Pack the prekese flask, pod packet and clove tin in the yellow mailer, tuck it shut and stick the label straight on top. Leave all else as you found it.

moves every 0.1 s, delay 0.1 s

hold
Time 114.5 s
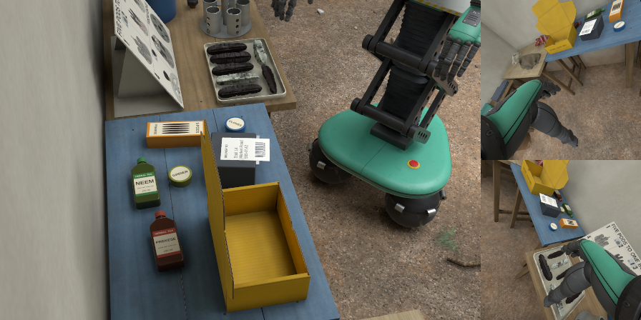C545 R541693589500600500437500423096t515488623i521606624m504606625r487607622l472604602e532675685 L627690523500600499564501577096t515512623i521394624m504394625r488393622l472396602e713689552

R503500504
R508500509
R508500510
hold
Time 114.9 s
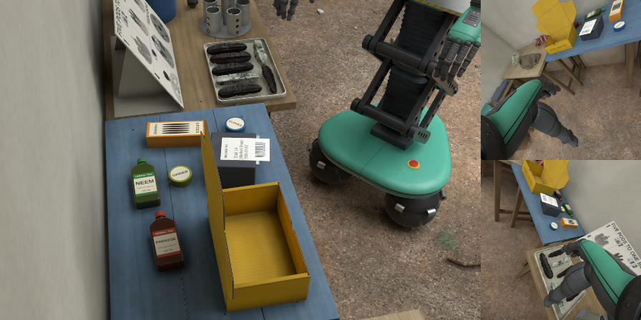C545 R543694592500600500437500423096t515488623i521606624m504606625r487607622l472604602e532675686 L627690523500600499564501577096t515512623i521394624m504394625r488393622l472396602e713689552

hold
hold
hold
B503502498
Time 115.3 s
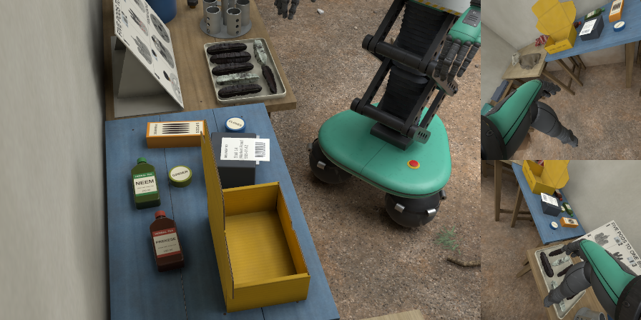C545 R544694592500600500437500423096t515488623i521606624m504606625r487607622l472604602e533675687 L627690523500600499564501577096t515512623i521394624m504394625r488393622l472396602e713689552

B507504494
B511507489
B516510485
B521513481
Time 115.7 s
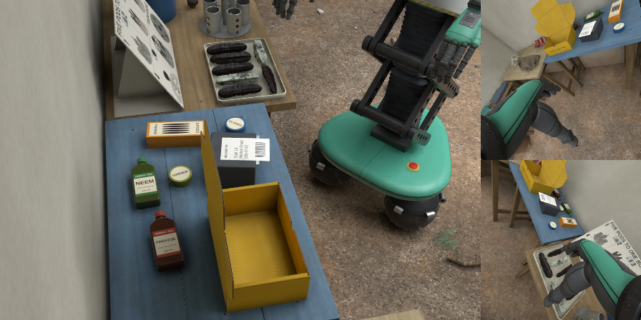C545 R542693591500600500435500424096t515488623i521606624m504606625r487607622l472604602e533675686 L624690520500600499565501576096t515512623i521394624m504394625r488393622l472396602e711689548

B525515478
B528517474
B532519471
B536521468
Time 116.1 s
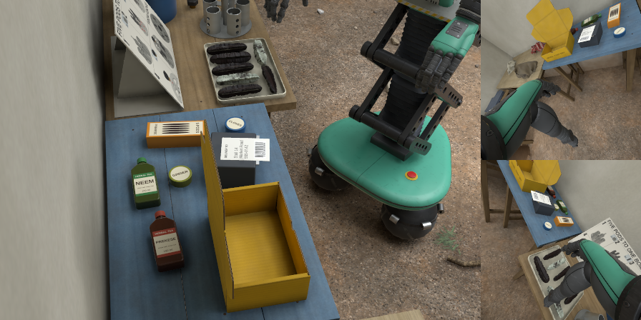C545 R535693586500600500429500429096t515488623i521606624m504606625r487607622l472604602e533675681 L611690508500600499571501571096t515512623i521394624m504394625r488393622l472396602e699689529

R500500499 B538523465
B541525463
B543526461
B545526460
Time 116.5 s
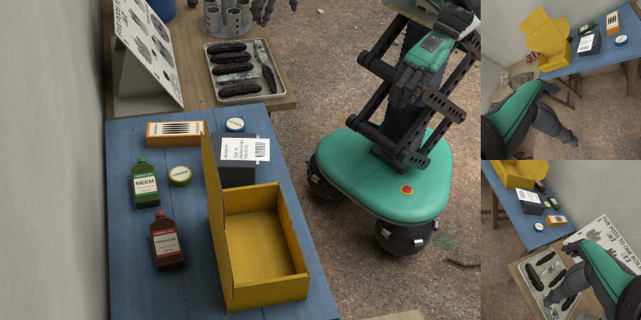C545 R526693580500600500423500436096t515488623i521606624m504606625r487607622l472604602e533675676 L595690496500600499577501564096t515512623i521394624m504394625r488393622l472396602e687689512

B545526459
B546527459
B546527458
B546527459
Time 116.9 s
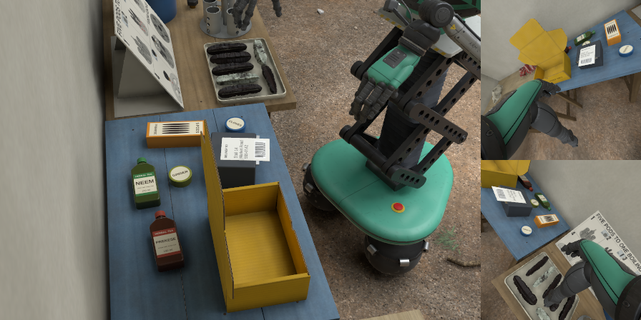C545 R514693574500600500416500446096t515488623i521606624m504606625r487607622l472604602e532675669 L572690483500600499584501554096t515512623i521394624m504394625r488393622l472396602e666689488

B544526460
B543525461
B541524463
B539523465
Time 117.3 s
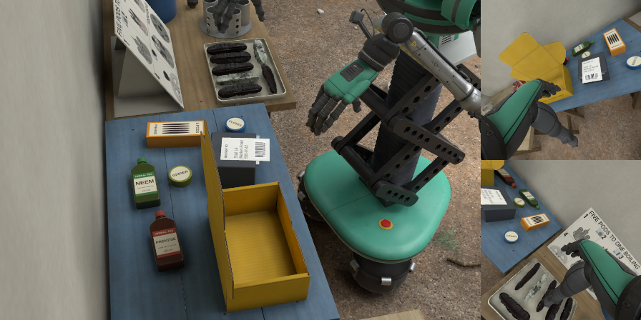C545 R501693570500600500410500456096t515488623i521606624m504606625r487607622l472604602e530675662 L549690472500600499590501544096t515512623i521394624m504394625r488393622l472396602e642689466

B535521468
B532519470
B528517474
B525515477
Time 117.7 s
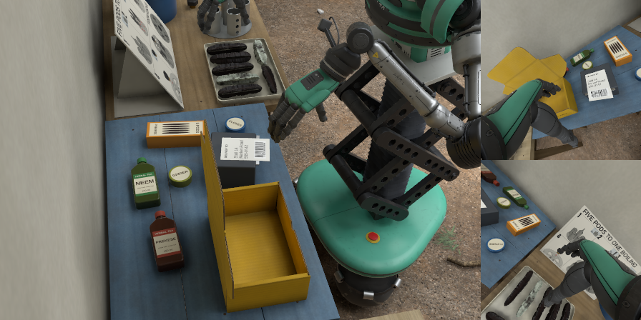C545 R491694568500600500407500464096t515488623i521606624m504606625r487607622l472604602e528675657 L530691466500600500593500536096t515512623i521394624m504394625r488393622l472396602e621689451

B521513482
B516511485
B511508489
B507504493
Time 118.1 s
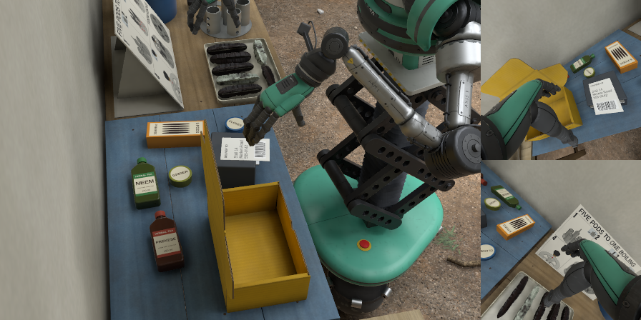C545 R485694567500600500405500469096t515488623i521606624m504606625r487607622l472604602e527675653 L519691463500600500595500531096t515512623i521394624m504394625r488393622l472396602e608689443

B503502498
B501506501
B501515503
B503526505
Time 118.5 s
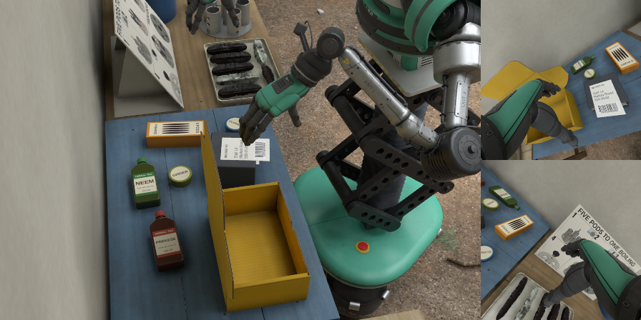C545 R485694566500600499405500469096t515488623i521606624m504606625r487607622l472604602e526675652 L518690463500600499595501531096t515512623i521394624m504394625r488393622l472396602e605689441

L501501495 B504536507
B505545508
B506552509
B506558510
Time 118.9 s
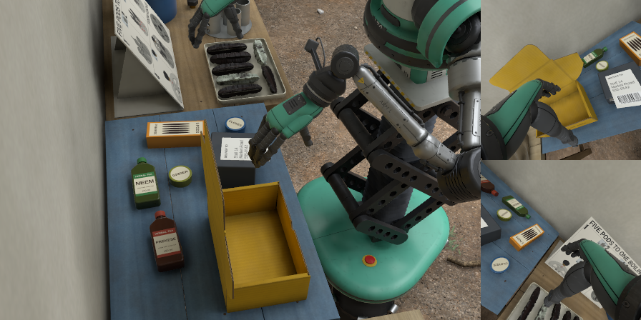C545 R488694544500600500406500467096t515488623i521606624m504606625r487607622l472604602e528675631 L524690442500600499594501533096t515512623i521394624m504394625r488393622l472396602e612689422

B506563511
B506567512
B507569512
B507569512
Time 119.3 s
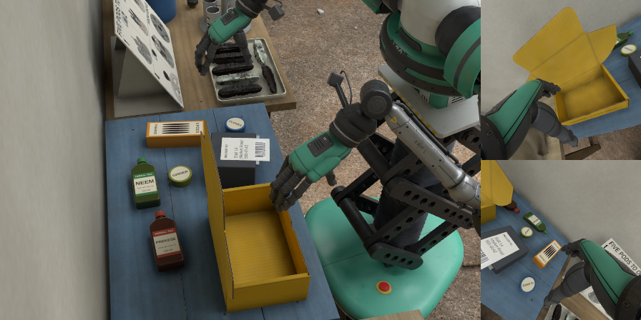C545 R495693513500600500407500464096t515488623i521606624m504606625r487607622l472604602e532675602 L534690412500600499593501536096t515512623i521394624m504394625r488393622l472396602e623689395

B507567512
B507564512
B506560511
B505555510
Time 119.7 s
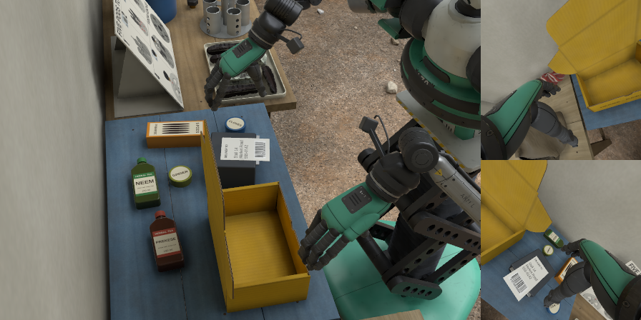C545 R502693483500600500408500461096t515488623i521606624m504606625r487607622l472604602e536675572 L544690383500600500592501539096t515512623i521394624m504394625r488393622l472396602e634689369

B505548509
B505539507
B503530505
B502520503
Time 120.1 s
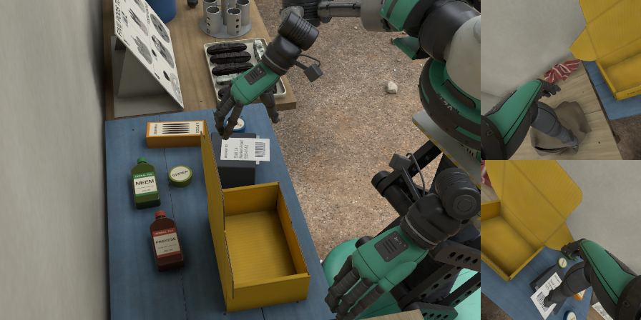C545 R507693465500600500409500459096t515488623i521606624m504606625r487607622l472604602e538675557 L551691365499600500591501541096t515512623i521394624m504394625r488393622l472396602e640689356

B501510502
hold
hold
hold
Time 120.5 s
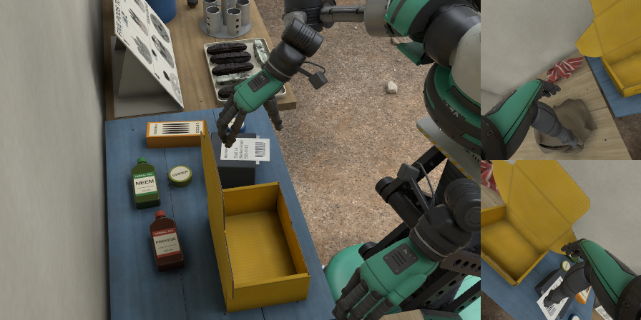C545 R508693461500600500409500458096t515488623i521606624m504606625r487607622l472604602e540675551 L553690362500600499591501541096t515512623i521394624m504394625r488393622l472396602e642689351

hold
hold
hold
R501500500499500499500
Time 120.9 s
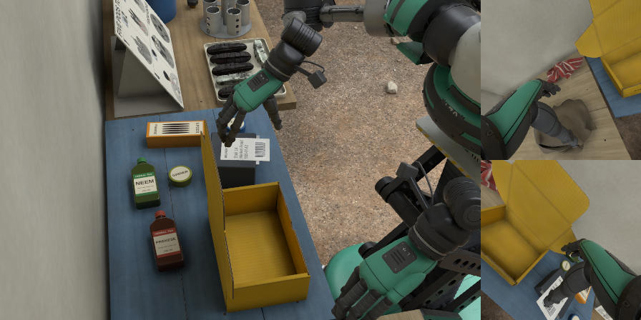C545 R508693461500600500409500458096t515488623i521606624m504606625r487607622l472604602e540675551 L553690362500600499591501541096t515512623i521394624m504394625r488393622l472396602e642689351

R503502498498501497500
R506503495495501495500e501499502
R510504492493502493500e502497505
R514505491491502490500e503497506
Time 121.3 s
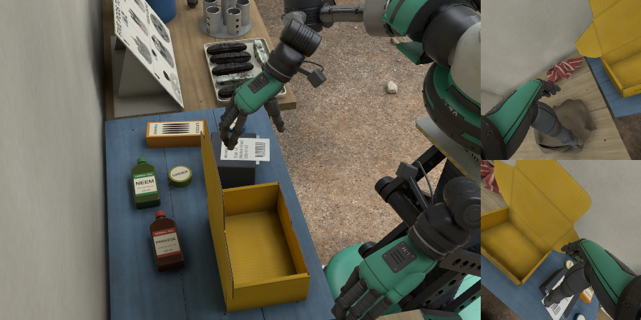C545 R510694460505600495409503459096t515488623i521606624m504606625r487607622l472604602e540675552 L553690362500600499591501541096t515512623i521394624m504394625r488393622l472396602e642689351

R517505489489503486500e503498506
R520505487487505483500e503497507
R523503486485507480500e504496508
R527501485484509476500e505496510
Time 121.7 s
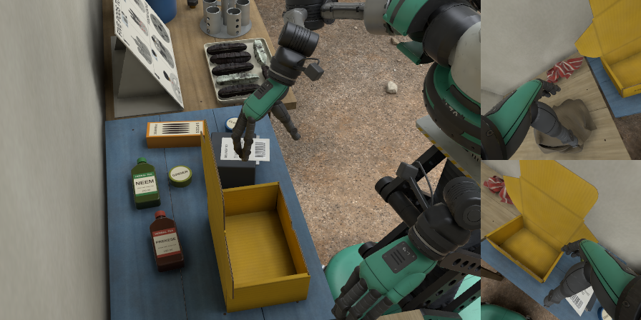C545 R520696453528593475408518464096t515488623i521606624m504606625r487607622l472604602e541673555 L553690362500600499591501541096t515512623i521394624m504394625r488393622l472396602e642689351

R529498484483511472500e505495510
R530494483482514468500e506495511
R528489484481516464500e507494511
R526483484482519460500e508494513
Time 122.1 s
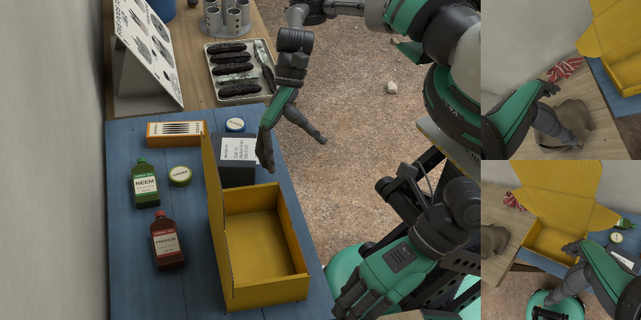C545 R533693445556564447418550473096t515488623i521606624m504606625r487607622l472604602e544671559 L553690362500600499591501541096t515512623i521394624m504394625r488393622l472396602e642689351

R522477486482522456500e509494513
R516471487483524452500e509493514
R508468490484526448500e510493514
R498463492485527445500e510491513
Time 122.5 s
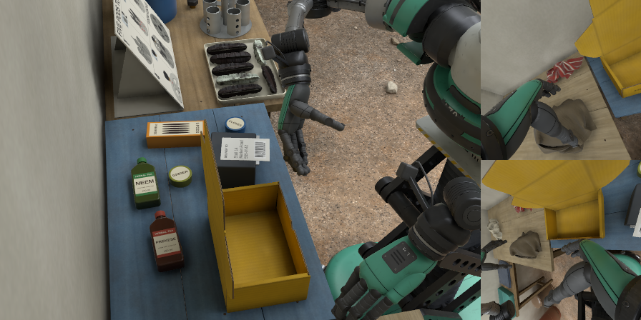C545 R540682439560515421450584478096t515488623i521606624m504606625r487607622l472604602e546669563 L553690362500600499591501541096t515512623i521394624m504394625r488393622l472396602e642689351

R489460496486528442500e511491513
R480459501487527440500e511490513
R473461505487527439500e512490514
R467462510487526438500e512490512
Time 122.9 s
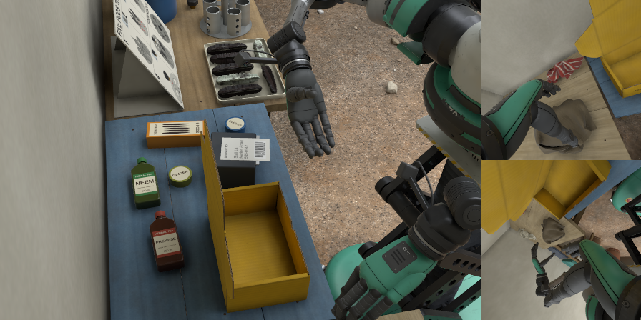C545 R532664438513465407518593468096t515488623i521606624m504606625r487607622l472604602e550666569 L553690362500600499591501541096t515512623i521394624m504394625r488393622l472396602e642689351

R465465514486524438500e513489513
R464469518485522438500
R465474521484521438500
R467480523483520438500
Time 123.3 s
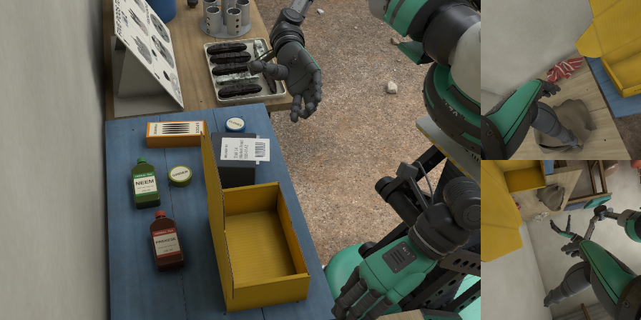C545 R515651444448467421566543439096t515488623i521606624m504606625r487607622l472604602e556661574 L553690362500600499591501541096t515512623i521394624m504394625r488393622l472396602e642689351

R471485524483518439500
R475491524482517441500
R479496524482517442500
R483503523481516443500
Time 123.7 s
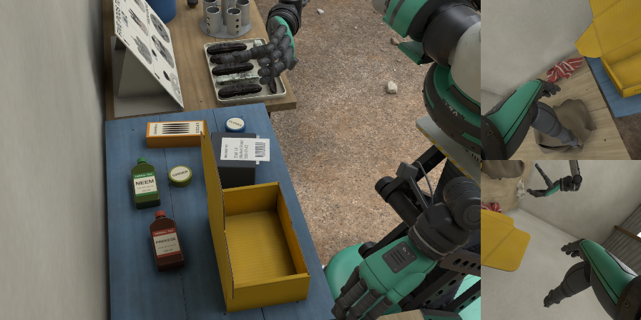C545 R501649457418518445545462420096t515488623i521606624m504606625r487607622l472604602e563654579 L553690362500600499591501541096t515512623i521394624m504394625r488393622l472396602e642689351

R488506522481516445500
R493509522482516447500
R497512522484516450500
R500515523486517454500
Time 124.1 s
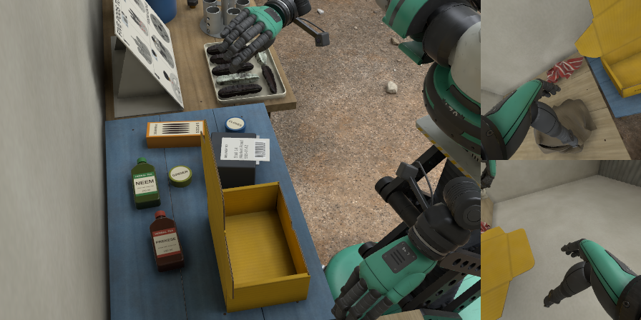C545 R498654465434558452491431428096t515488623i521606624m504606625r487607622l472604602e567651581 L553690362500600499591501541096t515512623i521394624m504394625r488393622l472396602e642689351

R502517524489518458500
R503519527493518463500
R504521530498518468500
R505522533504517473500
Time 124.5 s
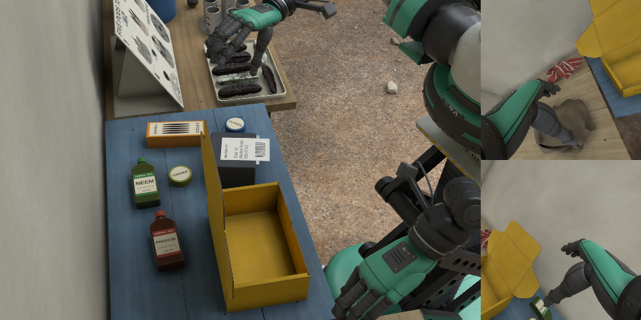C545 R500662476464582456436443448096t515488623i521606624m504606625r487607622l472604602e573645584 L553690362500600499591501541096t515512623i521394624m504394625r488393622l472396602e642689351

R506523537508515478500
R507523540512512482500
R508521542515509485500
R510517541517506487500
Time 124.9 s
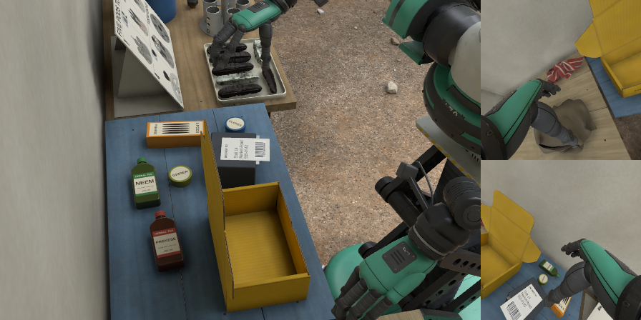C545 R504672492483595473414472458096t515488623i521606624m504606625r487607622l472604602e582639585 L553690362500600499591501541096t515512623i521394624m504394625r488393622l472396602e642689351

R511514537516504489500
R510510531514502491500
R509507525511500493500
R507504518508500495500
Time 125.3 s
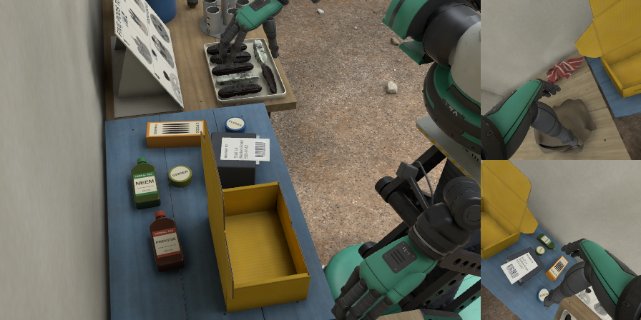C545 R509678509498600495409496459096t515488623i521606624m504606625r487607622l472604602e589633586 L553690362500600499591501541096t515512623i521394624m504394625r488393622l472396602e642689351

R504503510505500497500
R502501504
hold
hold
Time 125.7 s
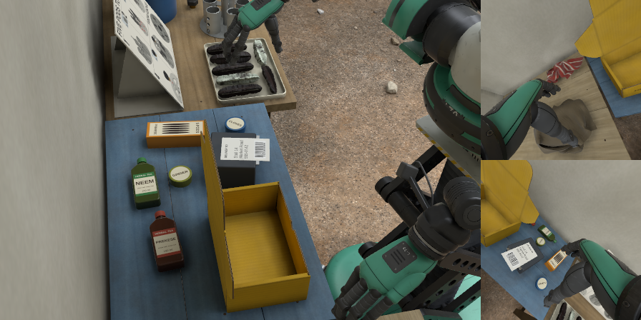C545 R510679512500600500409500459096t515488623i521606624m504606625r487607622l472604602e590632586 L553690362500600499591501541096t515512623i521394624m504394625r488393622l472396602e642689351

R495502495499499499500t500501501i500499501m500498500r500498500l500499501
R490505489497498498500t500505501i500495501m500495500r500495500l500497502
R480510480495496497500i500495501m500495500r500495500
R472513472493494496500t500506501m500499500l500497502
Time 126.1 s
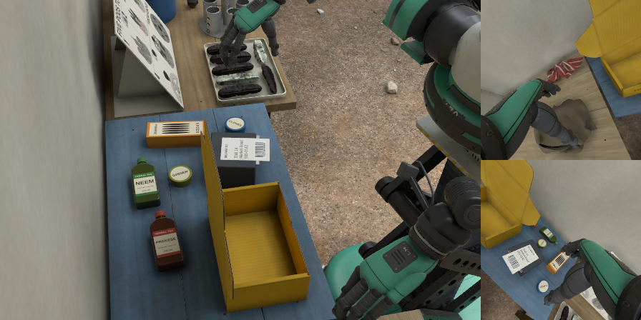C545 R508680509502600497410501457096t515491624i521602625m504603625r488603622l472602603e586634585 L553690362499600499591501541096t515512623i521394624m504394625r488393622l472396602e642689351

R466517466491493494500t500501500m500498500
R463517464490493494500r500499500
R463518463490493495500t500499500
R464518462490493495500
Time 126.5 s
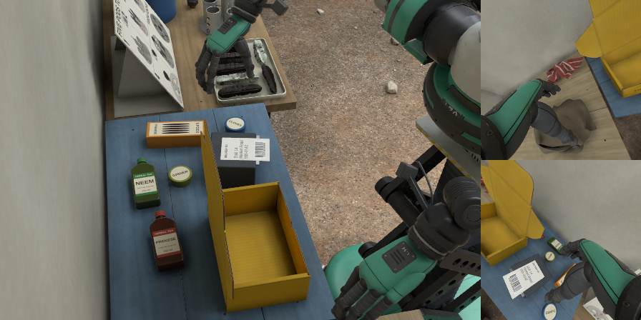C545 R494687495512598485415502448092t515493624i521600625m504601625r488601622l472600605e565652580 L553690362500600499591501541096t515512623i521394624m504394625r488393622l472396602e642689351

R465518462491494495500
R466518461492494496500
R466519460493495497500
R467519459494495497500
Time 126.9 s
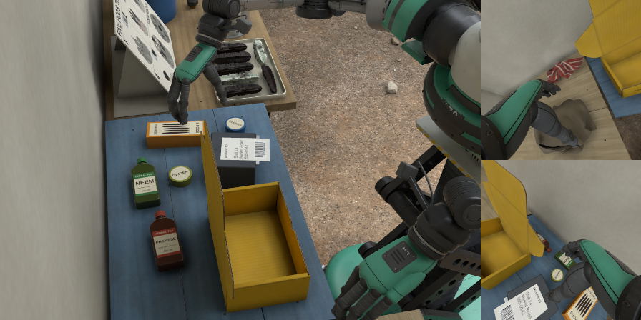C545 R480694478521594475420502440092t515494624i521600625m504600625r488601622l472600605e548672564 L553690362500600499591501541096t515512623i521394624m504394625r488393622l472396602e642689351

R468519459495496497500e475513454
R470519459495497498500
R473520458496498499500
R477521457497499500500
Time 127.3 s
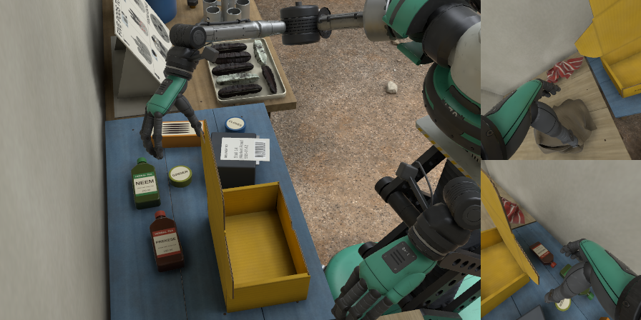C545 R468703461528591469424501435092t515494624i521600625m504600625r488601622l472600605e538679545 L553690362500600499591501541096t515512623i521394624m504394625r488393622l472396602e642689351

R482523455498499500500
R486525455
R490526455
R493527457
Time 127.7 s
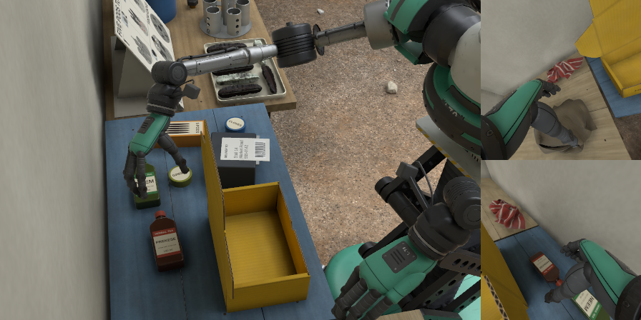C545 R461715440530590468425501433092t515494624i521600625m504600625r488601622l472600605e532681520 L553690362500600499591501541096t515512623i521394624m504394625r488393622l472396602e642689351

R495527467
R496527479
R497522492
R498516498
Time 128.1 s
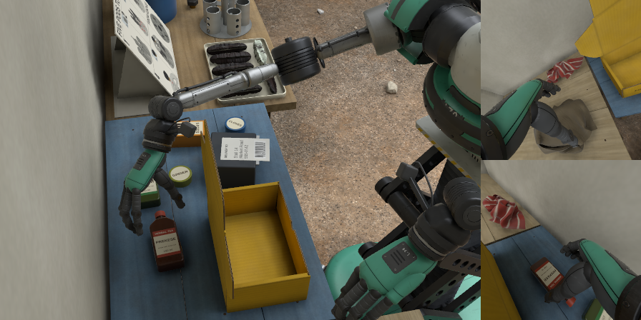C545 R460725430529590468425501434092t515494624i521600625m504600625r488601622l472600605e533681510 L553690362500600499591501541096t515512623i521394624m504394625r488393622l472396602e642689351

R499508501
hold
hold
hold
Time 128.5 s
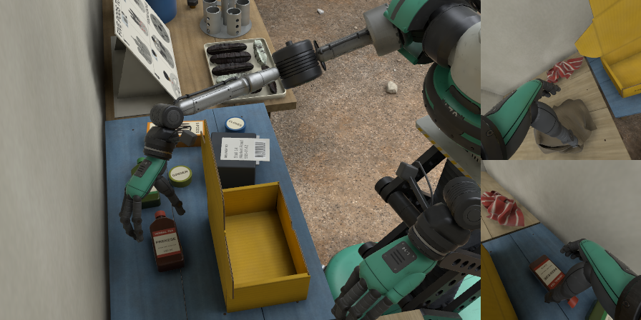C545 R460728430529590467425500434092t515494624i521600625m504600625r488601622l472600605e533682508 L553690362500600499591501541096t515512623i521394624m504394625r488393622l472396602e642689351

hold
hold
R499499501
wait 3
R500503502
R500507503
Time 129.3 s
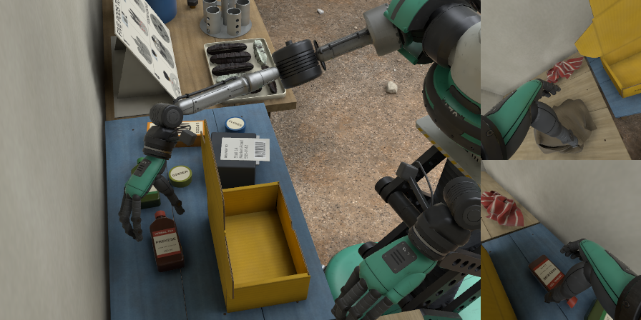C545 R460728430529590467425500434092t515494624i521600625m504600625r488601622l472600605e533682508 L553690362500600499591501541096t515512623i521394624m504394625r488393622l472396602e642689351

R500514504
R501517503
R501519501
R500517500
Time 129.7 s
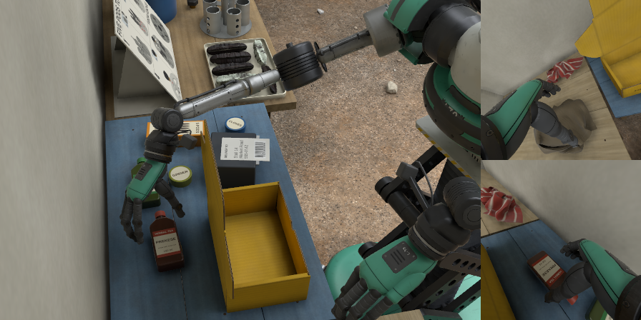C545 R460733431529590467425500434092t515494624i521600625m504600625r488601622l472600605e534684508 L553690362500600499591501541096t515512623i521394624m504394625r488393622l472396602e642689351

R500512500
R500508500
hold
hold
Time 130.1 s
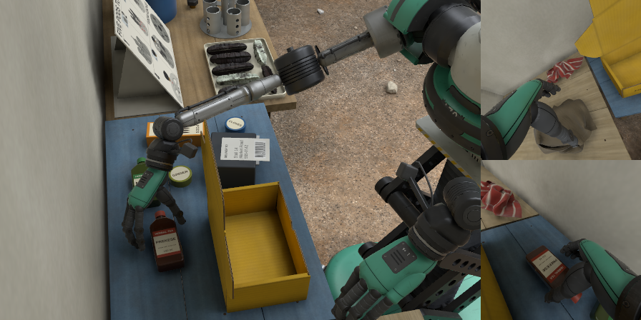C545 R460738431529590467425500434092t515494624i521600625m504600625r488601622l472600605e535685506 L553690362500600499591501541096t515512623i521394624m504394625r488393622l472396602e642689351

hold
hold
Rt500506500i500495500m500495500r500495500l500497501
hold
Ri500495500m500495500r500495500l500499501
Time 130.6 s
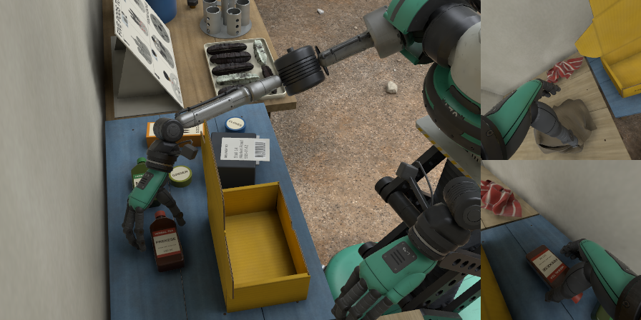C545 R460738431529590467425500434085t515497625i521597626m504597625r488598622l472598606e535685506 L553690362500600499591501541096t515512623i521394624m504394625r488393622l472396602e642689351

Rt500505500i500495500m500495500r500495500l500498501
Rt500505500i500495500m500495500r500495500l501493503
Rt500505500i500495500m500495500r500495500l501500500
Rt500505500i500495500m500495500r500495500l500498501
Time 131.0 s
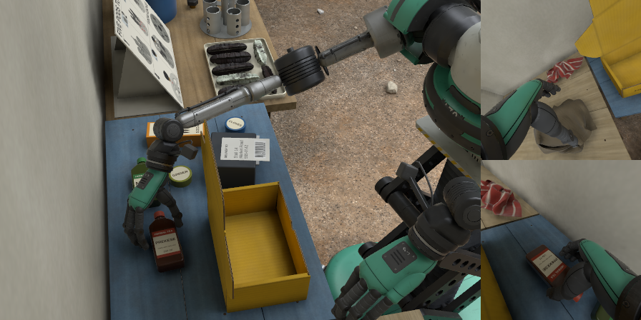C545 R460738431529590467425500434074t515503624i521591625m504591625r488592622l472593608e535685506 L553690362500600499591501541096t515512623i521394624m504394625r488393622l472396602e642689351

Rt500505500i500495500m500495500r500495500l500494502
Rt500505500i500495500m500495500r500495500l500494502
Rt500505500i500495500m500495500r500495500
Rt500499500i500501500m500495500r500495500l500495500
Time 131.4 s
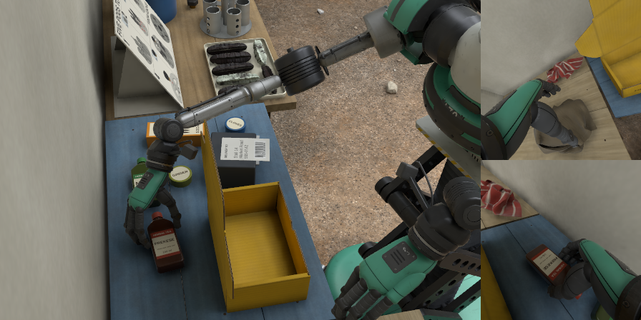C545 R460738431529590467425500434063t515507624i521586625m504584625r488584622l472589609e535685506 L553690362500600499591501541096t515512623i521394624m504394625r488393622l472396602e642689351

Rt500499500i500501500m500495500r500495500l500495500
Rm500495500r500495500l500495500
Rm500495500r500495500l500495500
Rt500501500m499500500r500498500
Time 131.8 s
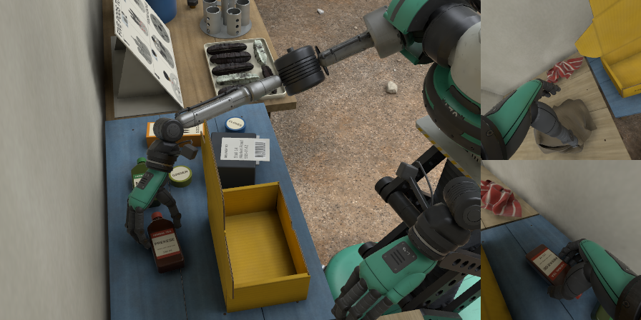C545 R460738431529590467425500434062t515506624i521587625m504579625r488579622l472583609e535685506 L553690362500600499591501541096t515512623i521394624m504394625r488393622l472396602e642689351

Rt500510500i500496500m500499499
Rt501519499i500491500m500497499
Rt501523498i500489500m500494499
R500495501i500489500m500493499
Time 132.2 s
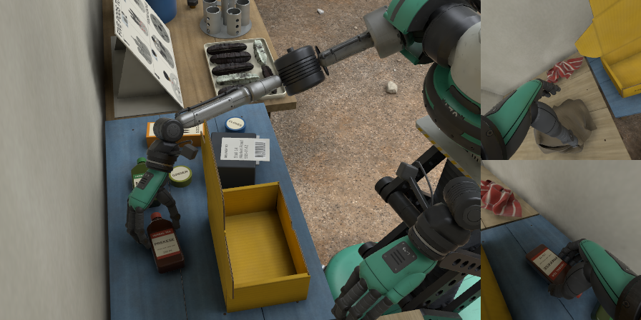C545 R460738431529590467425500434058t515510624i521586626m504580625r488578622l472580609e535685506 L553690362500600499591501541096t515512623i521394624m504394625r488393622l472396602e642689351

R500488501t501521497i499486499m500490498r500498500l500498500
R501478503
R502469509500502500500e496496524
R503468522499504500500
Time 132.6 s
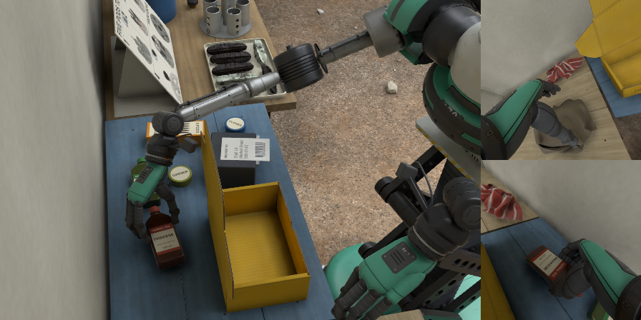C545 R460733432528590467425500434057t514511624i520585626m503580625r488576622l472578609e534685508 L553690362500600499591501541096t515512623i521394624m504394625r488393622l472396602e642689351

R507474537499507500500
R509483549499509499500
R510485554500510499500
R510486555500511499500
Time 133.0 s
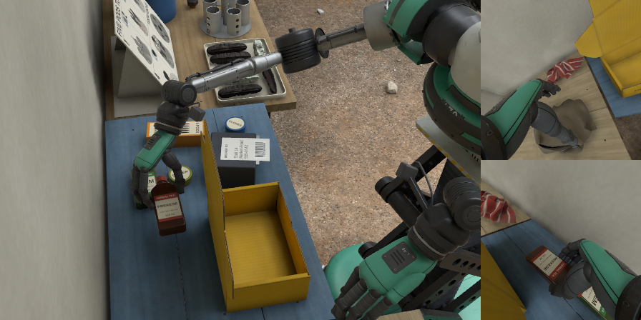C545 R462724448525590464418500443057t514511624i520585626m503579625r488576622l472578609e536686528 L553690362500600499591501541096t515512623i521394624m504394625r488393622l472396602e642689351

R510486554499511500500
R510486554499511500500
R510486555500510499500
R512486552500510499500e523479546
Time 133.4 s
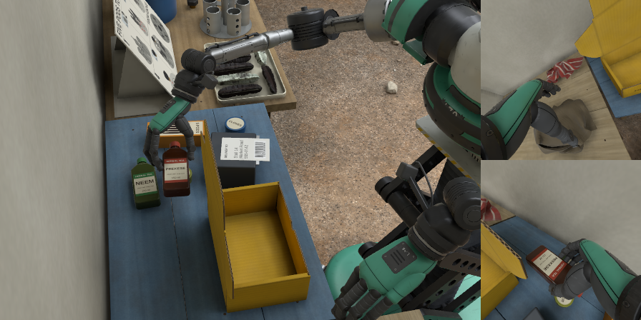C545 R467718472518590461409500458057t514511624i520585626m503579625r488576622l472578609e546683555 L553690362500600499591501541096t515512623i521394624m504394625r488393622l472396602e642689351

R516486546499509500500e524474544
R522486537500508500500e526470541
R529486527500507499500
R537485515500506499500
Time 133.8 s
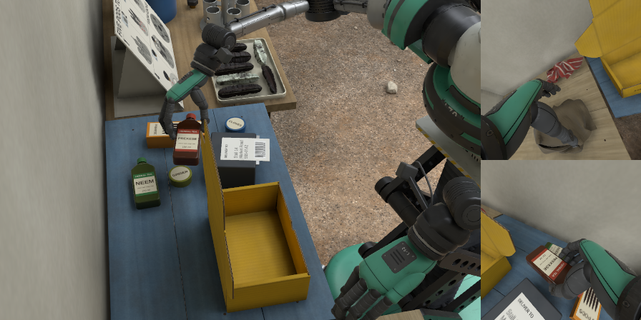C545 R475712488513590459405499470057t514511624i520585626m503579625r488576622l472578609e556671572 L553690362500600499591501541096t515512623i521394624m504394625r488393622l472396602e642689351

R544486504500504500500
R547487494500503500500t503521498i500487499
R545490485500502499500
R539494476499502499500
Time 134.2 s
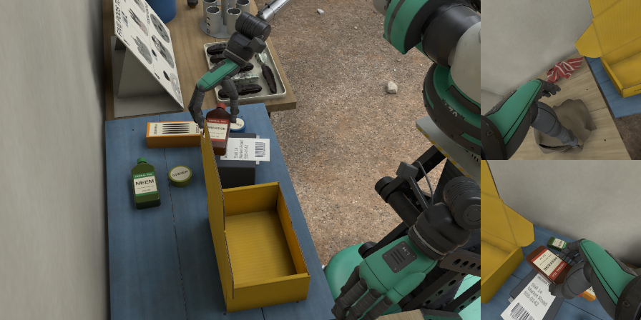C545 R491708488510590458403499475057t515510624i520585626m503579625r488576622l472578609e563657579 L553690362500600499591501541096t515512623i521394624m504394625r488393622l472396602e642689351

R531497468
R522500460500501499500
R515503452500501499500
R511506448e471562463
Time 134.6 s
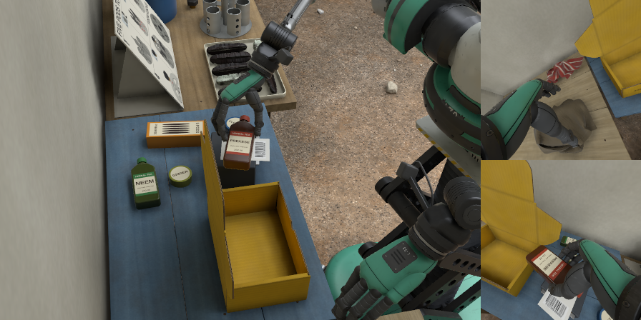C545 R504707471510590458403500478057t515510624i521585626m503579625r488576622l472578609e559668575 L553690362500600499591501541096t515512623i521394624m504394625r488393622l472396602e642689351

R510506445e472554455
R509506445500500500500e474545450
R510506445e477537448
R510507445500501500500e481530447
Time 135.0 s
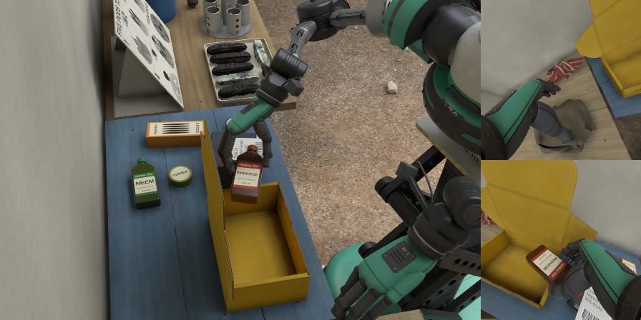C545 R507710449510590458402500478057t515510624i521585626m503579625r488576622l472578609e548688555 L553690362500600499591501541096t515512623i521394624m504394625r488393622l472396602e642689351

R510506445e484524446
R509506446t501522497e488519447
R509506449e491514450
R508504458e494509459
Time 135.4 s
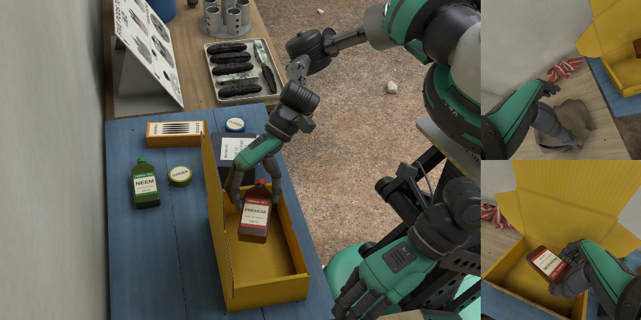C545 R511713429509590458402500479057t515510624i521585626m503579625r488576622l472578609e543695538 L553690362500600499591501541096t515512623i521394624m504394625r488393622l472396602e642689351

R506503471e497505472
R503501484
hold
hold
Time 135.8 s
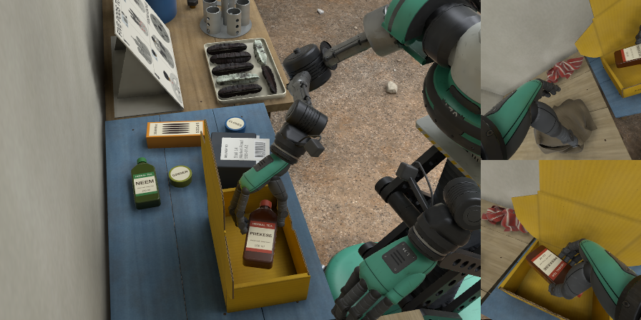C545 R513714418509590458402500479057t515510624i521585626m503579625r488576622l472578609e542697525 L553690362500600499591501541096t515512623i521394624m504394625r488393622l472396602e642689351

R500500501
hold
hold
R501512501
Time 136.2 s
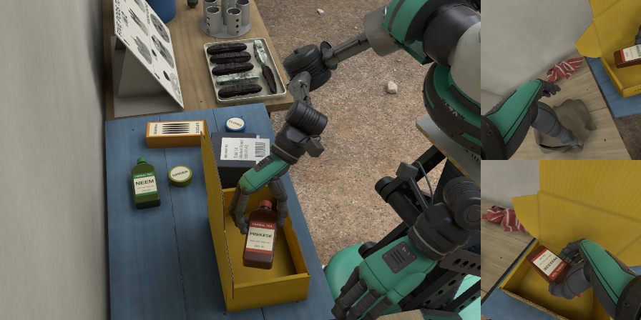C545 R513714418509590458402500479057t515510624i521585626m503579625r488576622l472578609e542697525 L553690362500600499591501541096t515512623i521394624m504394625r488393622l472396602e642689351

R501526502500501500500
R500538502
R500540501
R500537501e509509506
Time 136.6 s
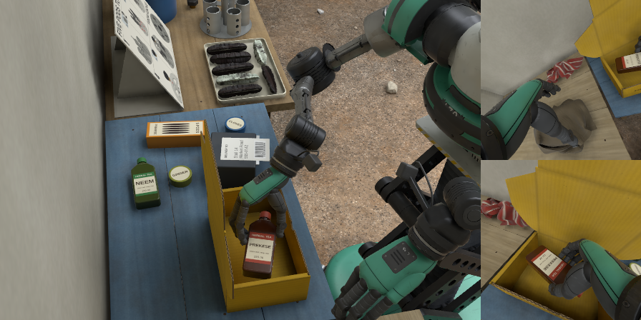C545 R513726419509590458402500479057t515510624i521585626m503579625r488576622l472578609e544700527 L553690362500600499591501541096t515512623i521394624m504394625r488393622l472396602e642689351

R500530500e506506504
R500520501
R500512500
hold
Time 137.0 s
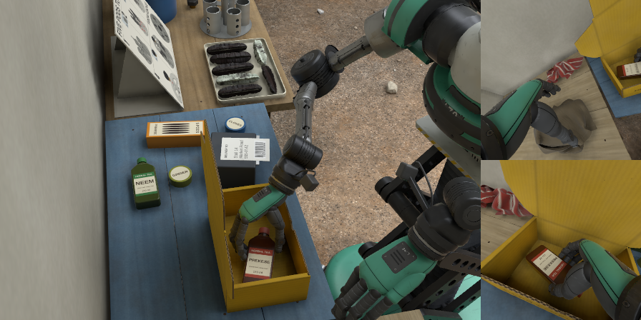C545 R513737419509590457402500479057t515510624i521585626m503579625r488576622l472578609e547703528 L553690362500600499591501541096t515512623i521394624m504394625r488393622l472396602e642689351

R500501500
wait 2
Rt500511500i500494500m500496500
Rt499500500i499500500m500499500
Rt500499500i500501500m500501500r500501500l500501500
R501501500t500499500i500502500m500502500r500502500l500502500
Rt500499500i500502500m500502500r500503500l500503500
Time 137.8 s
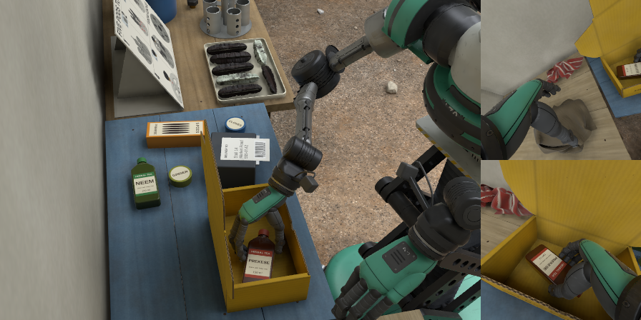C545 R512738419508590457402500480060t515508624i520586625m504580625r488576622l472578609e548704528 L553690362500600499591501541096t515512623i521394624m504394625r488393622l472396602e642689351

Rt500498500i500503500m500503500r500504500l500504500
Rt500493500i500508500m500510500r500513500l501509500
Rt500489500i500511500m500514500r500517500l501513498
Rt500492500i500507500r500514500
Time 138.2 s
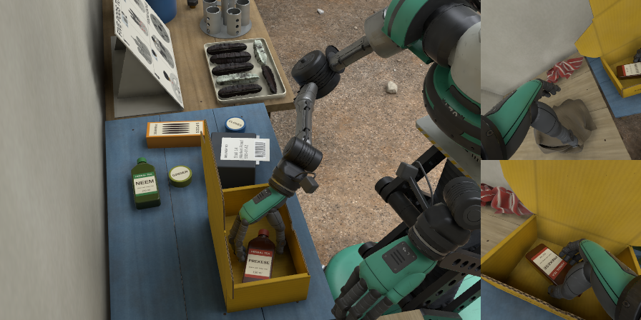C545 R513738419509590457402500480067t515506625i521591626m503585626r488582622l472584609e548704528 L553690362500600499591501541096t515512623i521394624m504394625r488393622l472396602e642689351

Ri500501500l500507498
Rl499505498
hold
R500496500
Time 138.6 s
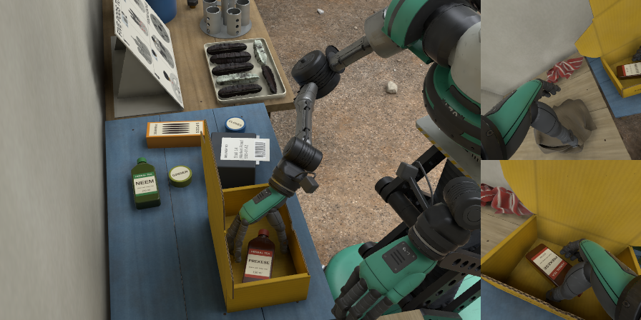C545 R513738419509590457402500480084t515497625i521596626m503596625r488596622l473596607e548704528 L553690362500600499591501541096t515512623i521394624m504394625r488393622l472396602e642689351

R500491500
R500481501
R501470501
R501463504
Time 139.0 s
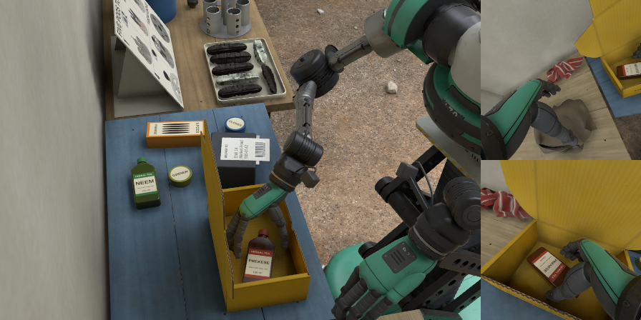C545 R513733419509590457402500480084t515497625i521596626m503596625r488596622l473596607e547703528 L553690362500600499591501541096t515512623i521394624m504394625r488393622l472396602e642689351

R500462510502499500500
R499468521504498501500e490484514
R498475532506497502500e492482524
R496482543508497503500e497482533
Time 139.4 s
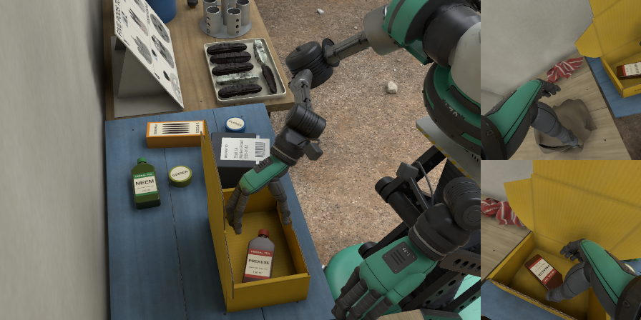C545 R512718427508592462403499477084t515497625i521596626m503596625r488596622l473596607e543697533 L553690362500600499591501541096t515512623i521394624m504394625r488393622l472396602e642689351

R495486549509497503500e502481538
R495490553510497503500e505479542
R495493553510496503500e508476543
R495495553511496503500
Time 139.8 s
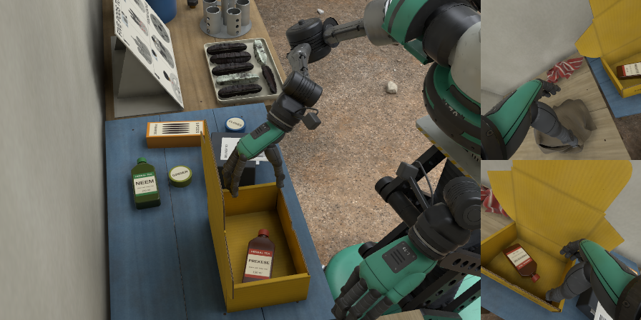C545 R510714446505596473404498474084t515497625i521596626m503596625r488596622l473596607e544690545 L553690362500600499591501541096t515512623i521394624m504394625r488393622l472396602e642689351

R494496553511496503500
R494499554512496503500
R493500554512496504500
R493501553512496504500
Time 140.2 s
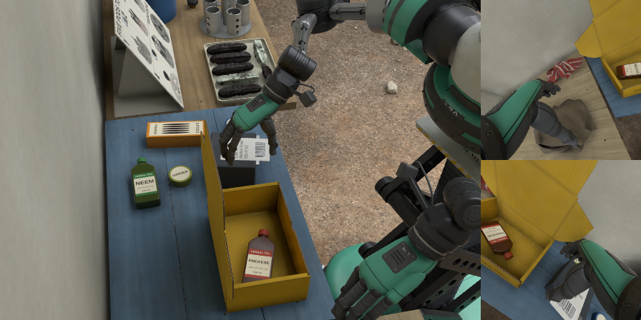C545 R508713468502599489405498468084t515497625i521596626m503596625r488596622l473596607e549679562 L553690362500600499591501541096t515512623i521394624m504394625r488393622l472396602e642689351

R493501553512496504500
R493503553511496503500
R493506552510496503500
R492509552508497503500
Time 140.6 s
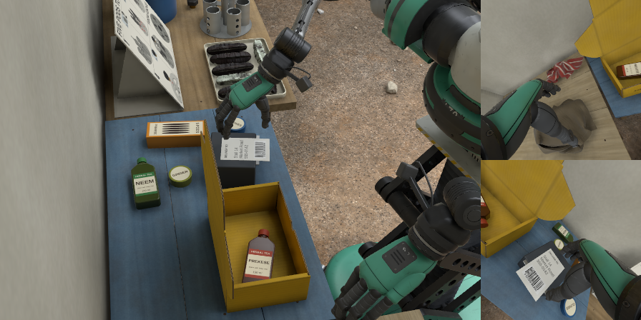C545 R505714491497600505408499462084t515497625i521596626m503596625r488596622l473596607e559663576 L553690362500600499591501541096t515512623i521394624m504394625r488393622l472396602e642689351

R492512552506498502500
R492516552505499502500
R491518550504499502500e522469505
R492521542504499501500
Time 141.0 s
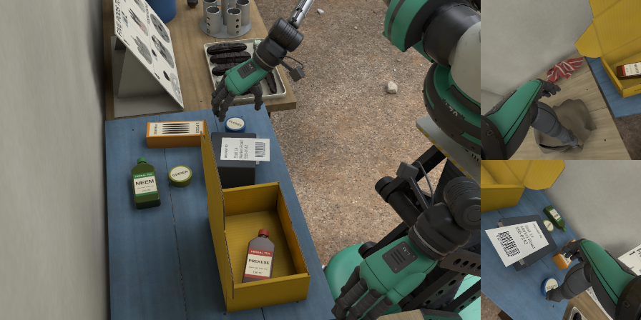C545 R501720515493599513409499458084t515497625i521596626m503596625r488596622l473596607e573641583 L553690362500600499591501541096t515512623i521394624m504394625r488393622l472396602e642689351

R494524530
R497524517
R499520507
R500512501
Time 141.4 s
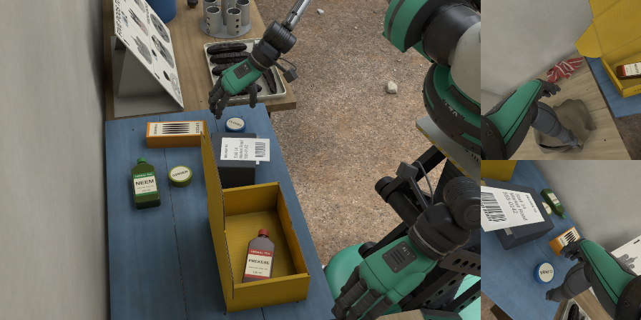C545 R499729524493599515409500458084t515497625i521596626m503596625r488596622l472596607e574640583 L553690362500600499591501541096t515512623i521394624m504394625r488393622l472396602e642689351

R501505500
hold
R500500500
hold
R500502499t500504500i500496500m501496500r500497500l500498501
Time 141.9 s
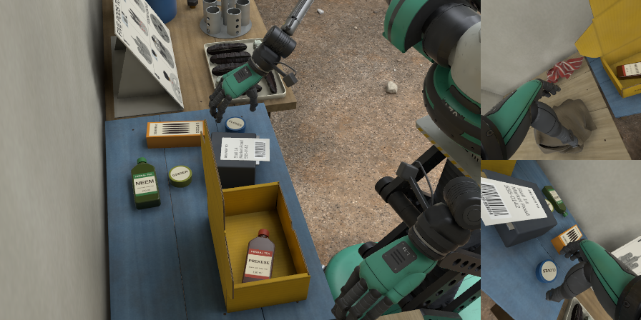C545 R499731524493599515409500458084t515497625i521596626m503596625r488596622l472596607e573642583 L553690362500600499591501541096t515512623i521394624m504394625r488393622l472396602e642689351

R501507499
R502513499t500502500i501500500m500499500
R501519499t500509501i500496501m500498500r500499500
R501519500t500502500i500499500m500499500
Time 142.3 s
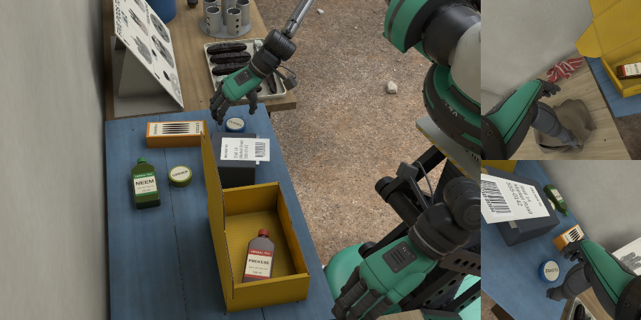C545 R500734523493599516409500458077t515501625i521593626m504593625r488594622l472594607e572643583 L553690362500600499591501541096t515512623i521394624m504394625r488393622l472396602e642689351

R501516500t500508500i500496500m500497500
R500509500t500512500i500494500m500496500
Rt500495500i500502500m500501500
Rt500491499
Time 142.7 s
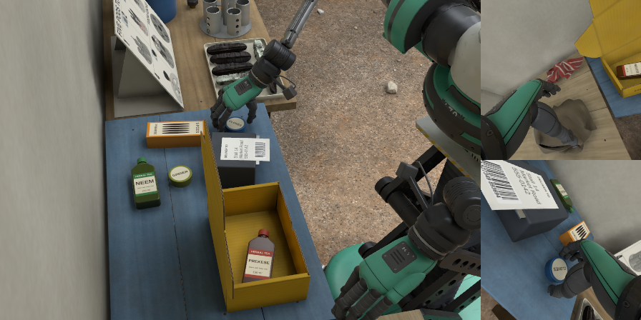C545 R500740523493599515409500458064t515510625i521589626m504590625r488593622l472594607e570647583 L553690362500600499591501541096t515512623i521394624m504394625r488393622l472396602e642689351

Rt500490499i500504499
hold
Rt500504500i500497500m500495500r500495500l500496502
Rt500505500i500495500
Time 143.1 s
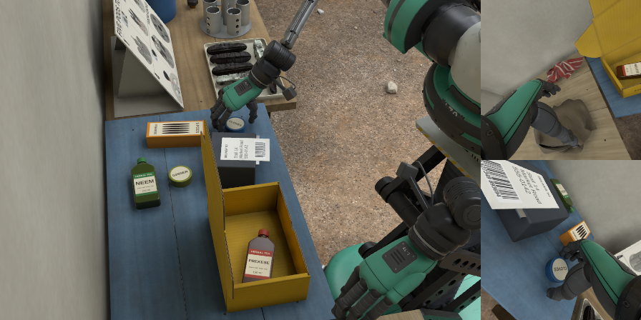C545 R500740523493599515409500458075t515502624i521592625m504592625r488593622l472594607e570647583 L553690362500600499591501541096t515512623i521394624m504394625r488393622l472396602e642689351

Rt500505500i500495500m500495500r500495500l500496501
Rt500504500i500496500m500495500r500495500l500494501
Rt500504500i500495500m500495500r500495500l500494500
Rt500504500i500495500m500495500r500495500l500495500
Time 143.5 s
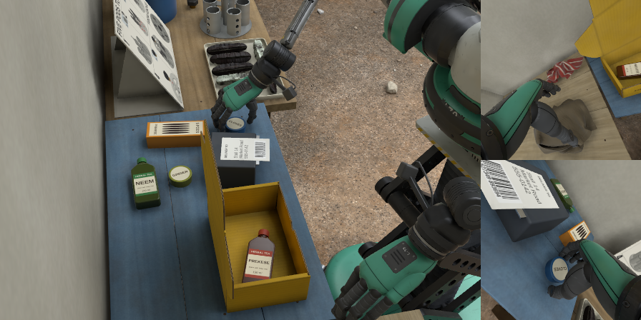C545 R500740523493599515409500458064t515507624i521587625m504586625r488587622l473588609e570647583 L553690362500600499591501541096t515512623i521394624m504394625r488393622l472396602e642689351

Rt500504500i500495500m500495500r500495500l500496500
Rt500504500i500495500m500495500r500495500l500495500
Rt500504500i500495500m500495500r500495500l500495500
Rt500499500i500499500m500495500r500495500l500496500
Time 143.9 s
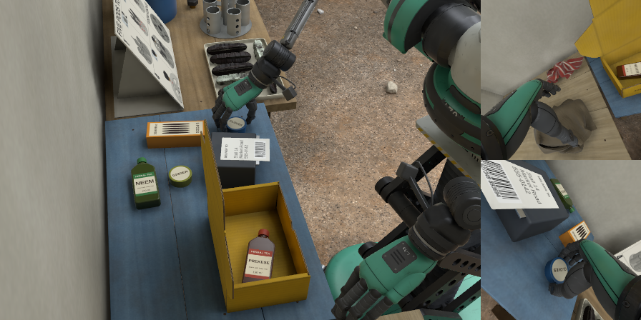C545 R500740523493599515409500458053t515512624i521580626m504579626r488580622l473580609e570647583 L553690362500600499591501541096t515512623i521394624m504394625r488393622l472396602e642689351

Rt500502500i500499500m500499500r500495500l500497500
Rt500510499i500496499m500499499
Rt501518498i500492499m500498499
Rt501518498i500491499m500496499
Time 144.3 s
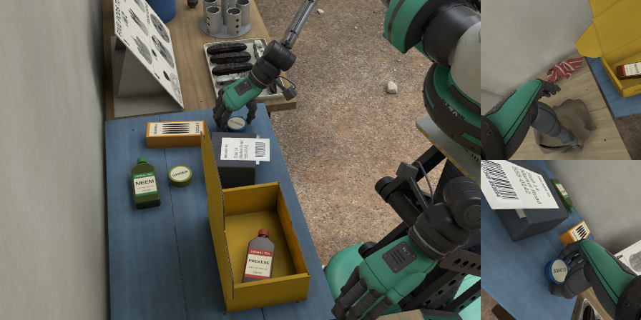C545 R500740523493599515409500458051t515513624i521579625m504578625r488574622l472576609e570647583 L553690362500600499591501541096t515512623i521394624m504394625r488393622l472396602e642689351

R500495500t501518498i500489499m500493499r500498500l500498500
R500487500i500488499
R501476497501499500500l500498500
R502465492
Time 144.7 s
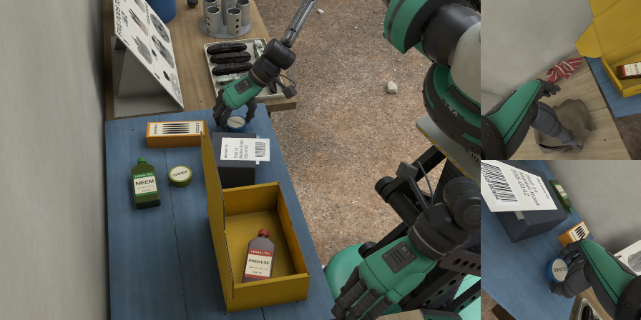C545 R500738523493599515409500458049t515514624i521579626m504578626r488573622l472575609e571646583 L553690362500600499591501541096t515512623i521394624m504394625r488393622l472396602e642689351

R503459482500498500500
R504459469500497500500
R505465459500496500500
R505473452500496500500
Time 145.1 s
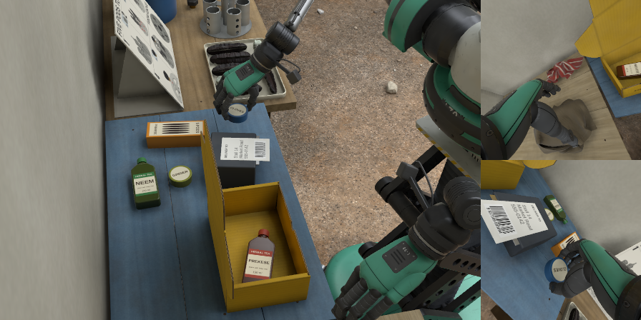C545 R501723516492598516410500456049t515514625i522579626m504578626r488572622l472574609e573642583 L553690362500600499591501541096t515512623i521394624m504394625r488393622l472396602e642689351

R504482448500496500500
R504489445499497500500
R503493443499497500500
R504496442500498500500e462557459
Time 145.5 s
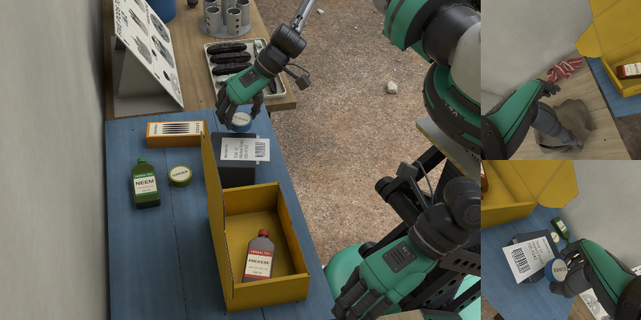C545 R502715495491598515413500451049t515514625i522579626m504578626r488572622l472574609e562660578 L553690362500600499591501541096t515512623i521394624m504394625r488393622l472396602e642689351

R505499442
R505501442500499500500
R505503442
R505503442
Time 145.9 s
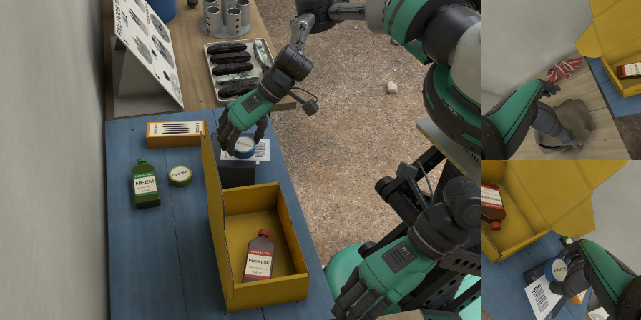C545 R504714472491598515414500449049t515514625i522579626m504578626r488572622l472574609e547681559 L553690362500600499591501541096t515512623i521394624m504394625r488393622l472396602e642689351

R505503443
R505503445
R504502454
R503501468
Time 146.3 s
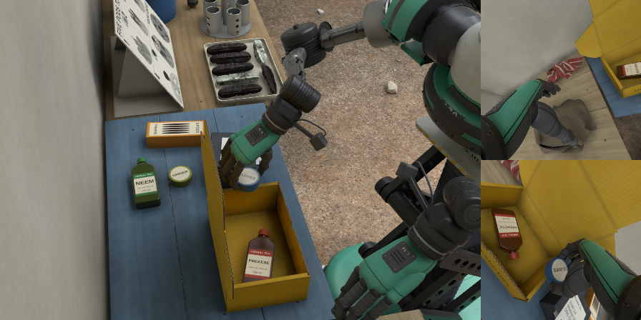C545 R506716446491598515414500449049t515514625i522579626m504578626r488572622l472574609e539691531 L553690362500600499591501541096t515512623i521394624m504394625r488393622l472396602e642689351

R502501483
R501501494
hold
R500499500
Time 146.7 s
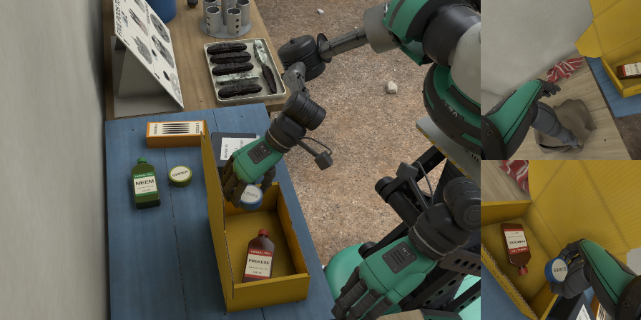C545 R507716439491598515414500449049t515514625i522579626m504578626r488572622l472574609e538691526 L553690362500600499591501541096t515512623i521394624m504394625r488393622l472396602e642689351

hold
R500507500
R499520502e503503506
R499532502
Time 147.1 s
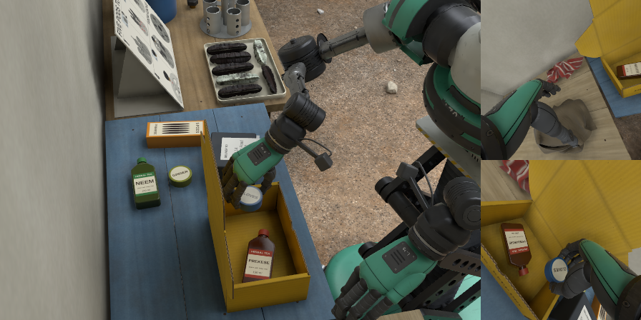C545 R507720439491598515414500449049t515514625i522579626m504578626r488572622l472574609e539692527 L553690362500600499591501541096t515512623i521394624m504394625r488393622l472396602e642689351

R499538502
R500538500
R500534500t502518497i498489498
R500526500500500500500
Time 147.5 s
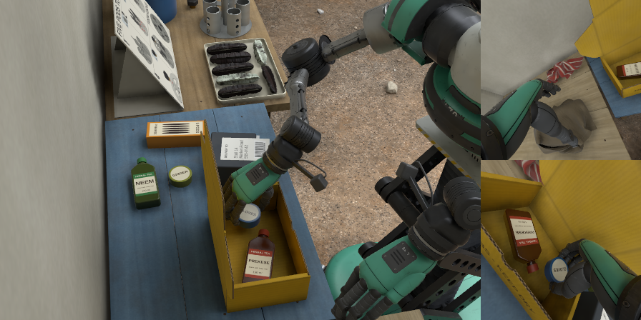C545 R506733440491598515414500449049t515514625i522579626m504578626r488572622l472574609e541696529 L553690362500600499591501541096t515512623i521394624m504394625r488393622l472396602e642689351

R500517500
R501508500
hold
R500500500
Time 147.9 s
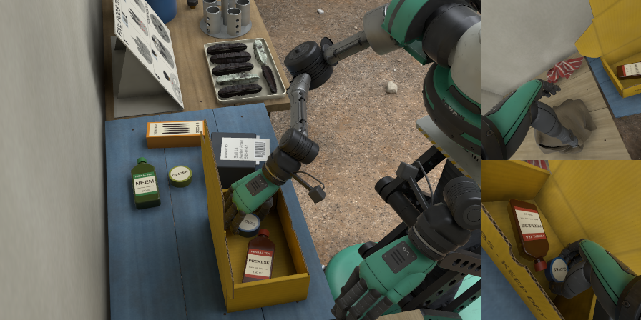C545 R506739439491598515414500449049t516514624i520579625m504578626r488572622l472574609e543698530 L553690362500600499591501541096t515512623i521394624m504394625r488393622l472396602e642689351

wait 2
Rt500509499i500494499m501497499
Rt500499500i500499500m500499500
Ri500501500m500501500r500501500l500501500
Rt500499500i500502500m500502500r500502500l500502500
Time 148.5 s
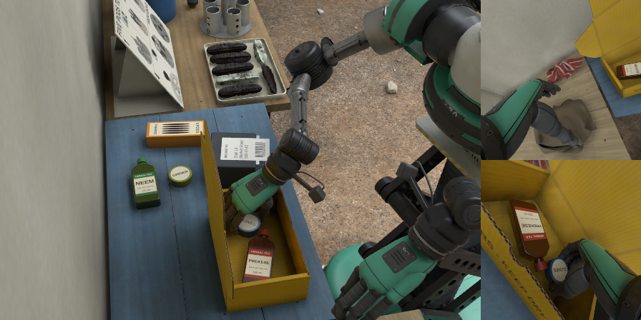C545 R506739439491598515414500449052t516512625i520580625m504578626r488572622l472574609e543698530 L553690362500600499591501541096t515512623i521394624m504394625r488393622l472396602e642689351

Rt500499500i500503500m500503500r500503500l500503500
Rt500498500i500503500m500503500r500504500l500504500
Rt500493500i500508500m500508500r500513500l500513500
Ri500506500m500508500r500513500l501511500
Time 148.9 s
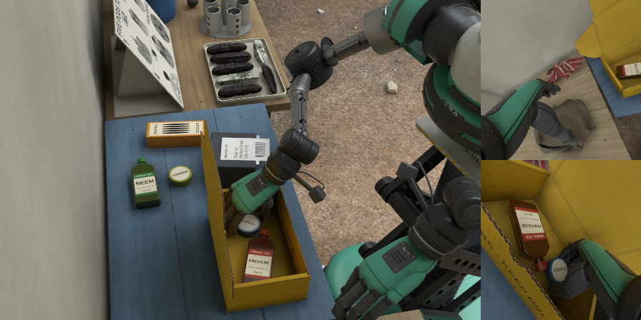C545 R506739439491598515414500449057t516511625i521583625m504582626r488576622l472578609e543698530 L553690362500600499591501541096t515512623i521394624m504394625r488393622l472396602e642689351

Rt499496500r500510500
hold
R501496500l500501500
R501491500
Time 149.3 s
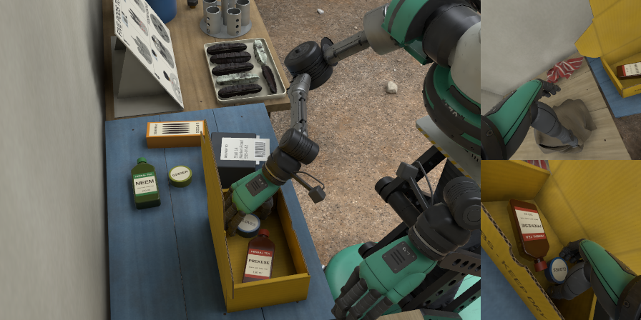C545 R506739439491598515414500449068t515505625i521588625m504589626r488589622l473588609e543698530 L553690362500600499591501541096t515512623i521394624m504394625r488393622l472396602e642689351

R502481501l500502500
R503469501e492489499
R503461504500499500500l500501500
R502460509500497500500
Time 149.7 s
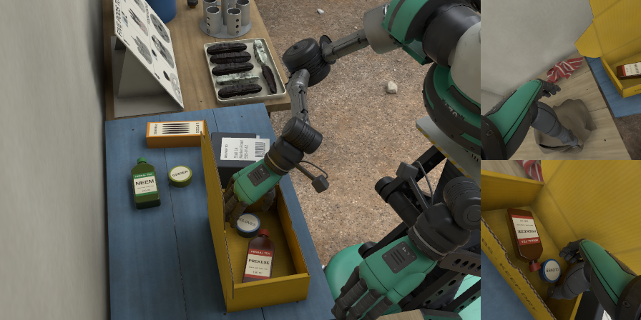C545 R507728440491598515414499448068t515505625i521588625m504589626r488589622l473589609e541694530 L553690362500600499591501541096t515512623i521394624m504394625r488393622l472396602e642689351

R501465519500494499500
R498471530500491498500
R496479541499488498500
R494485550499485498500
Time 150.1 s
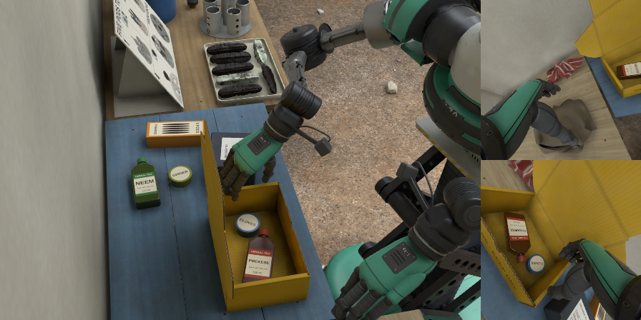C545 R507717449491599514420501441068t515505625i521588625m504589626r488589622l473590609e540690537 L553690362500600500591501541096t515512623i521394624m504394625r488393622l472396602e642689351

R492488554499483497500
R489490554499482497500e525463559
R484492551498482497500
R477493548498482498500
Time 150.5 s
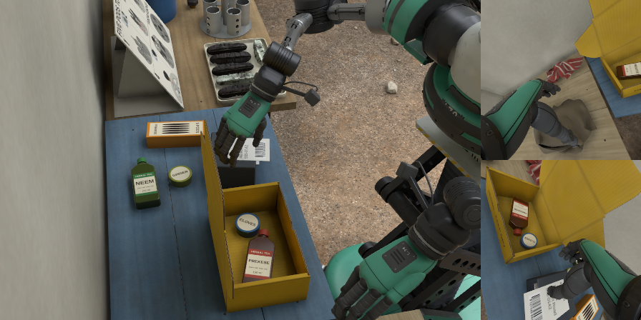C545 R502712473492599509439502421068t515505625i521588625m504589626r488589622l473590609e551675566 L553690362499600499591501541096t515512623i521394624m504394625r488393622l472396602e642689351

R471495545498482498500
R465497543499482498500
R461501541499482497500
R459504539499482497500
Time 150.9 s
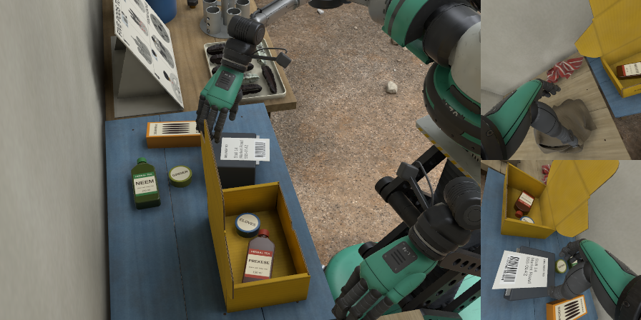C545 R489711490494600505462502408068t515505625i521588625m504589626r488589622l473590609e555668572 L553690362500600499591501541096t515512623i521394624m504394625r488393622l472396602e642689351

R459507537499481498500
R459511535499481498500
R461515533499481498500
R462518532500482498500
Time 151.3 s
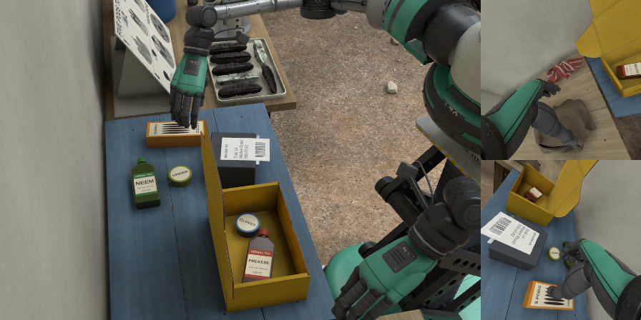C545 R474714503497600501484501401068t515505625i521588625m504589626r488589622l473590609e550673567 L553690362500600499591501541096t515512623i521394624m504394625r488393622l472396602e642689351

R468521527500484498500
R477525519501488499500
R487525511501493500500
R494521506
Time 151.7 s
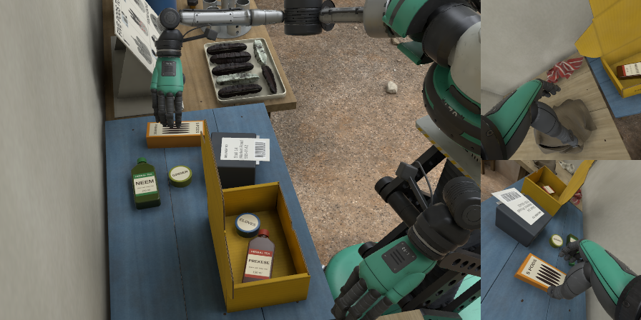C545 R463723512500600499504499400068t515505625i521588625m504589626r488589622l473590609e540676551 L553690362500600499591501541096t515512623i521394624m504394625r488393622l472396602e642689351

R499514502
R500507501
hold
hold
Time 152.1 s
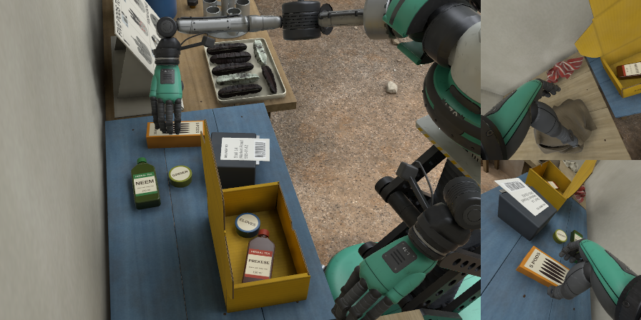C545 R462728513500600500506500400068t515505625i521588625m504589626r488589622l473590609e538677548 L553690362500600499591501541096t515512623i521394624m504394625r488393622l472396602e642689351

hold
R500505500t500496500i500504500m500504500r500504500l500504499
R500512499
R500520499
R499523499
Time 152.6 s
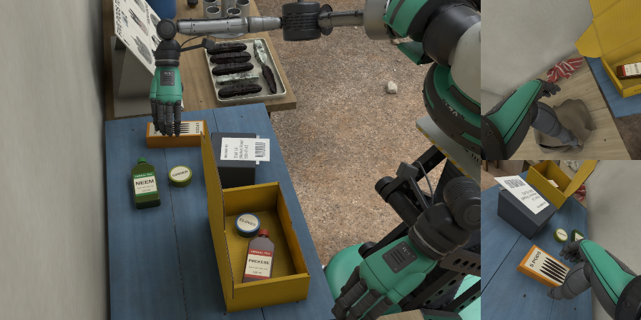C545 R462730513500600500505500400074t515503625i521591625m504592626r488592622l473592608e538678547 L553690362500600499591501541096t515512623i521394624m504394625r488393622l472396602e642689351

R499519500
R500513500
R501506500
hold
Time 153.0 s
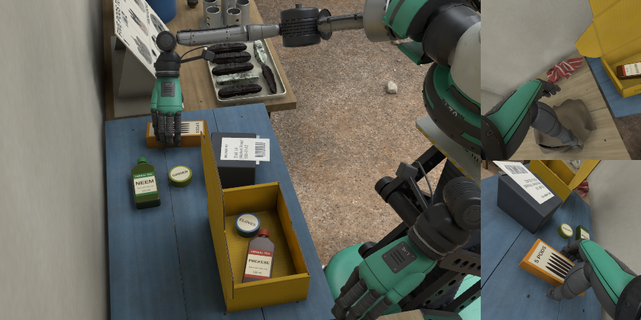C545 R461738513500600500505500400076t515502625i521592625m504592626r488592622l473592608e538680544 L553690362500600499591501541096t515512623i521394624m504394625r488393622l472396602e642689351

hold
hold
Rt500502500i500497500m500497500r500498500l499497501
Rt500504500i500495500m500495500r500496500l499495501
Ri500495500l500495501
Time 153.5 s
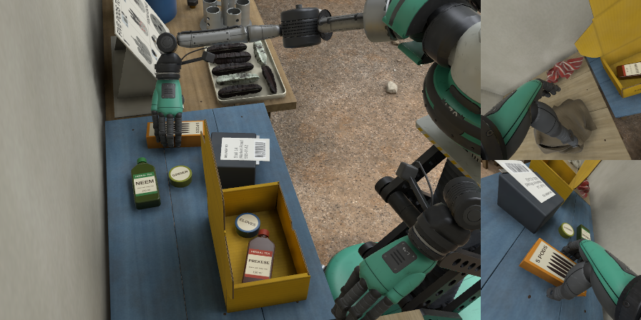C545 R461738513500600500506500400073t515502625i521591625m504591626r488591622l473589609e538680544 L553690362500600499591501541096t515512623i521394624m504394625r488393622l472396602e642689351

Rt500504500i500495500m500495500r500496500
Rt500504500i500495500m500495500r500496500l499505498
Rt500504500i500495500m500495500r500496500l499507498
Rt500504500i500495500m500495500r500496500
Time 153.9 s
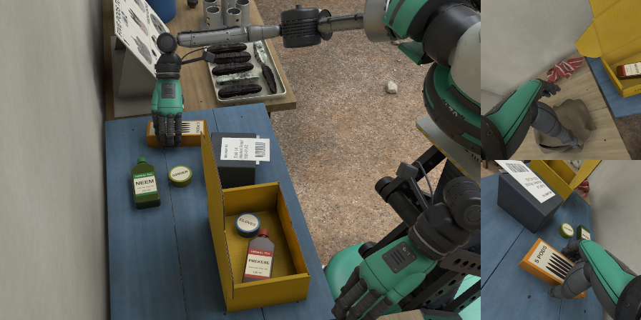C545 R461738513500600500506500400062t515507625i521584625m504584626r488586622l473585610e538680544 L553690362500600499591501541096t515512623i521394624m504394625r488393622l472396602e642689351

R500500500t500504500i500499500m500495500r500495500
Rt500504500i500501500m500494500r500495500
Rt500501500i500499500m500499500r500494500
Rt500505500i500496500r500495500
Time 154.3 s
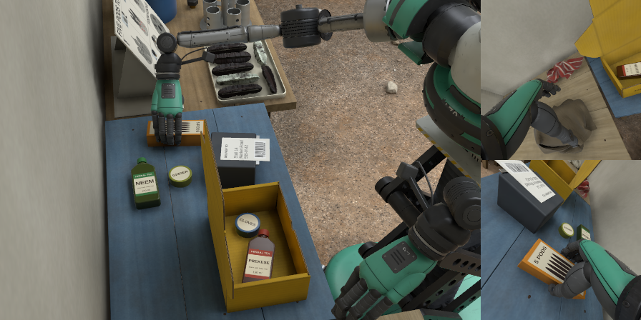C545 R461738513500600500506500400056t515510625i521582625m504580626r488580622l473589609e538680544 L553690362500600499591501541096t515512623i521394624m504394625r488393622l472396602e642689351

Rt500510499i500494500m501498499r500499499
R500498500t500512499i500494500r500499499l500501500
R500492500m500497499
R500483500t500512499i500493499m500495499
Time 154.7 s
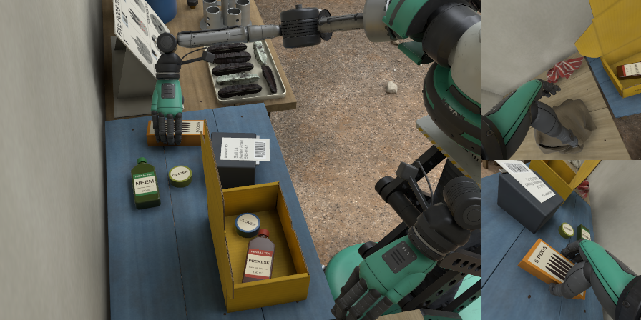C545 R461738513500600500506500400054t515512624i521580626m504580625r488580621l473590609e538680544 L553690362500600499591501541096t515512623i521394624m504394625r488393622l472396602e642689351

R502469498e502490513
R506457496500502500500e505488519
R512451492500504500500e510489525
R517451487499507500500e513491527
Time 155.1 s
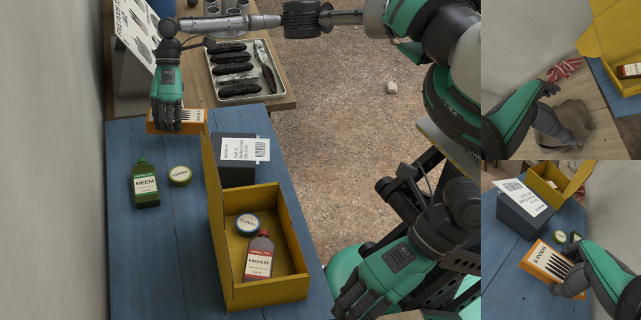C545 R463725512499600500504500400053t515511624i521579625m504579625r488579621l473590609e539677549 L553690362500600499591501541096t515512623i521394624m504394625r488393622l472396602e642689351

R523459482499509499500e515492528
R528466477499511499500e517491528
R534477472500513499500
R539484468499515500500
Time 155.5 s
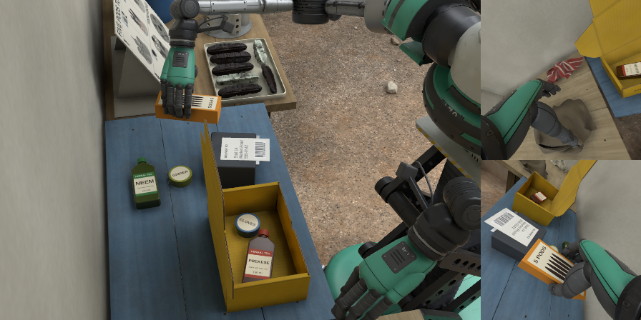C545 R472709504500600501490500401053t515511624i521579625m504579625r488579621l473590609e545674561 L553690362500600499591501541096t515512623i521394624m504394625r488393622l472396602e642689351

R542491465499516500500
R542493463499516499500
R540494462499516499500
R538495461499515499500
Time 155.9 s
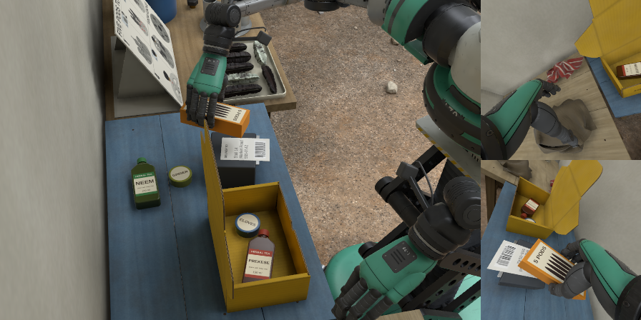C545 R491706488499600501465501406053t515511624i521579625m504579625r488579621l473590609e554668571 L553690362500600499591501541096t515512623i521394624m504394625r488393622l472396602e642689351

R534497459499515499500
R529499457499514499500
R524501454499513499500
R520503452499513499500
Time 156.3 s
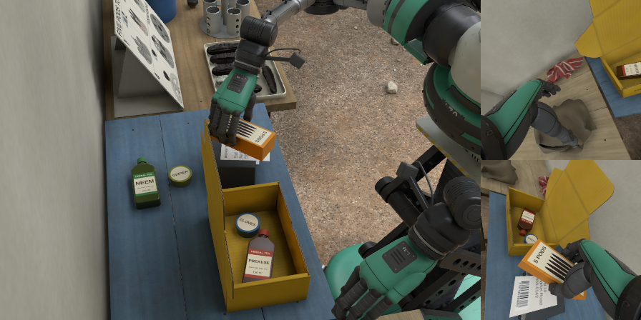C545 R502706473499600501449500414053t515511624i521579625m504579625r488579621l473590609e552670569 L553690362500600499591501541096t515512623i521394624m504394625r488393622l472396602e642689351

R516504450499512499500
R512505449500511500500e476522455
R508507447500511500500e477519448
R506508446500510500500
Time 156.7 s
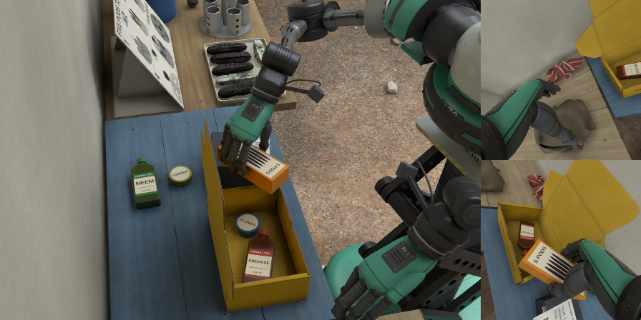C545 R508708452500600500435500424053t515511624i521579625m504579625r488579621l473590609e543681554 L553690362500600499591501541096t515512623i521394624m504394625r488393622l472396602e642689351

R505509446499510500500
R505509447500510500500
R505509449500510500500
R505508452500509500500
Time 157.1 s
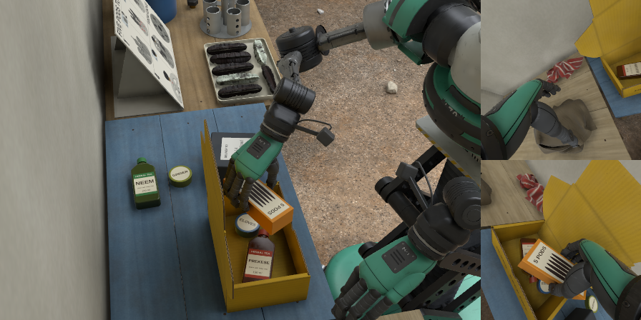C545 R510711430500600500424500435053t515511624i521579625m504579625r488579621l473590609e537687531 L553690362500600499591501541096t515512623i521394624m504394625r488393622l472396602e642689351

R504506464500506500500
R502503477499504500500
R500501491
R500500498
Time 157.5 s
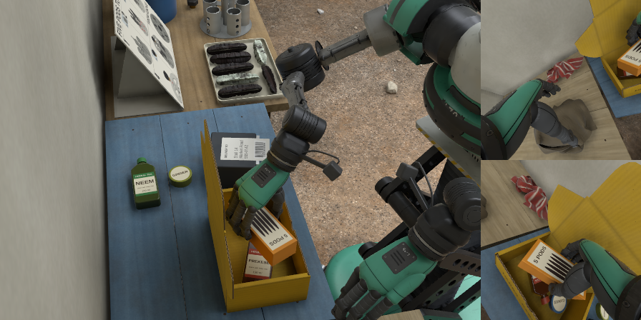C545 R511714416500600500419500441053t515511624i521579625m504579625r488579621l473590609e536689513 L553690362500600499591501541096t515512623i521394624m504394625r488393622l472396602e642689351

Rt499512499
hold
R500502500
R500514501
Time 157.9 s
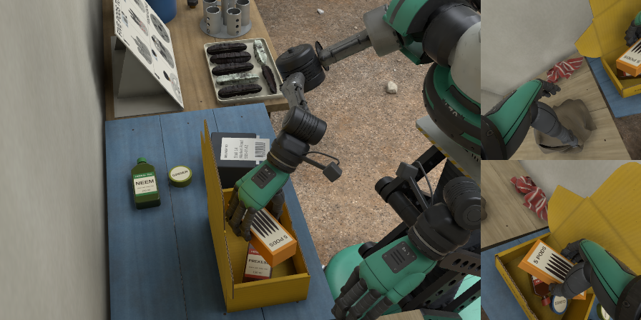C545 R511714417500600500419500441053t515511624i521579625m504579625r488579621l473590609e536689513 L553690362500600499591501541096t515512623i521394624m504394625r488393622l472396602e642689351

R500528502e504507506
R500535502
R499532501
R500524500
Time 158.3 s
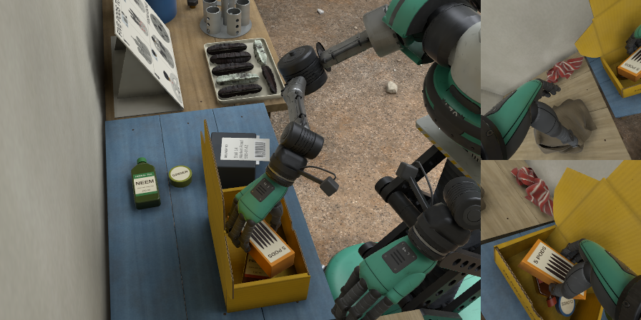C545 R511727417500600500419500441053t515511624i521579625m504579625r488579621l473590609e538693516 L553690362500600499591501541096t515512623i521394624m504394625r488393622l472396602e642689351

R500513500
R501505500
hold
hold
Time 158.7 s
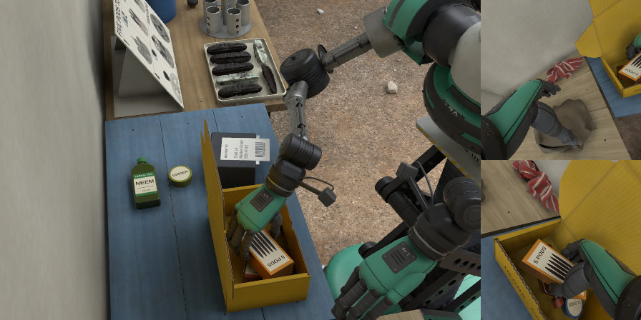C545 R511731417500600500419500441053t515511624i521579625m504579625r488579621l473590609e539695516 L553690362500600499591501541096t515512623i521394624m504394625r488393622l472396602e642689351

hold
R500499500501501500500t500506500i500497500m500498500r500499500
Rt501500500i500499500m500499500r500499500
Rt500499500i500501500m500501500r500501500l500501500
Rt500499500i500502500m500502500r500502500l500502499
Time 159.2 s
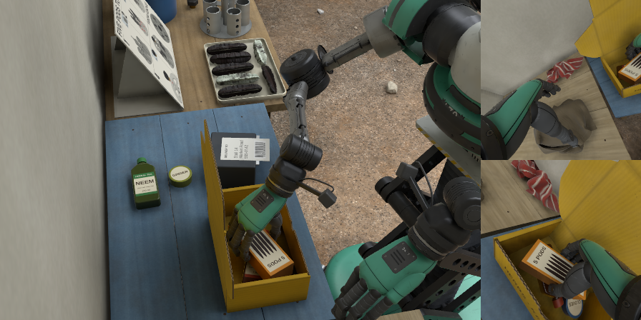C545 R511731417500600500419500442055t515510625i521580625m504580625r488579621l473590609e539694516 L553690362500600499591501541096t515512623i521394624m504394625r488393622l472396602e642689351

Rt499499500i500503500m500503500r500503500l500503499
Rt500498500i500503500m500503500r500504500l500504499
Rt500495500i500506500m500507500r500507500l499506498
Rt500497500r500506500l500503499
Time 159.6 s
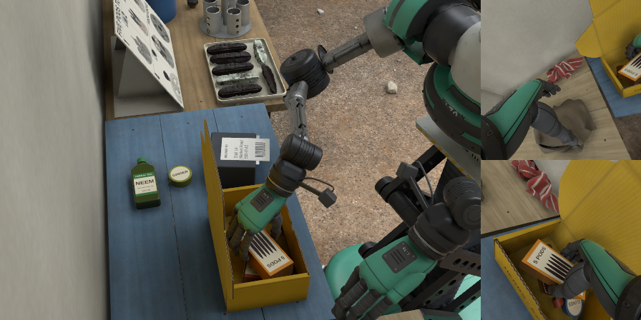C545 R511731417500600500419500442063t515507625i521584625m504584625r488585621l473593608e539694516 L553690362500600499591501541096t515512623i521394624m504394625r488393622l472396602e642689351

Ri500504500r500504500l500501500
Rl500498501
R501497500l500497501
R501492500l500497501
R502482500
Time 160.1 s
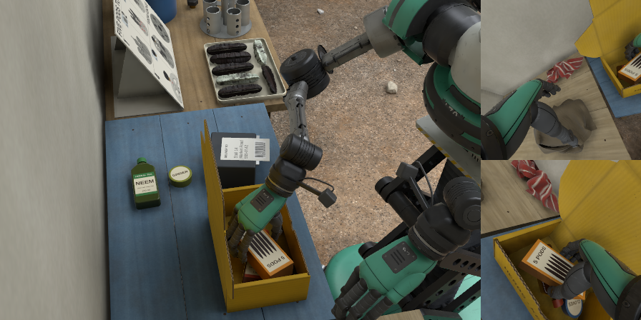C545 R511730417500600500419500442068t515505625i521588625m504588625r488588621l472592608e539694516 L553690362500600499591501541096t515512623i521394624m504394625r488393622l472396602e642689351

R503472501
R504465501
R503463500
R502471500500499500500e493487496
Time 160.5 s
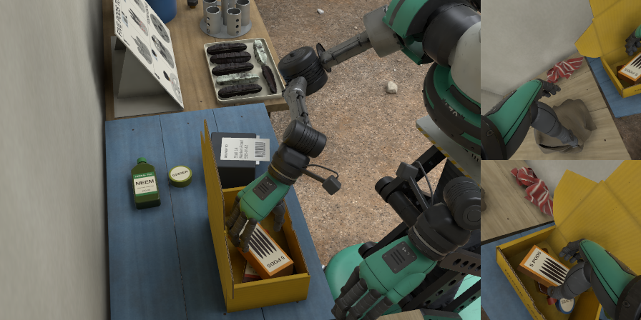C545 R512720417500600500419500442068t515505625i521588625m504588625r488588621l473591609e538692515 L553690362500600499591501541096t515512623i521394624m504394625r488393622l472396602e642689351

R500485500
R500496501500500500500
R500500500
hold
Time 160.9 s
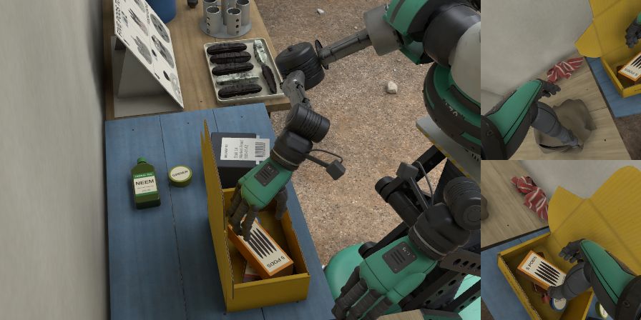C545 R513713417500600500419500442068t515505625i521588625m504588625r488588621l473591609e536688514 L553690362500600499591501541096t515512623i521394624m504394625r488393622l472396602e642689351

B498502496
B494508486
B488518472
B482528458
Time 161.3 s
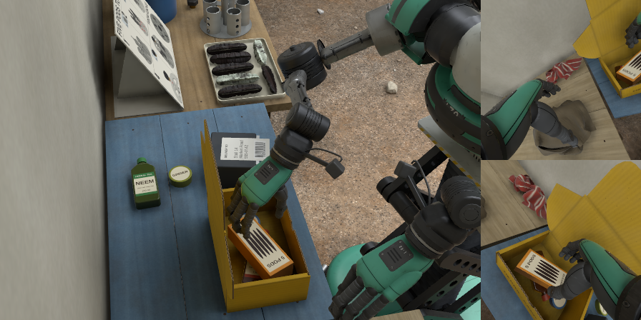C545 R513713420500600500417500445068t515505625i521588625m504588625r488588621l473591609e541688515 L551690364500600499593500538096t515512623i521394624m504394625r488393622l472396602e641689349

B478535448
B476538443
B476539442
B478536446
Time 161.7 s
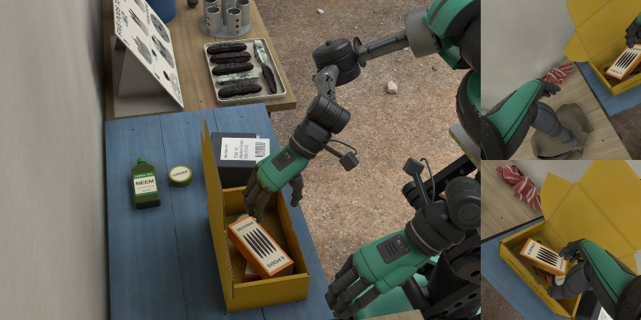C545 R521713428500600500410500457068t515505625i521588625m504588625r488588621l473591609e557688519 L551690367499600499597501525096t515512623i521394624m504394625r488393622l472396602e638689341

B482530454
B486522466
B492512480
hold
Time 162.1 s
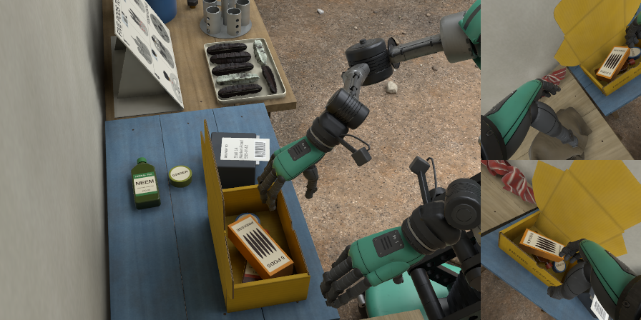C545 R528713434500600500405500468068t515505625i521588625m504588625r488588621l473591609e578688520 L550690370499600500599501513096t515512623i521394624m504394625r488393622l472396602e632689333

hold
hold
hold
hold
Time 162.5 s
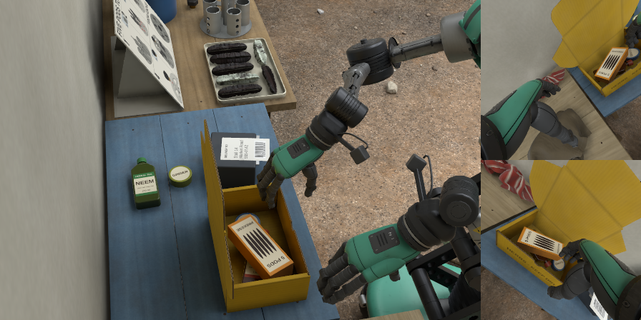C545 R527713435500600500405500468068t515505625i521588625m504588625r488588621l473591609e578688520 L549690371500600499599500513096t515512623i521394624m504394625r488393622l472396602e632689333

R500496499499500503500t500497500i500503500m500503500r500504500l500503499 L498499499500501502500t500498501i500502501m500503500r500503500l500502501
R498492499498500505500t500491500i500509500m500509500r500509500l500507497 L492498499500502505500t500496501i500505501m500505500r500505500l500503502
R495485499497500510500t500490500i500510500m500510500r500510500l500508497 L484497497501503509500m500505500r500505500
R493478497496501514500r500507500 L478495496502505513500t500497501m500501500r500504500l500502501
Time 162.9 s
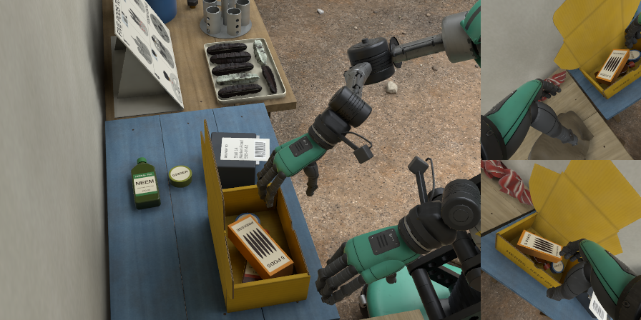C545 R527711434495600498405495468080t515499625i521595626m504594626r488595622l473596607e578688521 L547690370495600500599505511096t515509624i521398625m504398625r488397622l472398603e633689333

R493474496495501517500t500497500 L474495495502506516500t500491502i500504501m500501500l500502501
R492473495494501518500 L472495494502506518500t500498500i500501500m500502500l500501500
R492474496494501519500 L471495494502506518500t500495501i500503501l500501500
R491475496495501519500 L471495495502506518500t500490501i500506501m500504500
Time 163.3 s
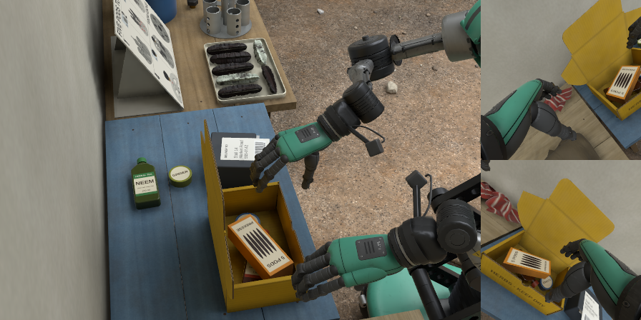C545 R522699432468594490410466471090t515494625i521599625m504599625r488600622l473598606e579688523 L534687367470595504595530502088t515504625i521401626m504400625r488400622l472400604e636693334

R491476496495500519500 L471496496502506518500t500502499i500499499m500501500
R490477496494500519500e501499505 L471496495502506518500i500497499
R490478496494501519500 L470496495502506518500m500499500
R489478496494501519500 L470496496502507519500
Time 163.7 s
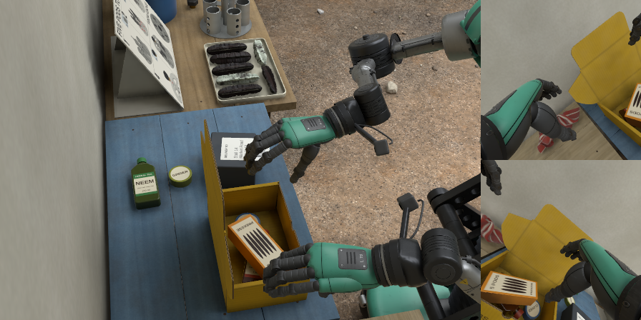C545 R517690430446583484421444475090t515494625i521599625m504599625r488600621l473598606e579688525 L523685366451587509587549495087t515504625i521401625m504401625r488400622l472401604e637697337

R489480495494500518500 L471497496502507519500
R488482496494501518500 L471497496502506518500
R487483496494501519500 L471496497502506518500
R486485495495501519500e501504496 L471497497502506518500
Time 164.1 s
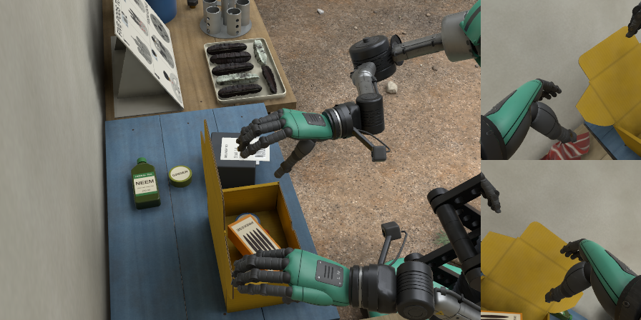C545 R512681428427565479438424481090t515494625i521599625m504599625r488600621l473598606e580690524 L510684364432572517571570489090t515505624i521401625m504401625r488400622l472401604e635700340

R486488495495501517500 L474497496502506516500
R486490495495500516500 L477497496501505514500e487491499
R484491496495500515500 L481497495501503511500e486501508
R481492496496501515500 L486498498501502508500e487511516
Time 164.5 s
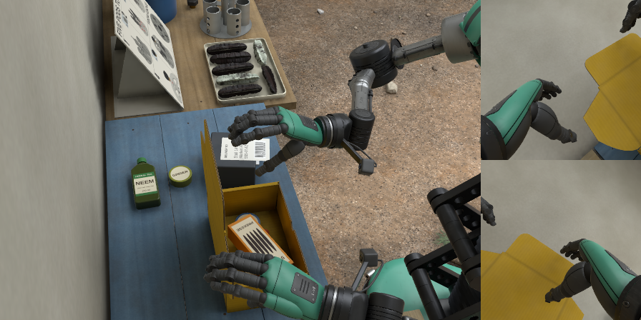C545 R505675426413543475458410488090t515494625i521599625m504599625r488600621l473598606e581692522 L499682363420555524553583485090t515505624i521401625m504401625r488400622l472401604e630697339

R477496495497501512500 L492498500501501506500e491511514
R474499494498500507500 Le496506507
R476501495
R482502497499500501500
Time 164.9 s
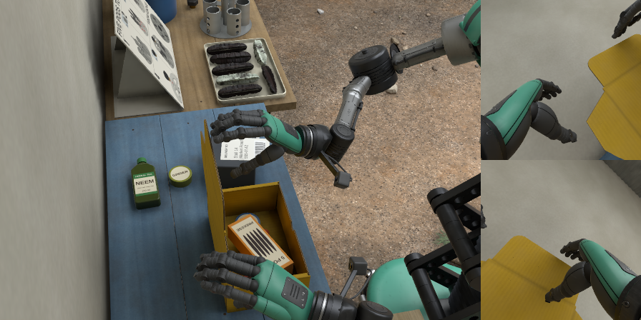C545 R495673424408530474471405492090t515494625i521599625m504599625r488600621l473598606e580692517 L495682363417550526547587486090t515505624i521401625m504401625r488400622l472401604e626700344

R490501498
hold
hold
hold
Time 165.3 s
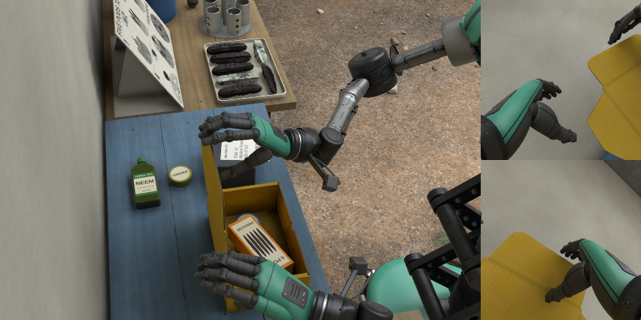C545 R491674423408529474472404492090t515494625i521599625m504599625r488600621l473598606e579692514 L496682363417550526547587486090t515505624i521401625m504401625r488400622l472401604e627700344

hold
hold
hold
L500499501
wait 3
R499503500
R498508500500500501500
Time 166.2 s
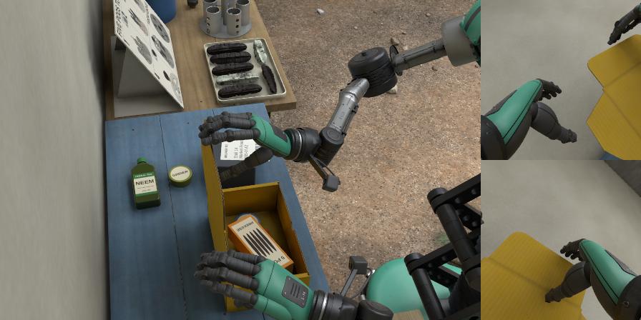C545 R491674423408529474472404492090t515494625i521599625m504599625r488600621l473598606e579692514 L496681363417550526547587486090t515505624i521401625m504401625r488400622l472401604e626700344

R498514499499500505500
R501516499498500508500
R506516501497500511500
R510514502497500512500
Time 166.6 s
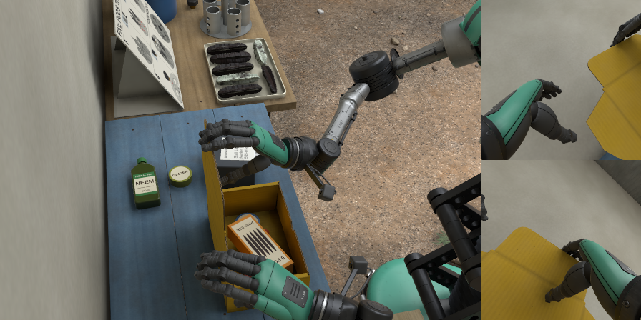C545 R491678422406523474478403494091t515494625i521601625m504599625r488600621l473598606e580694513 L496681363417550526547587486090t515505624i521401625m504401625r488400622l472401604e626700344

R514514502498500508500i500495501
R516515503i500493502l499500500e505506508
R519516504501499496500i500490503r500496501
R519518504502499491500i500488503
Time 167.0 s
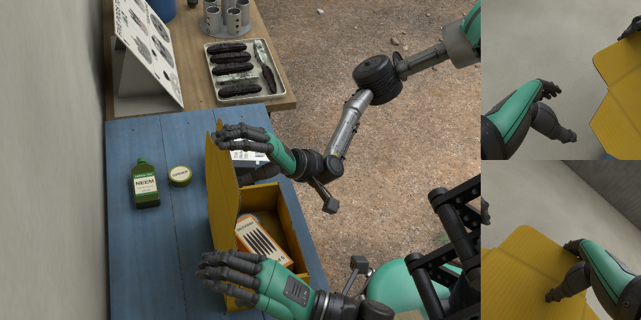C545 R498680424404510473491400497095t515494625i521607623m504601625r487604621l473601604e583697515 L496681363417549526547587486090t515505624i521401625m504401625r488400622l472401604e626700344

R520522504503500486500i500485504r500493502l499498501
R519527504505500483500i500483504m500496500r500492502l499497502
R515531503506500480500i500481505r500491502l498497502
R509525502505499480500i500483503r500494501
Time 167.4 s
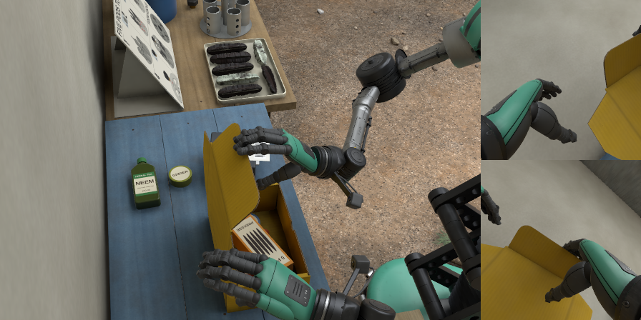C545 R507688426408528474473404492091t515494625i521602625m504599625r487599622l472599605e587701521 L496681363417549526547587486090t515505624i521401625m504401625r488400622l472401604e626700344

R505520502505499480500m500500501r500499500l500501500e500496506
R500518501506500480500i500492501m500501500r500502499
R495516500506500480500r500504499
R492516499505500480500i499497501
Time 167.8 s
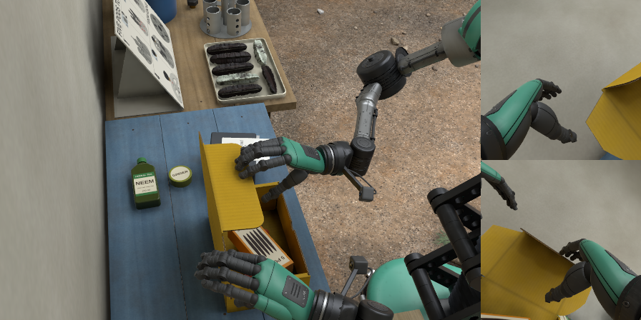C545 R509697426419554477448416485087t515494625i521593626m504599625r487598622l472599605e586699522 L496681363417549526547587486090t515505624i521401625m504401625r488400622l472401604e626700344

R491512498504500485500i499498501
R494506499503500492500i499499501
R508492504500499500500i499499500 L500500500
R523479511498499507500i500500499m501498501e506499519
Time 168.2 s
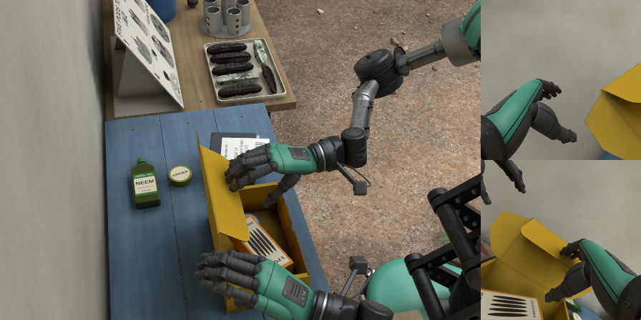C545 R507701426429567480435426481089t515494625i521594627m503601625r487600621l472599605e584697521 L496681363417550526547587486090t515505624i521401625m504401625r488400622l472401604e626700344

R529472523497496509500i500501500
R526471534498493507500i500502500
R520472541498491505500
R512474543498491505500i500501499e521476553
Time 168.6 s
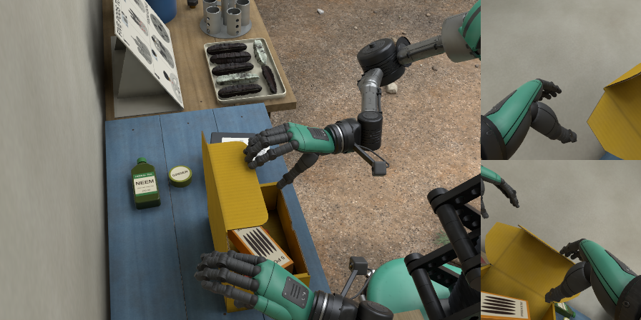C545 R516691434424560474443420480089t515494625i521597626m504599626r487600621l472599605e588696534 L496681363417550526547587486090t515505624i521401625m504401625r488400622l472401604e626700344

R498479540498491504500i500502499e520473547
R483485536499491503500e517475536
R467492531499491503500i500502500e511482522
R456497528499492502500i500501500e504489510
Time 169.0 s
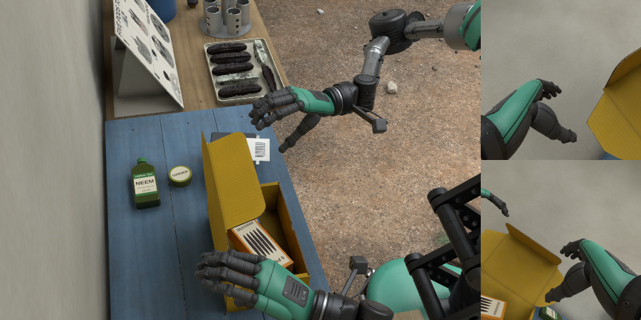C545 R514682451426555462451417475090t515494625i521598626m504599626r487600621l472599605e597684554 L496681363417550526547587486090t515505624i521401625m504401625r488400622l472401604e626700344

R450499527498492502500e498495501 L500501500
R448500526498492502500
R448501525499492502500
R449501523499493502500 L499500501
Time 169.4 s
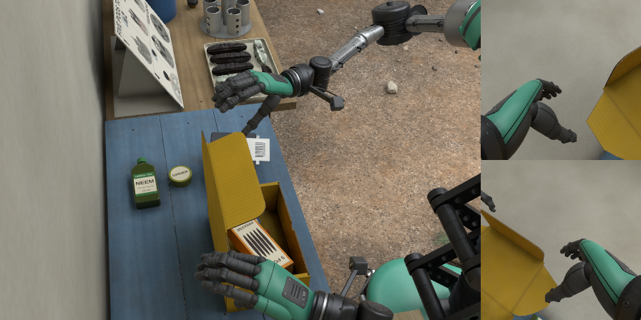C545 R497682460429553454456415471090t515494625i521599626m504599626r487600621l472599605e596683554 L496682363417550526547587486090t515505624i521401625m504401625r488400622l472401604e627700344

R454504516499494502500 L495503504
R461508506499495502500 L490507507
R470512493 L484511511
R478514484 L481513514
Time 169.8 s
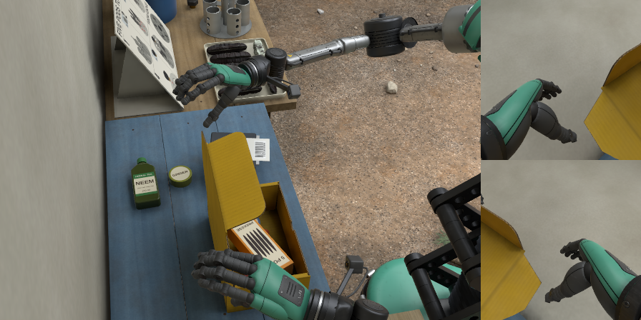C545 R476685467433550446461413468090t515494625i521599626m504599626r487600621l472599605e588689541 L493684365417550526547587486090t515505624i521401625m504401625r488400622l472401604e623702348

R486512483 L484511512
R492508488 L489508508
R497502494
hold
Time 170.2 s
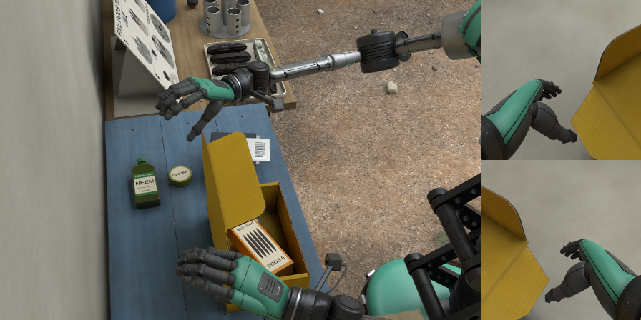C545 R470689461432550446461413468090t515494625i521599626m504599626r487600621l472599605e585691533 L487688369417550526548587486090t515505624i521401625m504401625r488400622l472401604e618703353

R501499500 L501499500
hold
R501500500 L500500501
R503500497 L502500504
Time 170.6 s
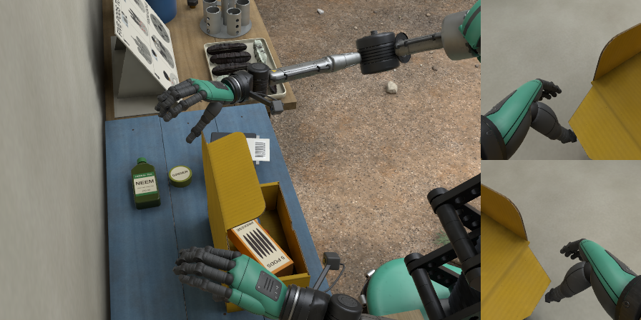C545 R470689460432550446461413468090t515494625i521599626m504599626r487600621l472599605e585691533 L487688370417550526548587486090t515505624i521401625m504401625r488400622l472401604e618703353

R506499494 L504500508
R510499491 L507501510
R513499492 L509500511
R516500494 L513500511
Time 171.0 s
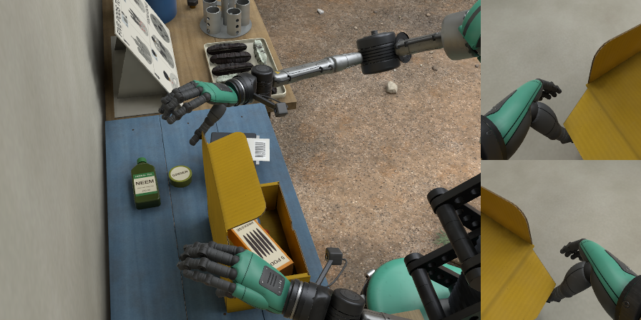C545 R474689458432550446461413468090t512494624i521599626m504599626r487600621l472599605e586692535 L489688373417550526547587486090t512506624i521401625m504401625r488400622l472401604e621703351

R519500495 L516500512500500500500
R524500493t506501501 L519501515t505499501
R527501490t509502501 L521501519t507498502
R529501485t510503501 L521501525501501500500t509497502
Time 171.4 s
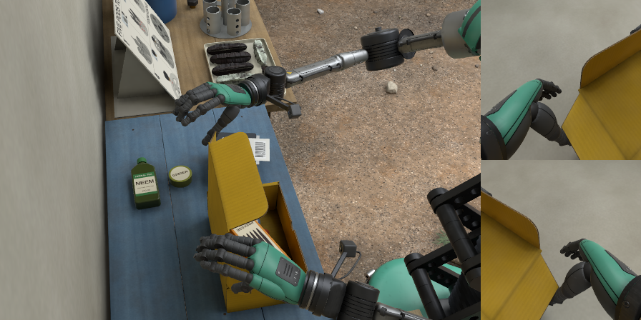C545 R481689457432550446462413468092t509492624i521599626m504599626r487600621l472599605e589692539 L495688377417550525547587485092t510508623i521401625m504401625r488400622l472401604e626702346

R528501481t509503501 L519501529t508496502
R525501476t506501500 L514500533t507496501
R521502473 L509501532
R509506477 L500505523t504497501
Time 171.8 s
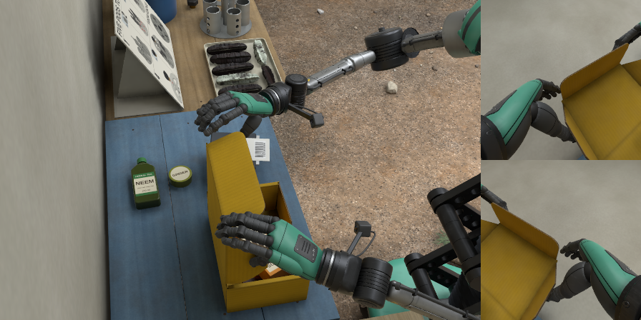C545 R492689449432550446461413468089t517495624i521599626m504599626r487600621l472599605e593694542 L502689388417550526548587485090t516506625i521401625m504401625r488400622l472401604e630712355

R497511485 L493511512t503497501
R493515493t502500500 L491515504
R497517498 L496517501t501499500
R510514502t501499500 L510514502
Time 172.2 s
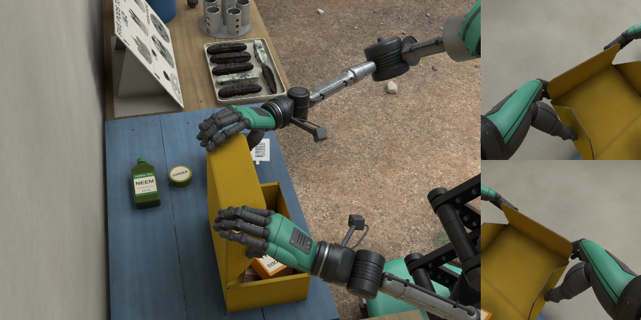C545 R492695444432550446461413468089t517495624i521600625m504599626r487600621l472599605e593699536 L500693393417550526548587485088t517503625i521399625m504401625r488400622l472401604e630714360

R522512505e517509511 L523512504t501501499
R529512506t501499500i500496501e521508515 L529513506t501502499i500505501
R530514505500500499500i500493502 L530515507i500508502
R527516505502500496500t501500500i500491502 L527516506499500496500i500510503
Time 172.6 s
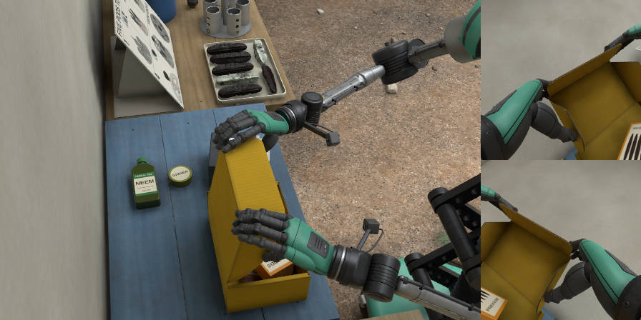C545 R503698446432549445462413469095t516494624i521605624m504602625r487600621l472599605e601703541 L511697395417549526546587485094t516505624i521394623m504400625r488400622l472401604e640718361

R524516504504500494500i500490502m500496500 L524516505498500492500t501500500i500512503
R520510504508500490500t500501501i500489503m500499500 L521511503496500488500i500512503
R519505504510500487500i500492502 L519508503495500484500i500509502
R519497503510503487500t500503501i500494501 L515505503495498482500t500499500
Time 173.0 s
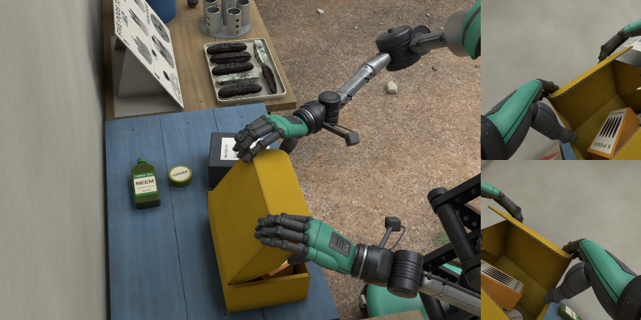C545 R511702447437559449454419463091t516493624i521598626m504599625r487600621l472599605e602697548 L520702396423559524556581482090t516506624i521402625m504401625r488400622l472401604e647721365

R522492498508507489500t499501500i500499500r500498500l500501500 L512504504495496483500
R526490490505510493500t499504501m500499500r501500500 L509501504496495487500t499500500
R529492483503512496500t499499499i500505499m500501500r500501500 L506499504497494490500i500502500
R532498476502514497500r500501500 L504498504498495493500
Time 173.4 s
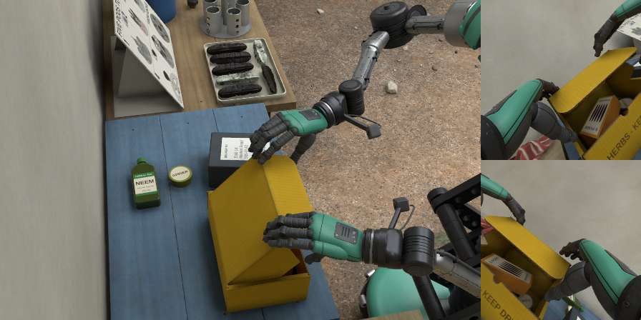C545 R521701446441571462440430462086t515496625i521595626m504599625r488599621l472599605e596684554 L525704397436575516573566482088t516505624i521404626m504401625r488400622l472401604e646724373

R533503473501515498500m500501500 L502498504498496494500t499500500i500501500
R532507473501515499500e487528460 L502498503499497495500
R529506475501514499500i500501500 L502498502499497496500i501501500e495499500
R522504481501510499500 L502499502499498497500i501500500e497498493
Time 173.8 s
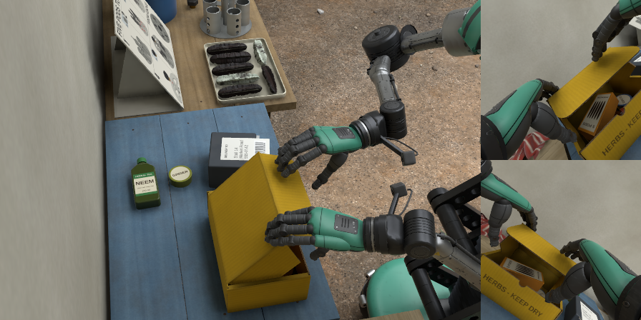C545 R535702435436574477431432475090t515494624i521599625m504600626r488600621l472599605e591696537 L526703398442581510580559487089t515506624i520402625m504401625r488400622l472401604e642725378

R515503488500507499500
R507502495 Li501501501e499499494
L500499501500500500500i501501501
hold
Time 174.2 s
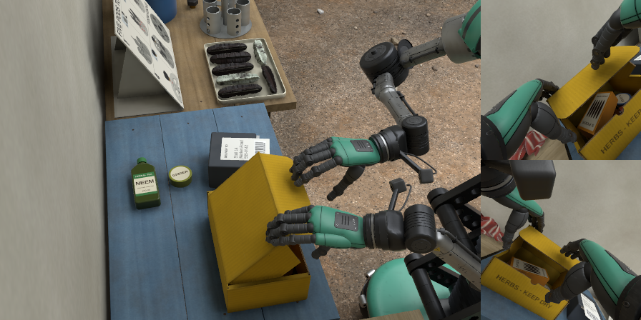C545 R539703432435574481429433480091t515494624i521599625m504600626r488600621l472599605e590699531 L527703398443582510581558487090t515506624i521401626m504401625r488400622l472401604e641724376

hold
R499504500501500499500 L501500500i501501500
R498510500501500498500 L501500500499500499500
R495518500501500495500 L502499500499500496500
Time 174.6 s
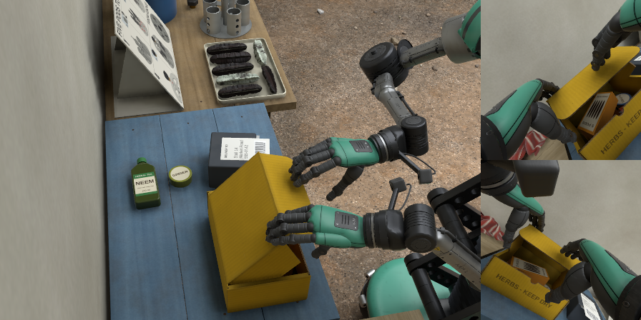C545 R539705432436575482428434479091t515494624i521599625m504600626r488600621l472599605e590700531 L527703398444582509581557487090t515506624i521401626m504401625r488400622l472401604e641724376

R493522500502500493500 L504499501499500494500
R491524500502500492500 L507500501498500491500
R493524499502500494500m499499500 L509501501497500488500
R497524500501500496500 L511503502497500485500
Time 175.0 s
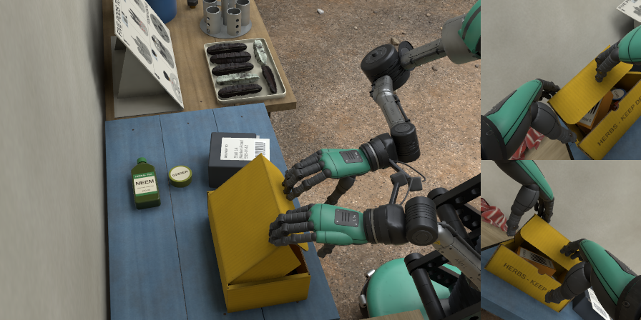C545 R536714432443581484422441478091t515494624i521599625m504600625r488600621l472599605e591701530 L530703399454589507587547486090t515506624i522400625m504401625r488400622l472401604e637723375

R502523501m499499500e505503503 L512506503497500484500
R505522502e505503504 L512509502497500484500
R505520502 L511510502498500485500
R505516501 L510511502498501487500i499504501
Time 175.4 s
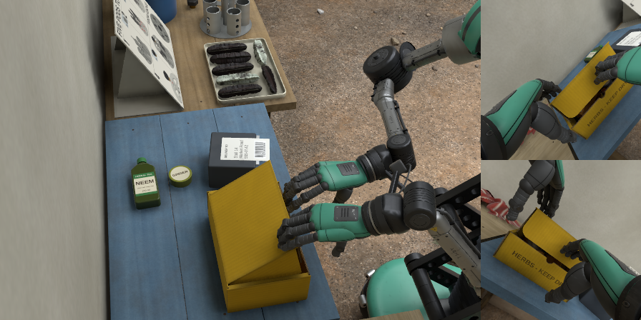C545 R538722432445582484421442477090t515494624i521599625m504599625r488600621l472599605e593702531 L535707399472596504595528486091t515506624i522399625m504401625r488400622l472401604e632721374

R504511501 L507510502498501489500
R503506500 L505507501499500493500
R501501500m501501500 Li500506501
L501501500
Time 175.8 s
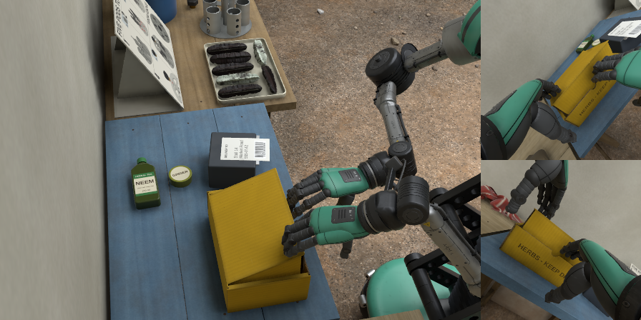C545 R539726433445582484421443477090t515494624i521598626m504598625r488599622l472599605e595704531 L537710400484599503598516485092t515506624i521398625m504400625r488400622l472401604e629720374

Rr500501500 Li500507501
R500498500t500504500i500499499m500497500r500497500l500497501
R504491501t500510500i500493499m500492500r500492500l500492503 L501504500
R509483504500500501500t500513500i500489500m500488500r500488500l500488503 L503508500
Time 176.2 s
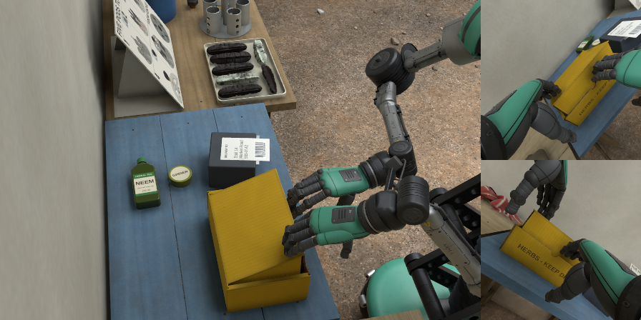C545 R540726433445582484421443477085t515497624i521597625m504597625r488597622l473595607e595704531 L537710400484599503598516485090t515506624i521400625m504400625r488400622l472401604e629720374

R512475515500502504500t500513500i500487500m500488500r500488500l500488501 L504513500499500499500
R511473527499505507500t500513500i500487500m500488500r500488500l499491500e505491520 L505516500499500498500i500505502
R506474538499507509500t500512500i500488500m500488500r500488500 L505518500
R501479544499508511500t500510500i500488500m500488500r500488500l499493499 L504518501
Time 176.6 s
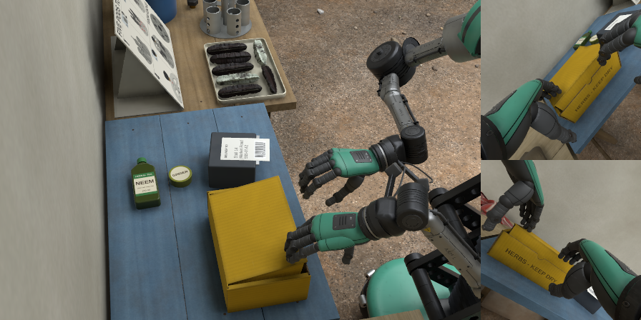C545 R543715440439578486425437481053t515513624i521581625m504581625r488581622l473579610e596702536 L539715400486599502598514485090t515506624i521401626m504401625r488400622l472401604e632721374

R496486547499509513500t500509500i500495500m500493500r500495500l500497500 L503518501
R491492549498510514500t500502500i500495500m500495500r500495500l500496500e518485532 L502515500
R488497550498510514500t500502500i500497500m500497500r500496500l500497500e517483530 L501509500i500502500
R486500549499510513500t500501500i500499500m500499500e517483526 L501500500
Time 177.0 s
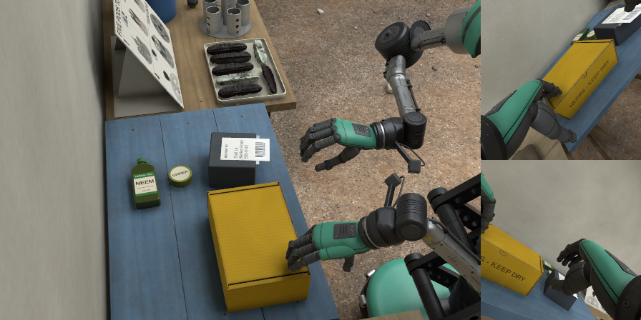C545 R540709463423563494437422494034t515521624i521571625m504570625r488571622l472573609e604695553 L540722400486599502598514485089t515506624i521404627m504400625r488400622l472401604e638723374

R484507547499509512500t501513498i500494499m500497499e516485522 L500485500i500500499
R482513544499507510500t500501500i500499500m499500500 L500473500i500499499
R483521534499505507500t500509498i500495499m500497499 L500474500i500497499
R484522523500503504500t499496501i500502501m500500501 L500481500i500497500
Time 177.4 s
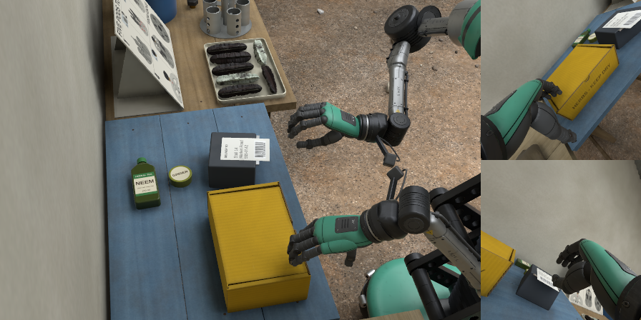C545 R534713479415552501448415500026t516527624i521568625m504569625r488570622l472572609e609690559 L540715400486599502598514485088t515506624i521404626m504401625r488400622l472401604e634722374

R488520511 L500490499
R492514504500501500500 Li500499500
R497507500m500501500
R499502499
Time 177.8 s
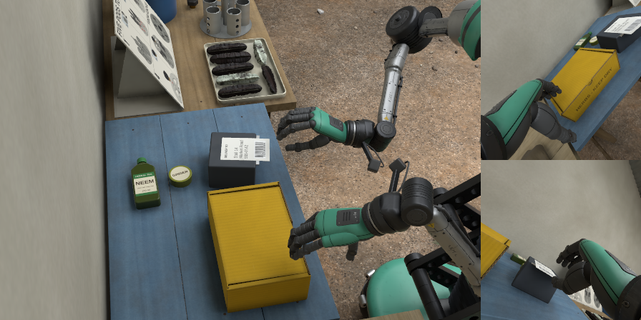C545 R529720484413550502450413501029t515525624i521569626m504569626r488570622l472572609e610691559 L540712400486599502598514485090t515506624i521401626m504401625r488400622l472401604e631721374

hold
R500500500
Rt500502500i500497500m500497500r500497500l500497500
R497503500t501505499i500496499m500498499
R493506499t500502500i500498500m500498500r500498500
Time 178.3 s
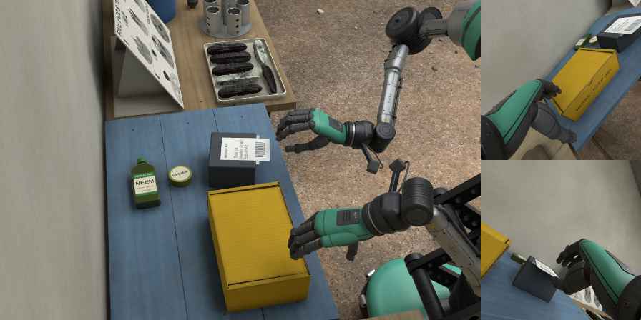C545 R529720484413550502450413501029t515525624i521569626m504569626r488569622l472571609e610691559 L540712400486599502598514485090t515506624i521401625m504401625r488400622l472401604e631721374

R487510498m500499500
R483512498
R482510498
R484505499
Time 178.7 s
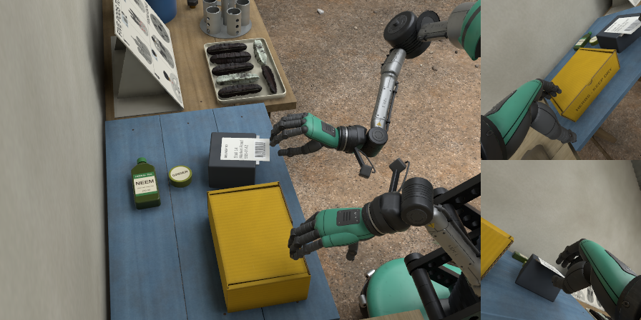C545 R524724483413550502450413501025t515527624i521567626m504567625r488567622l472569609e609693556 L540712400486599502598514485090t515506624i521401625m504401625r488400622l472401604e631721374

R488502500
R492501501
hold
R499499500
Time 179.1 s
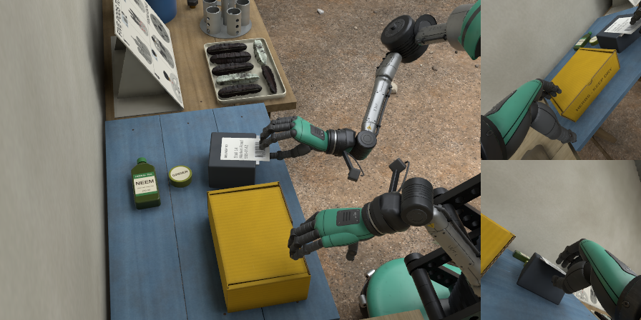C545 R519726483413550502450413501025t515527624i521567626m504567625r488567622l472569609e607695554 L540712400486599502598514485090t515506624i521401625m504401625r488400622l472401604e631721374

hold
hold
Rt500503500i500496500m500497500r500497500l500497500 L494499499500502499500t500496500i500503500m500503500r500503500l500515505
Rt500505500i500493500m500495500r500495500l500495500 L486498497500505498500t500490500i500508500m500509500r500508500l500521505
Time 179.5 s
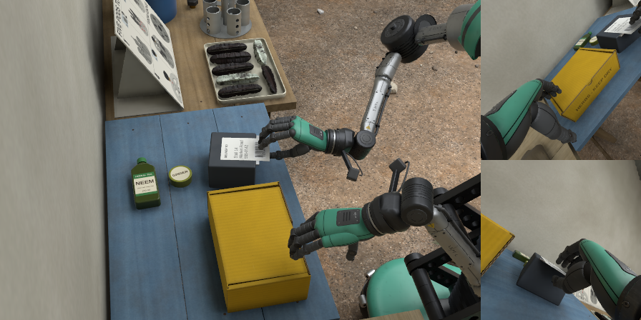C545 R518725483413550502450413501024t515528624i521566626m504566625r488566622l472569609e607695554 L540712400487599502598514484088t515505624i521402626m504401625r488401622l472404606e630721374

Rt500505500i500493500m500495500r500495500l500495500 L477497494499507498500t500487500i500511500m500512500r500512500l501521503
Rt500505500i500493500m500495500r500495500l500494500 L472496492498508497500t500487500i500511500m500512500r500512500l501514500
Rt500505500i500493500m500495500r500495500l500494500 L470495491499509497500t500487500i500511500m500512500r500512500l500512500
Rt500505500i500493499m500495500r500495500l500494500 L469495491499510497500t500488500i500511500m500512500r500512500l500507500
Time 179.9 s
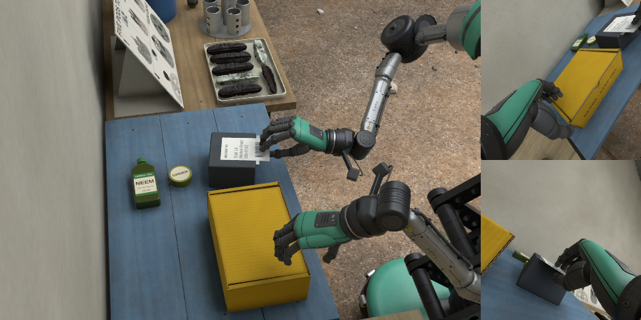C545 R518725483413550502450413501009t515534625i521557626m504559625r488559622l472561609e607695554 L529710397491600502596509473057t515489624i521416626m504416625r488416622l473428609e620715372

Rt500505500i500493499m500495500r500495500l500494500 L469495491499510497500t500490500i500511500m500512500r500512500l500505500
Rt500505500i500498499m500495500r500495500l500494500 L469495491498510497500t500490500i500512500m500512500r500512500l500504500
Rt500505500m500495500r500495500 L469495491498509497500t500491500i500513500m500512500r500512500
R500499500t500504498i499495498m500499499r500493500l500494500 L470496492499509497500t500490500i500508500m500505500r500505500
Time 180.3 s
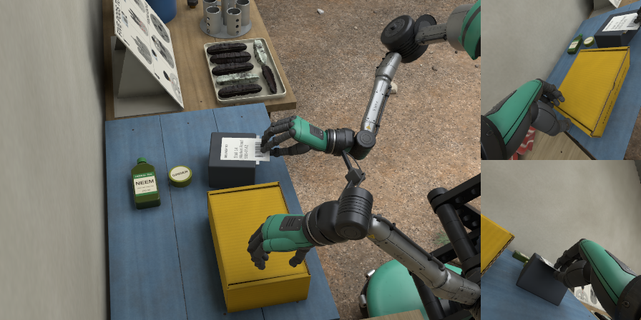C545 R518725483413550502450413501002t515538625i521554626m504554626r488554622l472555610e607695554 L518709394496600501592504460033t515477624i521429626m504430625r488429622l472434609e611709371

R502495500t501510496i499492498m500498498 L475496493499507498500t500497500i500506500m500505500r500505500
R504487500t502516493i499489496m500496497r500497499e498493505 L482497495499505499500t500496500m500503500r500503500
R508473500t502517493r501496498e499488509 L491498497t500498499i500503499m500501499r500503500
R513461498500499500500t502515494i499489496r501495498e502485512 L498499499500501500500t501492498i500505498m500502499
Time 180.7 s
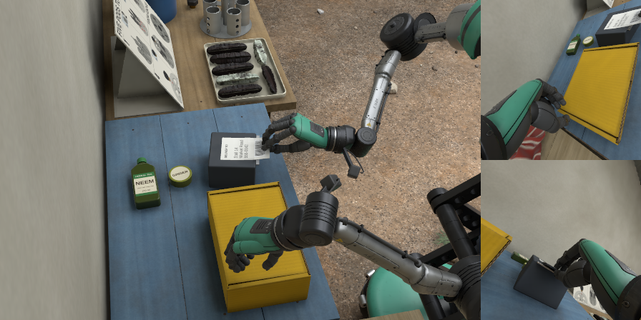C545 R519722483413550502450413501000t515541623i521552625m504553624r487550622l472550610e607693555 L508708391500600500588500452019t515471624i521437626m504437625r488436622l472435609e601700371

R511456491500497501500r501497499e500485509 Lt500499500i500501500m500501500
R507459481500494500500m500496498 Lt500495499i500503500m500502500
R501468468500490500500 Lt500491497i500505499m500503499
R497476458500487500500 Lt500502501i500498500m500500501
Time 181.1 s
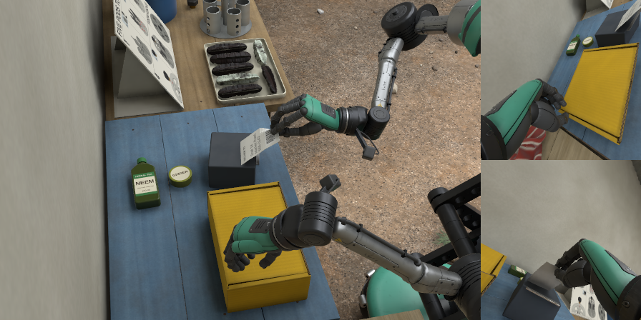C545 R523705477414550498450413498000t515542623i521552626m504553624r488547621l472550610e606688559 L509708391500600500587500451011t515466623i521441625m504438625r488437622l472435609e601699371

R495483452500488501500 Lm500499501
R495488449500491500500e477512473
R494493447499495500500t501513496e474516464
R494497446e474518457
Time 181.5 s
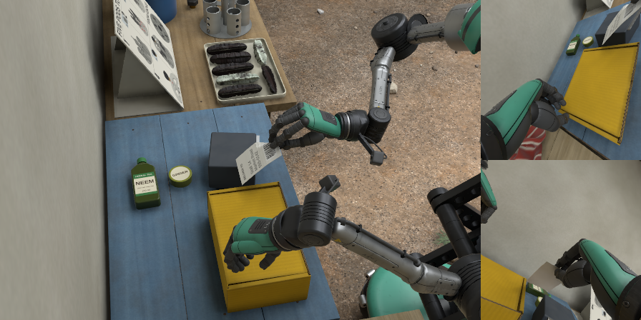C545 R521699457415550485451413491000t515542623i521552626m504553624r488547621l472550610e599691551 L509708391500600500587500451015t515468624i521438625m504438626r488437622l472435609e601699371

R494500445500499500500e477518452
R495500446e480515450 L500499500
R495499448e484511451
R496500453e487508455
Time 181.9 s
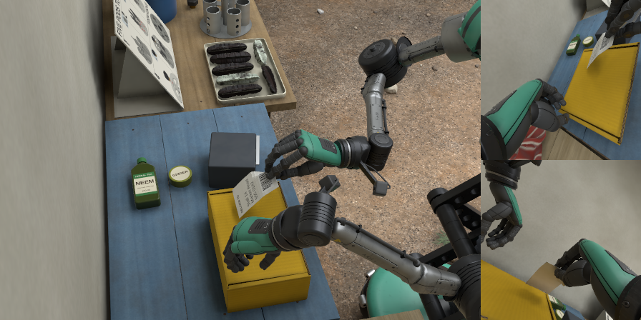C545 R518699435415550484451413490000t515542624i521552626m504554625r488547621l472550610e589698532 L508708391500600500587500451016t515469624i521438625m504438626r488437622l472435609e601699371

R497499465e492504466
R498500478e495502478
R499499490
hold
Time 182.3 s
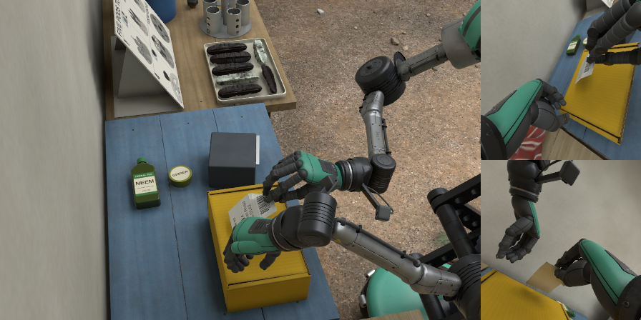C545 R517699421415550484451413490000t515542624i521552626m504554625r488547621l472550610e585700517 L508708391500600500587500451016t515469624i521438625m504438626r488437622l472435609e601699371

hold
R499504500 L499499503
R498509499500499500500 L498499506
R497516499500498500500 L497500511
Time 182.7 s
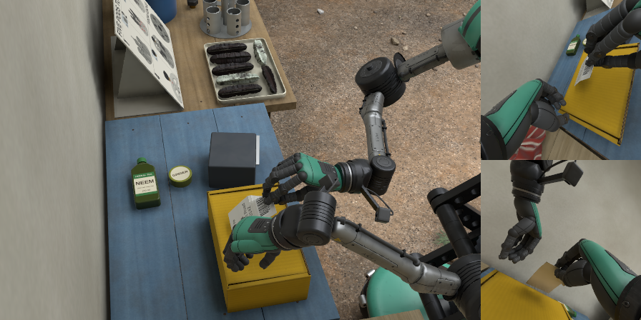C545 R517700421415550484451413490000t515542624i521552626m504554625r488547621l472550610e585700516 L508708392500600500587500451016t515469624i521438625m504438626r488437622l472435609e601699371

R498520500500498500500 L496500515
R502523501 L495500519e496497505
R507522501500499500500 L495501521e496495501
R509520502 L496503522e497494498
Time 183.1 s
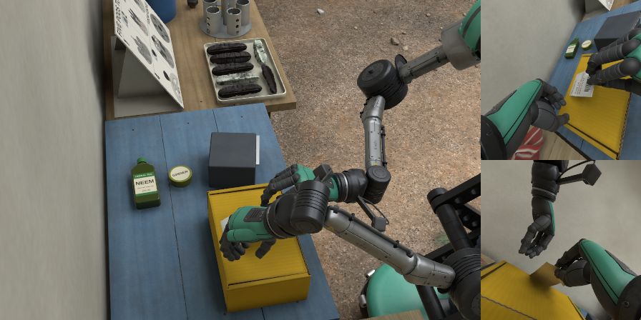C545 R517708421415550482451413489000t515542624i521552626m504554625r488547621l472550610e587702516 L506708399500600500587500451016t515469624i521438625m504438626r488437622l472435609e599698374

R509518502 L496506524e496494499
R508515502 L495507526e496496504
R508513501 L495508527e495497505
R506509501 L496512526e496497504
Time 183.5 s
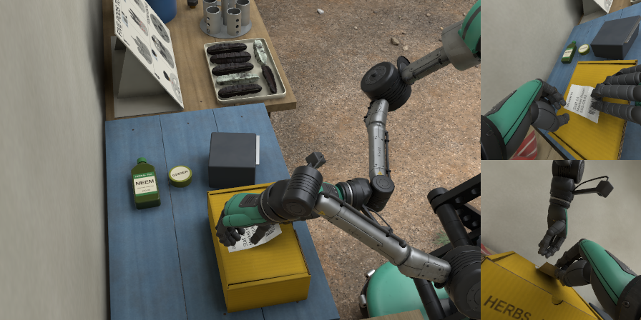C545 R521716422415550481451413489000t515542624i521552626m504554625r488547621l472550610e590705517 L504711410500600500587500451016t515469624i521438625m504438626r488437622l472435609e597696375

R503505501t501512495i499488495 L496516523e497497501
L497517517e499497499
R500502500 L498517511500499500500e500500499
L499513505
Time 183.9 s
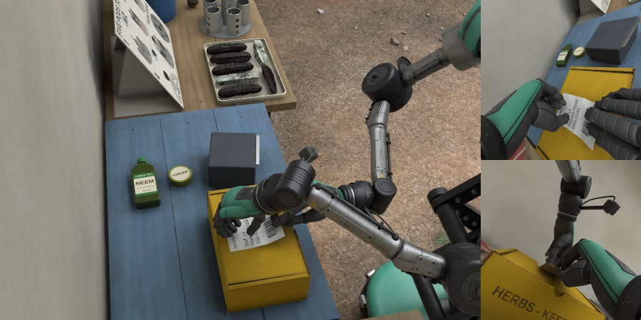C545 R521717422415550481452413489000t515541624i521551626m504553624r488548621l472550610e591706517 L503717417500600500587500451016t515469624i521438625m504438626r488437622l472435609e596695375

L500509502
Ri499489495m501497499r500498499
R500499500
L500503500t499500500
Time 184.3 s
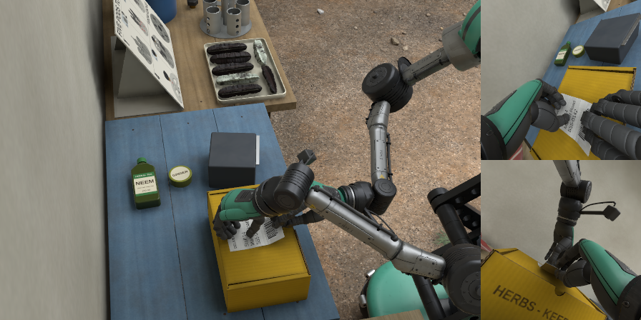C545 R521718422415550481451413489000t515541624i521551625m504553624r488548621l472550610e591706517 L502719418500600500588500452016t515469624i521438625m504438626r488437622l472435609e596695375

hold
Rt500510496i500492497m500498499 Lt499499500
Rt500503499i500497499m500499500r500499500 L500504500
R500498500t500499500i500501500m500501500r500501500l500501500 L499504499
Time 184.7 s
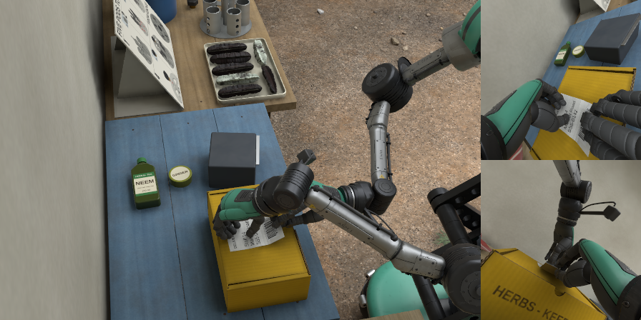C545 R521718422415550481451413489000t515540624i521551625m505553625r488548622l472550610e591706517 L502719418500600500588500452017t515470625i521438625m504438625r488437622l472435609e596695375

Rt500499500i499501500m500502500r500502500l500502500
Rt500499500i500502500m500503500r500502500l500503500
Rt500499500i500503500m500503500r500503500l500503500 Lt500498499
Rt500496499i500508500m500506500r500507500l499507500
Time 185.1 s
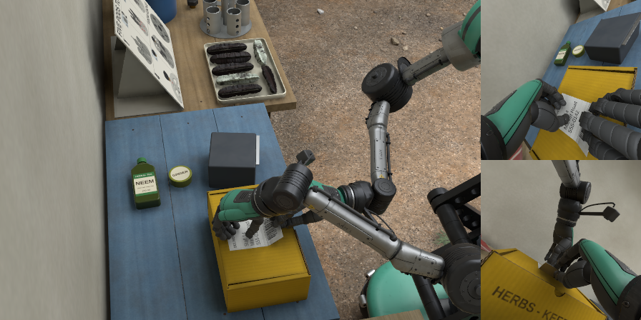C545 R521717422415550481451413489002t515537625i521553625m505555625r488550622l472552609e590706517 L502719418500600500588500452017t515470625i521438625m504438625r488437622l472435609e596695375

Rt500494499i500509500m500506500r500509500l500511500
Rt500494499m500505501r500508500l500509500
Rt500496500r500507500l500507500 Lt500501501
Rl500503500 Li500500501m500498501
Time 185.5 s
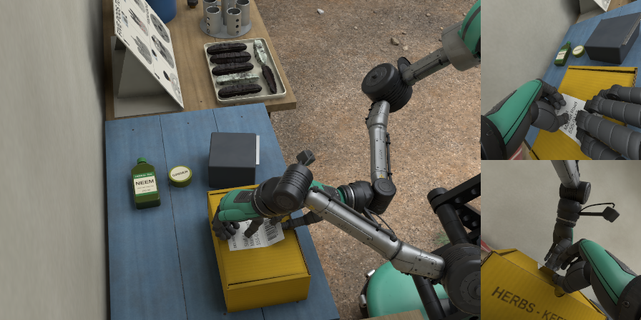C545 R521717422415550481451413489018t515529624i521562625m504562625r488559621l472563609e590706517 L502719418500600500588501452014t515468624i521438625m504439625r488437622l472435609e596695375

R502500500
R502500501 Lt500501500i500499501
R503500501t499501499 Lm499498500
Rt499502499
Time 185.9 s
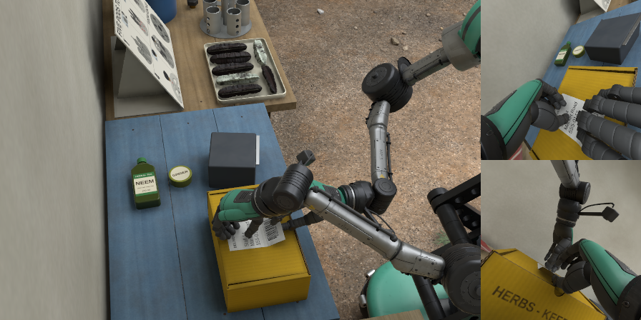C545 R522717422415550481451413489020t516527624i521562625m504562625r488563621l472565609e591706518 L502719418500600501588501452016t515469624i521439626m504438625r488437622l472435609e596695375

R503499500t499503499
R504499500 Lm500500501
R504499500t499503500 Lm501501500
R504499501t499503500 Li500497500
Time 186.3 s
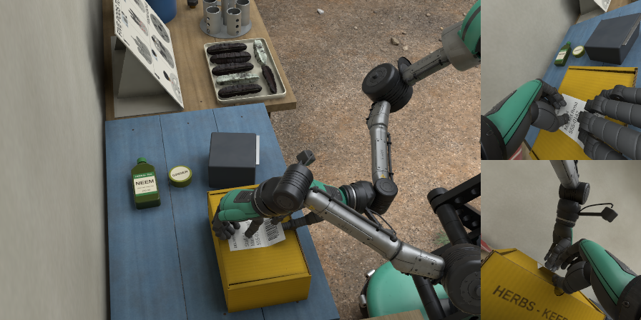C545 R522717422415550481451413489019t515529624i521562625m504562625r488563621l472565609e591706518 L502719418500600501588501452016t515469624i521439626m503437625r488437622l472435609e596695375

Rt499503500
R503499501t500502500
hold
R501500500t501500500
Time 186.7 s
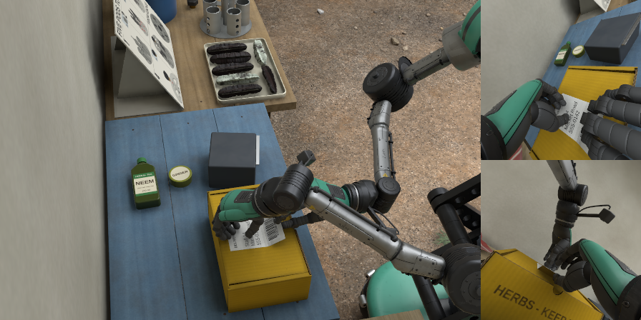C545 R524717422415550481451413489016t514532624i521562625m504562625r488563621l472565609e591706518 L502719418500600500588501452016t515469624i521438625m504437625r488437622l472435609e596695375

R501500500
R502500500
R503500501
R503500501 Li501497501m499500501
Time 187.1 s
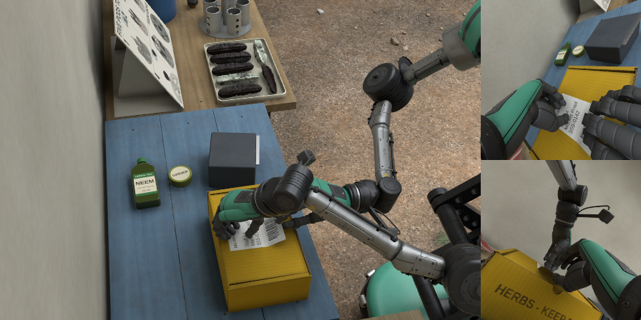C545 R524717422415550481451413489016t515532624i521562625m504562625r488563621l472565609e591706518 L502719418500600500588501452016t515469624i521438625m504438625r488437622l472435609e596695375

R504500501
R504500500
R505500501
R506500501e499499502 Li500498501
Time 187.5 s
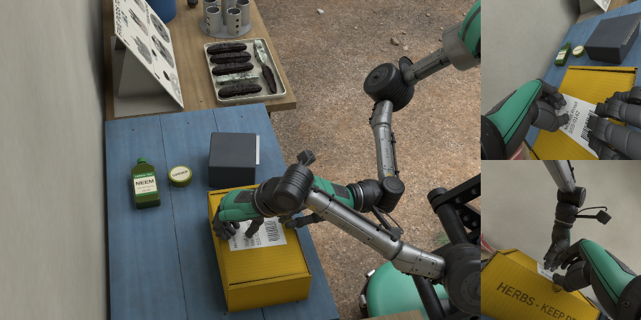C545 R526717423415550481451413489016t515532624i521562625m504562625r488563621l472565609e592707519 L502719418500600500588501452016t515469624i522437625m504438625r488437622l472435609e596695375

R507500502
R507499501 Li499498501
Lm501499500
R502500500
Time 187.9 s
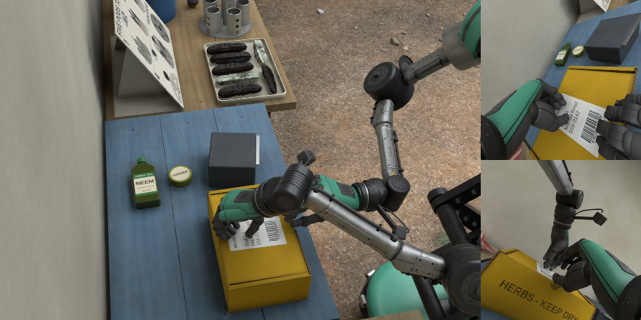C545 R529717423415550481451413489016t515532624i521562625m504562625r488563621l472565609e592707520 L502719418499600501588501452016t515469624i521438626m504438626r488437622l472435609e596695375

R500500500 L500503499i500498500
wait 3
R499500499 Lm499500500
hold
hold
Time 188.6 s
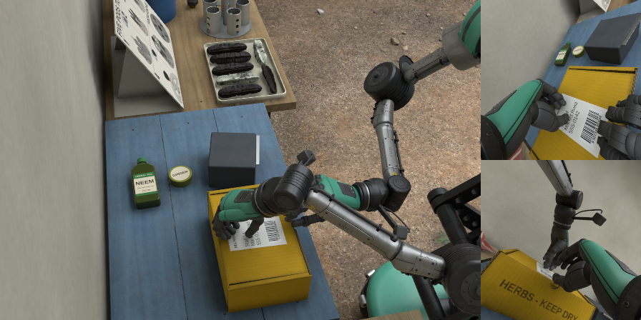C545 R529717423415550481451413489016t515532624i521562625m504562625r488563621l472565609e592707520 L502719418499600501588501452016t515469624i521437625m504438625r488437622l472435609e596695375

hold
R503498507 L502502499
R506495516 L504501500
R508491528500500499500 L506501501
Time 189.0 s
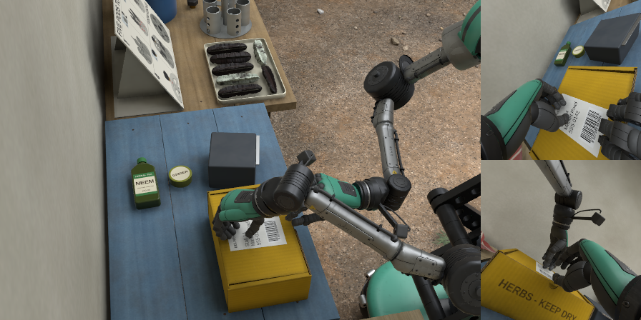C545 R530716425415550481451413489016t515532624i521562625m504562625r488563621l472565609e593707521 L502719418499600501588501452017t515469624i521436626m504438625r488437622l472435609e596695375

R507488537500500497500e506488537 L509502502
R503485543501501495500e506482541 L514502502i500501500
R498484544502501493500e506478541 L517502503
R496484543502501492500e508476539 L519503503i500502500
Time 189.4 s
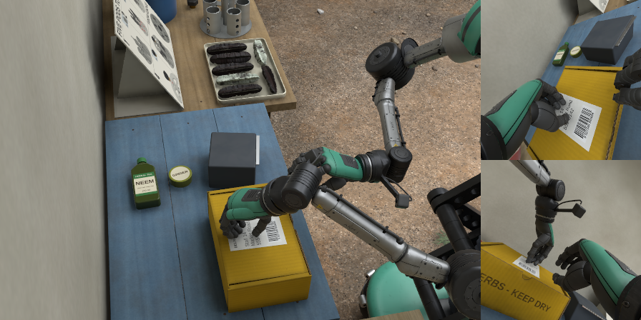C545 R532711440418554482447416489016t515532624i521562625m504562625r488563621l472565609e595702535 L506719419499600500588501452017t515469624i521436626m504438625r488437622l472435609e598697374

R495484542502501492500e510474537 L521503503
R495484538501501492500e510474533 L523503503i500502500
R496487533501501493500e510476527 L523503504
R498492523501501495500e507483519 L521503504
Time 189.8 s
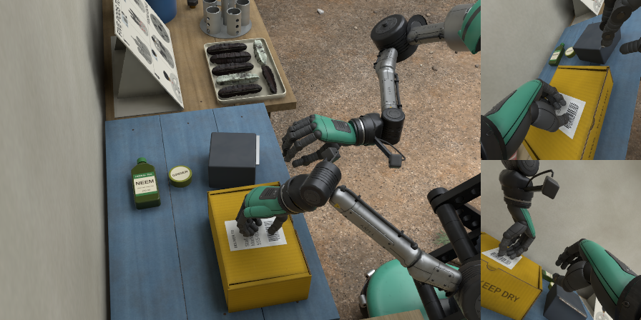C545 R530705457425564484437423488016t515532624i521562625m504562625r488563621l472565609e599692550 L515719421499600500588501452016t515469624i521437626m504438625r488437622l472435609e603701371

R498495514 L519503503i501501499
R499497506 L516503502
L512501501
R500500500 L507494499m501500500
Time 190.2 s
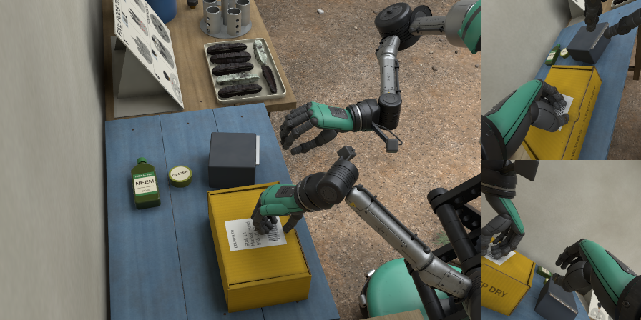C545 R530704462427566485435425487016t515532624i521562625m504562625r488563621l472565609e601687556 L521720422499600500588501452016t515469624i522439625m503438625r488437622l472435609e607705369

L504484495
L502473486
L502469476
L503472464i499499500
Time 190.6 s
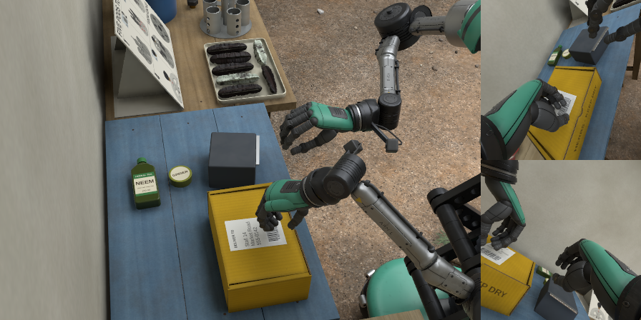C545 R529704462427566485435425487016t515532624i521562625m504562625r488563621l472565609e601687556 L523713419500600500588500452016t515469624i522439625m504438625r488437622l472435609e607703367

L504477454
L504481450
L503484453
L502488465
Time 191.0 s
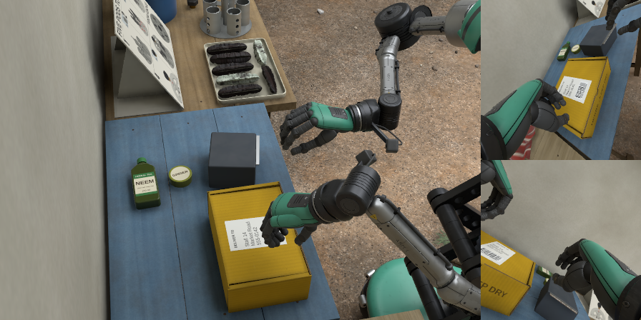C545 R529704462427566485435425487016t515532624i521562625m504562625r488563621l472565609e601687556 L525703400499600500588501452016t515469624i521438625m504438625r488437622l472435609e609699358

L502492478
L501496490
hold
hold
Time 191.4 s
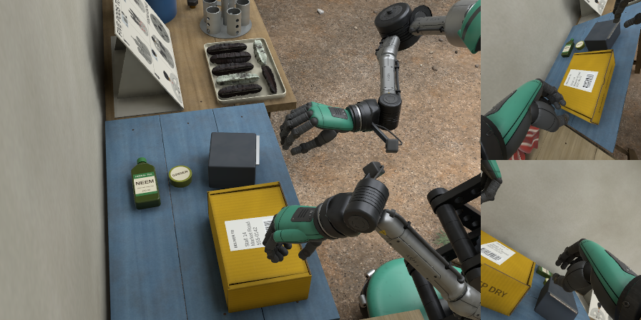C545 R529704462427566486435425487016t515532624i521562625m504562625r488563621l472565609e601687556 L525700392500600500588500452016t515469624i521438625m504438625r488437622l472435609e611697353

hold
hold
hold
hold
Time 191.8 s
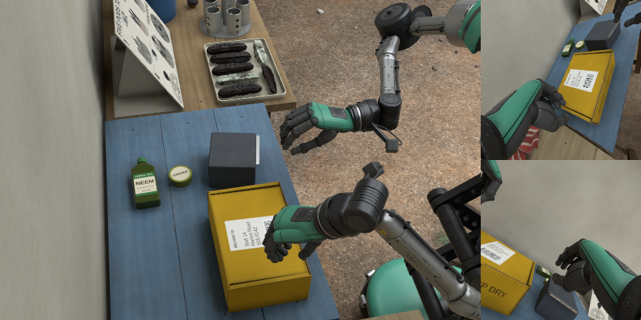C545 R529704462427566486435425487016t515532624i521562625m504562625r488563621l472565609e601687556 L525701392500600500588500452016t515469624i521438625m504438625r488437622l472435609e610697353

hold
hold
hold
hold
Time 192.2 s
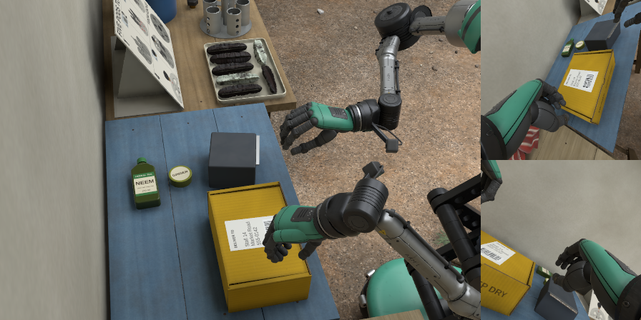C545 R529704462427566485435425487016t515532624i521562625m504562625r488563621l472565609e601687556 L525701392500600500588500452016t515469624i521438625m504438625r488437622l472435609e610697353

done
